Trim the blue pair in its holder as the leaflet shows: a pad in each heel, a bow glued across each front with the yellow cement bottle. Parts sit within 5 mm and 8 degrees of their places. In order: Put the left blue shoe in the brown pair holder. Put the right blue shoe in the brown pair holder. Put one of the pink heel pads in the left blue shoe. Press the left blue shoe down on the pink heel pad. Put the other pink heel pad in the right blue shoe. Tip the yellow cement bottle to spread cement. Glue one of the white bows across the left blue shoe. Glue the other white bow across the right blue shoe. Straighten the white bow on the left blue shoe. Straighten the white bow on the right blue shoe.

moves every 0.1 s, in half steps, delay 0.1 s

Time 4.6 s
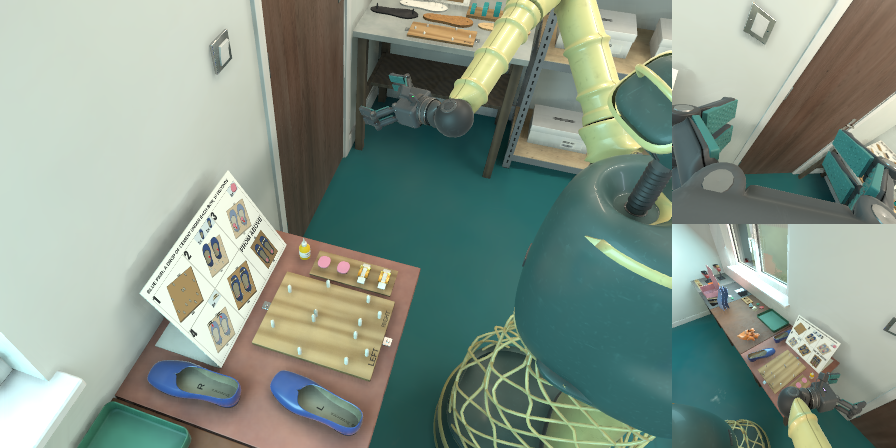C549 R524696527431524568562473573112e637641574

hold
B500500505
B500500516
B500500531
R497500496 B500500546
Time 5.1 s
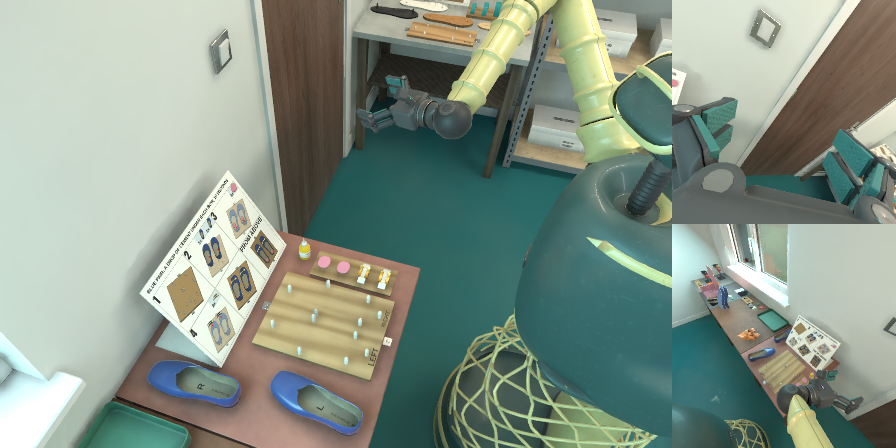C549 R519696521427524564558473577112e630641573

R497500496 B500500558
B500500565
R498500498 B500500569
B500500569
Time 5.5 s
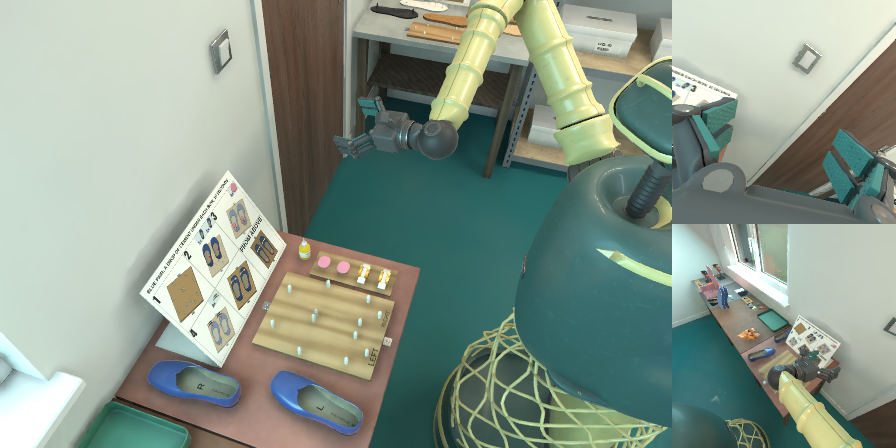C549 R502696492416524549543473586112e600641564

B500500563
B500500556
B500500544
R502498500 B500500529
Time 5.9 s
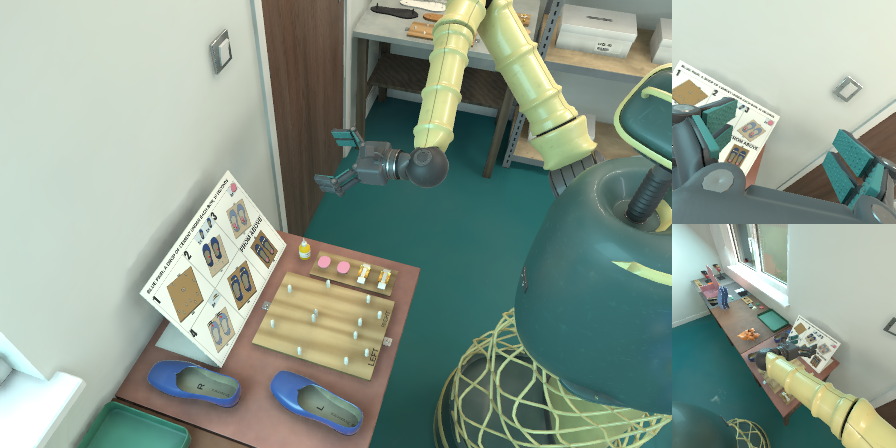C549 R491696464409524534528473592112e576640553

R504498502 B500500514
R503500504
hold
hold
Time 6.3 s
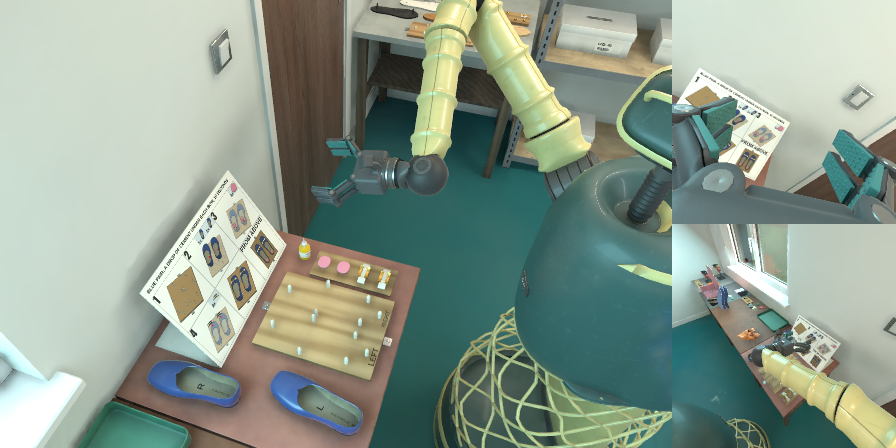C549 R491696461408524532525473593112e573641551

hold
hold
hold
R500498500
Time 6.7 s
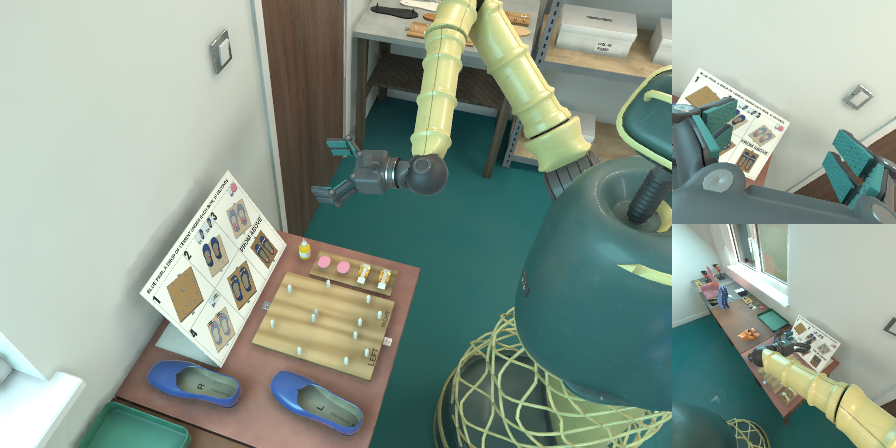C549 R491696461408524532525473593112e574641551

R500492498e500492500
R500482498e500482500
R500474498e500472500
R500466500e500466500
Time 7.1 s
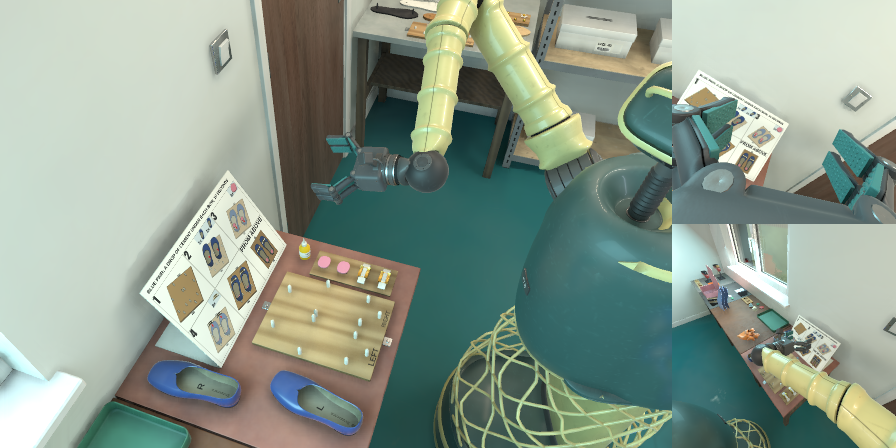C549 R491693461408524532525473593112e574637551

R500456500e502460502
R500448498e504456502
R502450498e504456501
R502458500e502458500
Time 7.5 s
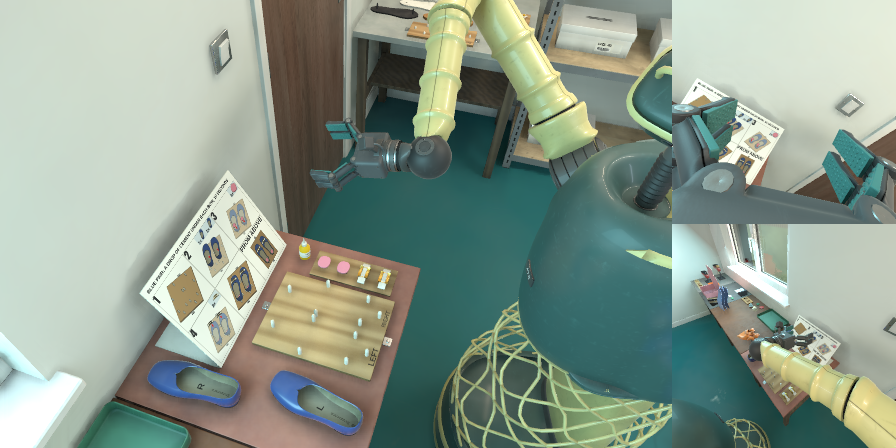C549 R491682461408524532525473593112e574628551

R500462500e500460500
R500462500e500462500
R500462498e498462500
R500460498e500460500
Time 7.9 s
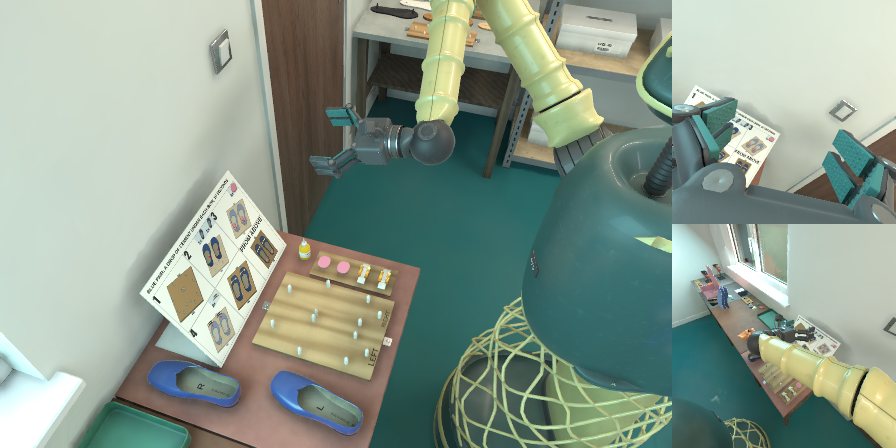C549 R491673461408524532525473593112e574619551

R500462500e500460500
R500460500e500460500
R500460498e498460500
R500458498e500460500
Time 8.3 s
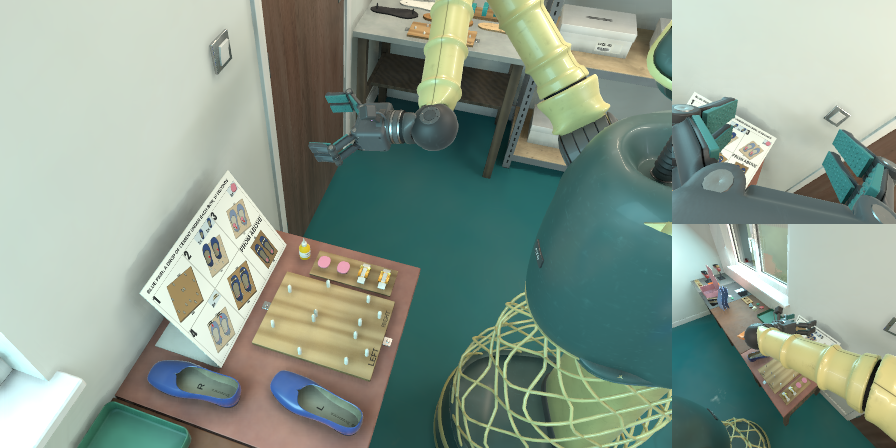C549 R491665461408524532525473593112e574610551

R500460498e500460500
R500460500e500460500
R500460500e500460500
R500460500e500460500
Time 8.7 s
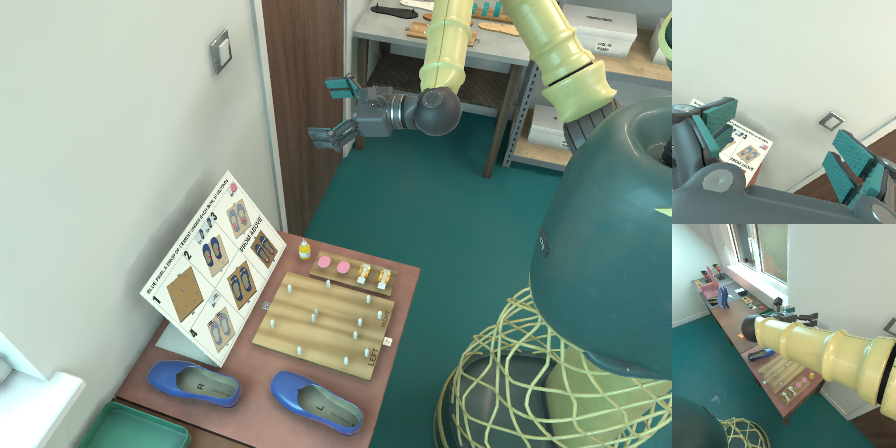C549 R491655461408524532525473593112e575601551

R500462498e498460500
R500460498e498460500
R500458498e500458500
R500458500e500460500
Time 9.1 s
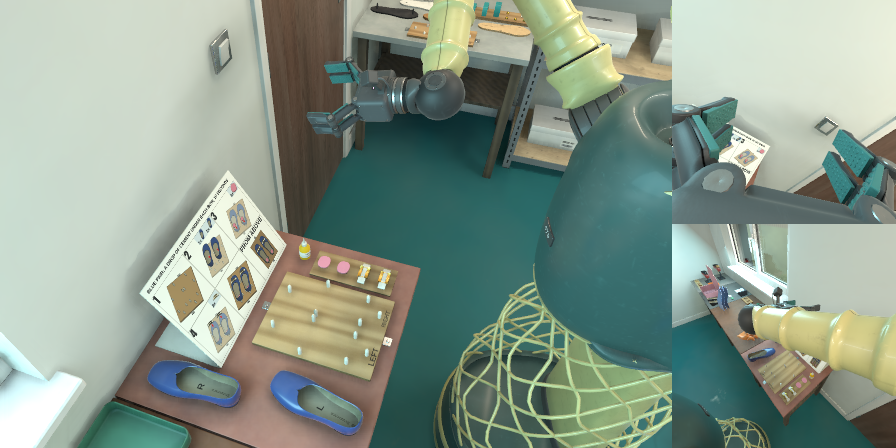C549 R491647461408524532525473593112e574592551

R502458500e500458500
R502462500e498458500
R500470498e494462497
R498482498e494474497
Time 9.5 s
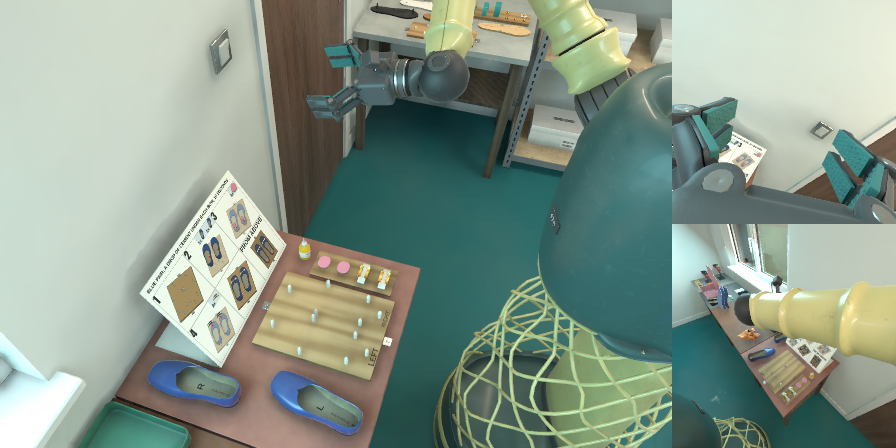C549 R491639461408524532525473593112e574583551

R498490498
R500496500
hold
hold
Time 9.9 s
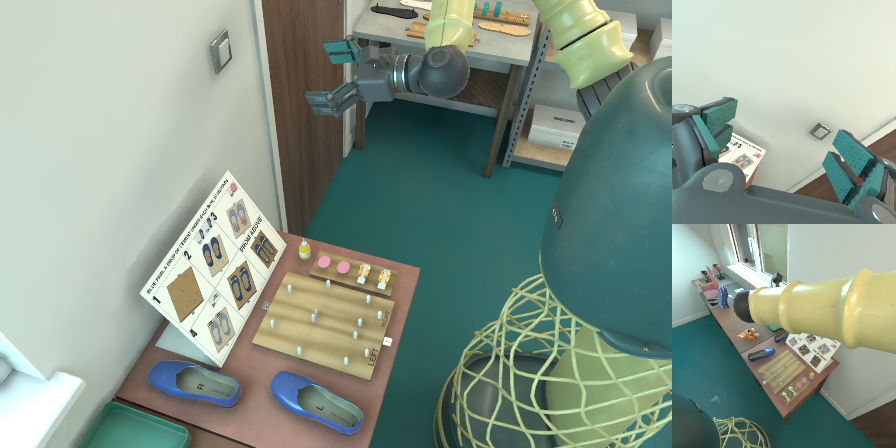C549 R491638461408524532525473593112e574582551

hold
R502516484498502498474
R504536468495504493500
R504562450491506489500
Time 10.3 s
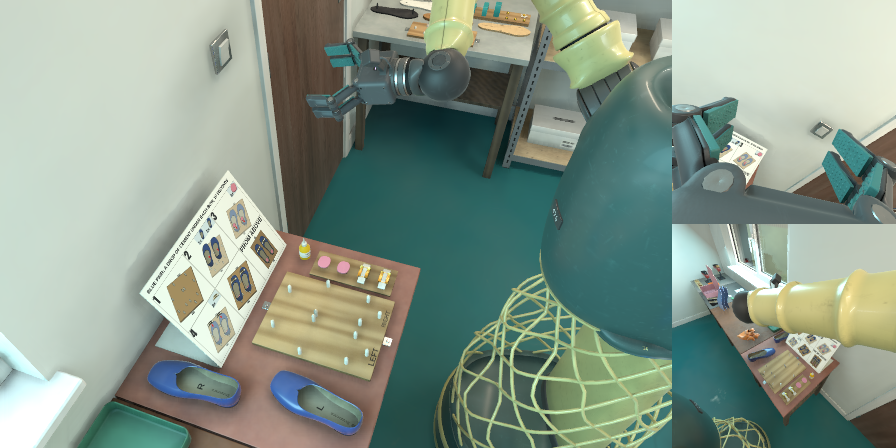C549 R491642458409527533526474593096e570582547

R506580436490506485500
R510590427488508482500
R511592427486508484500
R511594427486508484500
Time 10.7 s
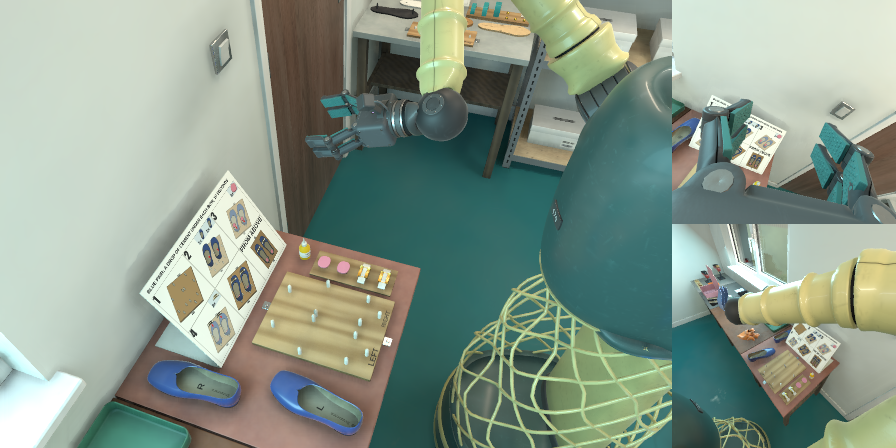C549 R493661443415540535529480594086e553586531

R511594427486508482500
R510592427486508482500
R510592425488508482500
R511592427488508482500
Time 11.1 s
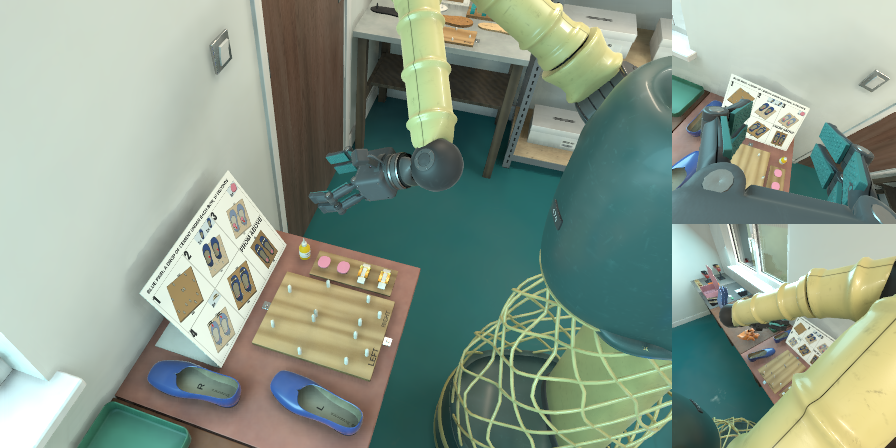C549 R495682427424555535533485593086e537597514

R511592427486508482500
R511594427486506482500
R511594429486506484500
R511592429486508484500e455580446
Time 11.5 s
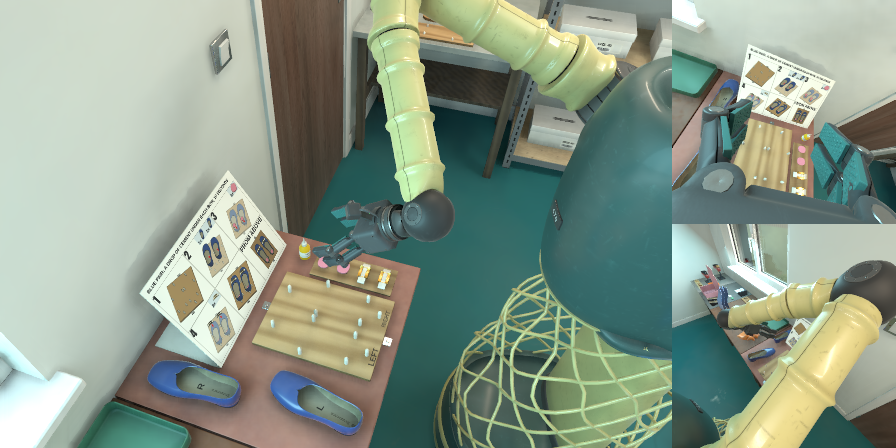C549 R497703411434567534537490592086e525612499

R511592427486508482500
R510592427486508482500
R511594427486508484500
R511592427486506484500
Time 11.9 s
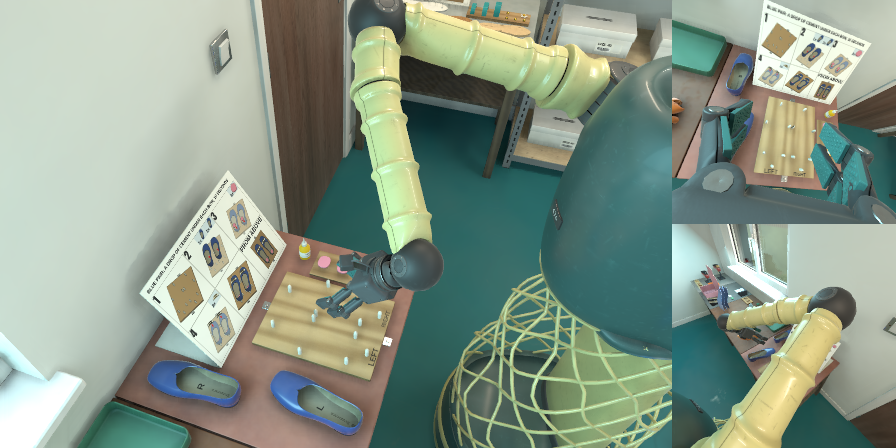C549 R499723394446578531543494590086e517630485

R511592427484506484500
R511592427484508484500
R511592429486508482500
R509594429486506482500
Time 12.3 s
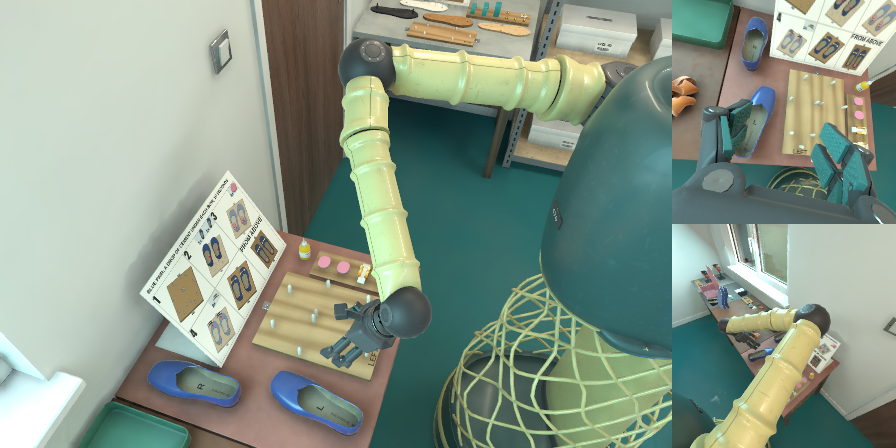C549 R502744378459588526548497588086e513649474

R509594429486506484500
R503596444487506488500
R499598464489504491500
R496578483e503566494
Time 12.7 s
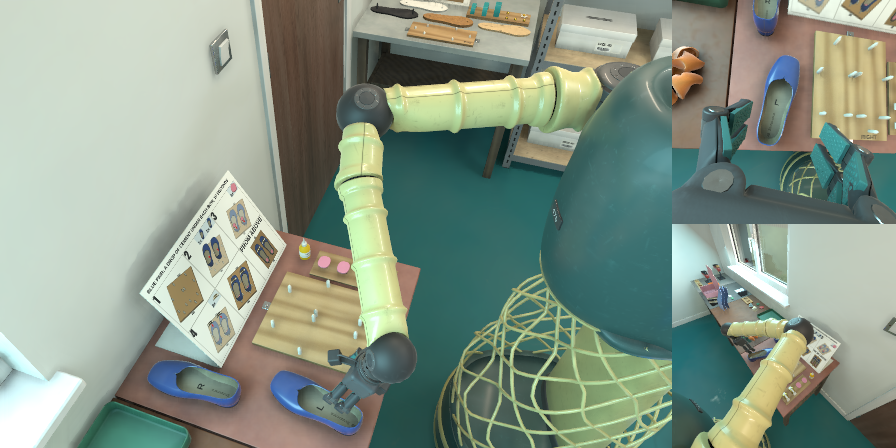C549 R503766366470593520552499585086e513667465

R492552497e502540498
R494524501
R498506502
hold
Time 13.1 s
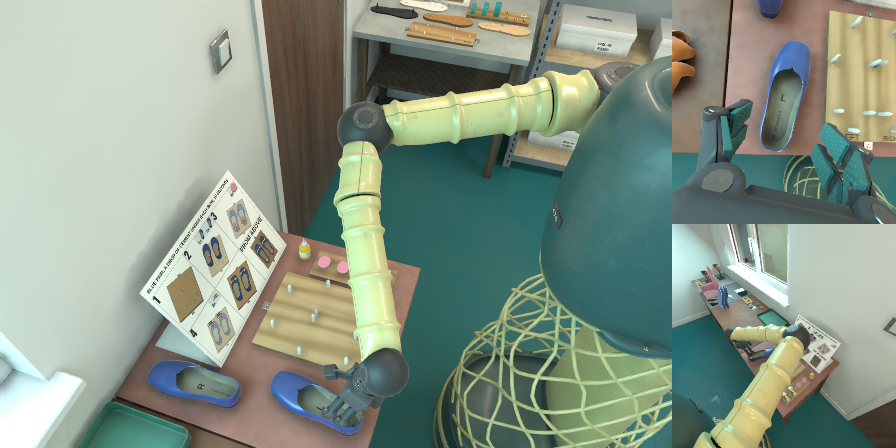C549 R502773365470594519552500585086e513672465

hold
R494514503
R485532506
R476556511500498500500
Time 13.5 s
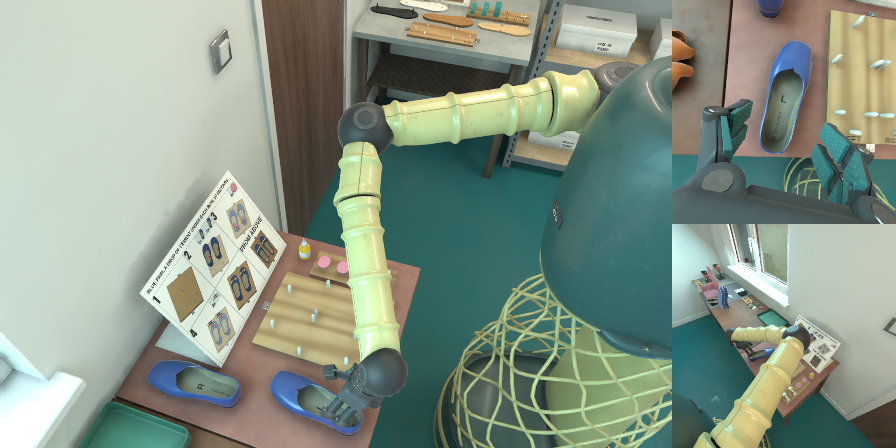C549 R500777366470593519552500586086e513674465

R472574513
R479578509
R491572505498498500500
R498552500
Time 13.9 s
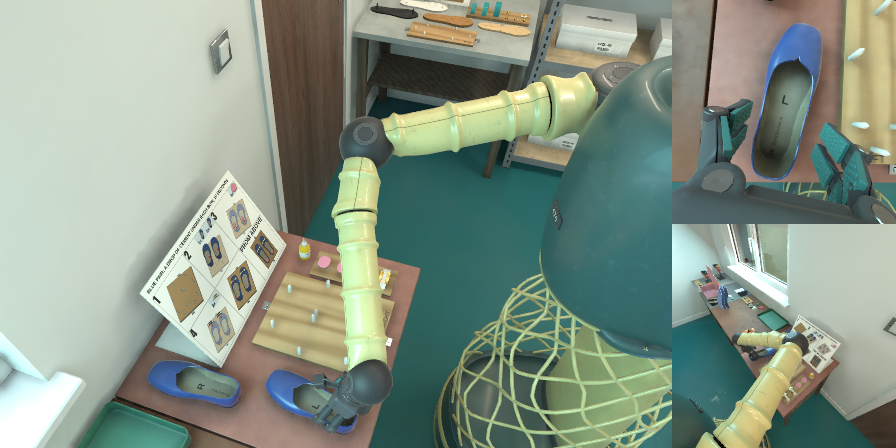C549 R495793368470594518551500586086e514684464

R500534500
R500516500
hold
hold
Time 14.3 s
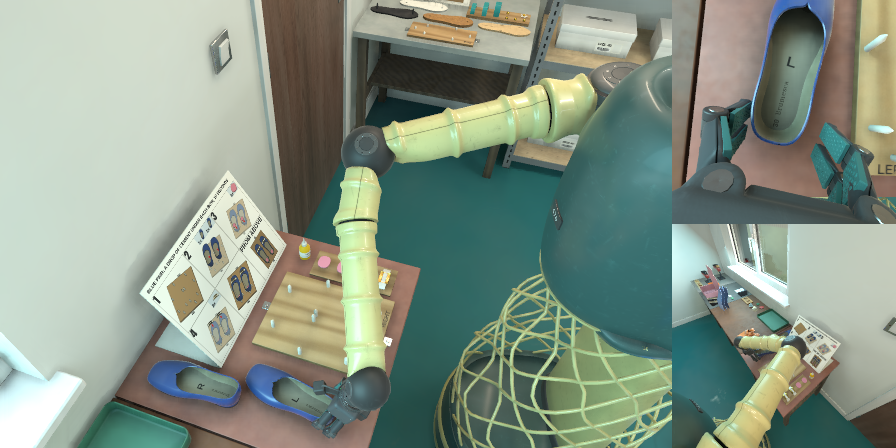C549 R495798368470594518551500586086e515687463

hold
hold
R500480500
R498460500
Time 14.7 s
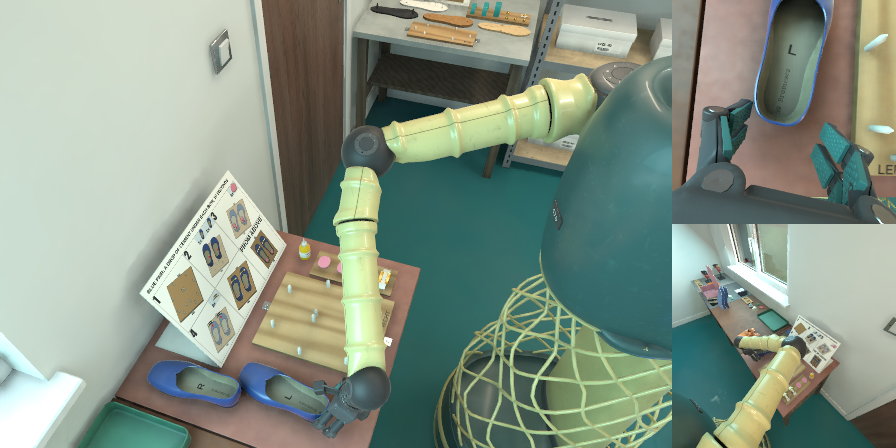C549 R495796368470594517550500586086e515686464

R483442506
R462438513502498502500
R430462523502496502500
R412498529502494500500
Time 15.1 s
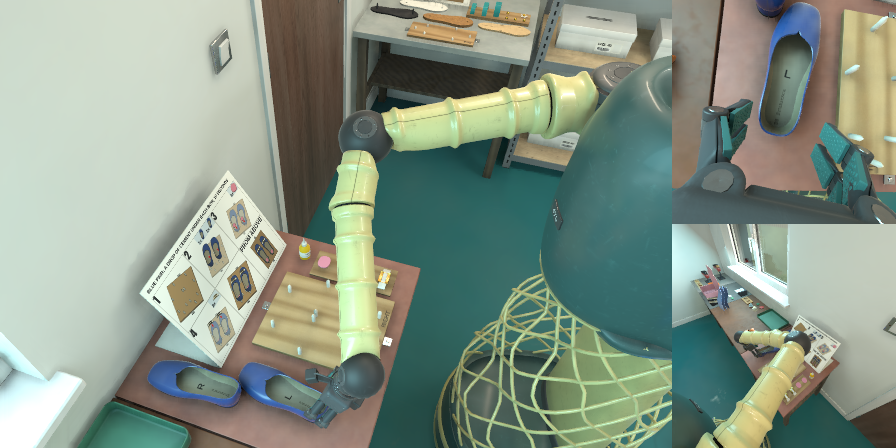C549 R487785371468593517549500587086e513678468

R428536525502496500500
R464558513
R487556504
R498538500500498502500
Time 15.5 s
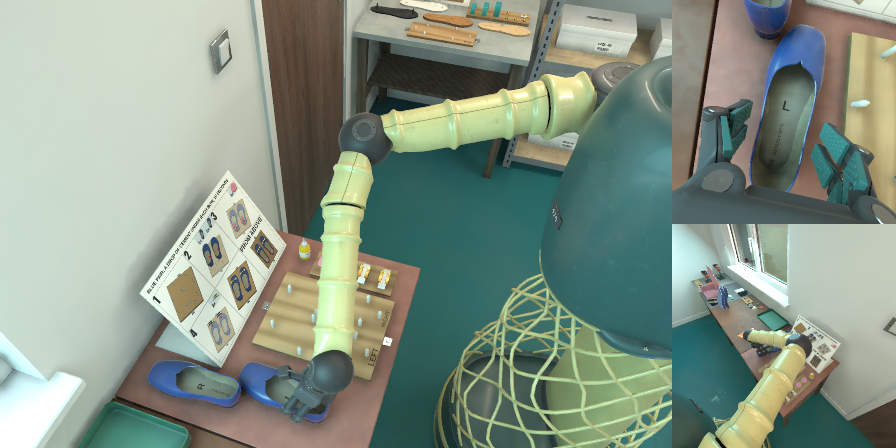C549 R476795375468593518548499588086e514684468

R502518498
R502506500
hold
hold
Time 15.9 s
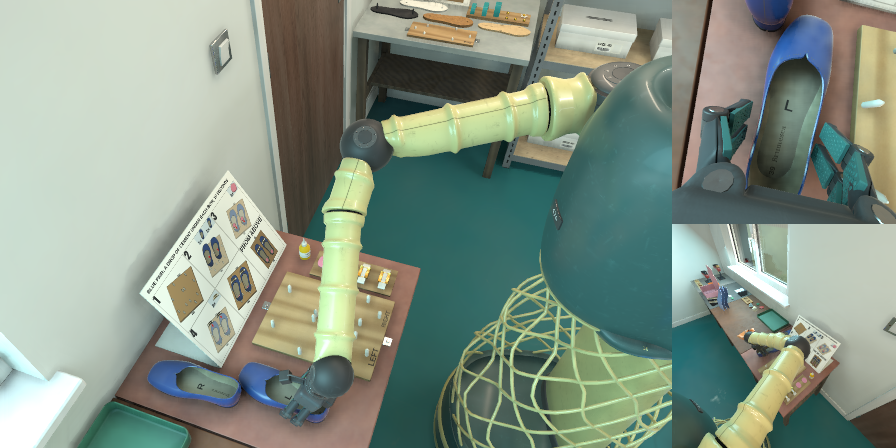C549 R476797375467593518547500588086e514685467

hold
hold
hold
R500498498
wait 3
R500500500500500500474
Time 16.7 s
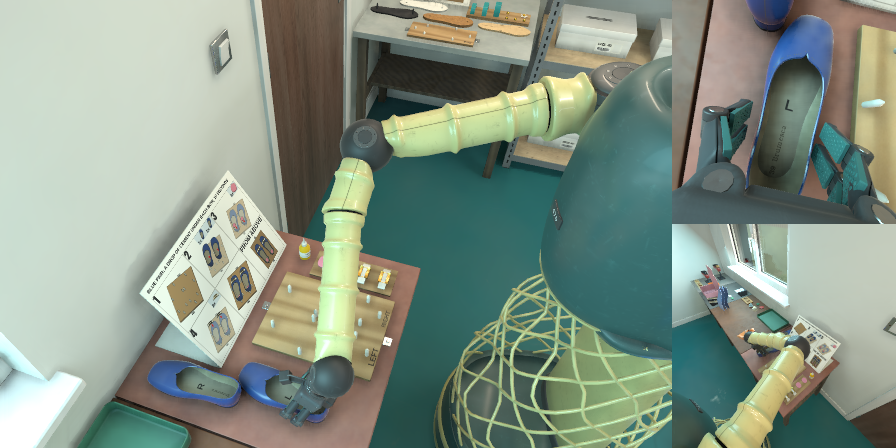C549 R476797374467593518547500588086e514685467

hold
hold
hold
hold
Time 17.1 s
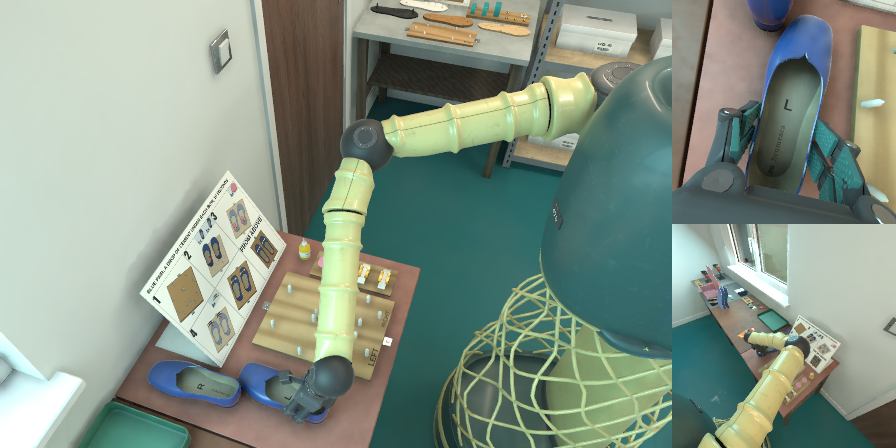C549 R476797374467593518547500588069e514685467

hold
R500492500
R500474500
R507452511
R516434528500498500500
R532442552500494500500
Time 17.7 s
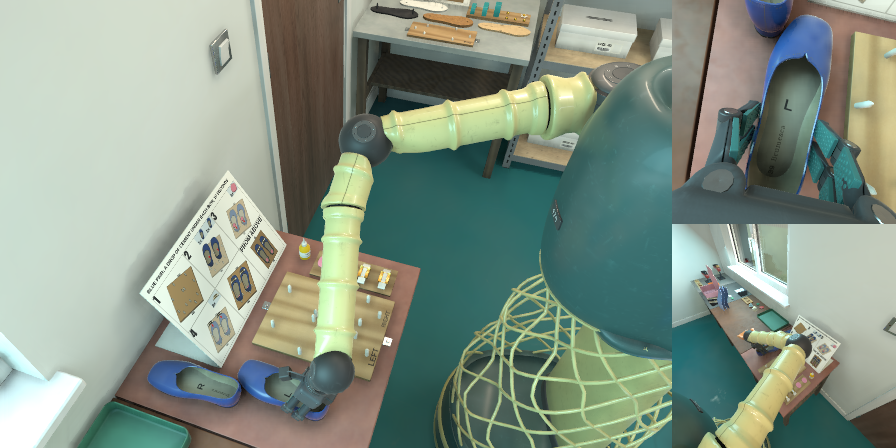C549 R478790376467593517547500589069e513678472

R543468576500490500500
R549492589500488500500
R551498591502490498500
R551498591502490498500
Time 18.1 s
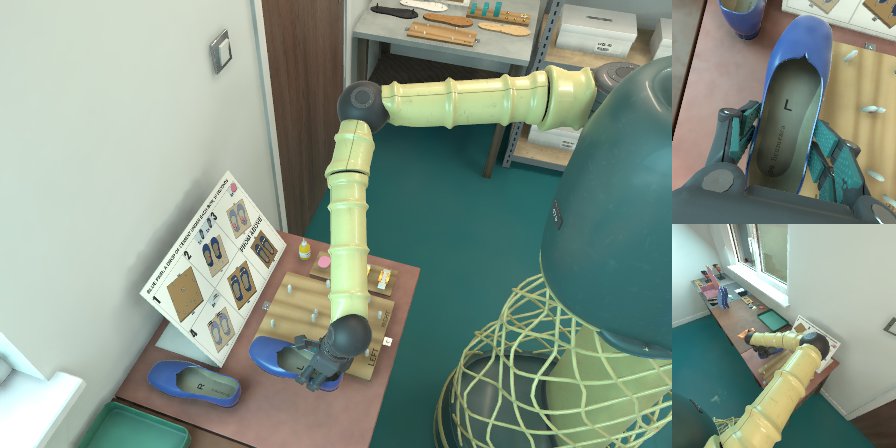C549 R487784393465593514539501592069e513671491

R549498587500490498500
R541500574500492500500
R528500550502496500500
R516500528502498498500e506498529
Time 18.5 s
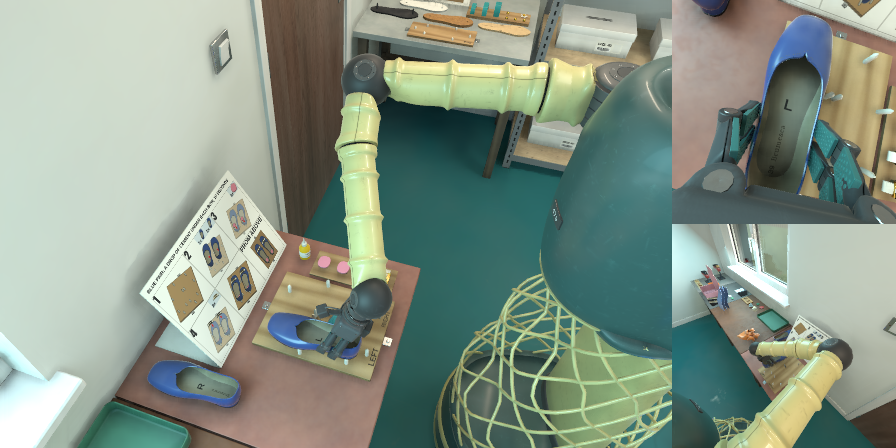C549 R497784410465593511533501594069e516667506

hold
hold
R500500500
hold
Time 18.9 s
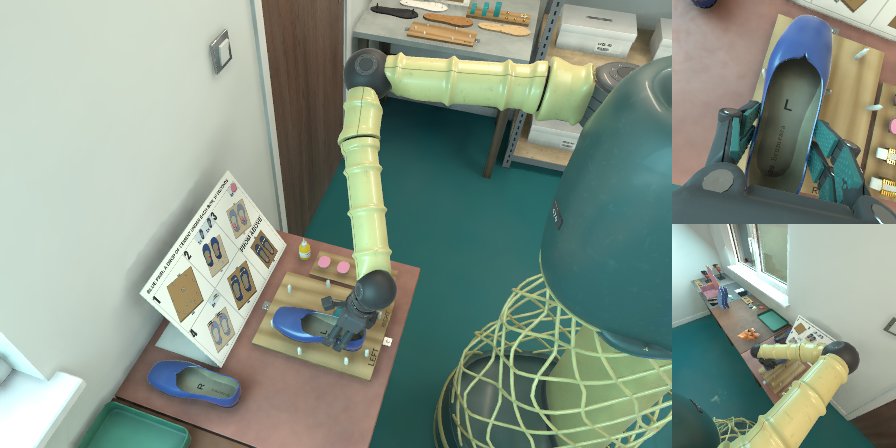C549 R498784412465593512532500595069e516668508

R500506500
R500520500500498502500
R500530502
R500532500500498500500
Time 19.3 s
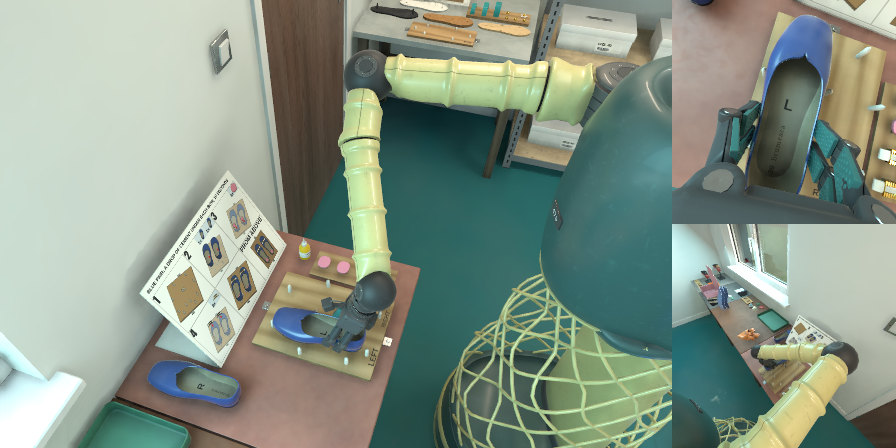C549 R498787412465593512532500595069e516670507

R500532498
R500530498
R502522500500500500514
R502508502
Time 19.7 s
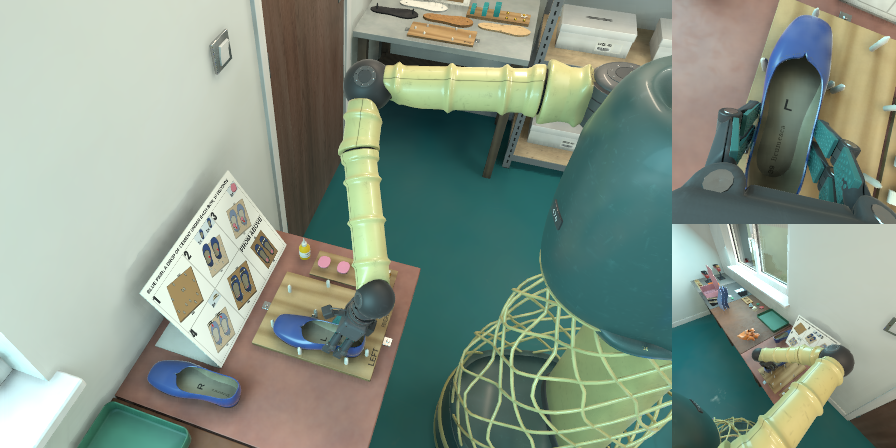C549 R498794412465593511531500595069e516675506

hold
hold
hold
hold
R500478500
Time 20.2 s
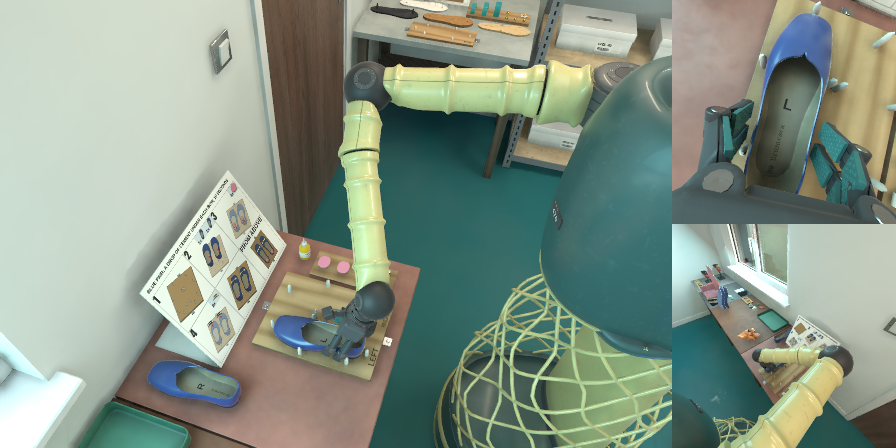C549 R498794413465593511531500595084e516675506

R496452498
R477432489
R450428477502502502503
R420454465
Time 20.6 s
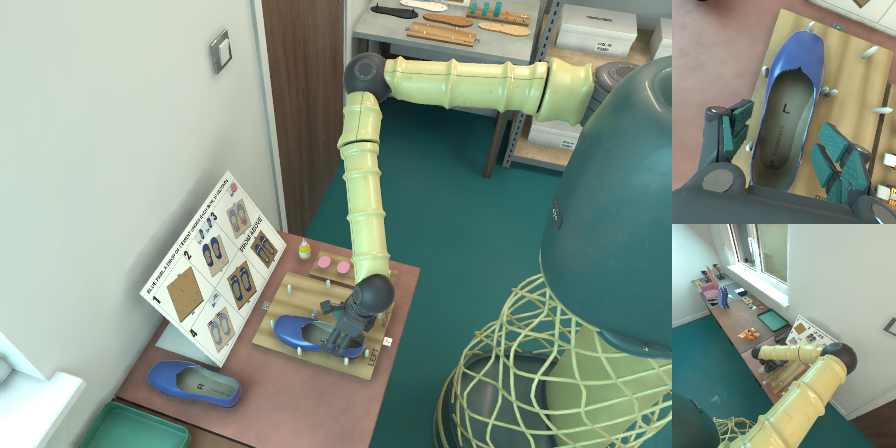C549 R495783411465593511531500595084e516666506

R399486457
R387502451
R387504451500502502500
R389504453
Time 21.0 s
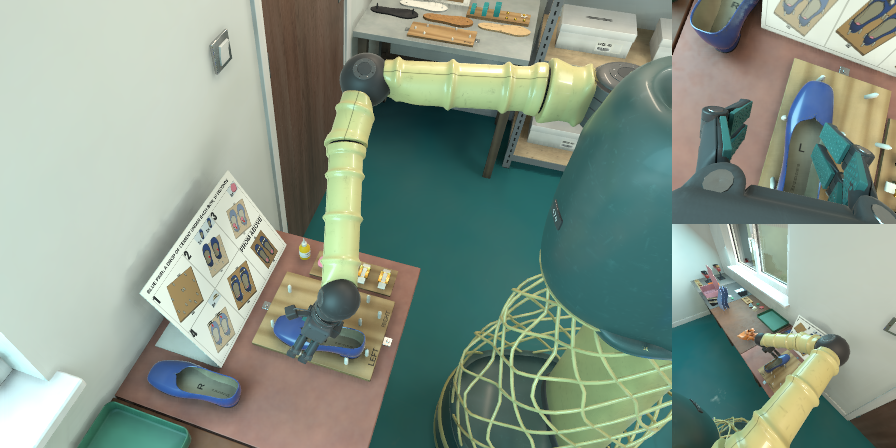C549 R472780402465593513532499595086e514667494

R389504451
R387504451499500504500
R389506453
R389506451499500504500
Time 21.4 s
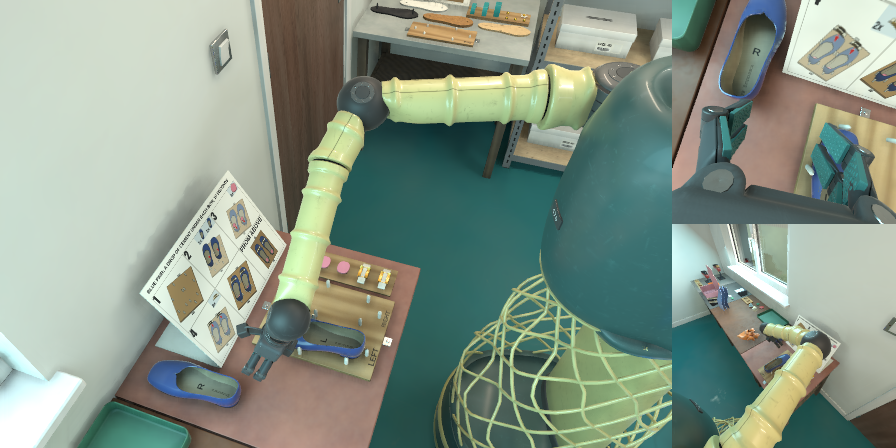C549 R447781392464592513533499594086e513673478

R397502454
R422502466
R447502477499500504500
R473502488
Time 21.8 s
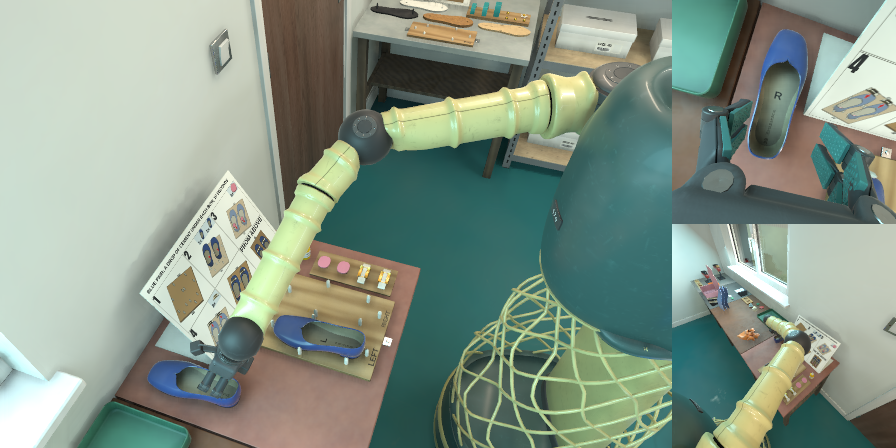C549 R427782383464592514534499594086e514681462

R493500495
hold
hold
hold
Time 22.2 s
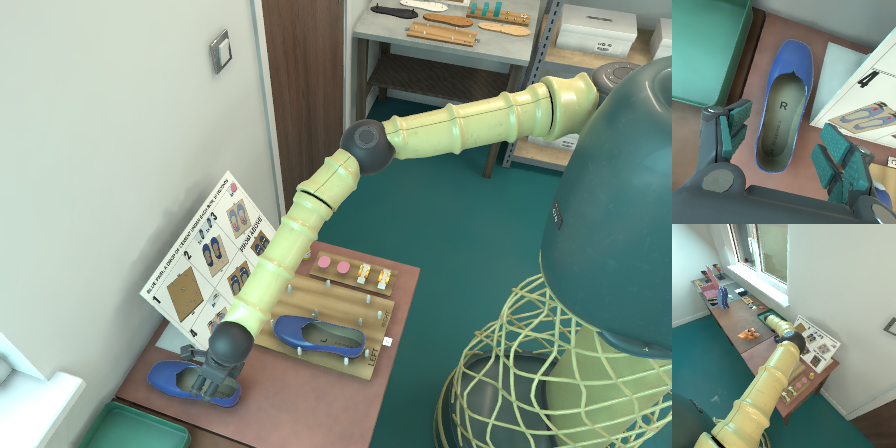C549 R425782382463592514534500594086e514681461

hold
R500500502
hold
R500500502
hold
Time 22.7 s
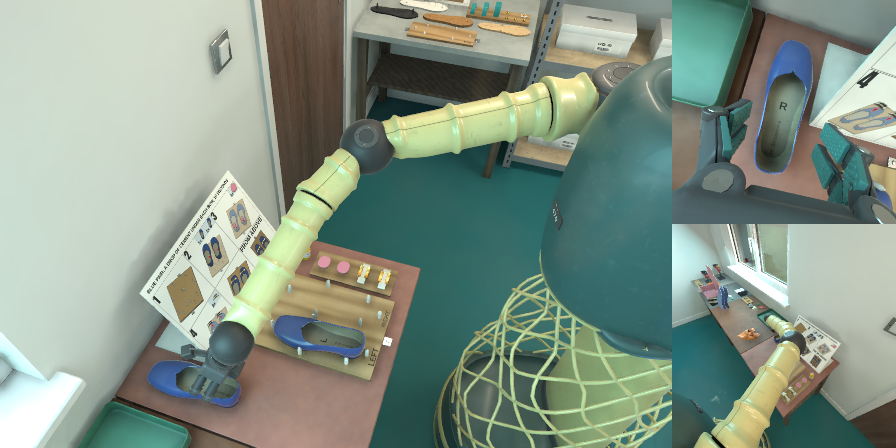C549 R425782383463592514534500594086e514681462

hold
R500498500
R496508499
R492524499
R492542499
R492558499
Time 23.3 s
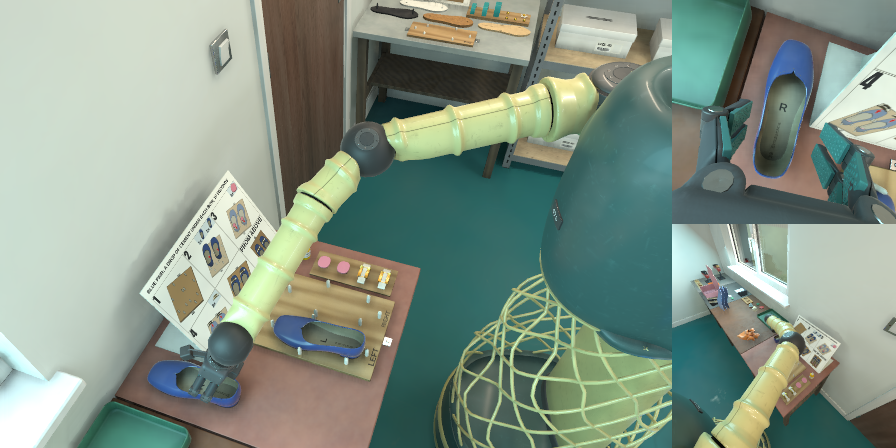C549 R424786383463592514534500594086e515685459

R496558498500498500500
R500546500
R500526500
hold
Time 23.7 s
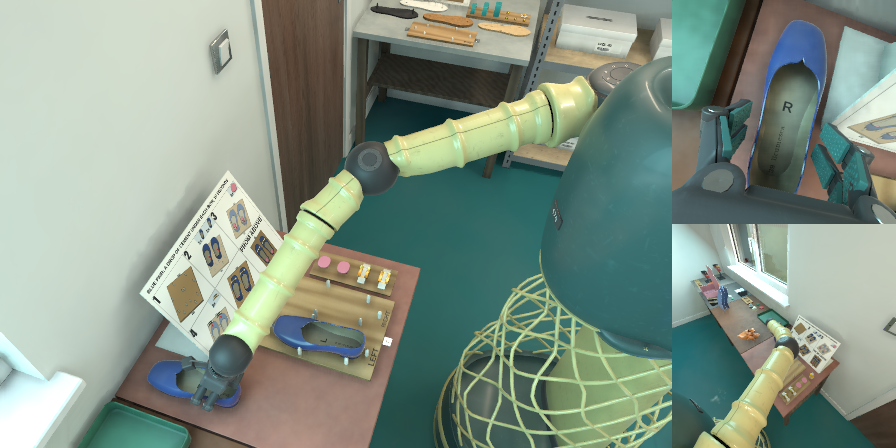C549 R423797383463592513533499594086e517693455

hold
hold
hold
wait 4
R500500498500500500473
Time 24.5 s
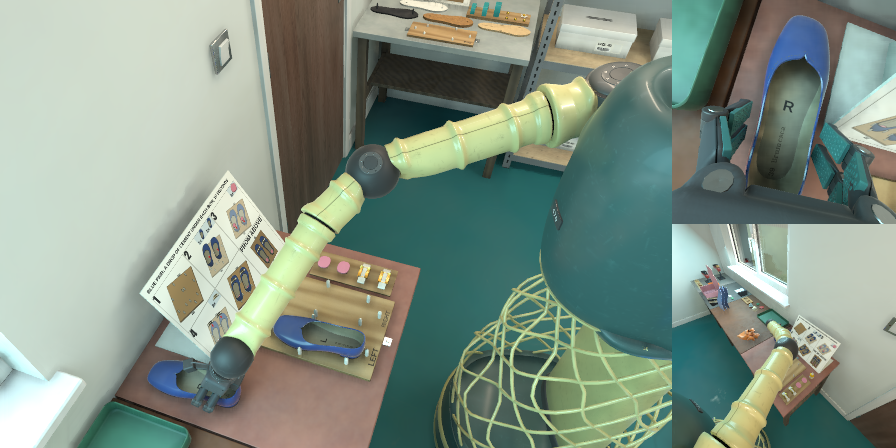C549 R423797383463592513533500594086e517693455

hold
hold
hold
R500500500
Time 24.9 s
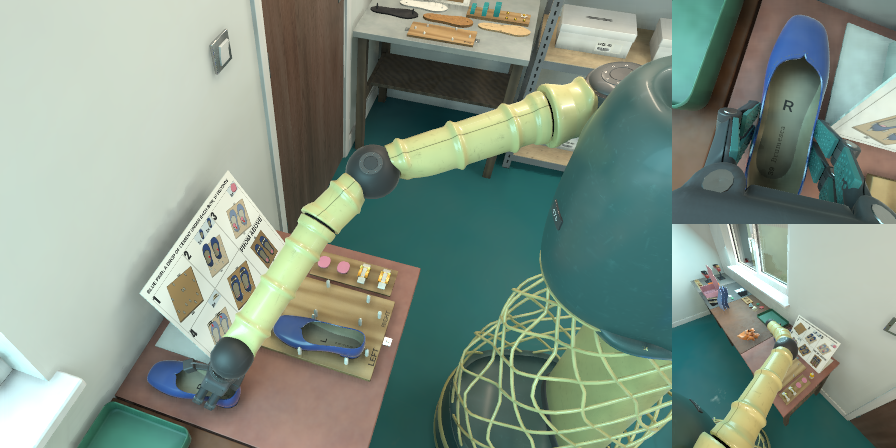C549 R423797382463592513533500594070e517693455

hold
R502488500
R506470499
R528452489
R559442477
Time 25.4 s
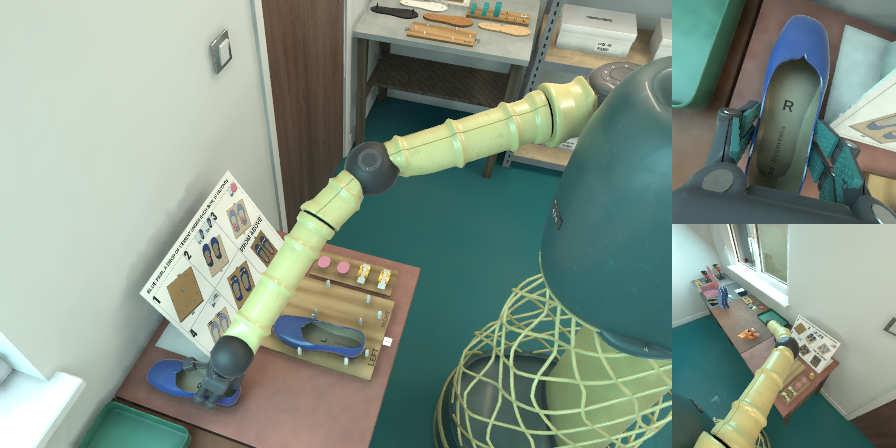C549 R424793382463592513533500594070e516688458

R582438474500500500500
R592440478
R597450496
R600464523e493456568
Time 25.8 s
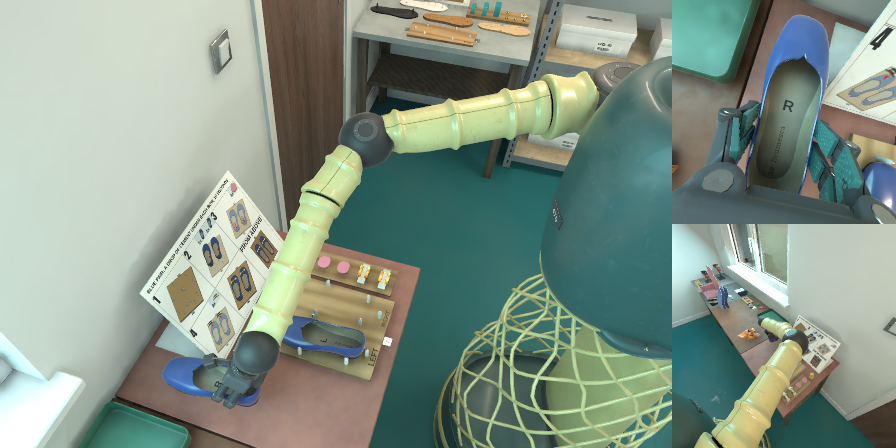C549 R443780377462592513533501594070e513673468

R592478554e495468582
R581490577e499468587
R576500584
R574504586
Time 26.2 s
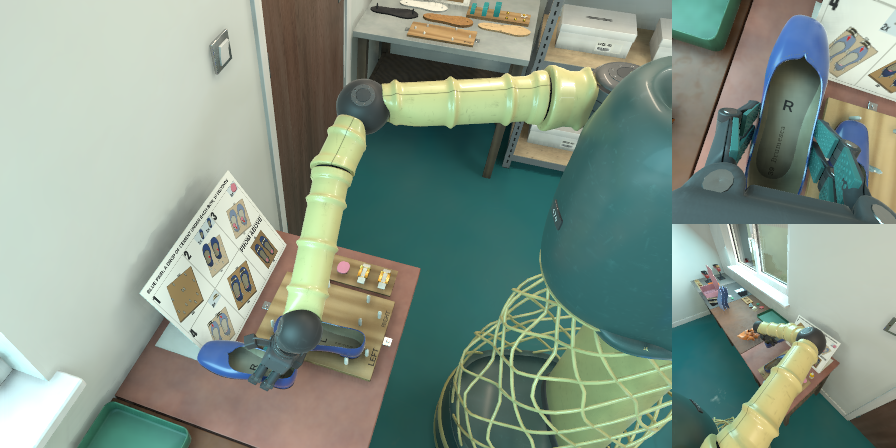C549 R462776390462592512533501595070e513666487

R575504590
R575504592
R575502592
R575504592
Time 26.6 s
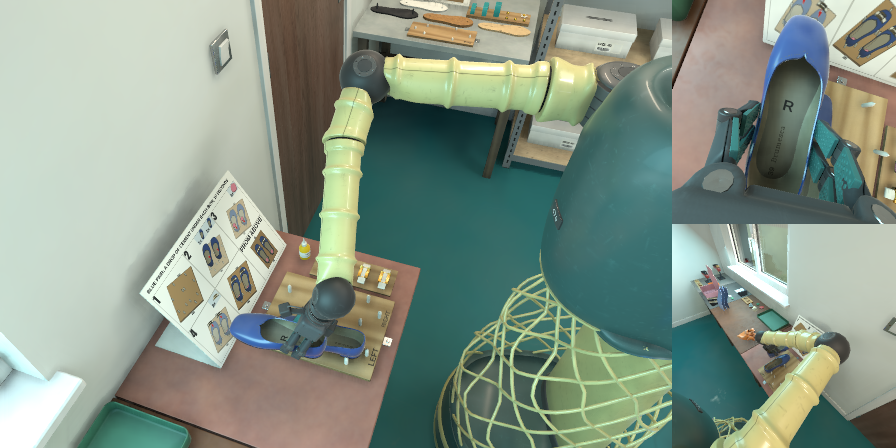C549 R479777409462592512533501595070e516662506

R573504590
R575504590
R574508586
R572518580
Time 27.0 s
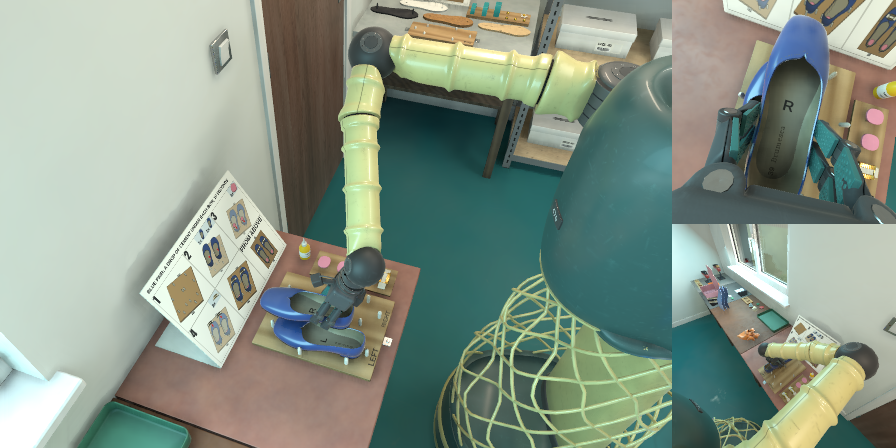C549 R495778429462592512533501594070e522660524

R561526558
R544530532
R525524511
R510510503
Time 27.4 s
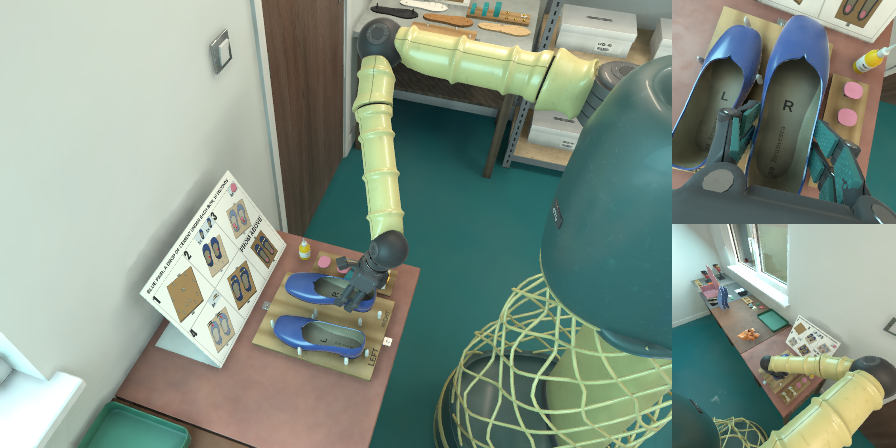C549 R507783439463592513533500594070e525663531

hold
hold
hold
R500514500500498500500
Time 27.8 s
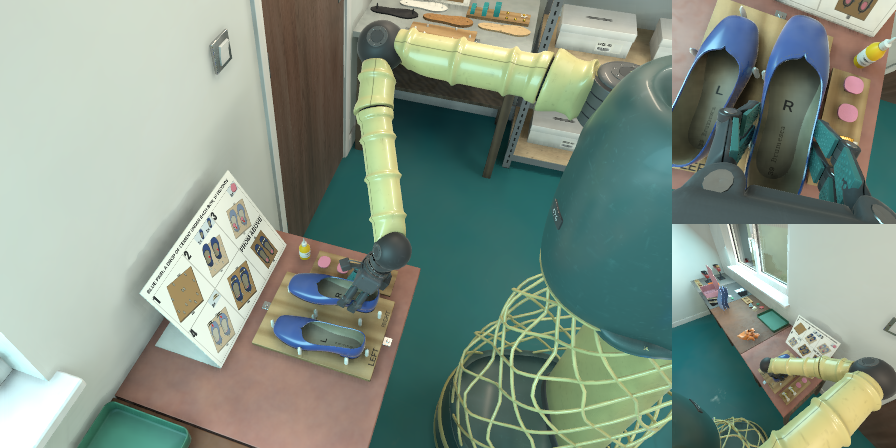C549 R507784440463592513533500594070e525663531

R502526502500496500500
R502532500
R498532500
R500532500
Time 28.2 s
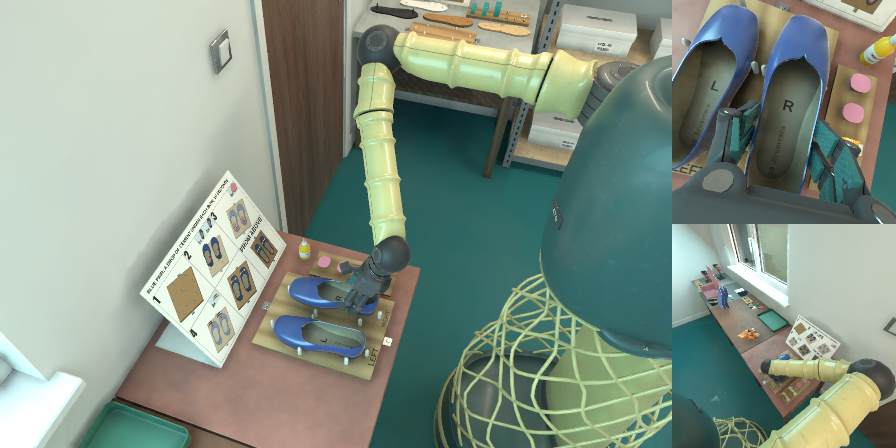C549 R507790440463592512531500595070e524668530

R502526500500500500514
R500514500
R500504500
hold
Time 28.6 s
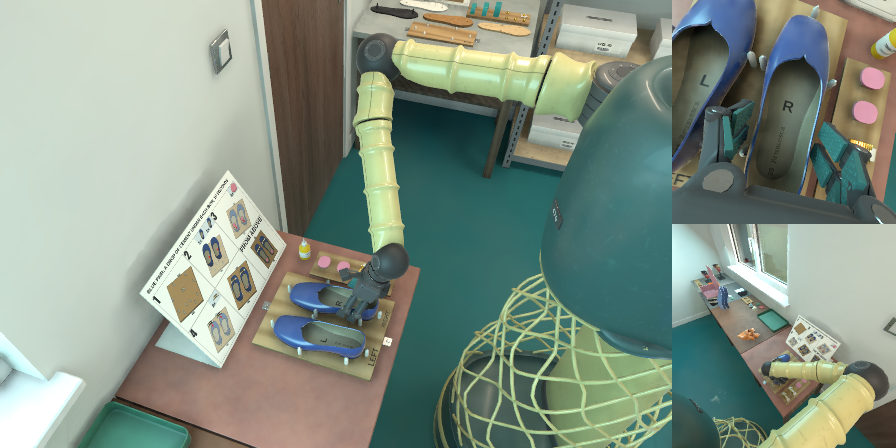C549 R507795440463592512531500595084e524671529

hold
hold
R500478500
R499456504
R497438522499500494500
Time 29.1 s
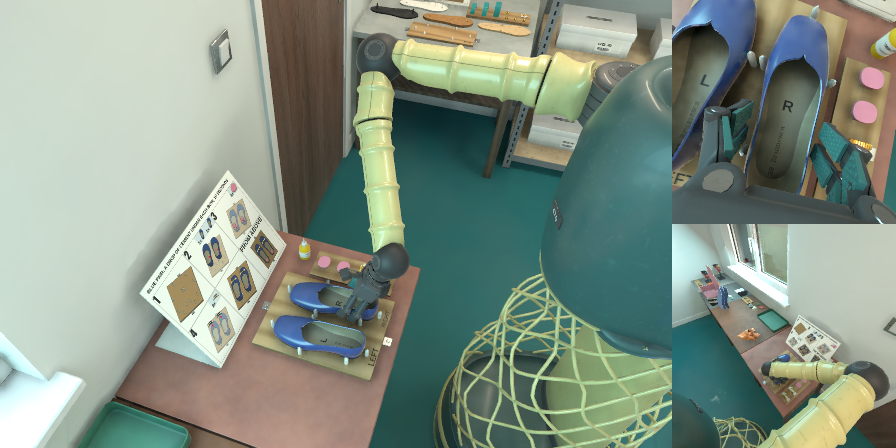C549 R507791440463592512531500595084e525667531

R494436548496502485470
R486466577491502475500e551454591
R483506599488502466500e560476598
R480524606488502466500e559490588
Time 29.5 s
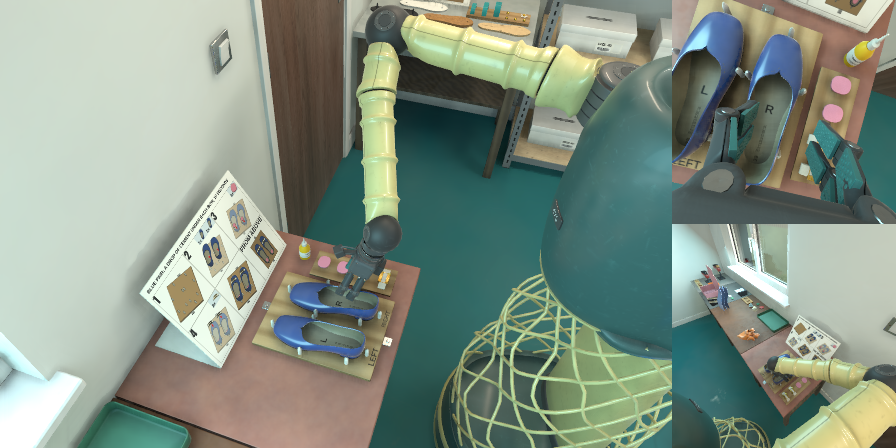C549 R506782453476597508532500595054e534658548

R481524600490502468500
R488518577491502475500
R491510551494502483500
R497506526497500492500
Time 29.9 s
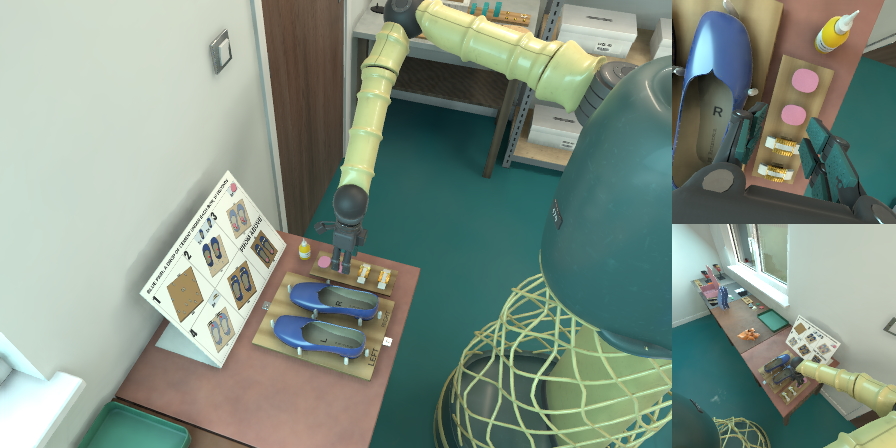C549 R502787472497600500533501594054e543657560

hold
hold
R500498498
R500502498
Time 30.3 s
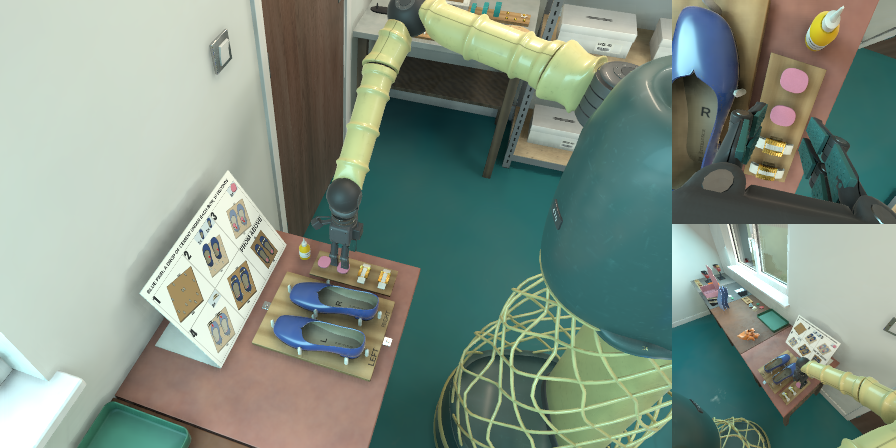C549 R502787474499600500533501594054e544657561

R500516498502500500500
R500532498502498498500
R499540496
R499542496
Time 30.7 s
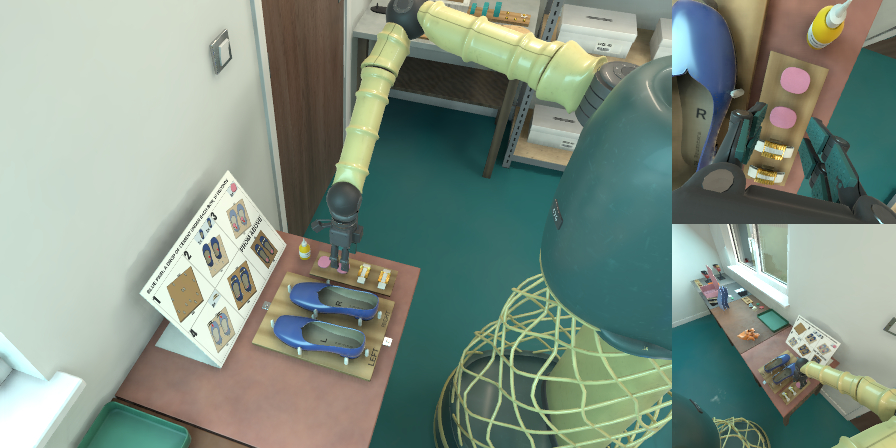C549 R502792474500600501532499595054e542661558

R500534498
R502526500
R500514500
hold
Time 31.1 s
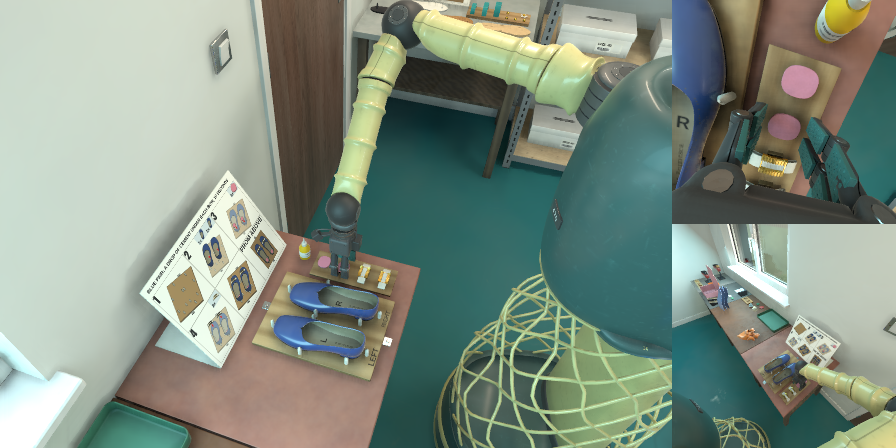C549 R502799474500600501532499595054e540664556

hold
R502498500
R502498500500500500479
R500500500
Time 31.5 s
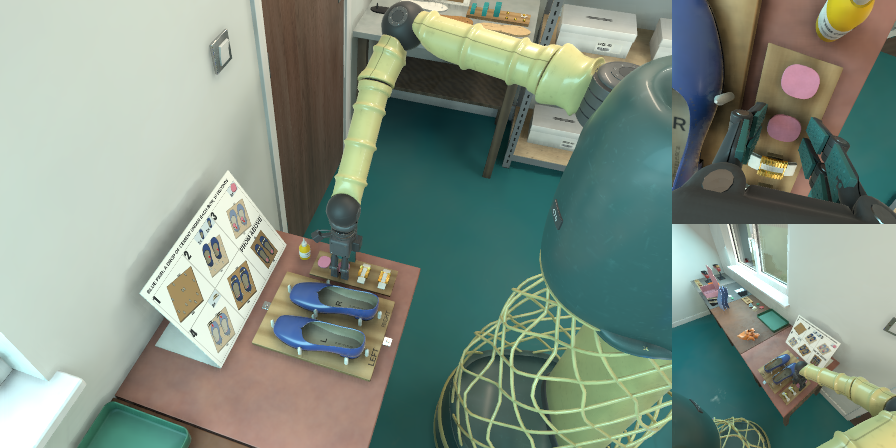C549 R502799474500600501532499595054e540664557

hold
hold
R500496498
R500478498
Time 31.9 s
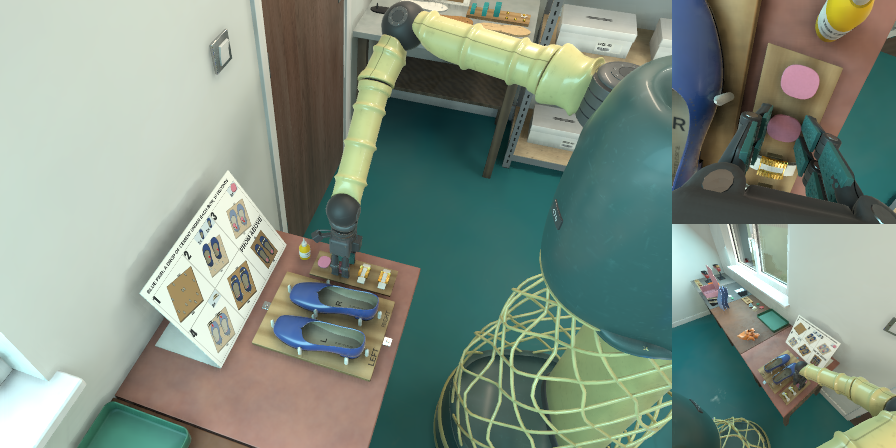C549 R502799474500600501532499595040e540664556

R499456494500494500490
R496442465498474498500
R492442434496452498500e478474469
R487460410495434495500
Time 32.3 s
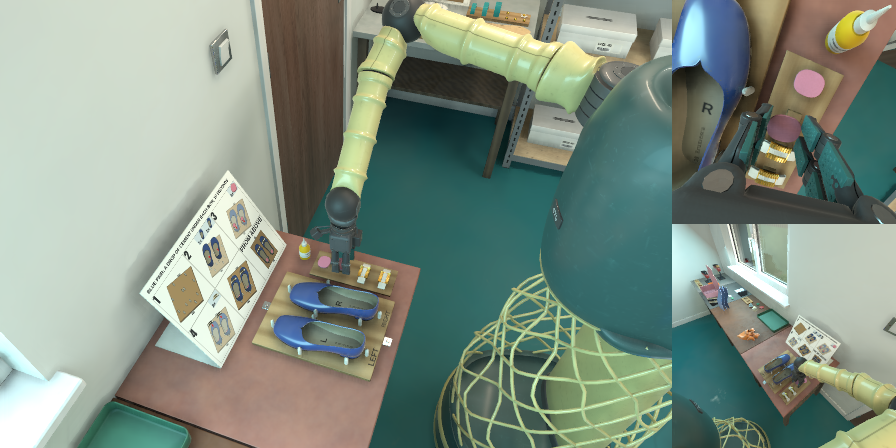C549 R501788466500600499513501599040e539658554

R487484397493424493500
R486492391491420495500
R488494392491420495500
R488492394490420497500
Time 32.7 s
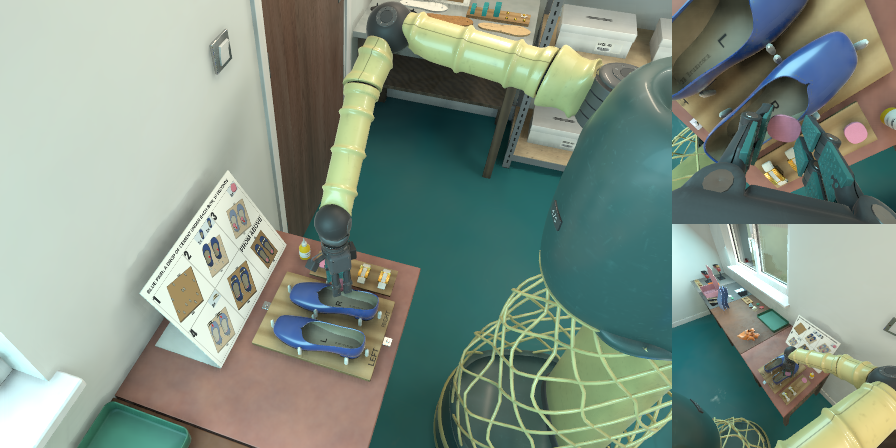C549 R498785443507600496455507589040e528658537

R488492394490420497500
R487492396491422495500e465528425
R489494402491426495500
R490496422492442497500
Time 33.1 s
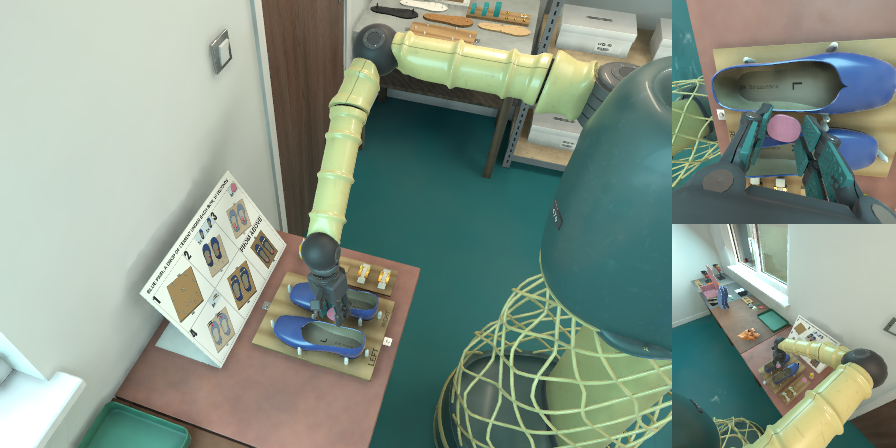C549 R495784420513599495413514548040e520663520

R495498449494464499500
R497496475496482499500
hold
hold
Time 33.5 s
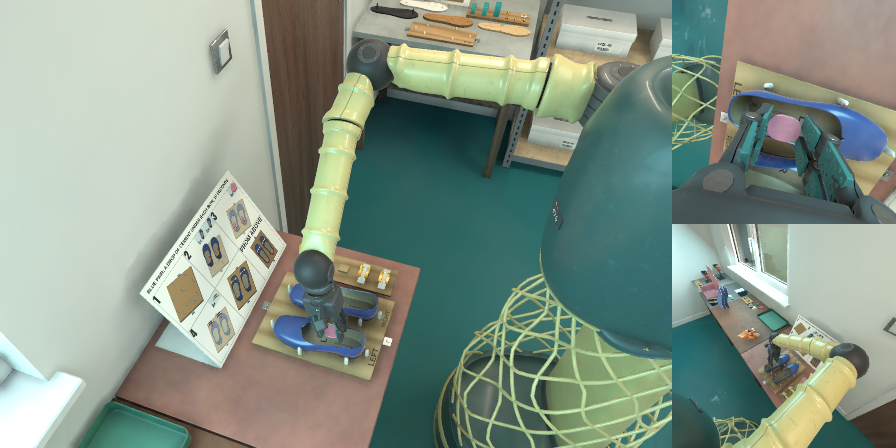C549 R494783413515599495406516531040e518665514

hold
hold
hold
R498518502
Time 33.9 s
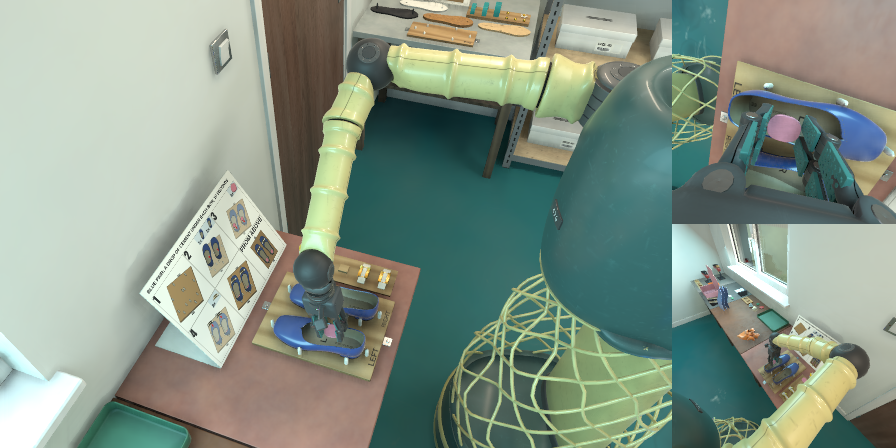C549 R494783413515599495406516531040e518665514

R496536501500498502500
R498550500
R500552500
R500544500
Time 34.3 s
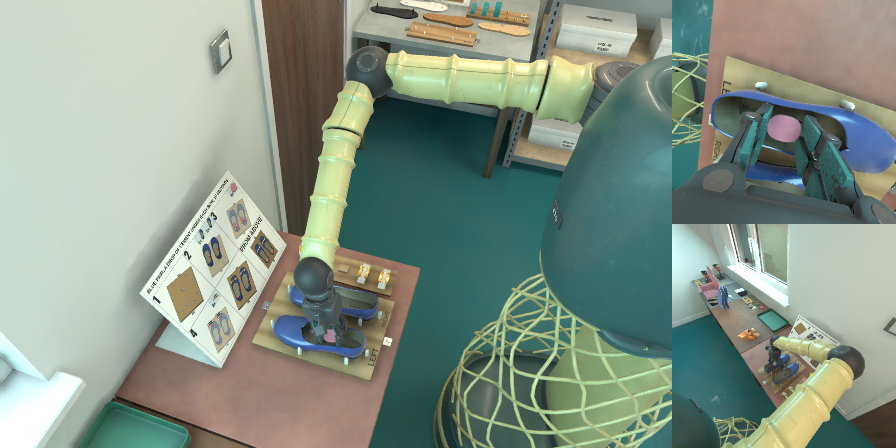C549 R493793414515599495406515531040e518671512

R500528500500500500514
R500514500500500500505
hold
hold
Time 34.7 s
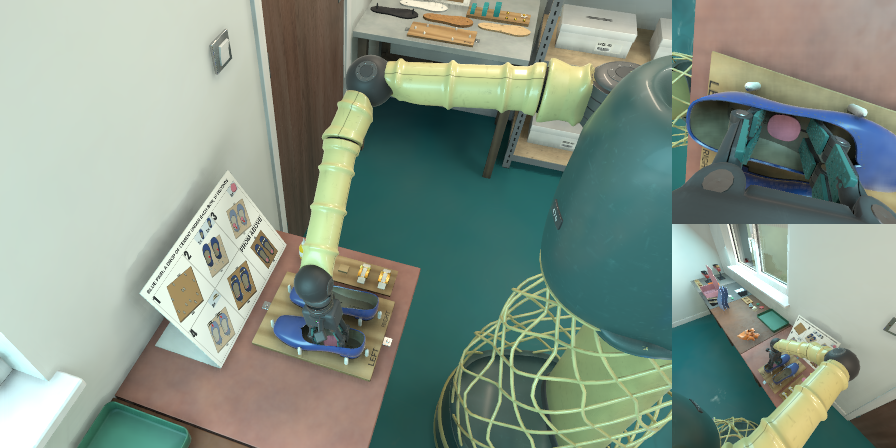C549 R493797414515599495406515531045e518674511

hold
hold
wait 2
R500480500
R500458500500502500500
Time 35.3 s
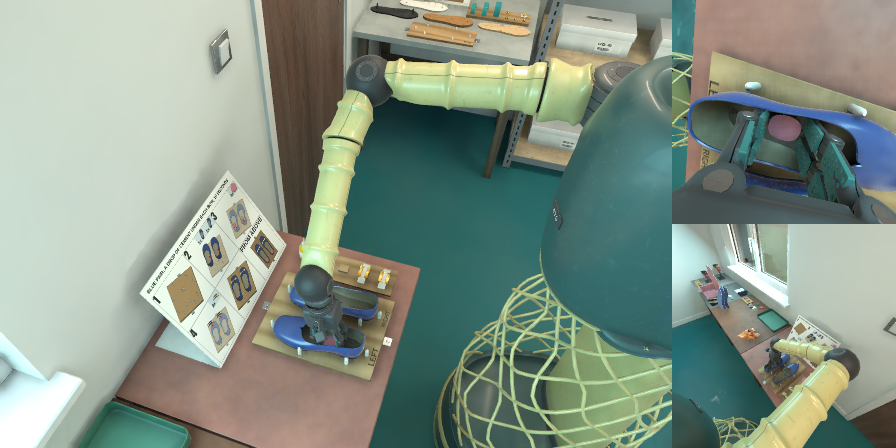C549 R493797414515599495406516531045e518673511

R498440500502514502500
R496438501503528504463
R490458503503550504500
R485486504505568507500
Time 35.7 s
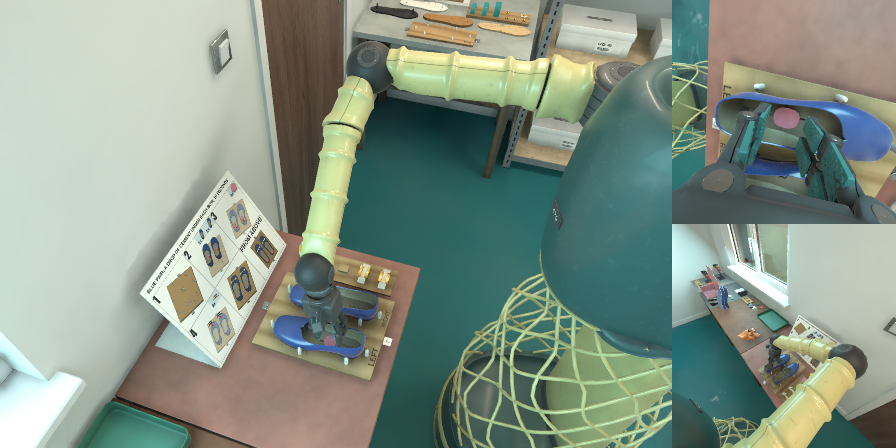C549 R492784414511599494412513545035e518663514

R483502504505576507500
R483502504505576509500e500492500
R485500504505576509500
R485500504505576509500
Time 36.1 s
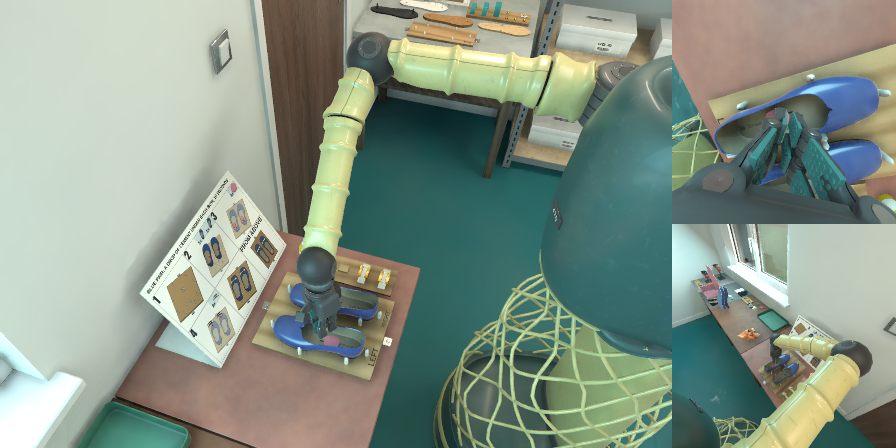C549 R489784415502600494451507587006e518661514

R483502504507576509500
R483504504507576509500
R483506504505574509500
R485514506505566507500
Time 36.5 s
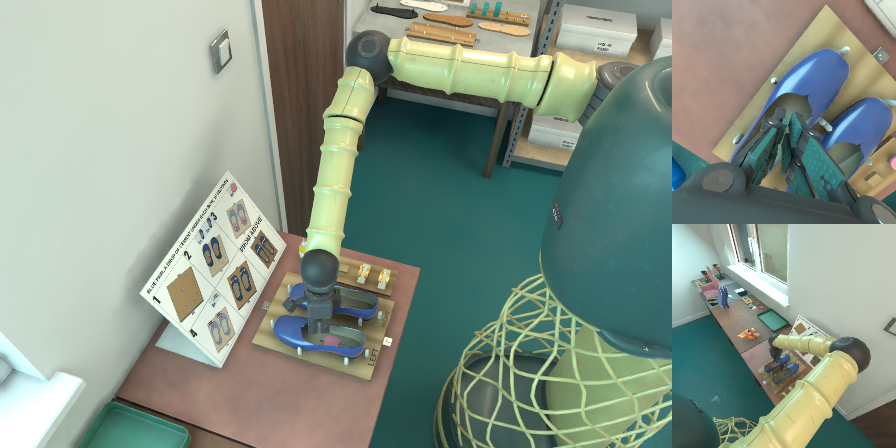C549 R485785416494600499506501600007e517659511

R487538504503542504500
R490560503502516502500
R494556501
R496536501
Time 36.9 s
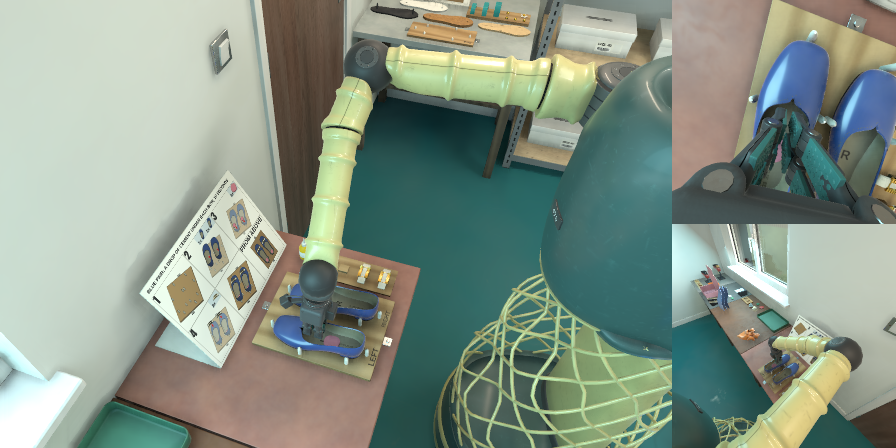C549 R482794417492600503532500595007e516666507

hold
R502504500
R513500496497500494500
R525500491496500487500
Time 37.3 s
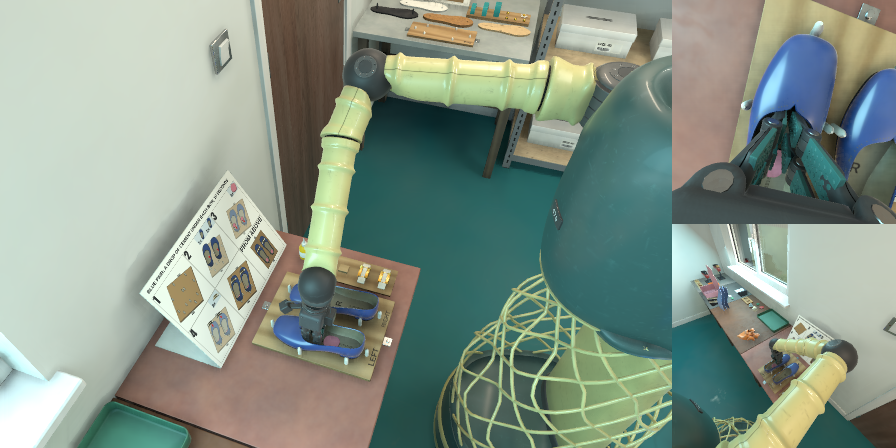C549 R483797417493600503532500595007e516667507

R532500490496500485500
R534500490496500485500
R532498490497500490500
R530496490
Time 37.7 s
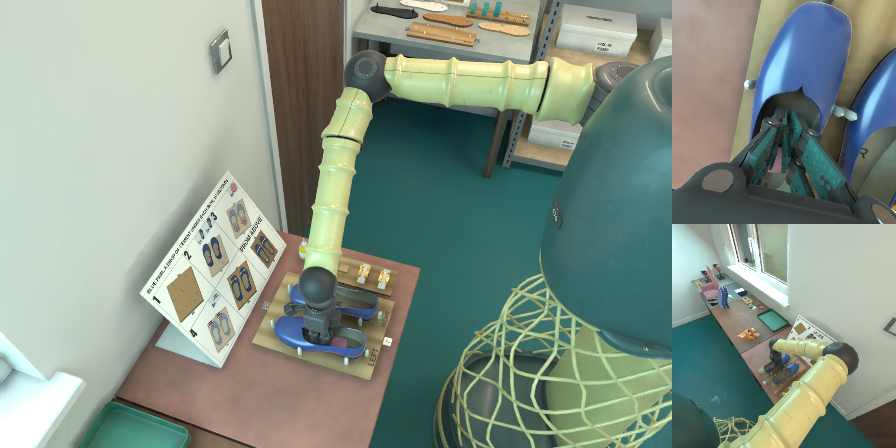C549 R489797415503600499532500595007e517669508

R528496489
R525496491500500502500
R515498496
hold
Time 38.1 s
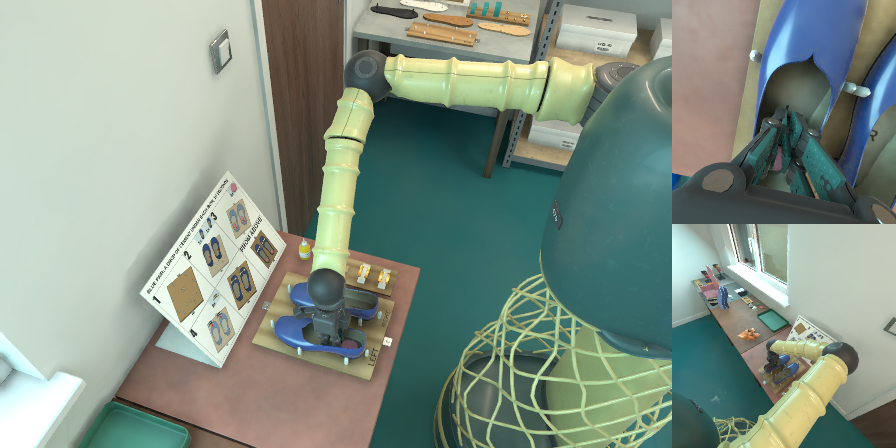C549 R495797413503600499532500595007e516668508

R502500500
hold
hold
R502500498
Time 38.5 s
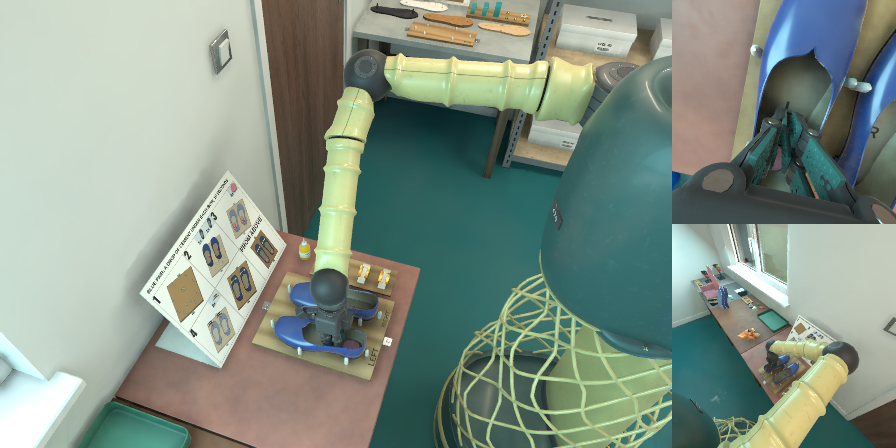C549 R495797413503600499532500595007e516668508

R504500499
hold
R500496500
R494484501500500502500
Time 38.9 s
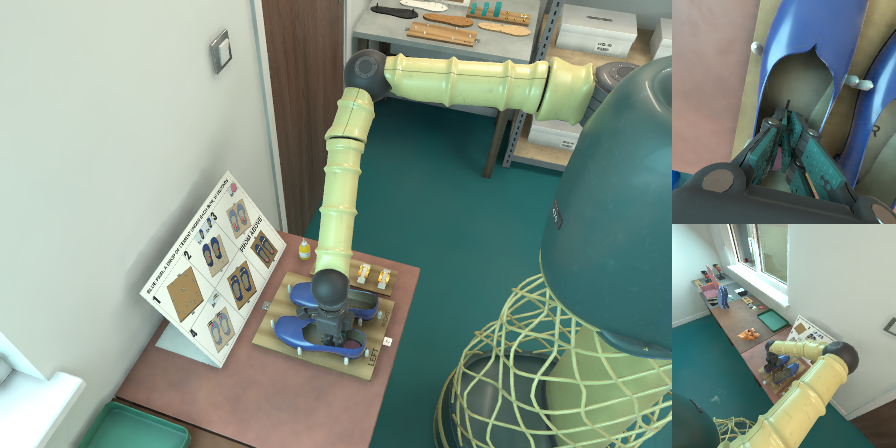C549 R496797413503600499532500595006e516668508

R485468504501500506500e499478510
R481444506507500523500e499444496
R481428506513500538540e496420481
R490436501512500536540e497430475
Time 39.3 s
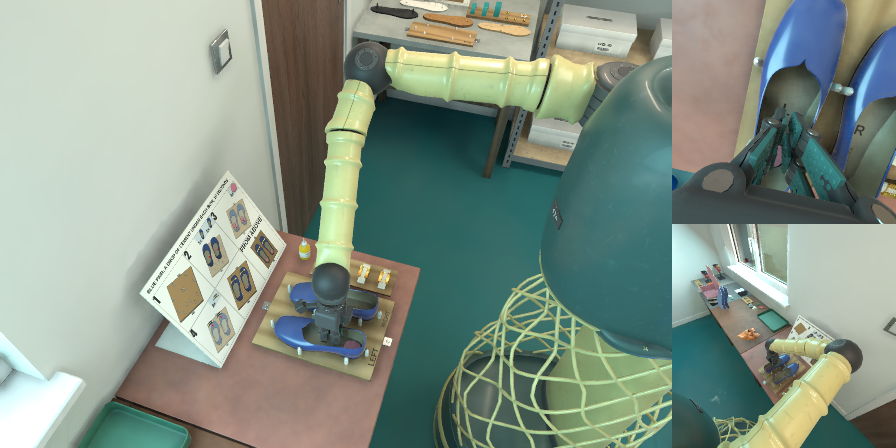C549 R492787414491600503532501595007e516657507

R494456499509500525540e499452480
R496480501505500511521e499480490
R498494502502500502500
hold
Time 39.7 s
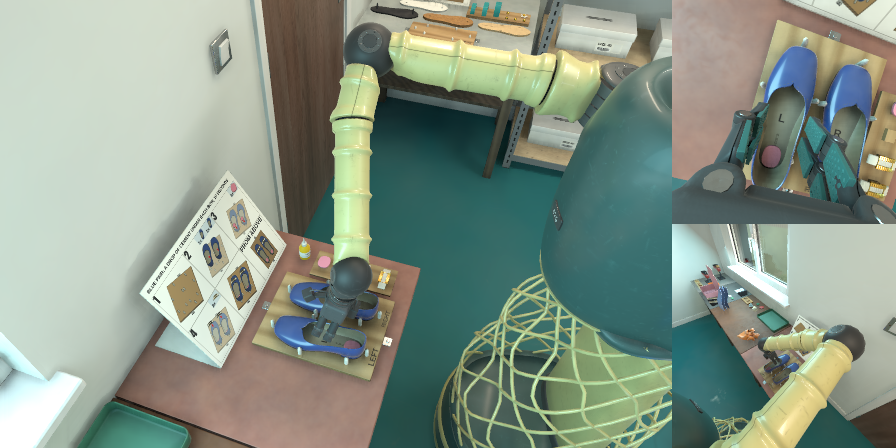C549 R491779415476597508532500595053e516651505

R502500498
hold
hold
hold
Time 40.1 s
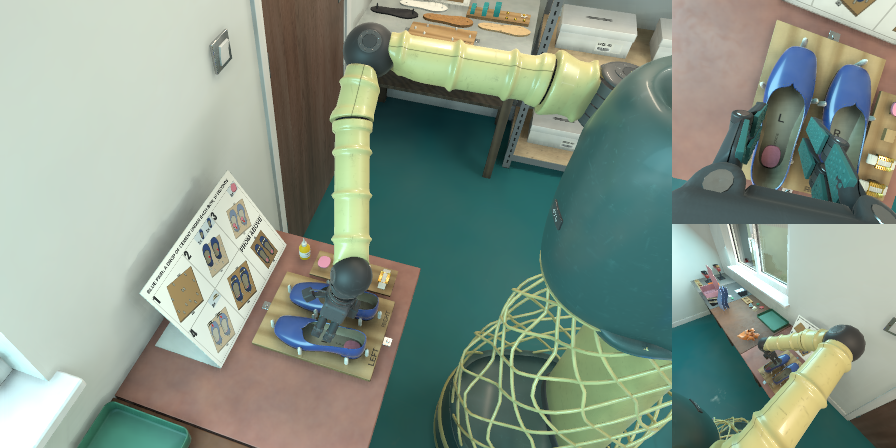C549 R491779414476597508532500595053e516651505

R499502522500500498500
R498506550499500496500
R495510582497500492500
R492512608496500487500
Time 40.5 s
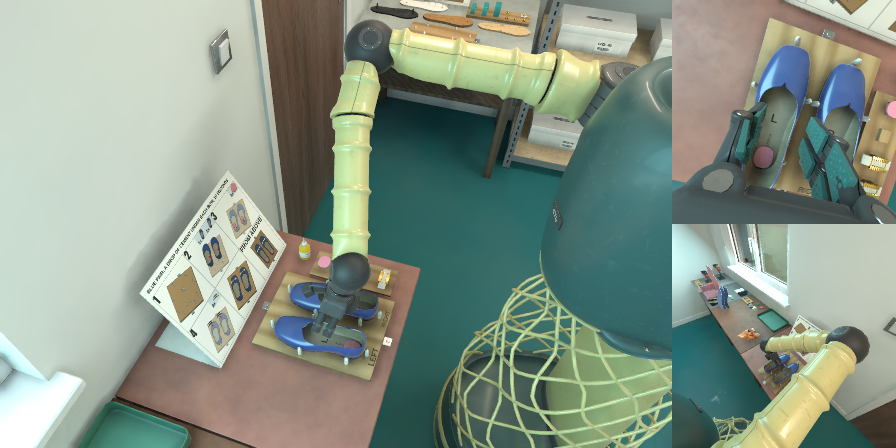C549 R491781422478597507532500595053e519651514

R491514620496500487500
R492514622496500487500
R493514620496500485500
R492514624496502485500
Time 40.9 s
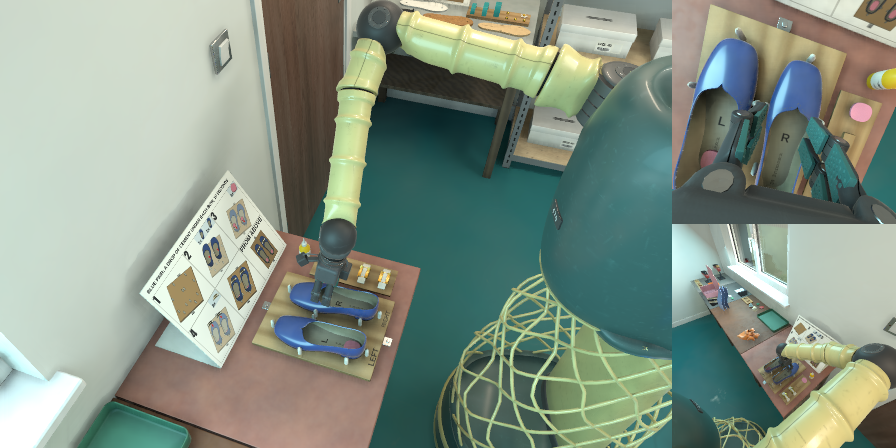C549 R489784448488599504531500595053e528650536

R492514622498502486500
R494512612498500488500
R495510586497500492500e540512562
R497508558499500494500
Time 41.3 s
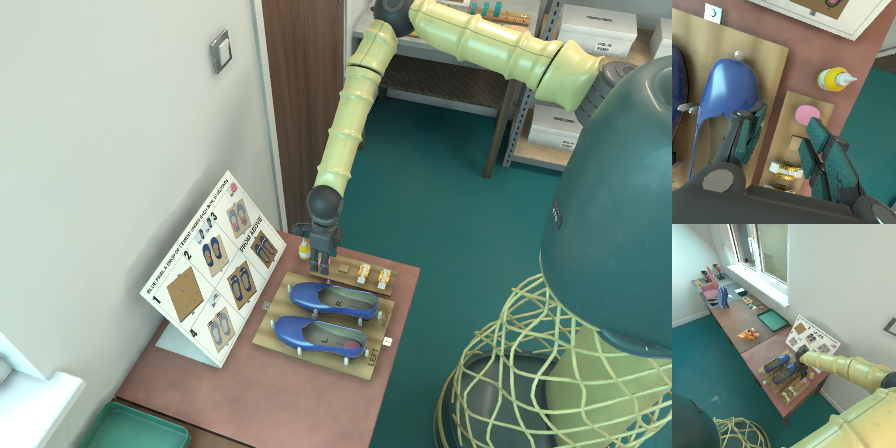C549 R488787474497600501532500595053e538652553

R499504526501500496500
R499500508
hold
hold
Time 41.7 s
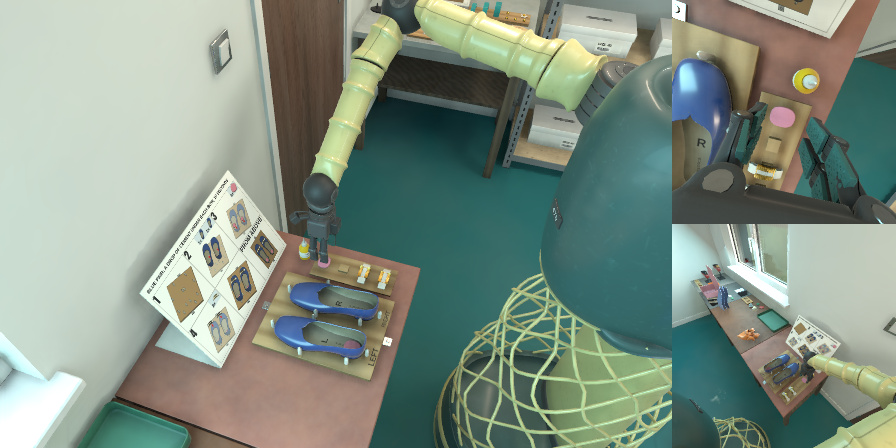C549 R488787479500600500532500595053e540652555

R502516498
R502534496
R503542494
R501540492
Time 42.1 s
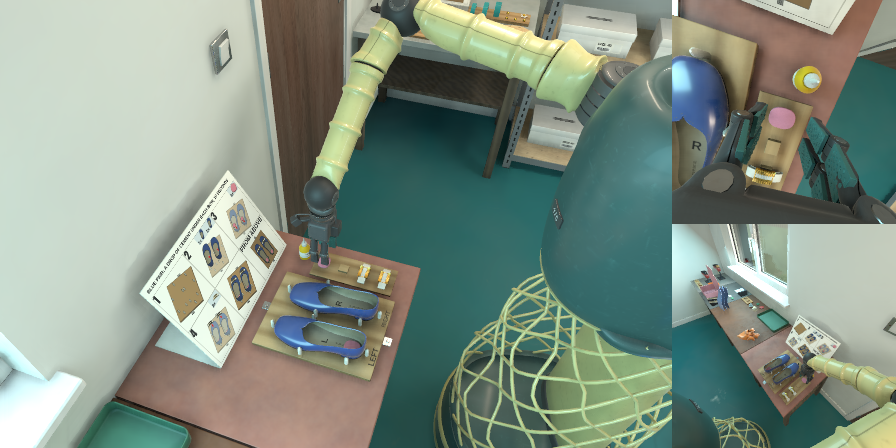C549 R488792479500600501532500595053e538656553

R501534496
R500526500
R502516500
hold
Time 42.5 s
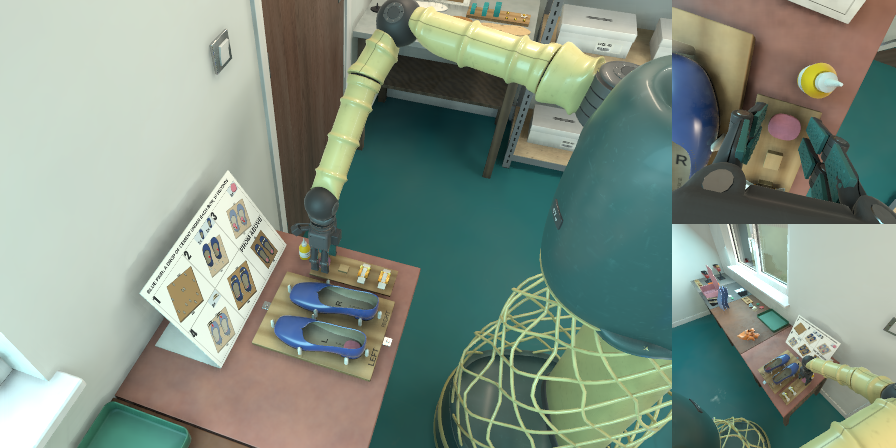C549 R488799479500600501532499595053e536660551

R500498498
hold
R500498500500500500480
hold
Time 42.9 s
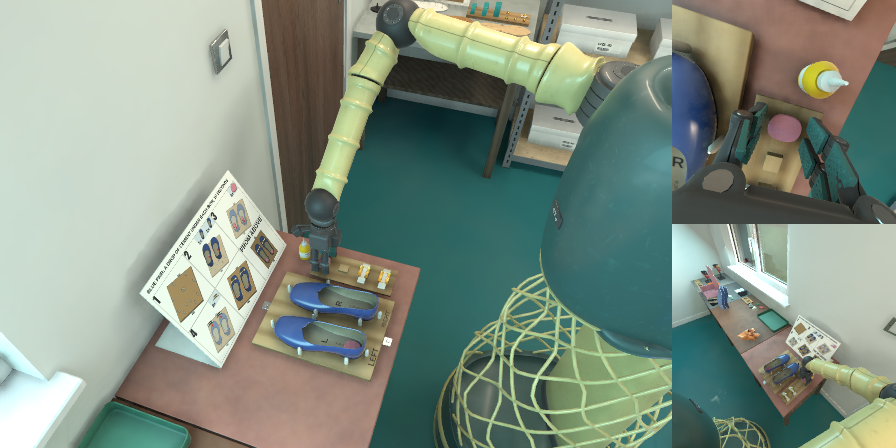C549 R488799479500600501532500595053e536660551

hold
hold
R500496498
R500480498500496500500
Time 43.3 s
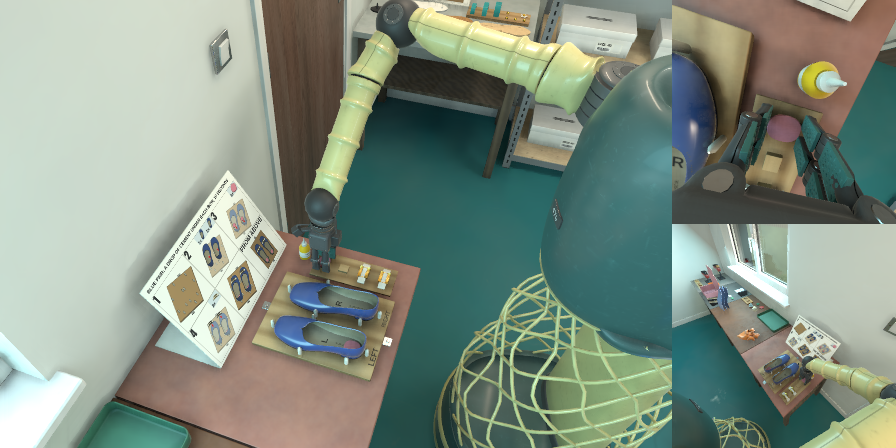C549 R488799479500600500532500595040e536659551

R503462492498490500490
R512454471496468498500
R520456452495444495500
R524468441493430495500
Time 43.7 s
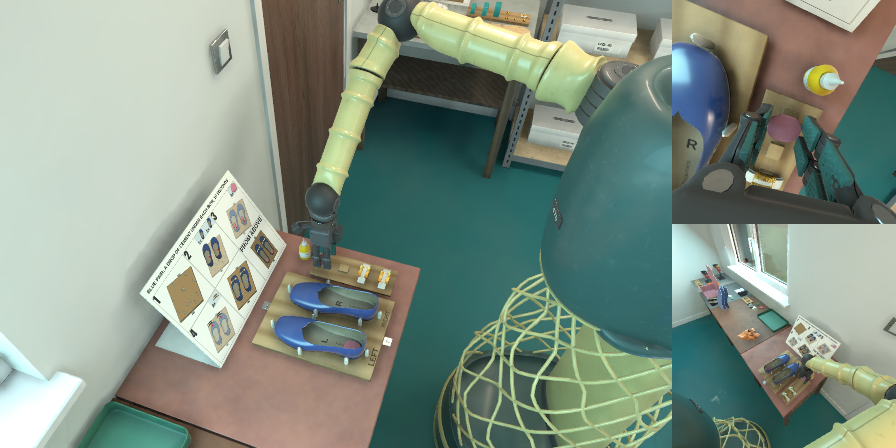C549 R490791474501600498514502599040e537654551

R526482437493426495500
R527488435493424495500
R527486435491422495500e485508478
R527486435491424495500
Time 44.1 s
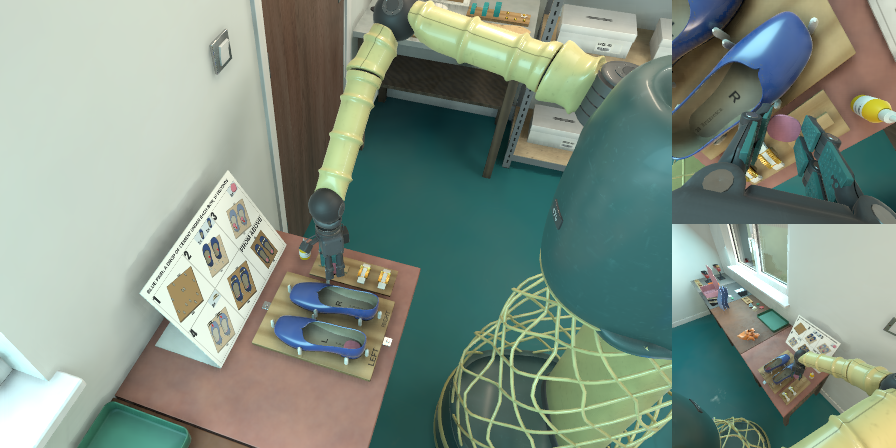C549 R495787461506600495458507591040e533654546

R526488437491422495500
R526488439493424495500
R526488441492430497500
R518490454494446497500
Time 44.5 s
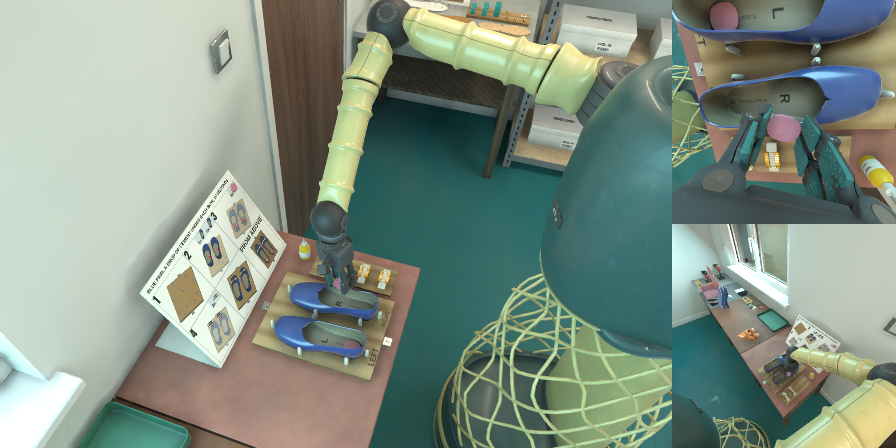C549 R501784447512599494416513552040e528655538

R512494471496466498500
R506496487496484498500
R503498494498494500500
hold
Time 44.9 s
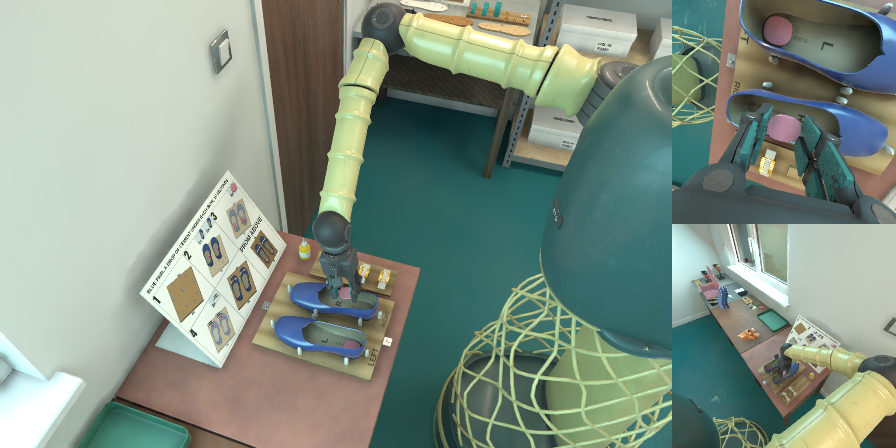C549 R503783441515599495406516531040e527655535

hold
R498516500
R498536502
R500550502
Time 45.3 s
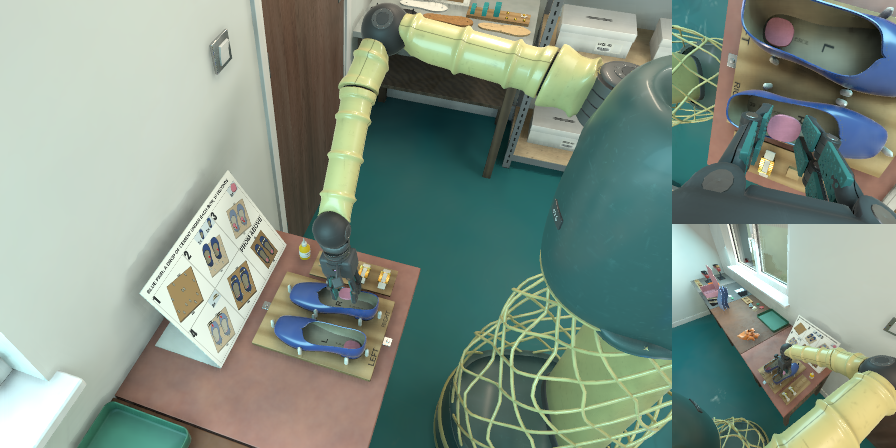C549 R503785441515599495406516531040e526658534

R500554500502502500500
R500544500
R500530500500500500515
R500512500500500500505
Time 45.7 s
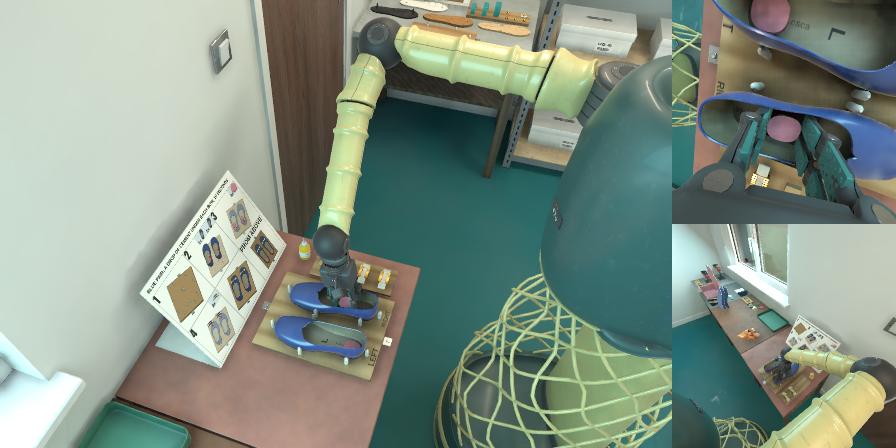C549 R503796441515599496406516532040e525664532

hold
hold
hold
hold
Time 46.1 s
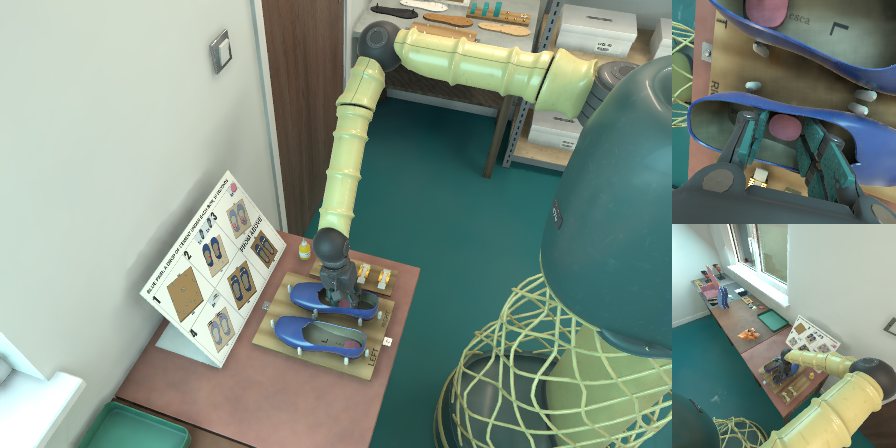C549 R503797441515599496406516532045e525664531

R500480500
R500458500500502502500
R498440500500512502500
R494436501502528502463
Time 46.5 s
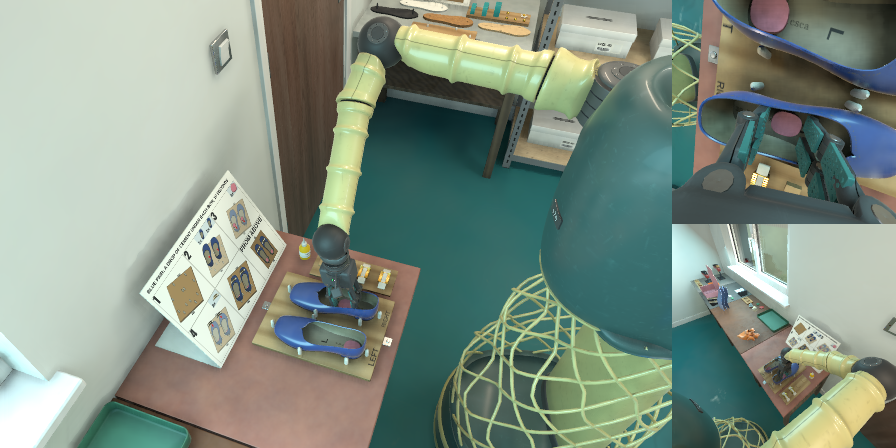C549 R503791441514599495407515533045e526658534

R490460503503548504500e508472513
R486488502505566507500e507488511
R485502504505576509500
R483502504505576509500
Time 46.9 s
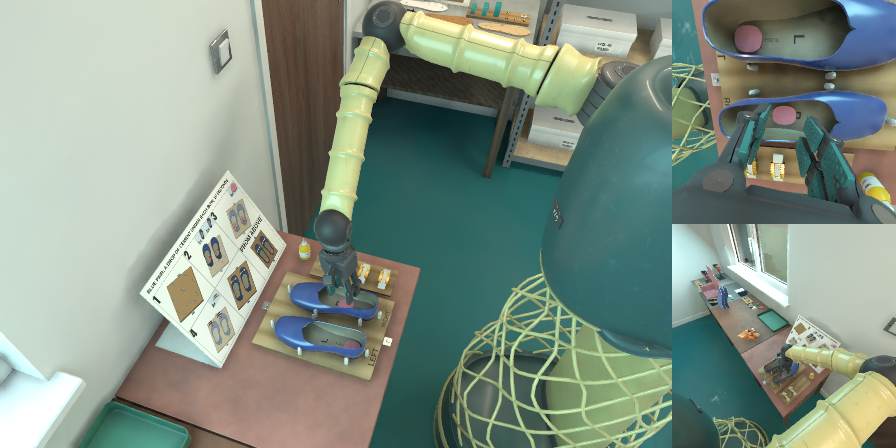C549 R500784442508599493428510568045e528654536

R485500504507576509500
R486502502507576509500
R483502504505576509500e498502498
R483504506505576509500e498510498
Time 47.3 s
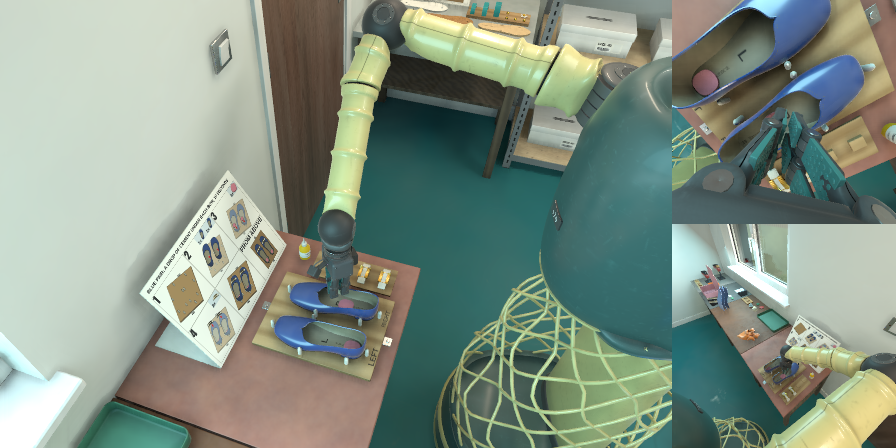C549 R497784443498600496477504597006e527652535

R485508506505574509500e497512496
R485516504505566509500
R486538502503542504500
R492558501502516502500
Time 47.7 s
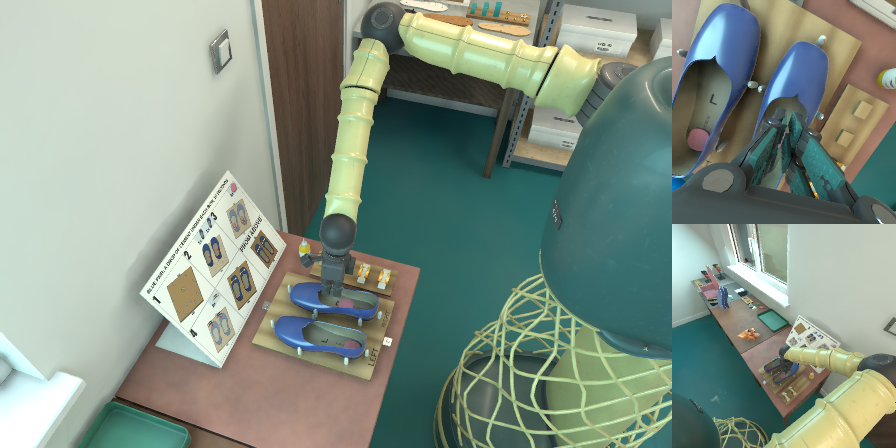C549 R493787444492600501528501596006e526657533

R494554501
R496536501
R498516502
R502504498500500500500
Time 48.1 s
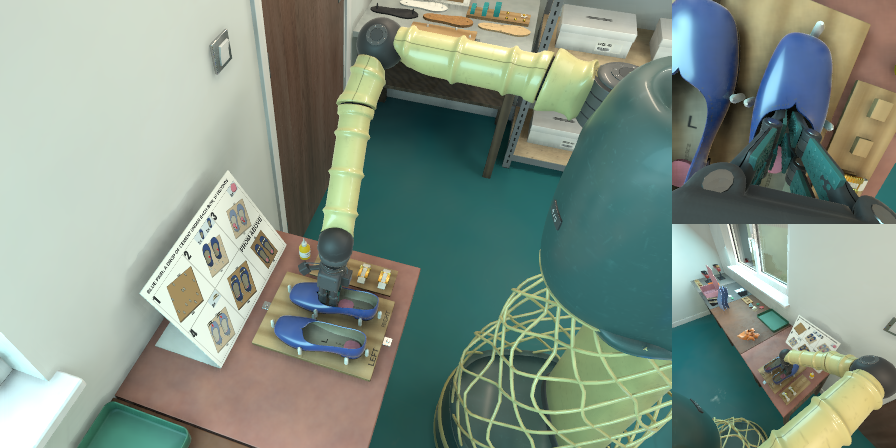C549 R492797445492600502531501595007e524663531

R513498496499500494500
R523498493496500487500
R530498490494500485500
R534500490496500485500
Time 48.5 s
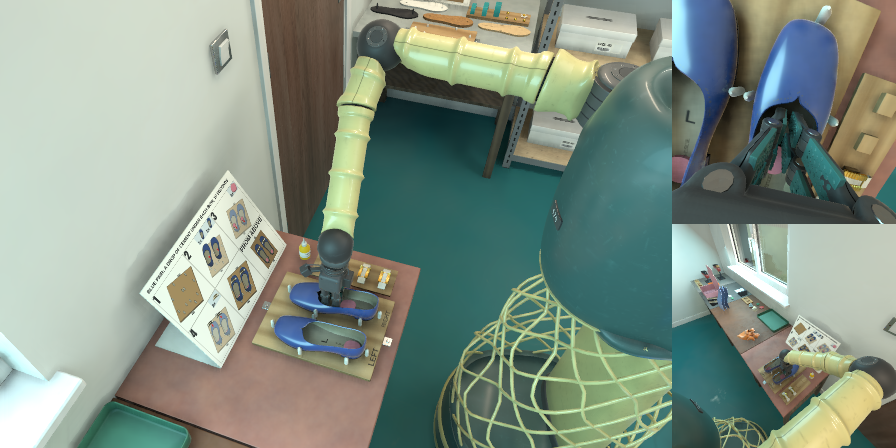C549 R495797444497600500531501595006e525663532

R534498490497500490500
R532496490
R530496490
R525498491
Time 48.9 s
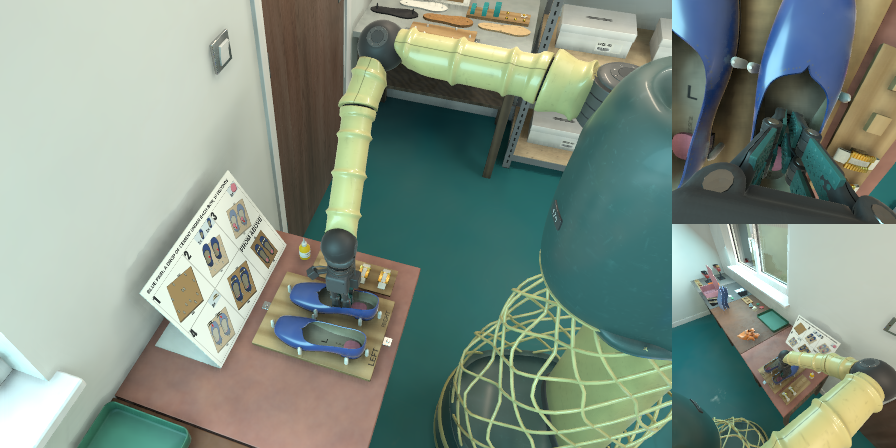C549 R503797441503600498531501595006e525663532

R515498494
hold
hold
hold
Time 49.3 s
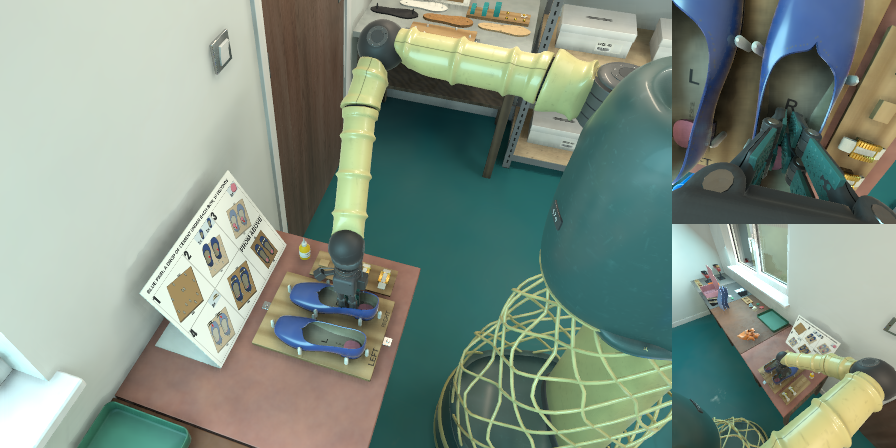C549 R505797440503600498531501595006e525663532

R492484501502500502500
R485466504503500508500
R483444506509500523500
R485430506513500538540e499442490
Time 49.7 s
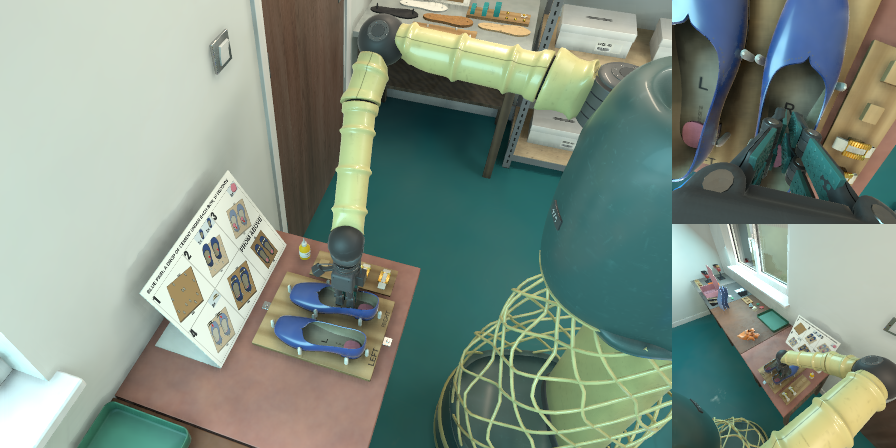C549 R503790441495600502531500595006e525657532

R488436502511500538540
R494458501509500525540
R496480501504500513529
hold
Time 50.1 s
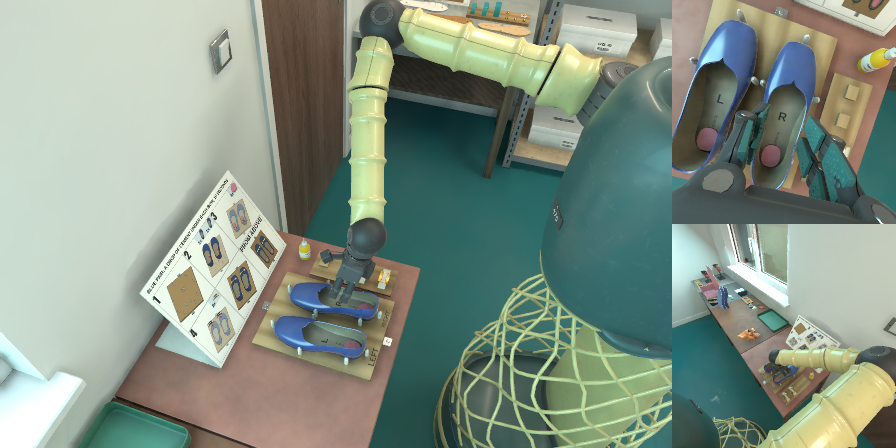C549 R501779442475597508531501595054e525649531

hold
hold
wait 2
R497504520505498511503
R493510541507496525503
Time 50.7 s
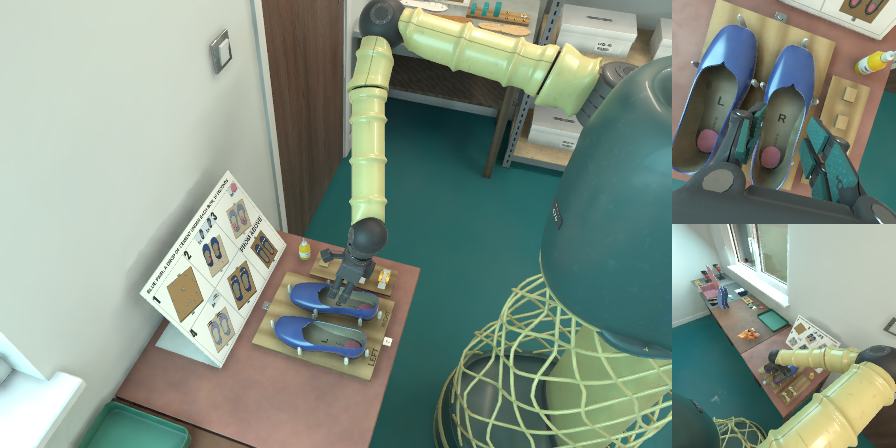C549 R501780442474596508531500595054e525649531

R488516565509494539500e508504517
R485520583512492550500
R484520589515490556500
R486522593515490558500
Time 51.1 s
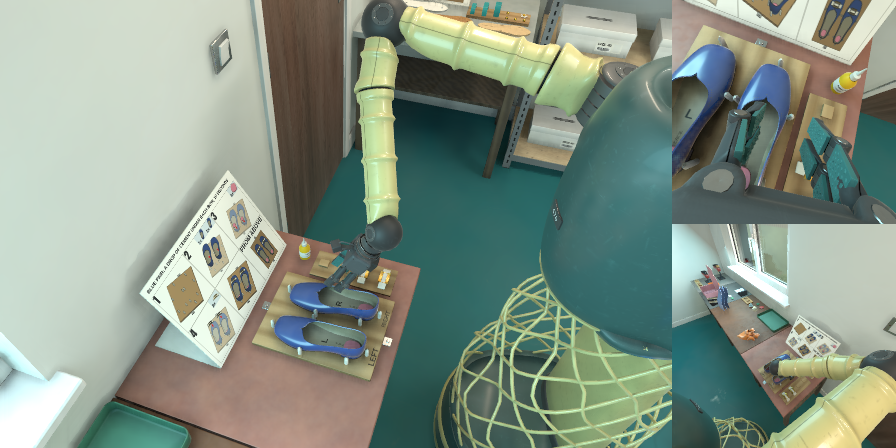C549 R498783458445583513526502597057e528654538

R484522595514490560500
R483524601514490562500
R487520587513490556500e517570522
R494514564510492544500e509548511
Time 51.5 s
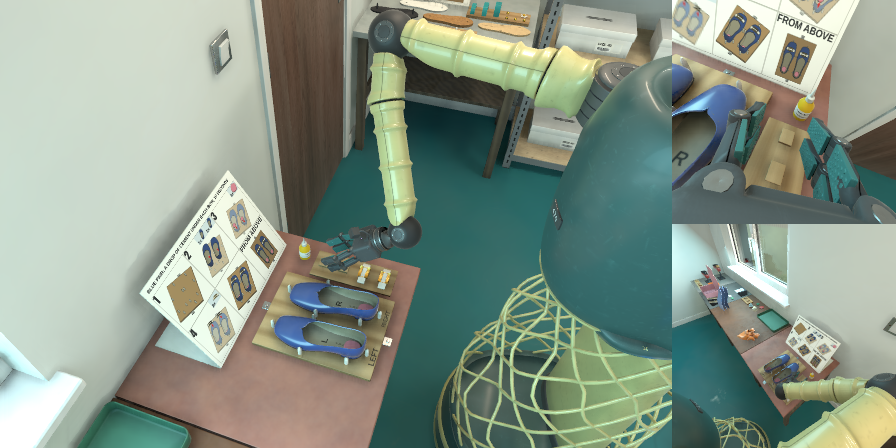C549 R494788479415550515518501598057e533669546

R497508538507496527500
R500504516504500513500
hold
R500500500
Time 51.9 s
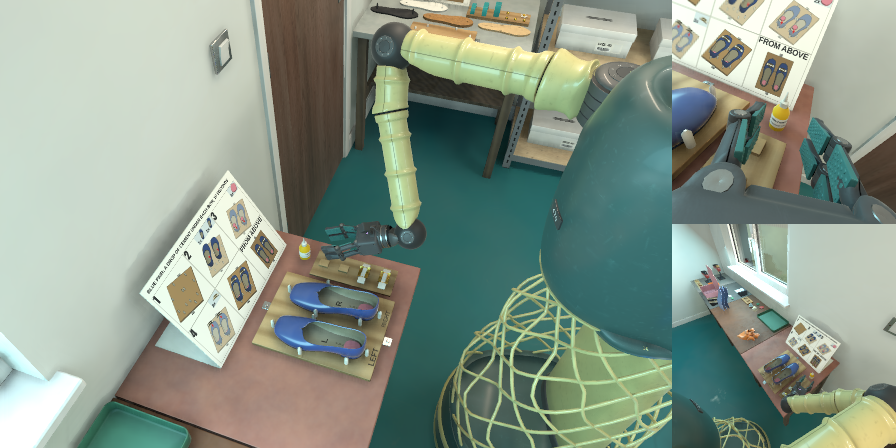C549 R494790486407534514515499599057e534673547

hold
hold
R482512500
R462526499
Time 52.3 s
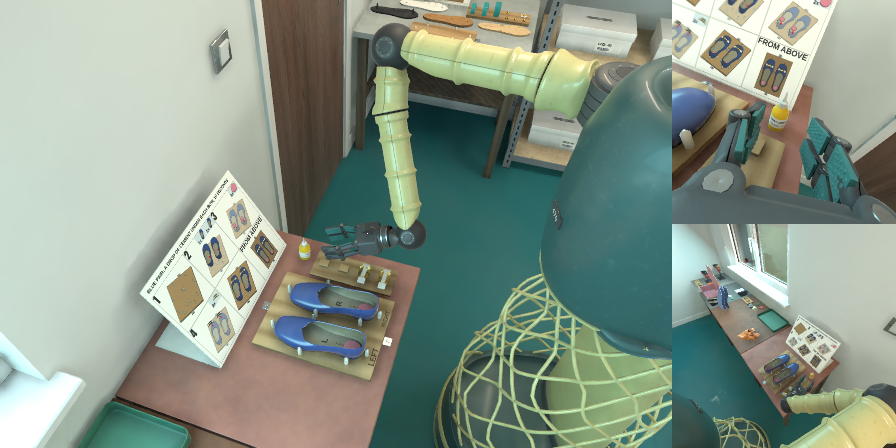C549 R492791486407534515516499599057e534674546

R439536500498498500500
R427536505
R434526508e490506483
R457514507
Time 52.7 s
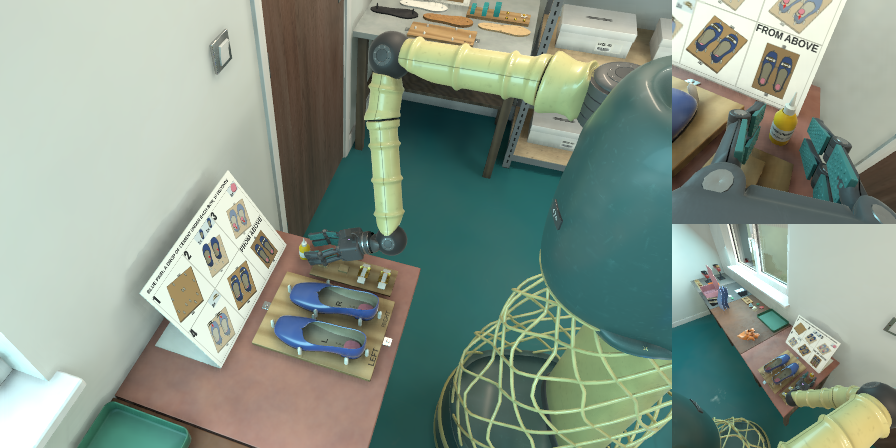C549 R478798487407534514515500599057e532677543

R479504503
R494500501
hold
R500498498
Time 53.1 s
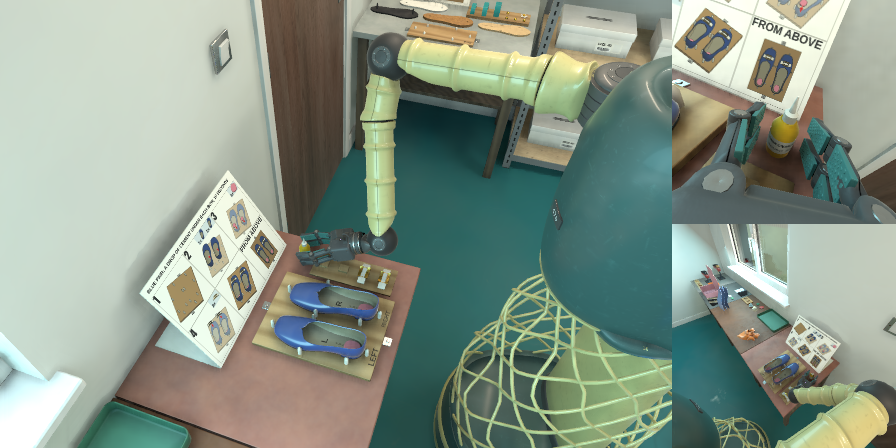C549 R475799488407534514515500599057e531677542

R500498498500500500465
hold
hold
hold
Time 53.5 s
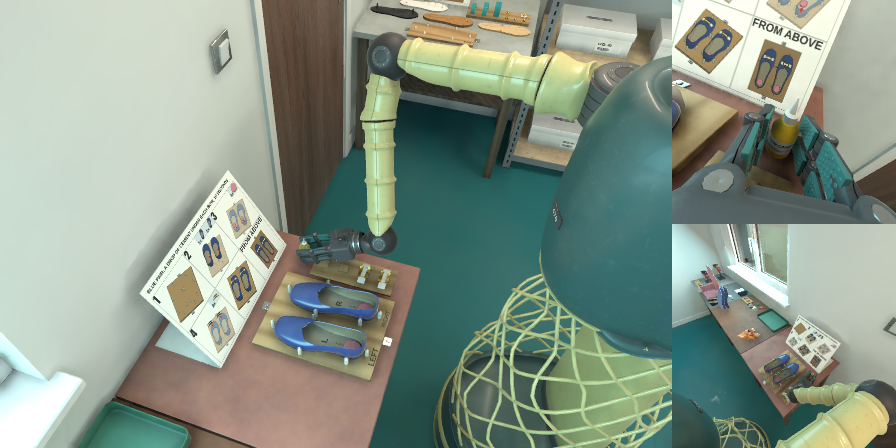C549 R475799487407534514515500599031e531677542

R500496500502500500500
R500480500508498499500
R500462498519494496500
R501454496541486491500e474428464
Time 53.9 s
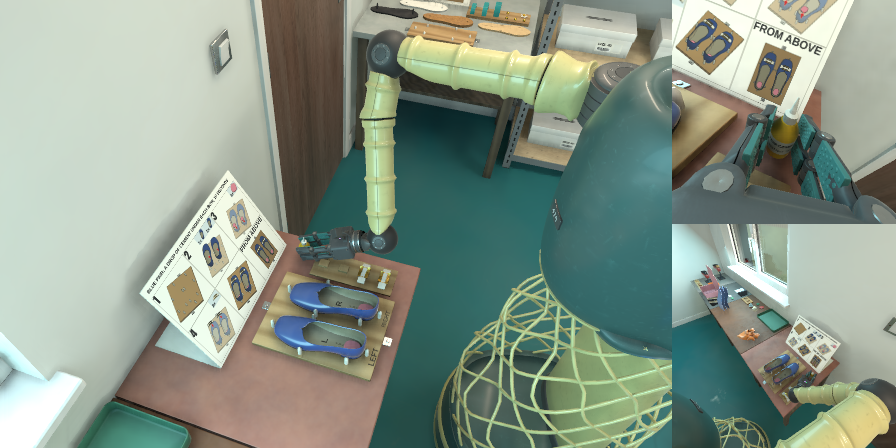C549 R475795487407534514512493599030e531672541

R499456492564476486500e459416430
R493462475577472484500e451416397
R490468456579470484500e450422375
R488474440579470484500e454432357
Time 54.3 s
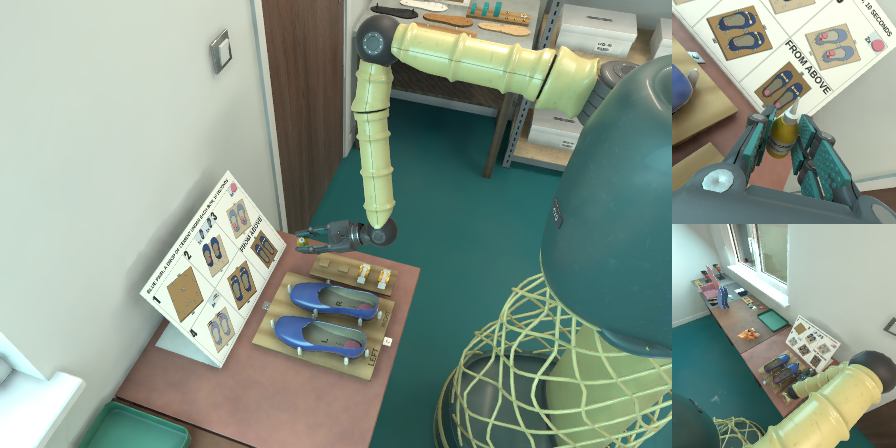C549 R474787482408537513489444582030e521655521

R485476429579468482500e462436342
R485480427577470484500e471442331
R485480427575470483500e484446327
R485482427575468483500
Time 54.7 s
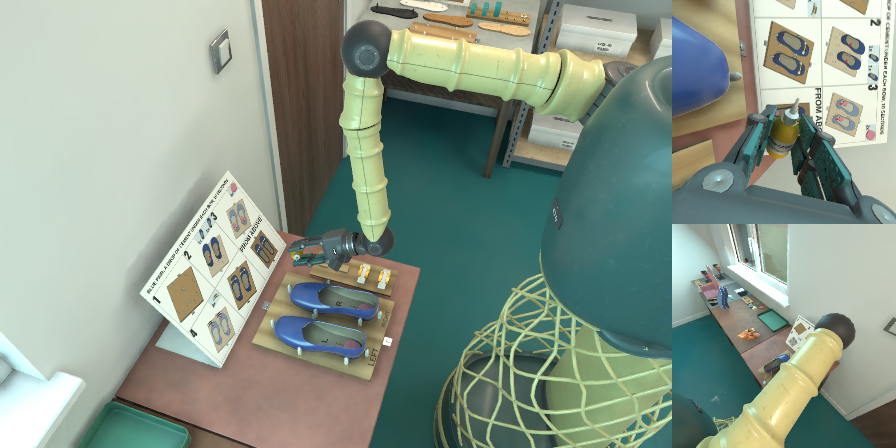C549 R471782467410541514465412533030e514642486

R485484427575468483500e507460352
R485484426573468485500e510472409
R488486424573466483500e510480439
R485488426571466483500e512478439
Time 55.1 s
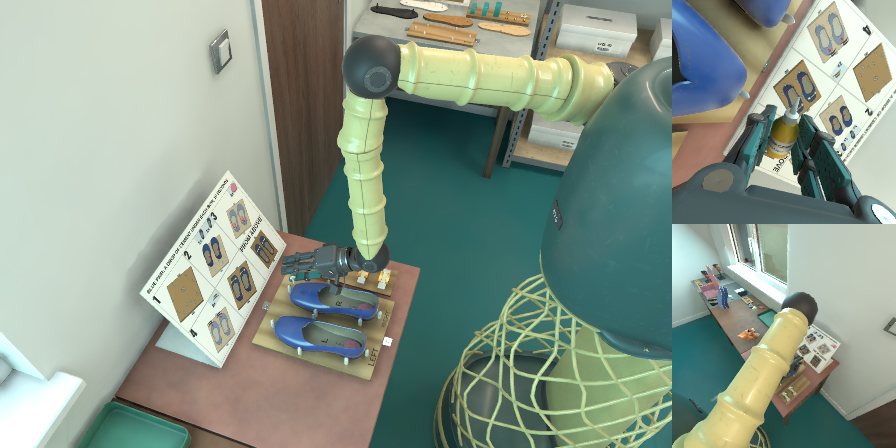C549 R468779451411544515454416472030e516635463

R486488424571464483500e512484439
R486490422571464483500e518482424
R486490424571464485500e520484422
R487494428571464485500e512494453
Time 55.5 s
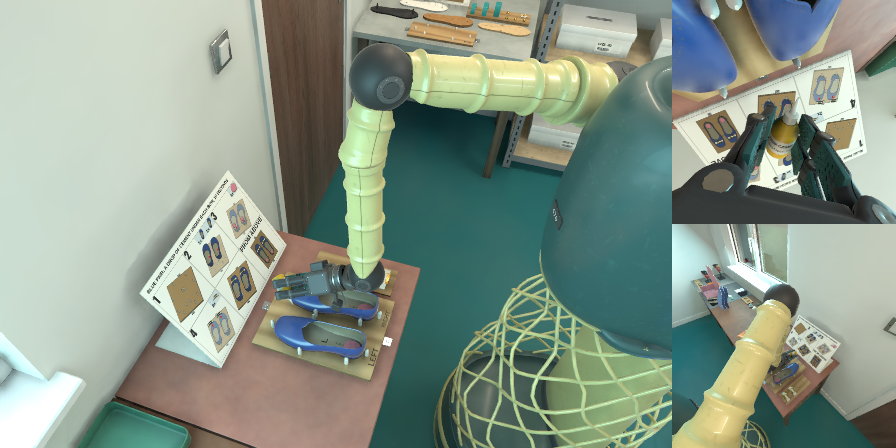C549 R464777434413547515460452422030e519631446

R486496434567464482500e504500484
R489506446559468483500e498510498
R494518469544474490500e493522505
R500522488527484493500e491526511
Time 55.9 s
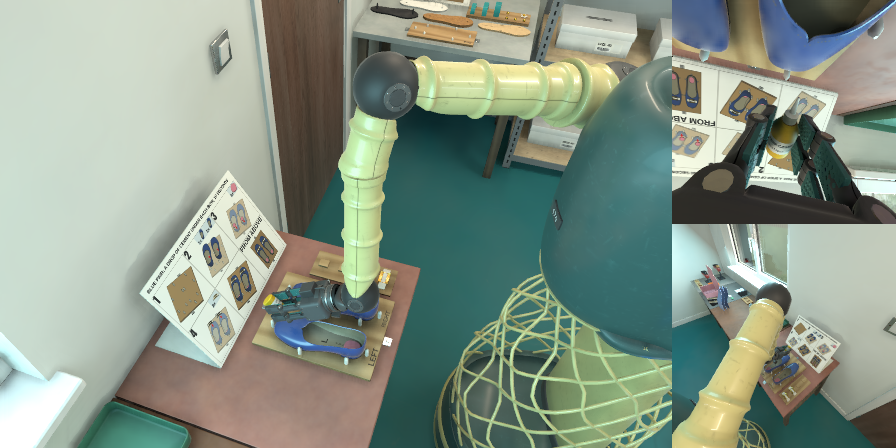C549 R462778423415550517478495403030e519634444

R499512494512492498500e495514505
Re498506504
R502500502
hold
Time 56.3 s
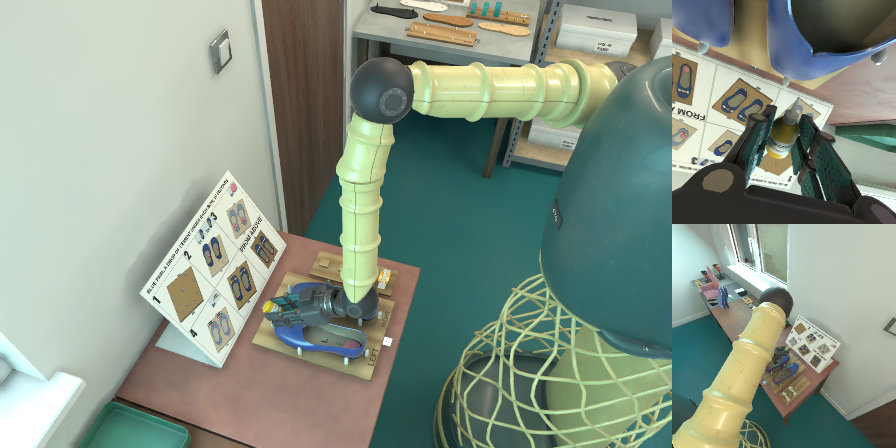C549 R462780422415550516481500402030e518636446

R499510504e494514511
R497528506e485536534
R497538508498500500500e479554556
R497536506e480554560
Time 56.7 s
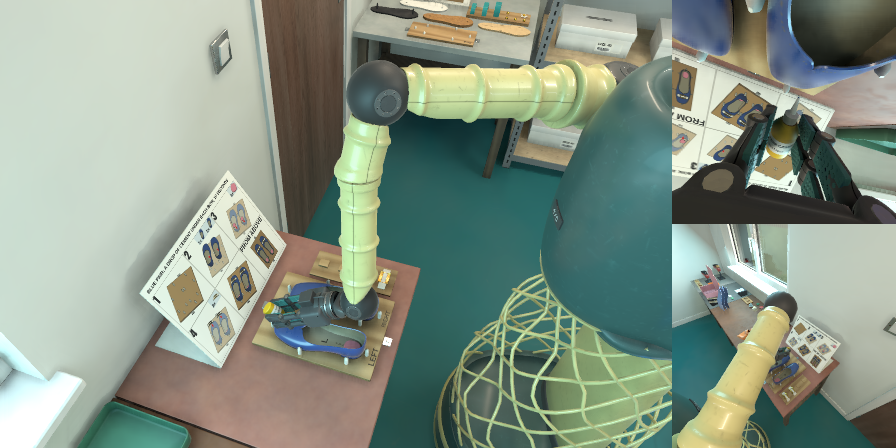C549 R461785423415550517481500402030e516642453

R499524504e488538545
R500512502e495518522
R502504498e497510506
hold
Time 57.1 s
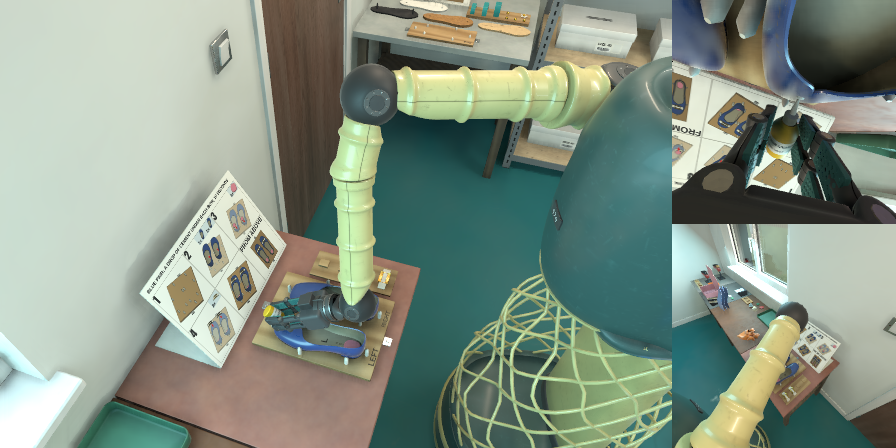C549 R461788424415550516481500402030e514647459

R502496500
R504476502
R507462523
R519466559
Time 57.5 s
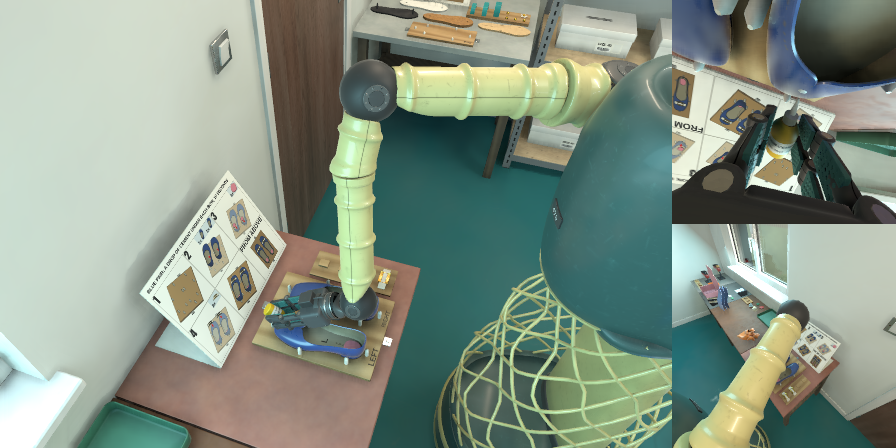C549 R462783426415550516481500402030e514643461

R529478588
R533492603
R530506593
R522526565
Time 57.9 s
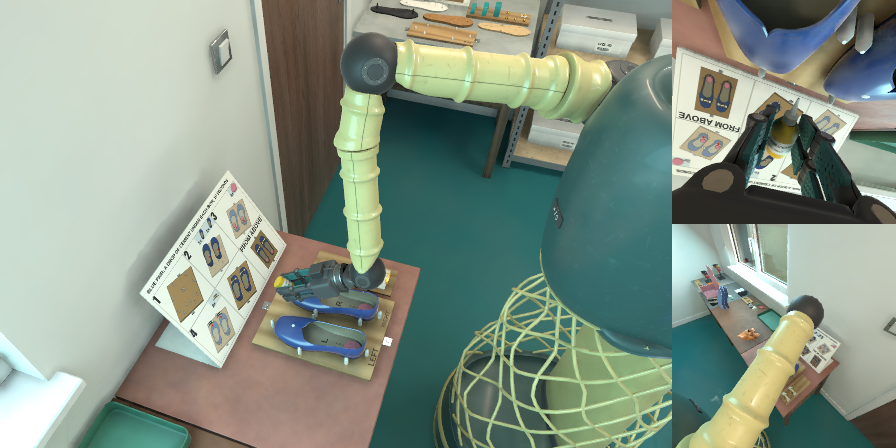C549 R468781446415550515482499402030e514638473

R513534540
R506532517
R501522504
hold
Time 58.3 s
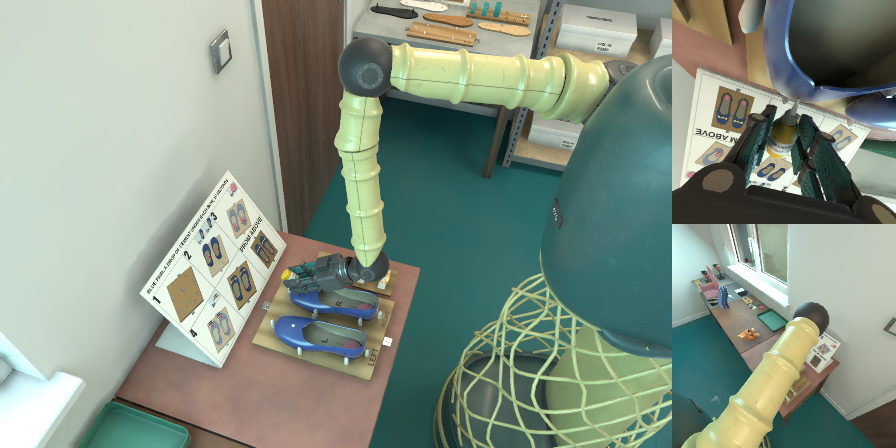C549 R470788452415550516481500402030e513644475

R502502498
hold
R500496500
R500482500
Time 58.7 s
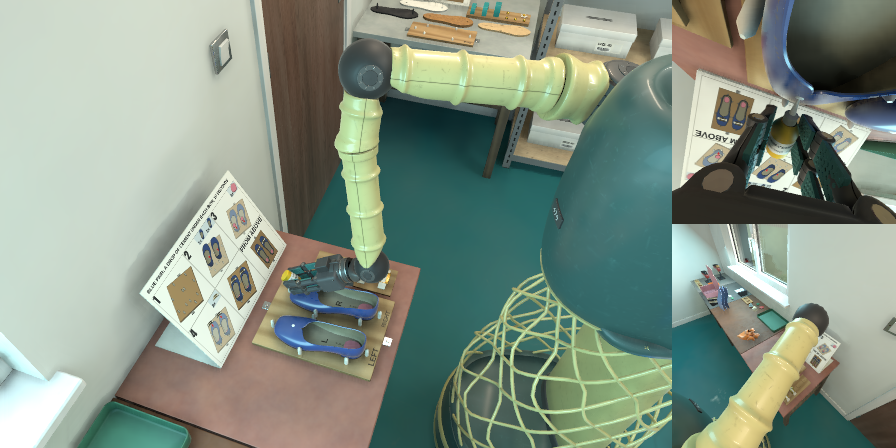C549 R470788452415550516481500402030e513643475

R500468498e505472507
R500464498e507468509
R500472498e505476505
hold
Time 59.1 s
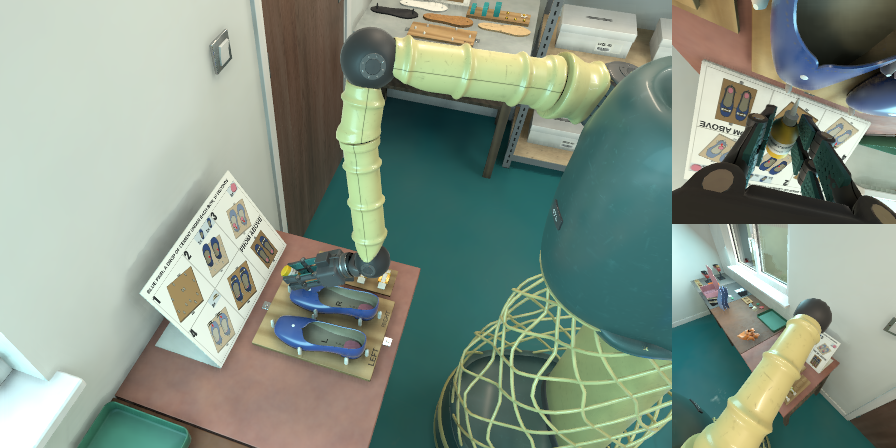C549 R470781451415550516481500402030e515637477

R500498500
hold
hold
R502484502487508504500
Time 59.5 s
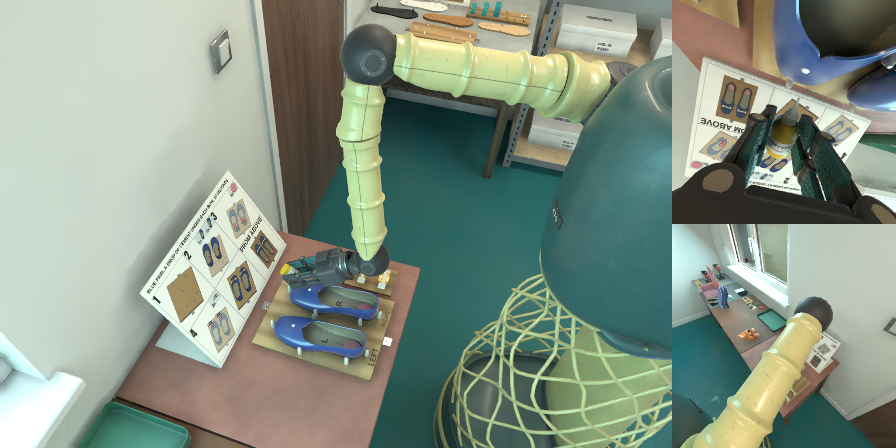C549 R470781451415550516481500402030e515637477

R501474506473516507500
R502480518456524510500
R504494531442530515500
R505504539431534517500
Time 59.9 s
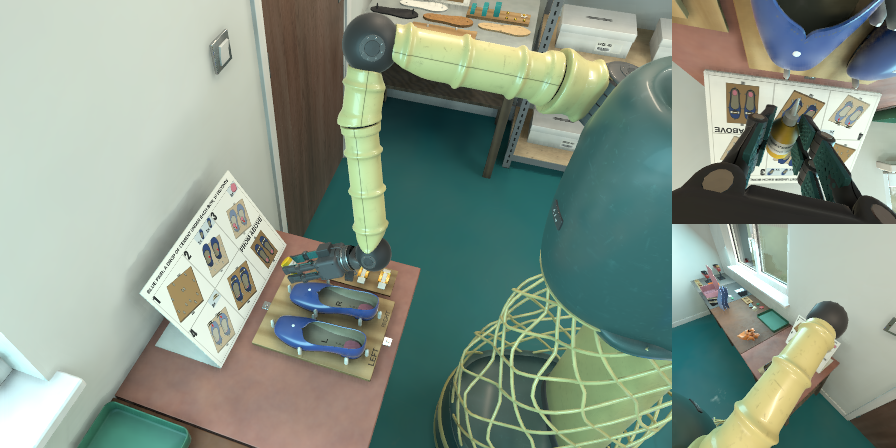C549 R471777455414549516465468412030e516639495

R505508541429536519500
R507508541429536517500
R508510543429536517500
R507510543429534517500
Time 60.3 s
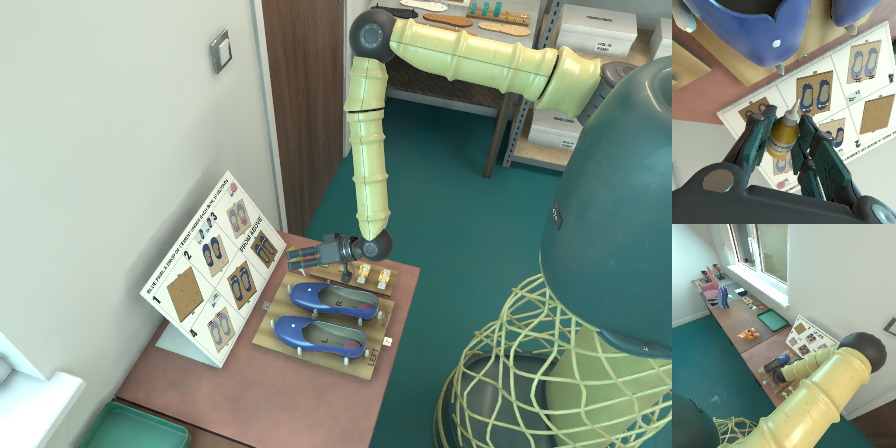C549 R472778464413546515453425454030e522653524

R507512541427534519500
R507514539427534517500
R507516539429532517500
R505516539429532517500
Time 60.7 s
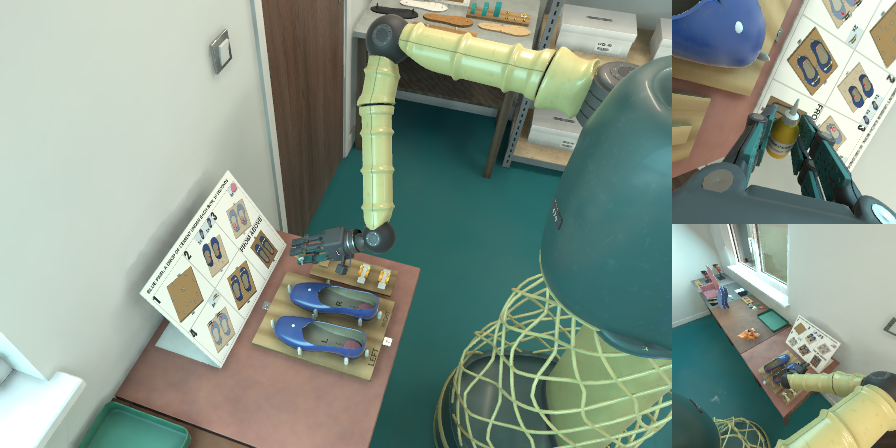C549 R473781473411543515459410513030e533669547

R505516539427532517500
R505518537427530517500
R507520537425532519500
R508520535427532519500
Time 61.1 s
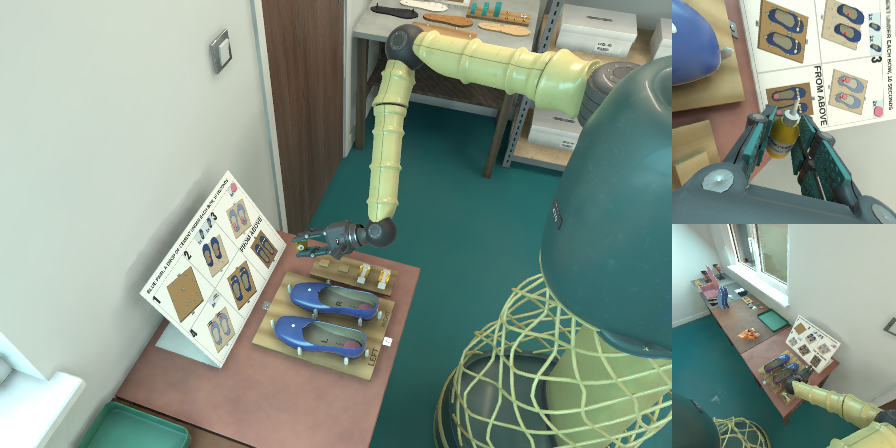C549 R474785482409539515480429568030e548684562

R506522531427530517500
R505528523427528517500
R504534515427528517500
R501538504438524514500
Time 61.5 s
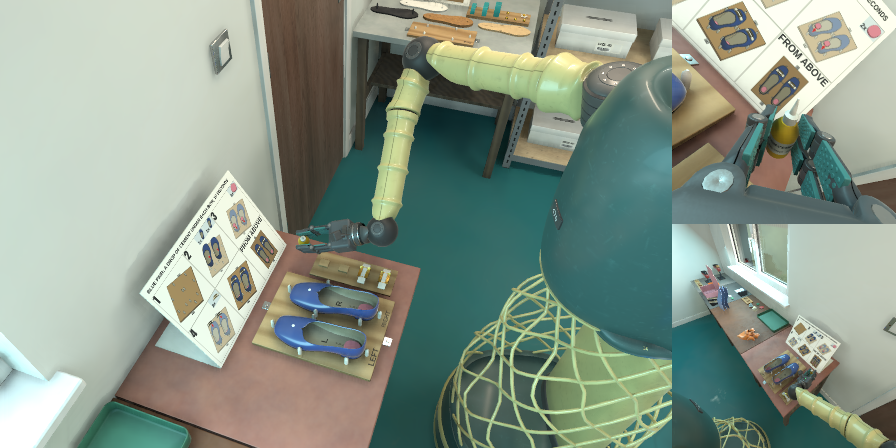C549 R475791487408536515506476597030e560698570

R502536500452518510500
R502534498471510506500
R502530498490502503525
R500518498
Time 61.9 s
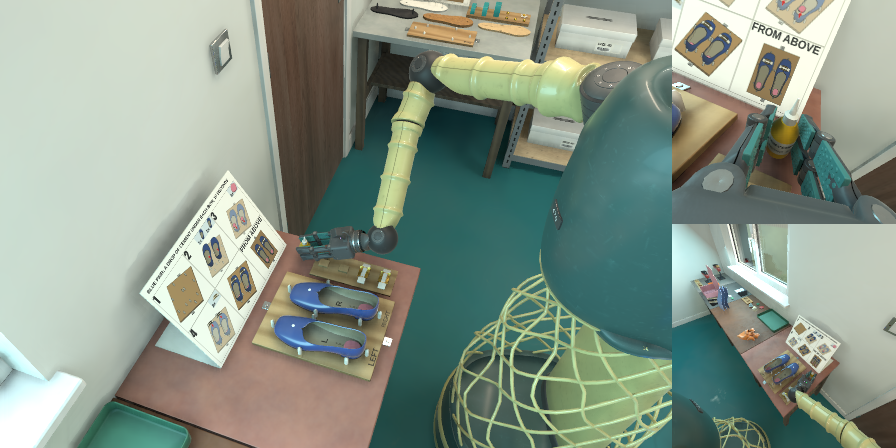C549 R475798488407534514515500599032e563706569

R500506498500500500500
hold
R500498498e506506503
Re506504503
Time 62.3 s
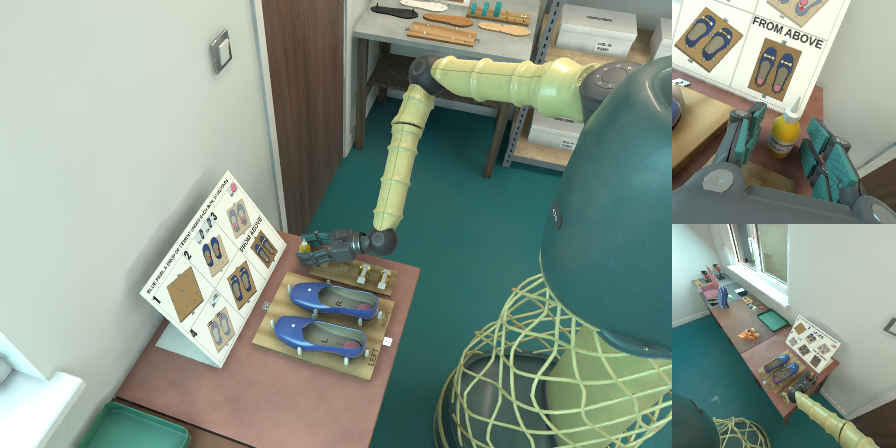C549 R475799487407534514515500599056e563707569

hold
hold
hold
R521496497
R543492493499500496500
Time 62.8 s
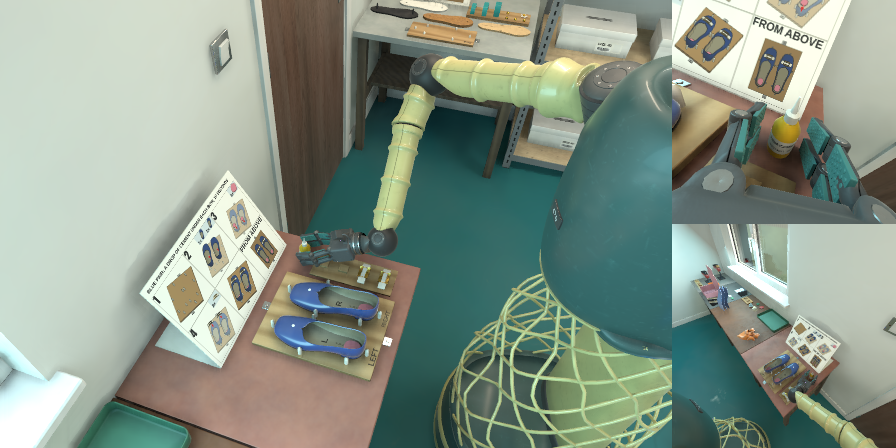C549 R475799487407534514515500599056e564707569

R564482490495506477500
R577470484490512456530
R587468469485516444500
R593472454484518437500
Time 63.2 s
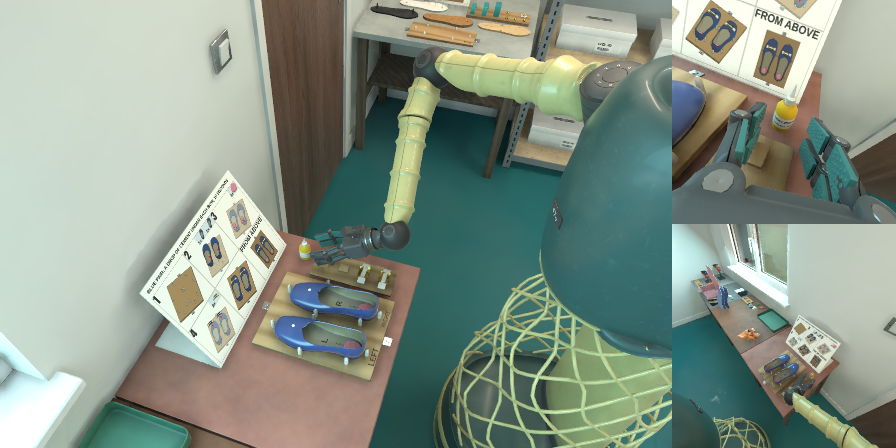C549 R490794485418555517521502598067e566700574

R595474448484518435500
R592476447484516437500
R572480457486512450500
R548484470492508465500
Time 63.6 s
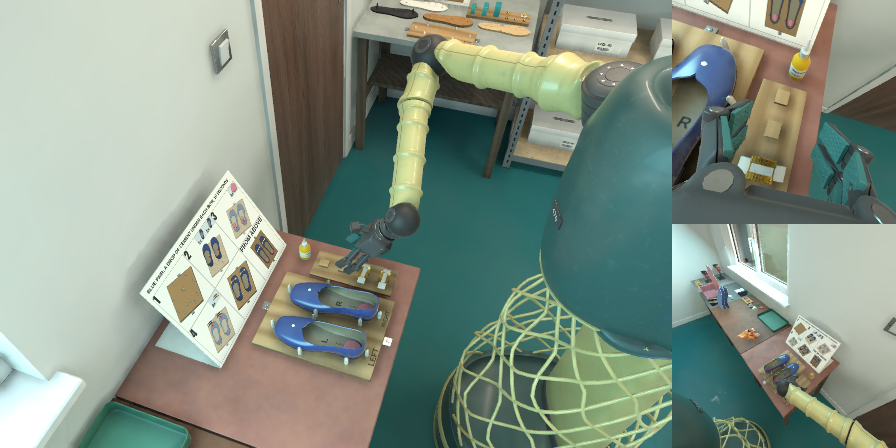C549 R511789474452586515533502594086e562694573

R526492483497506479500
hold
hold
hold
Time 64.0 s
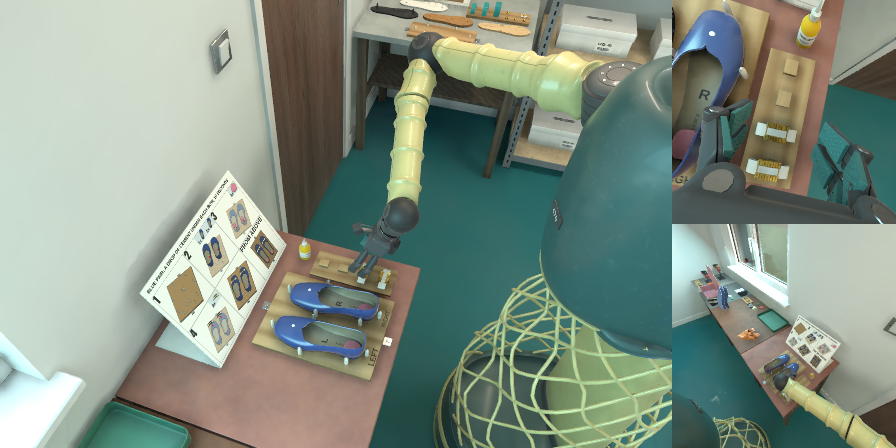C549 R515788471464592515537500593085e561693572

hold
hold
R500500500
hold
R500500500
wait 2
R494518499500496500500
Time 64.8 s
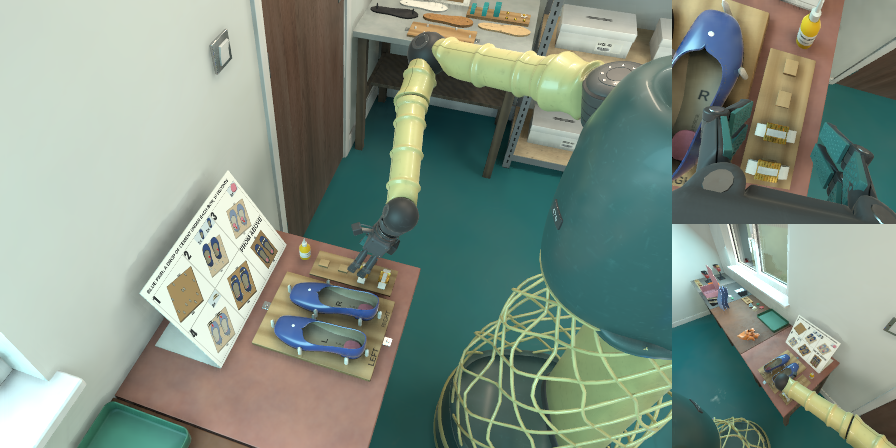C549 R515788471464592515537500593086e561693572

R490536497500492500500e502518498
R490540497500492500500
R494538499
R498532498498498502500
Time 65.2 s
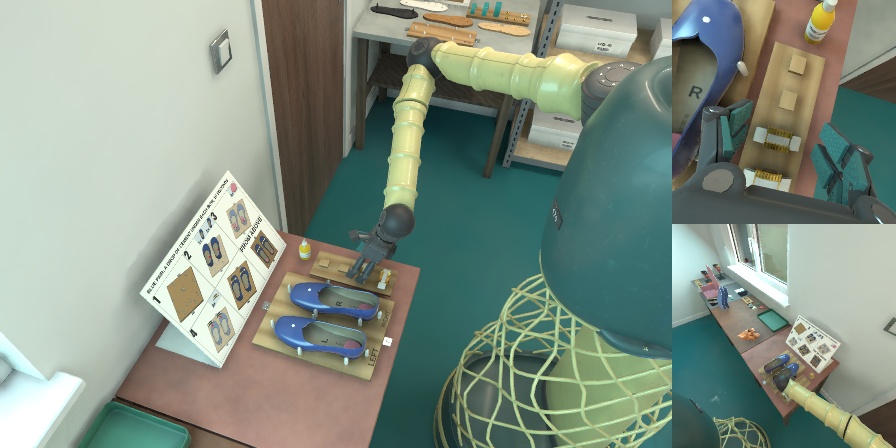C549 R513796471463592513532500595086e560697571

R500528498
R502516498
hold
R500500500
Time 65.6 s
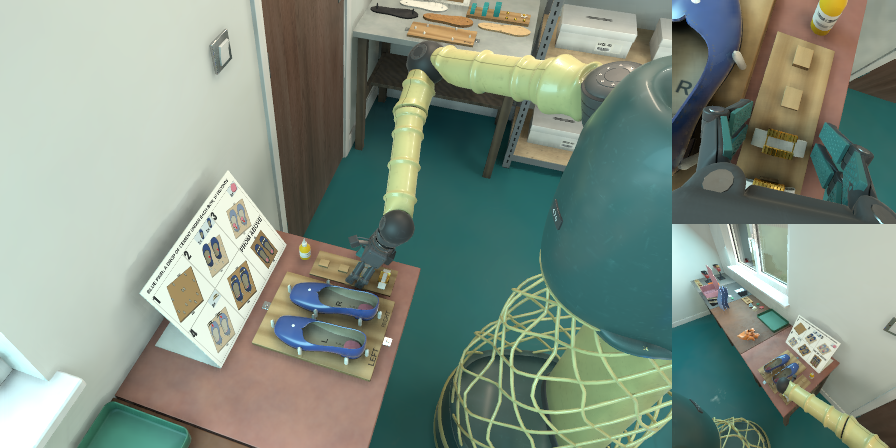C549 R513800470463592512532501595086e561699570

hold
R500500500502500500475
hold
R500498498500500500500
R500500500
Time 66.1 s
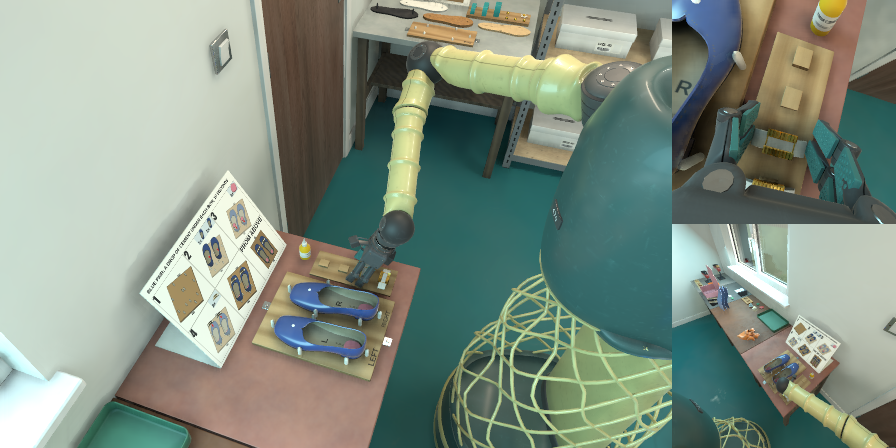C549 R513800470462592512532500595070e561699570

R500498500
R500480500
R497460496
R486440482500500498500
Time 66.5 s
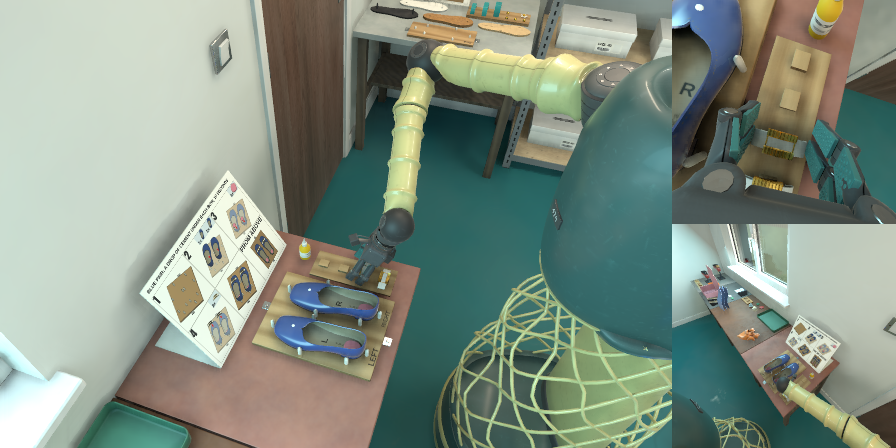C549 R513796470462592512532500595070e560696571

R470430466
R447448445499500496500e453484460
R429474426499500494500e436498435
R422490419499500494500e433504427
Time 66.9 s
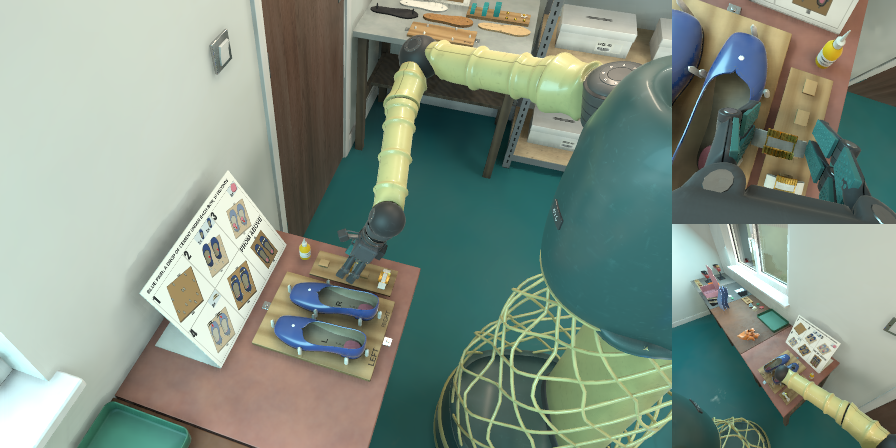C549 R502785459465593512532500595070e550692562

R424490420499498496500
R423488422498498498500
R424490420496500498500
R424492420497500496500
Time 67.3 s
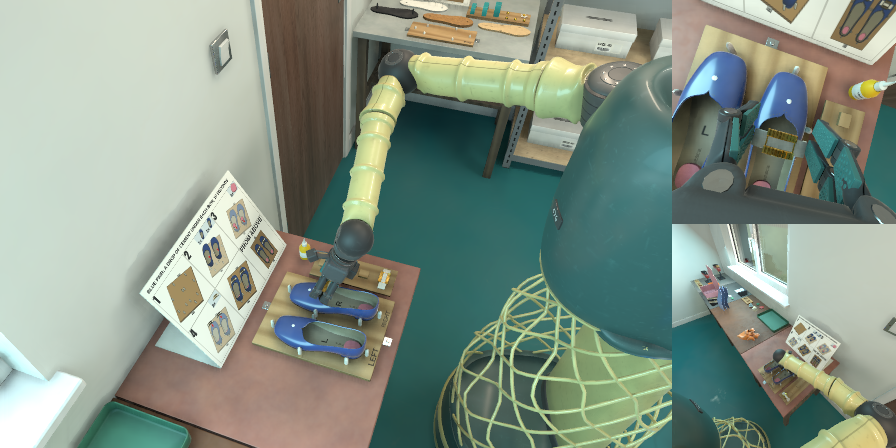C549 R485783442469594510532500595070e537693545

R426492420499498496500e454506419
R427494422499498496500e460510420
R434500431
R458514454498500500500
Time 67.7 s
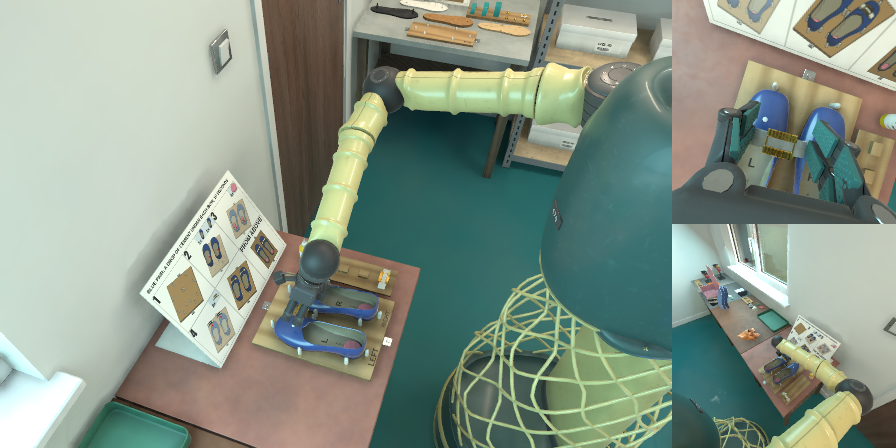C549 R469782425473596510531499595070e527694527

R482526480
R496522498
hold
hold
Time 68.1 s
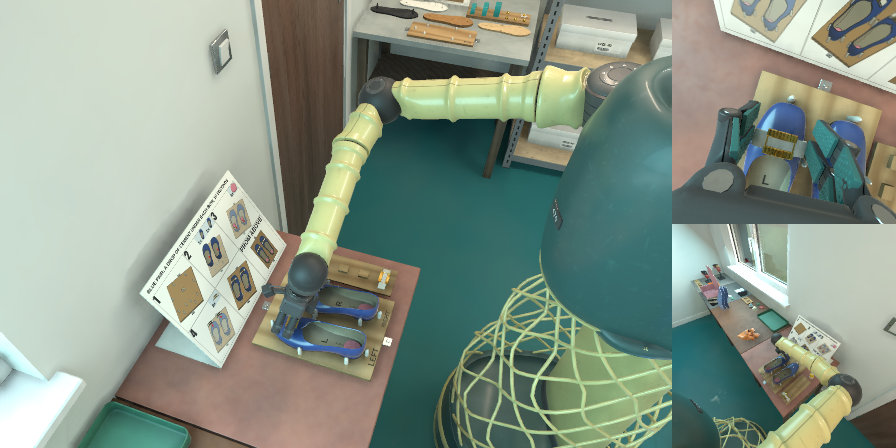C549 R466786423472596509531500595070e526696524

hold
R500514500
R501528504
R501530504
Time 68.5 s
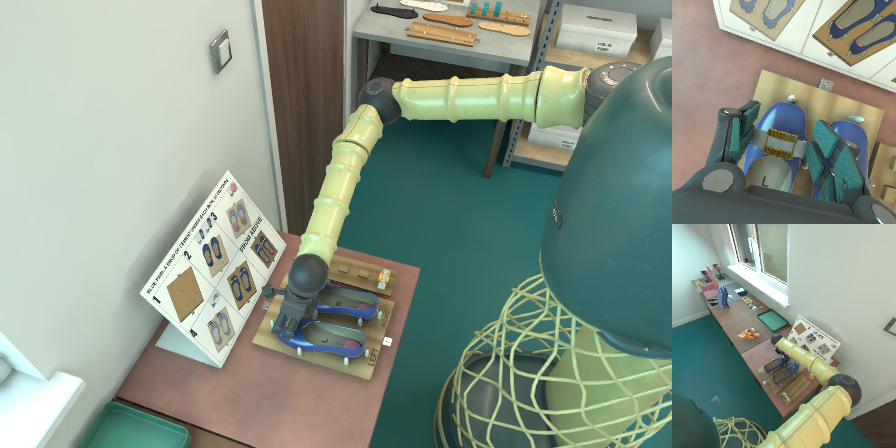C549 R466789423473596509531500595070e526698523

R500522502
R502514500
R502504500500500500514
hold
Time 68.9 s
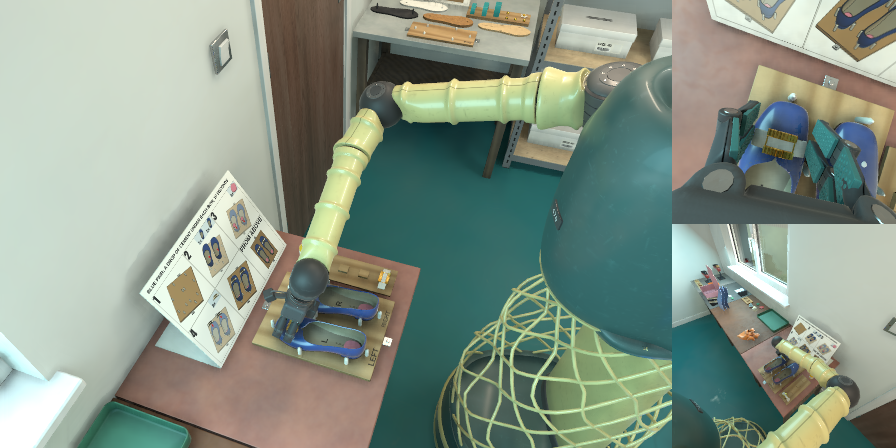C549 R466792423472596509531500595074e527699523

hold
hold
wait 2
R502480500
R509460505
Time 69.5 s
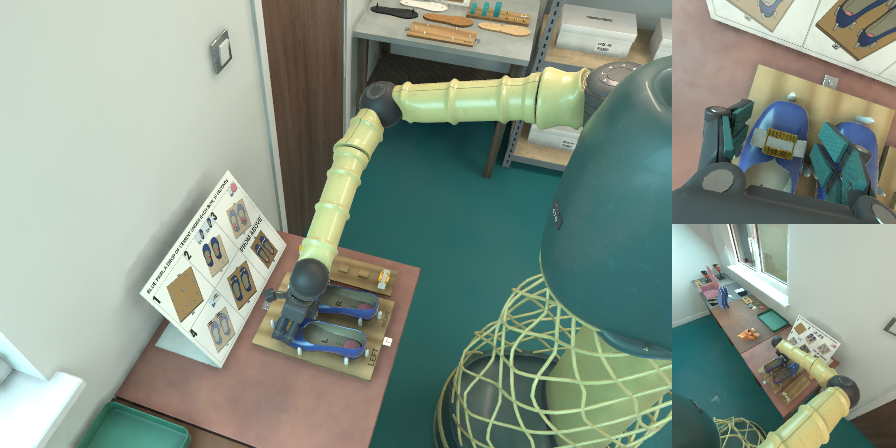C549 R467792423473596509531500595084e527698523

R537454525502502502500
R565460545501502504503e524482564
R585476559501502504500e536492577
R593494562501504504500e541498576
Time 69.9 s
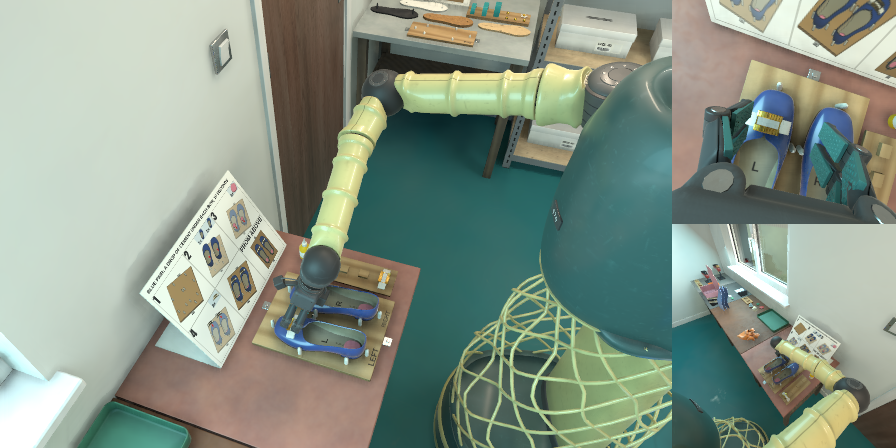C549 R477782430470595509532501595084e531694536

R596502565e543500572
R596502565504502502500e545500572
R596500567503504504500
R596500567
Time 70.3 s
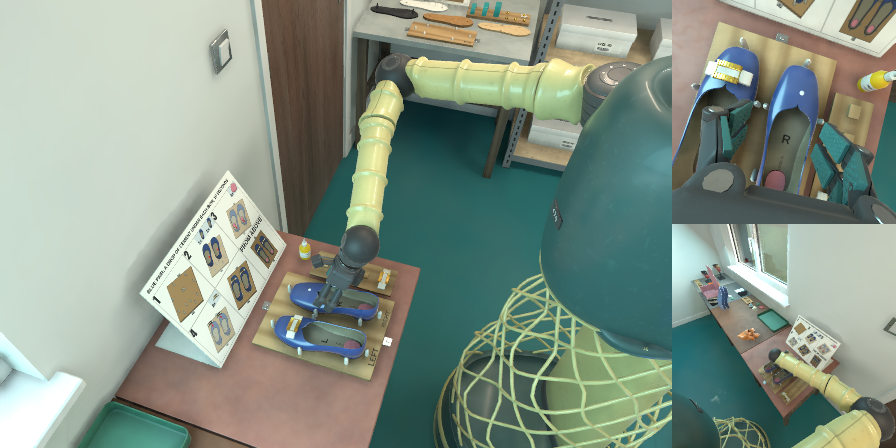C549 R498782444467594511534500594087e542694552

R596500567502504502500
R594502565503504504500
R594506565e561508558
R585510557502502502500e560510554
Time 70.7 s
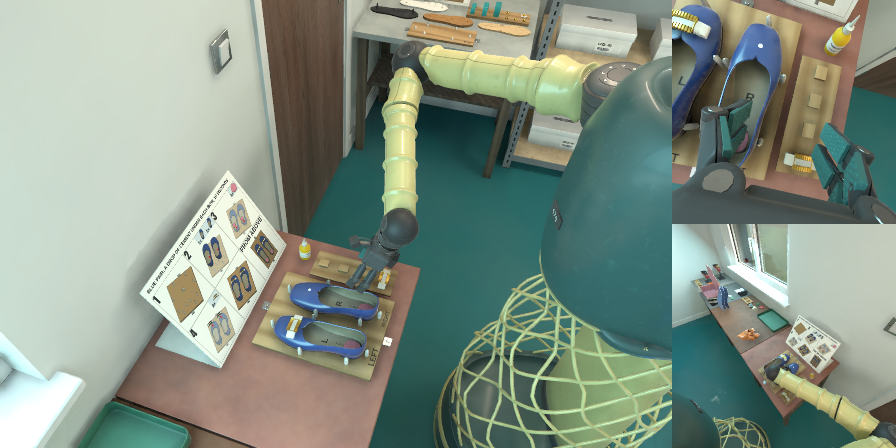C549 R519782458464592513536501593087e555694567

R558522538502502502500e540514531
R526530517
R507524505
R500508500
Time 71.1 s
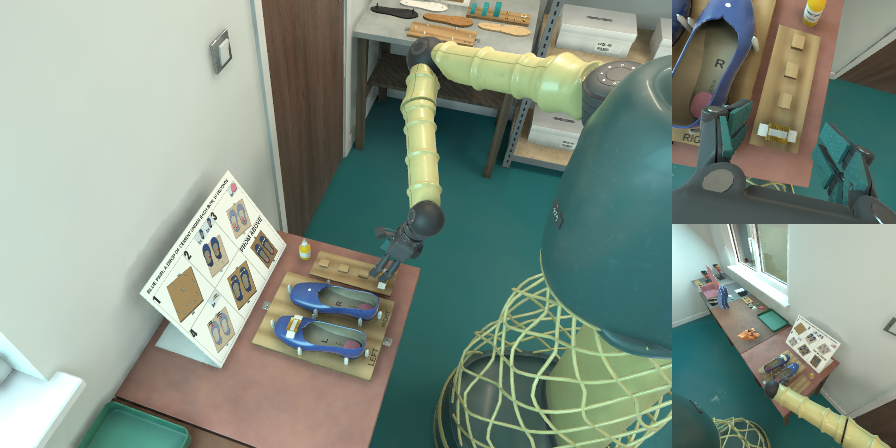C549 R530787466463592514537500593087e561697571

hold
hold
R494518497500496500497
R488534496500492498500
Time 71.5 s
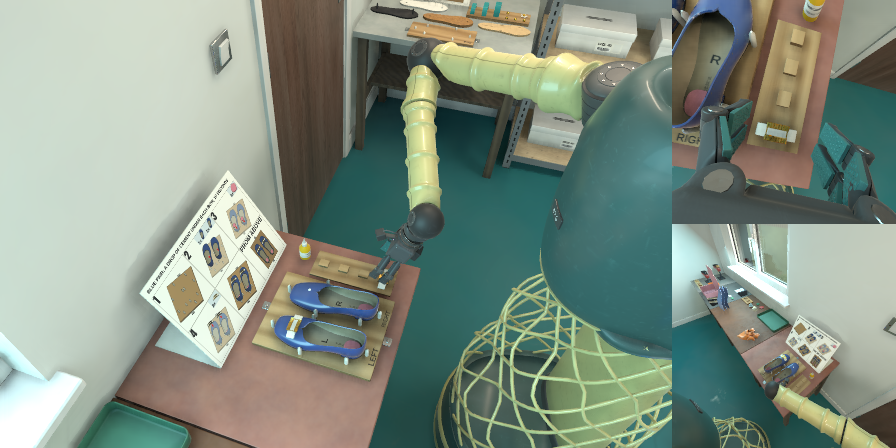C549 R529788466463592514536500593087e560697571

R490540497500494498500
R494538499500496500500
R498534500
R500528500
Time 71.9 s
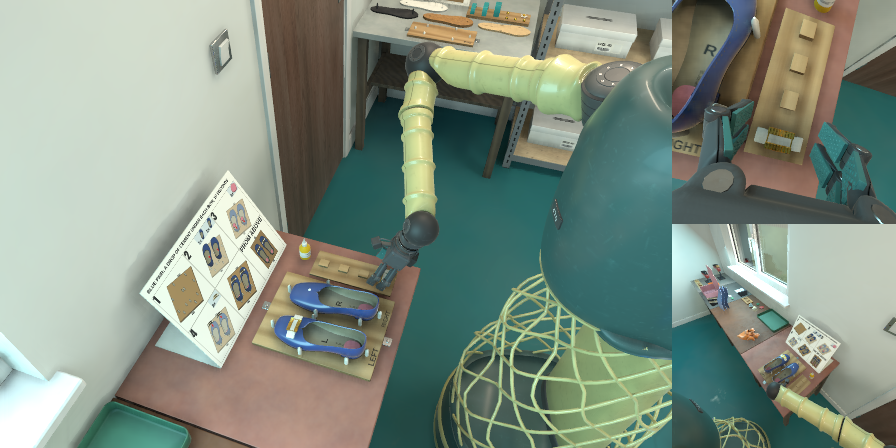C549 R527797465463592513532500595084e560700569

hold
R500504500
R500500500
hold
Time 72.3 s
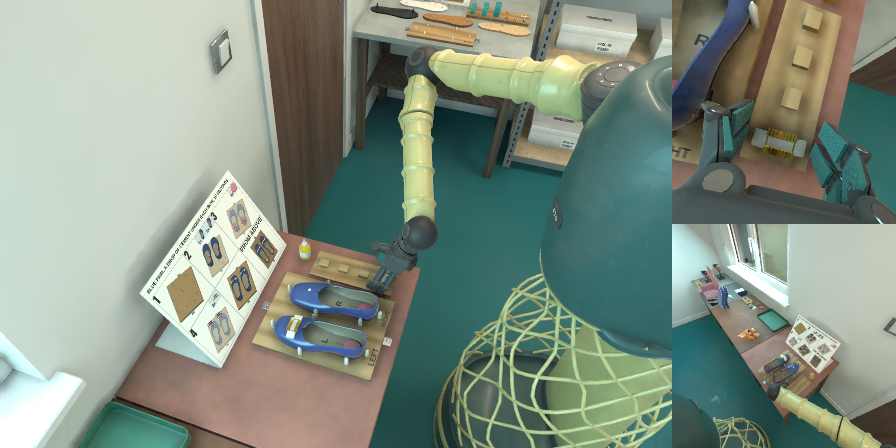C549 R528800466463592513532500595084e560701568

R500500500500500500477
hold
hold
hold
R500496498
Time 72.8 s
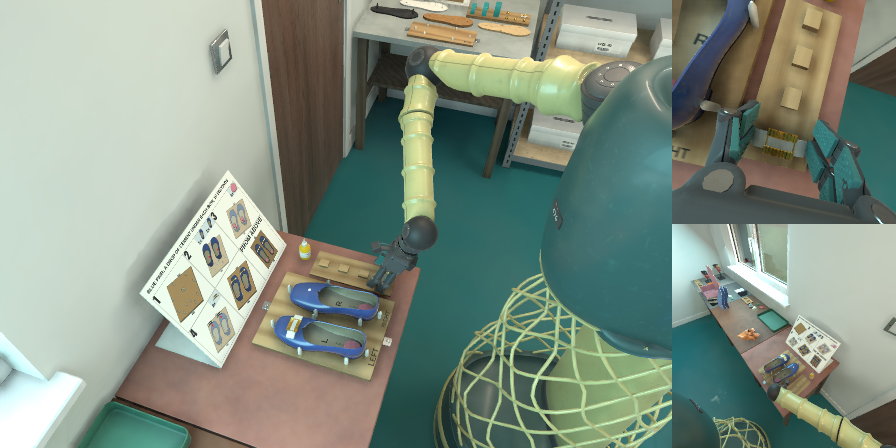C549 R527800466463592513532500595070e560701569

R500480498
R498458498
R485434494
R465422489500500498500e486460502
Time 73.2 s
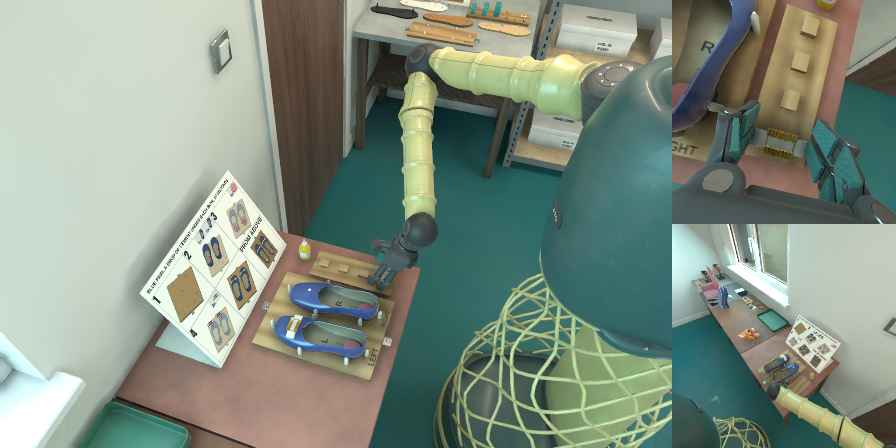C549 R527793465463592513532500595070e559696570

R434444479501500494500e472468486
R407472470499500494500
R391486466499500494500
R393490466497498494500
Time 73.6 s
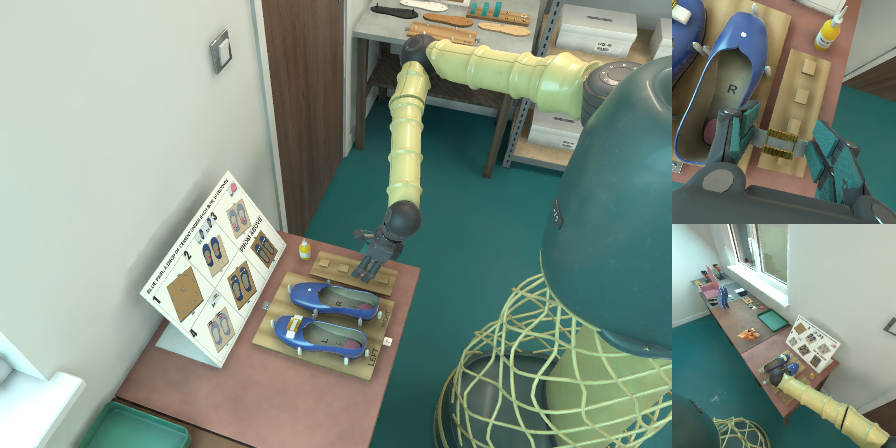C549 R511783460467593512532499595070e551690564

R395490466497498494500
R395492466497498496500e458496450
R395494466497500496500e462498453
R407502470499500496500e464502451
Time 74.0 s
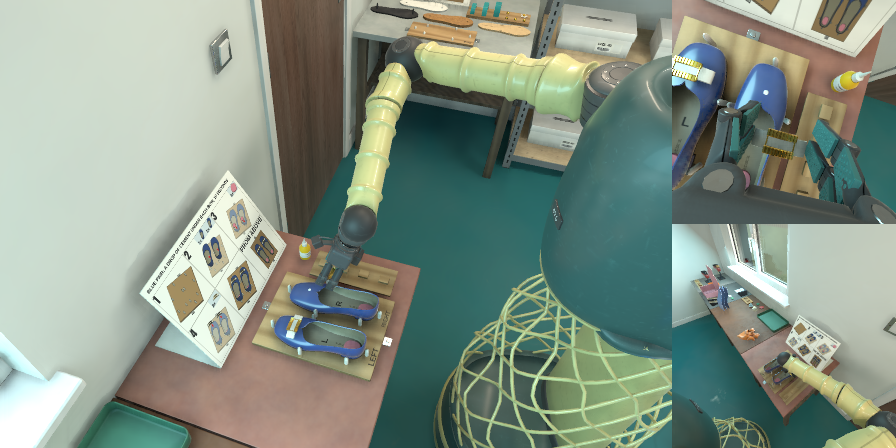C549 R487781453471595510531499595070e541688553

R440516478
R475528491
R492522499
hold
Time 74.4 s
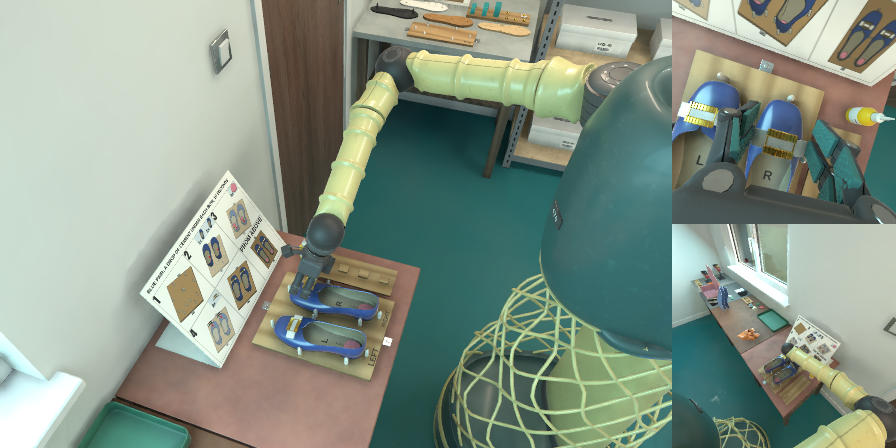C549 R476785450473596510531499595070e537690547

hold
hold
R502500500500500498500
R502502502
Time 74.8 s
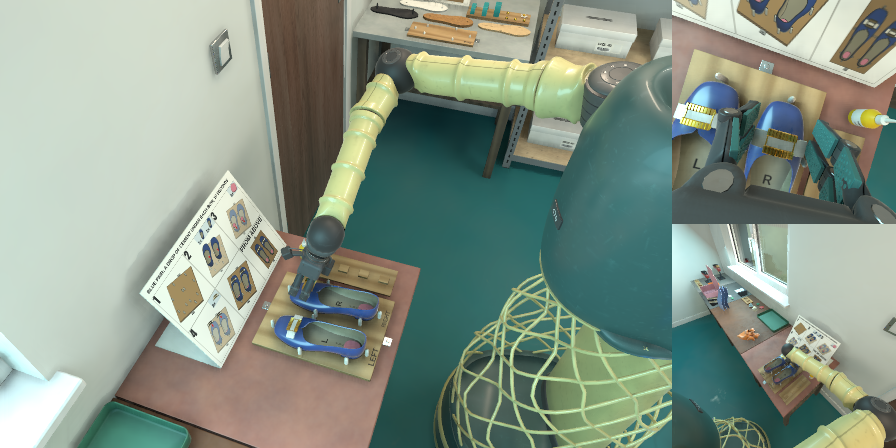C549 R476785450473596510531499595070e537690547

R502514502
R501528504
R502532502
R500524500
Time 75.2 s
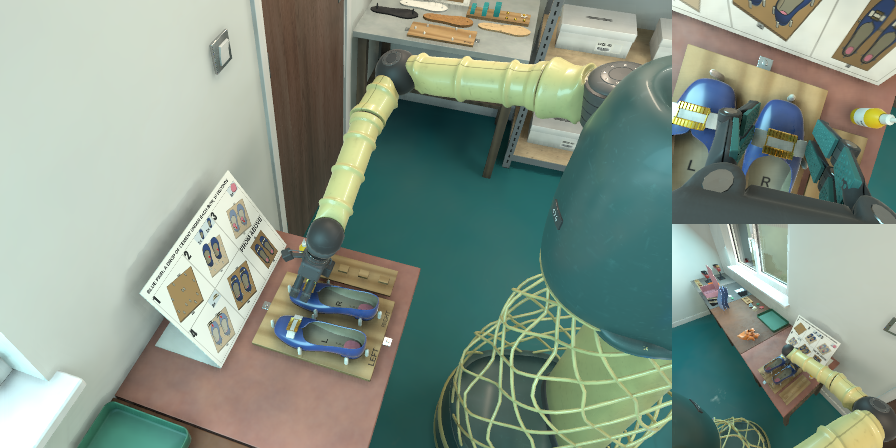C549 R476790450473596510531499595070e538693547

R502514500
R502504500500500500514
hold
hold
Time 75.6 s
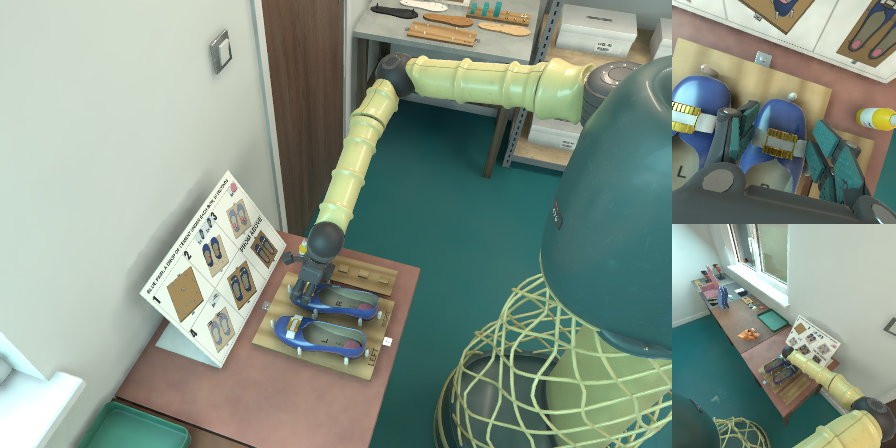C549 R476792450473596510531499595083e538693547

hold
hold
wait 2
R498478498
R495456489
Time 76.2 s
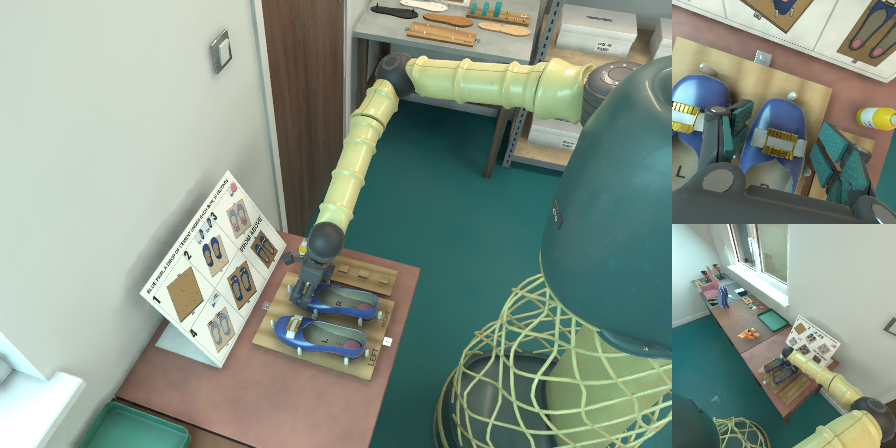C549 R476790450473596510531499595084e538692547

R486458454e479490473
R473470416498500500500
R465486395
R465496395500500502500
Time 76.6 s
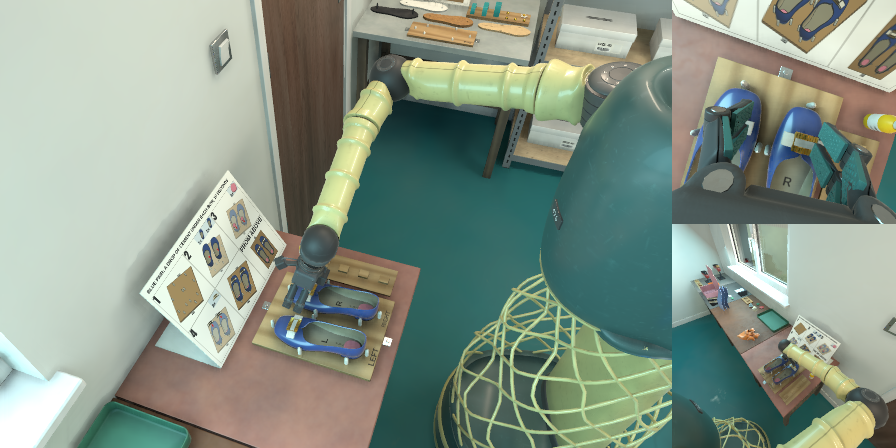C549 R470784435474596509531500595084e530691535

R476514422
R486528454
R492536481
R497534494e503526490
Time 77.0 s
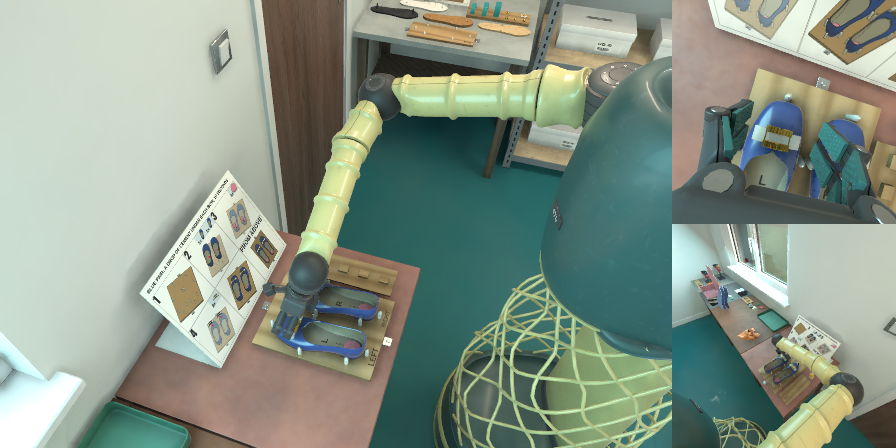C549 R466789423473596509531500595084e526695523

R502520496
R502506498
hold
hold
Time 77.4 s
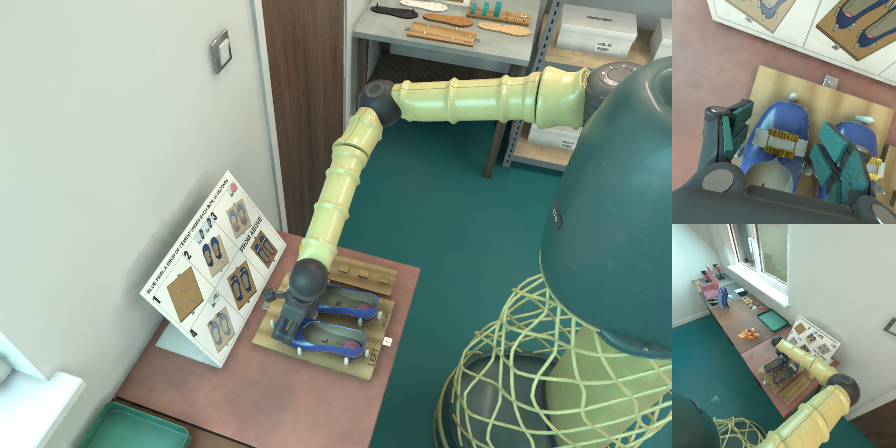C549 R466792423473596509531500595084e526697522

R500500502
hold
hold
hold
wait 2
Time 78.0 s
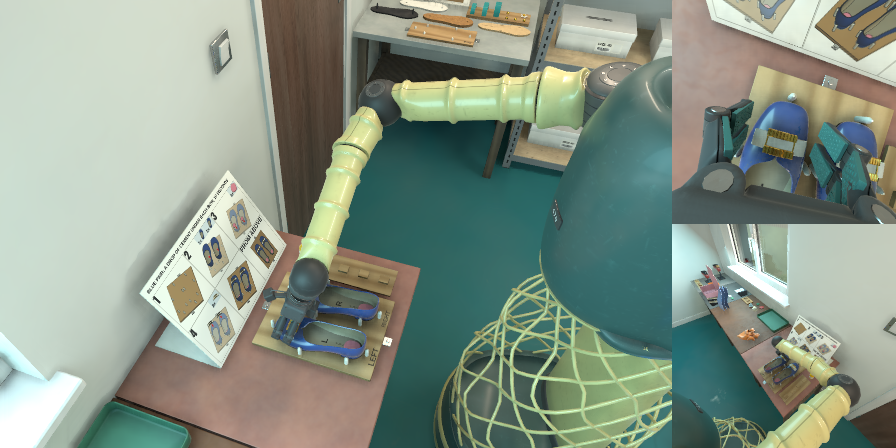C549 R466792423473596509531500595084e526697523

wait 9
R502500502
R502502502500500500477
hold
R500500500
hold
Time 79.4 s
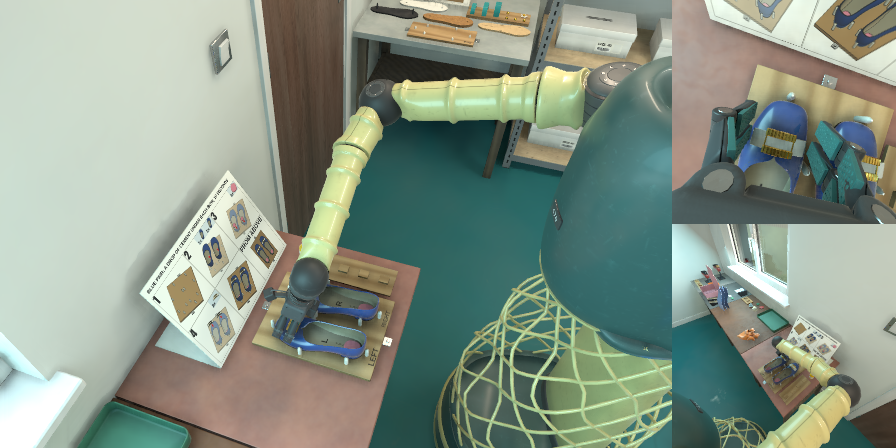C549 R467792423473596509531500595070e526697523

hold
R500496500
R500494500
R500492500
R500492500
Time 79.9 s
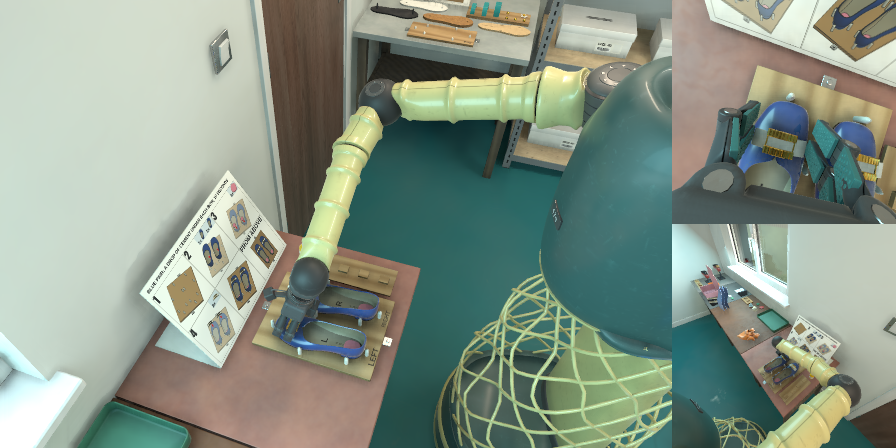C549 R466791424472596509531500595070e526697523

hold
hold
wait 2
R502498498
R502496498
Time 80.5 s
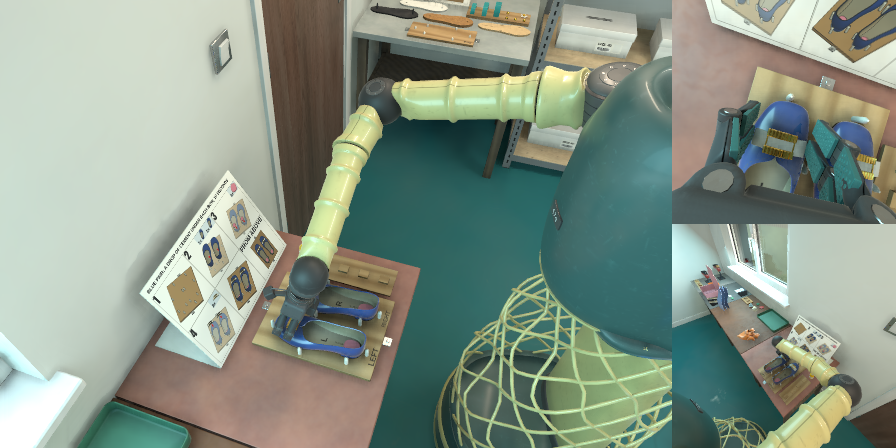C549 R467791424472596509531500595070e526697523

hold
R500498498500500498500
hold
hold
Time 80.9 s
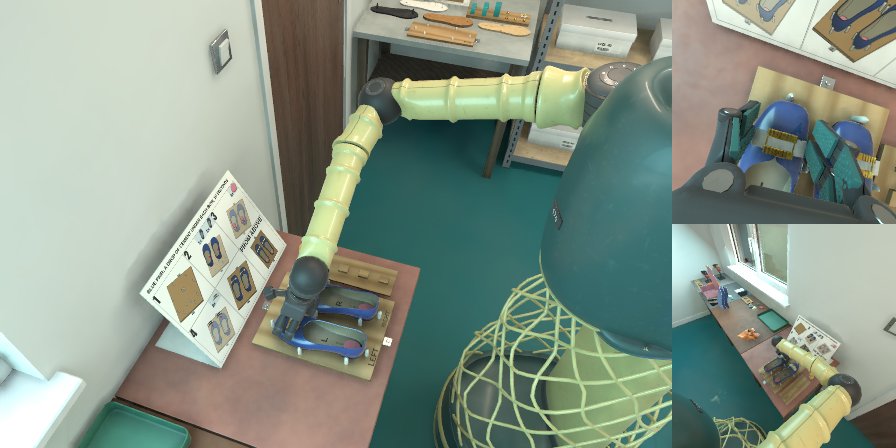C549 R467790423473596509531500595070e526697523

R500500500
R500504500
R500506498
R498506498500502500514
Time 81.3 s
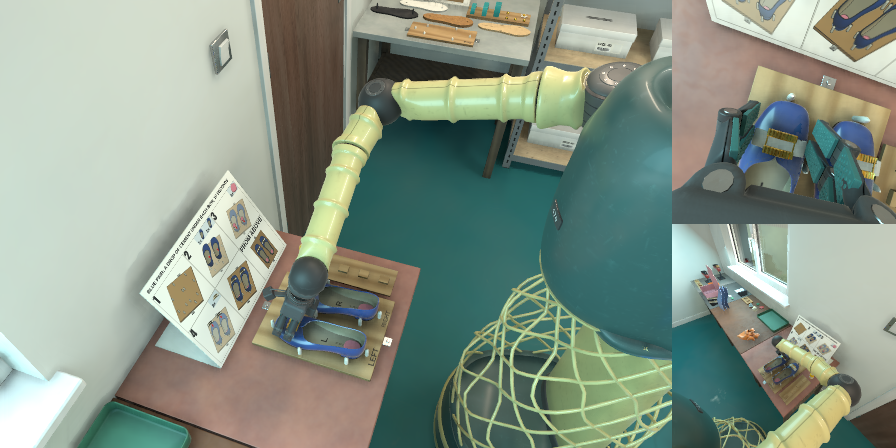C549 R466791423473596509531500595070e526697523

hold
R500500500
hold
R502498500
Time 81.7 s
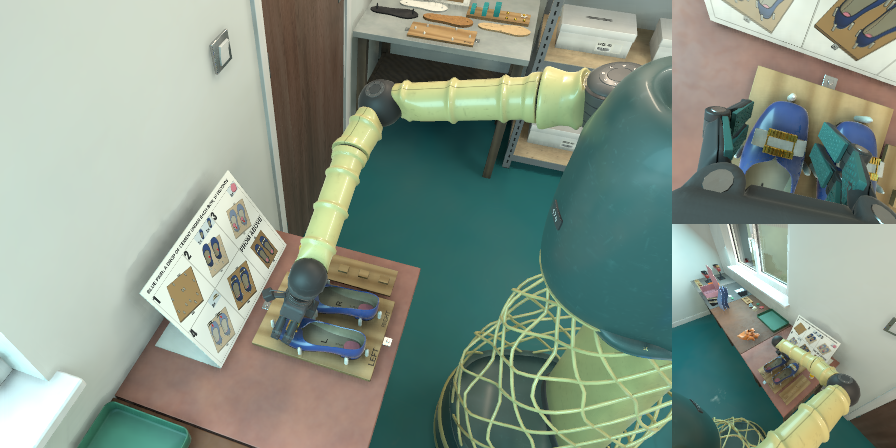C549 R466792423473596509532500595084e526697522

R502482502
R504466513
R516466546
R530478579
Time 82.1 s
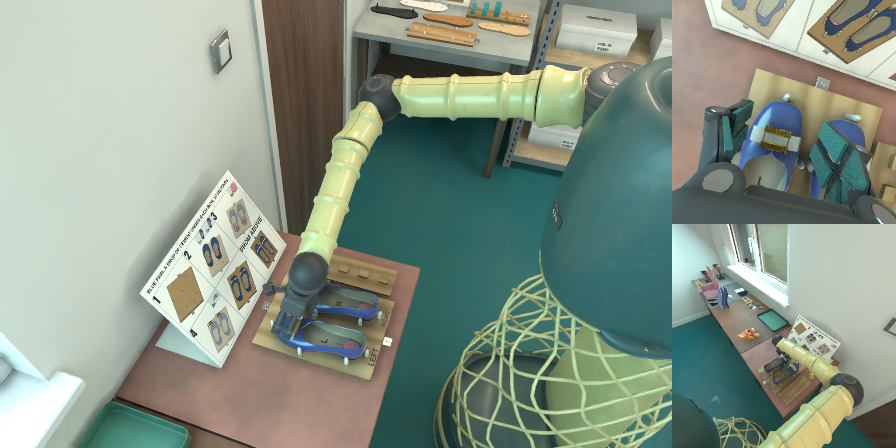C549 R468786427473596509532500595084e527694528

R534490597500498500500e543486590
R532500595e546492585
R526512576e538500563
R516522548
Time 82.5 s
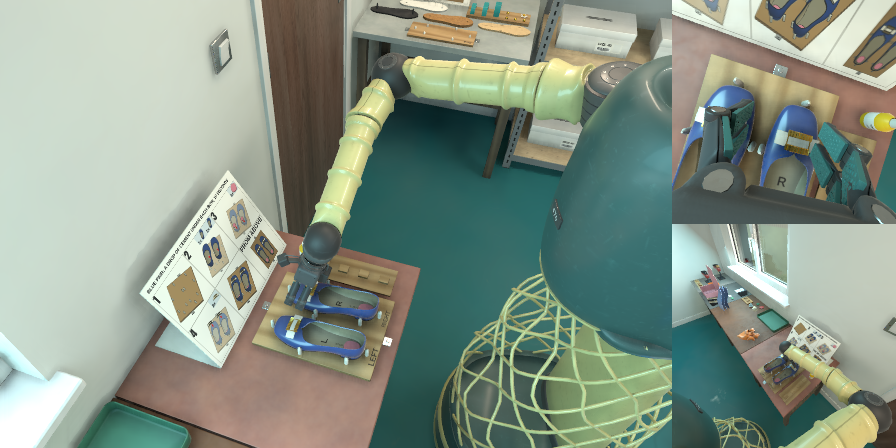C549 R475786447473596508531500595084e536691546

R509530525
R503530510
R502520502
hold
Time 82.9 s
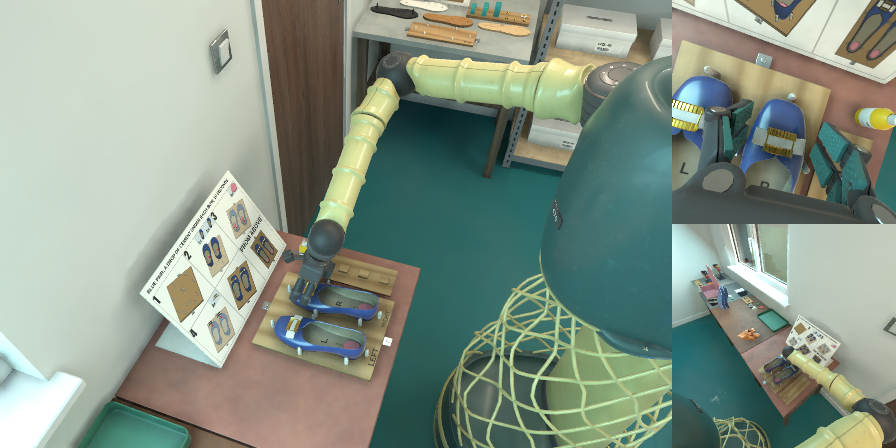C549 R476792451473596509531500595084e538694547

hold
hold
hold
hold
R500500498
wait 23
R500498500500500500477
hold
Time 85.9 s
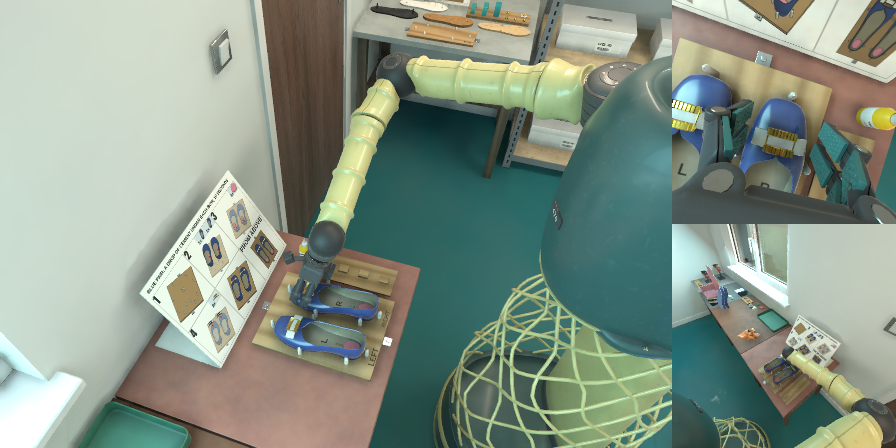C549 R476792450473596509531500595084e538694547

R500500500
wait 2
R500498500
R500496500
R500492500
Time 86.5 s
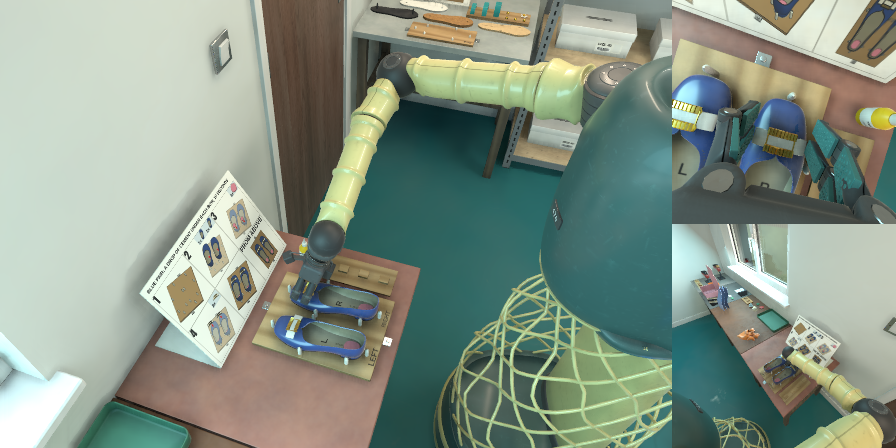C549 R476791451473596509531500595070e538693548

R500492498
R500494498
hold
hold
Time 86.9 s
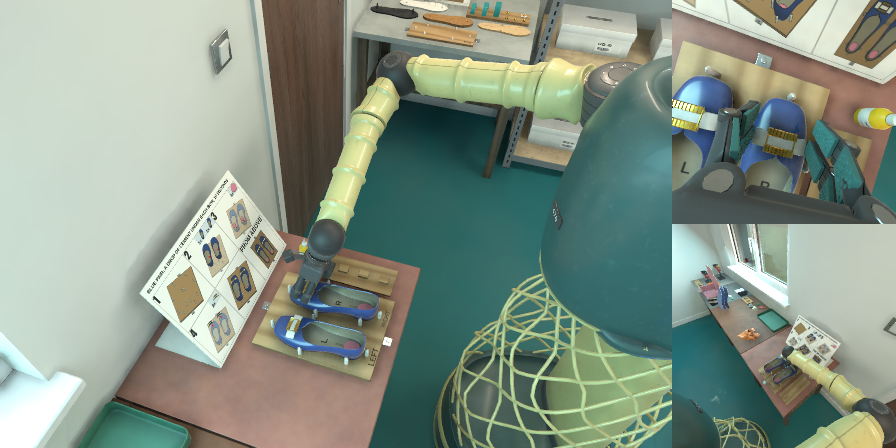C549 R476790450473596509531500595070e538693548

hold
R500502500
R500504498
R500506498
R500506498500502500514
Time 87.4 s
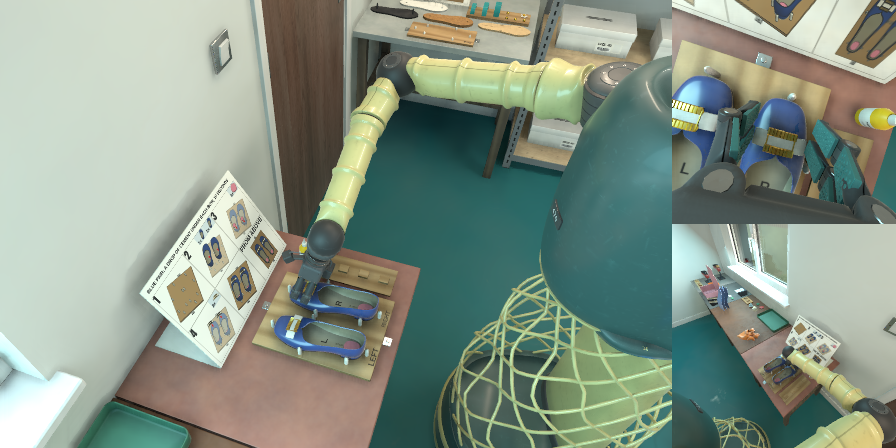C549 R476791450473596509531500595070e538693547

hold
hold
hold
R500498500
R500482500
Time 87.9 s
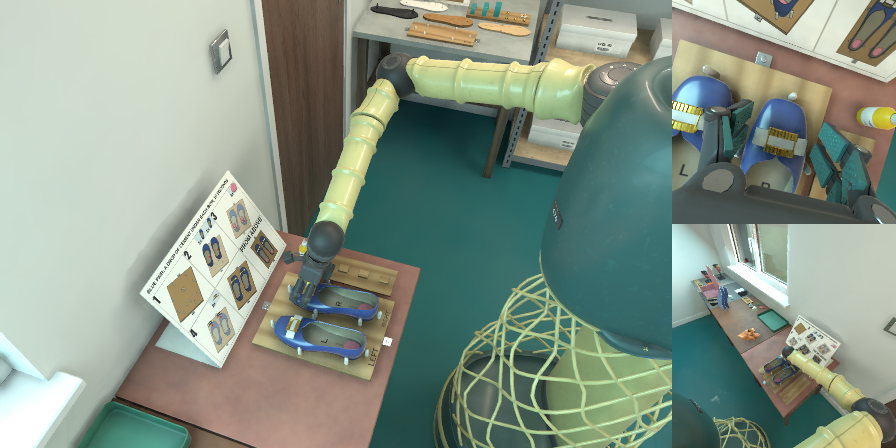C549 R476791450473596509532500595084e538694547

R502462498
R516440488
R532430474502500500528
R551442452e489484491
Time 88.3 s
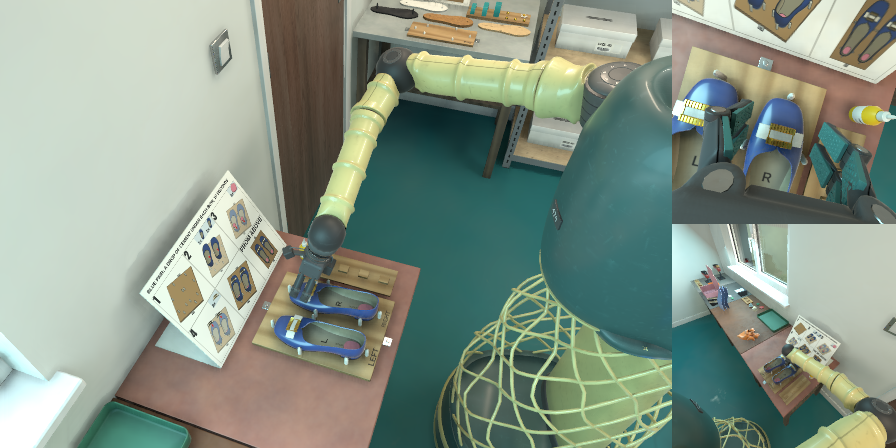C549 R478782449473596509532500595084e537687548

R567464434502500502500
R576474427
R576474427
R574476429502500500500
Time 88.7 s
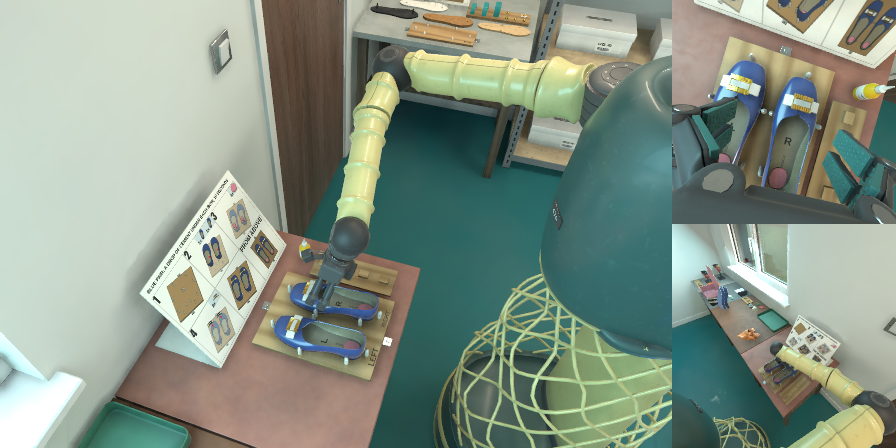C549 R493773435471595510532500595112e533688541

R567478436502500502500e476512451
R551484452
R534490470
R516494486
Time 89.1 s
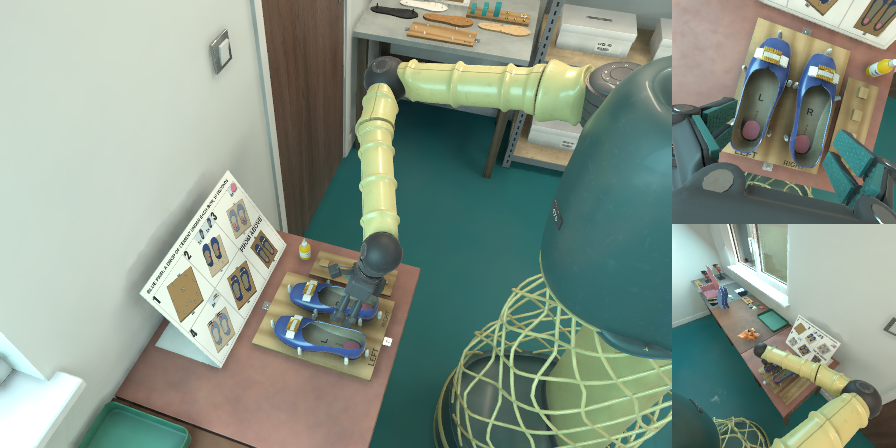C549 R506769422470595510532500595112e529689533

R505498495
hold
hold
hold
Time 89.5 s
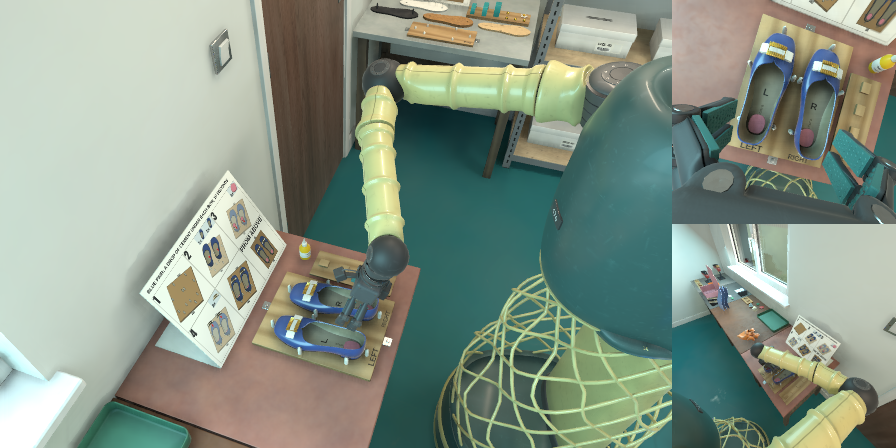C549 R507769421471595510532500595112e528689533

hold
R500500502
R500502502
hold
R500500500
hold
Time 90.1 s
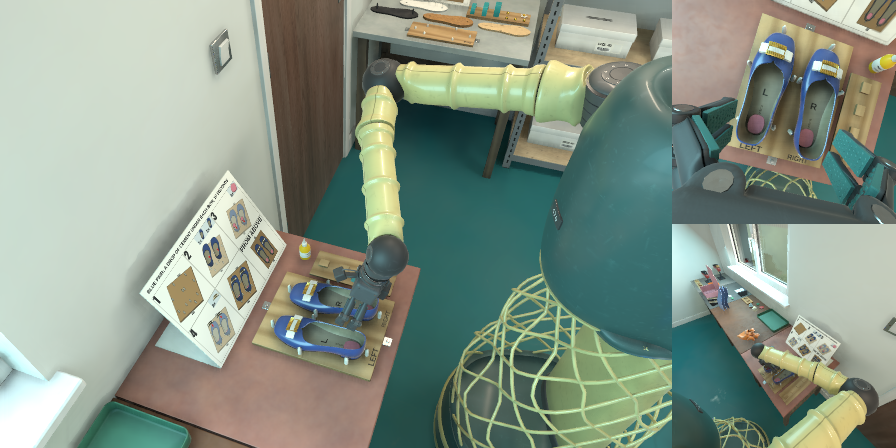C549 R507769422471595510532500595112e529689533

hold
hold
hold
hold
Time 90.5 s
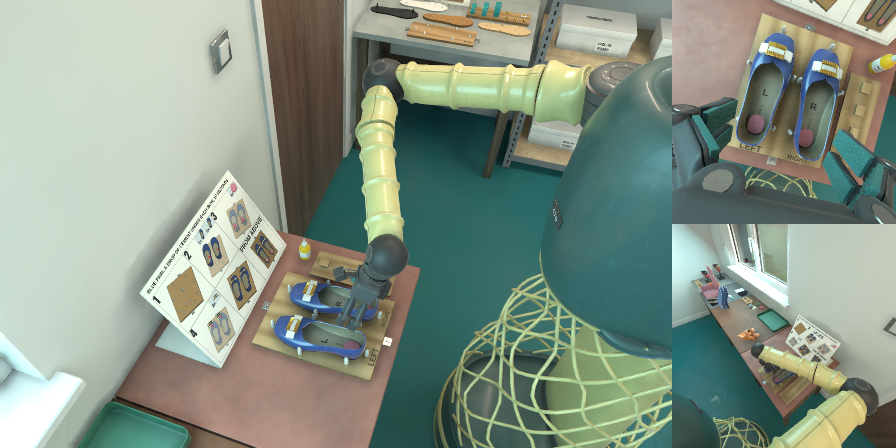C549 R507769422471595510532500595112e529689533

hold
hold
hold
hold
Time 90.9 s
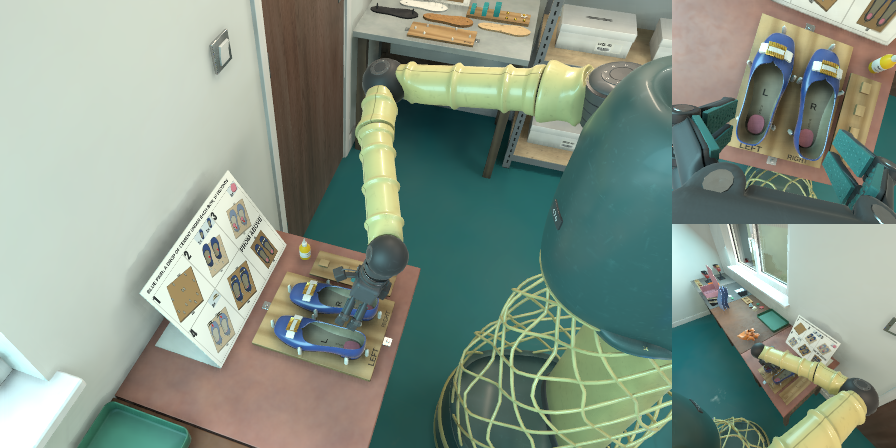C549 R507769422471595510532500595112e529689533

done
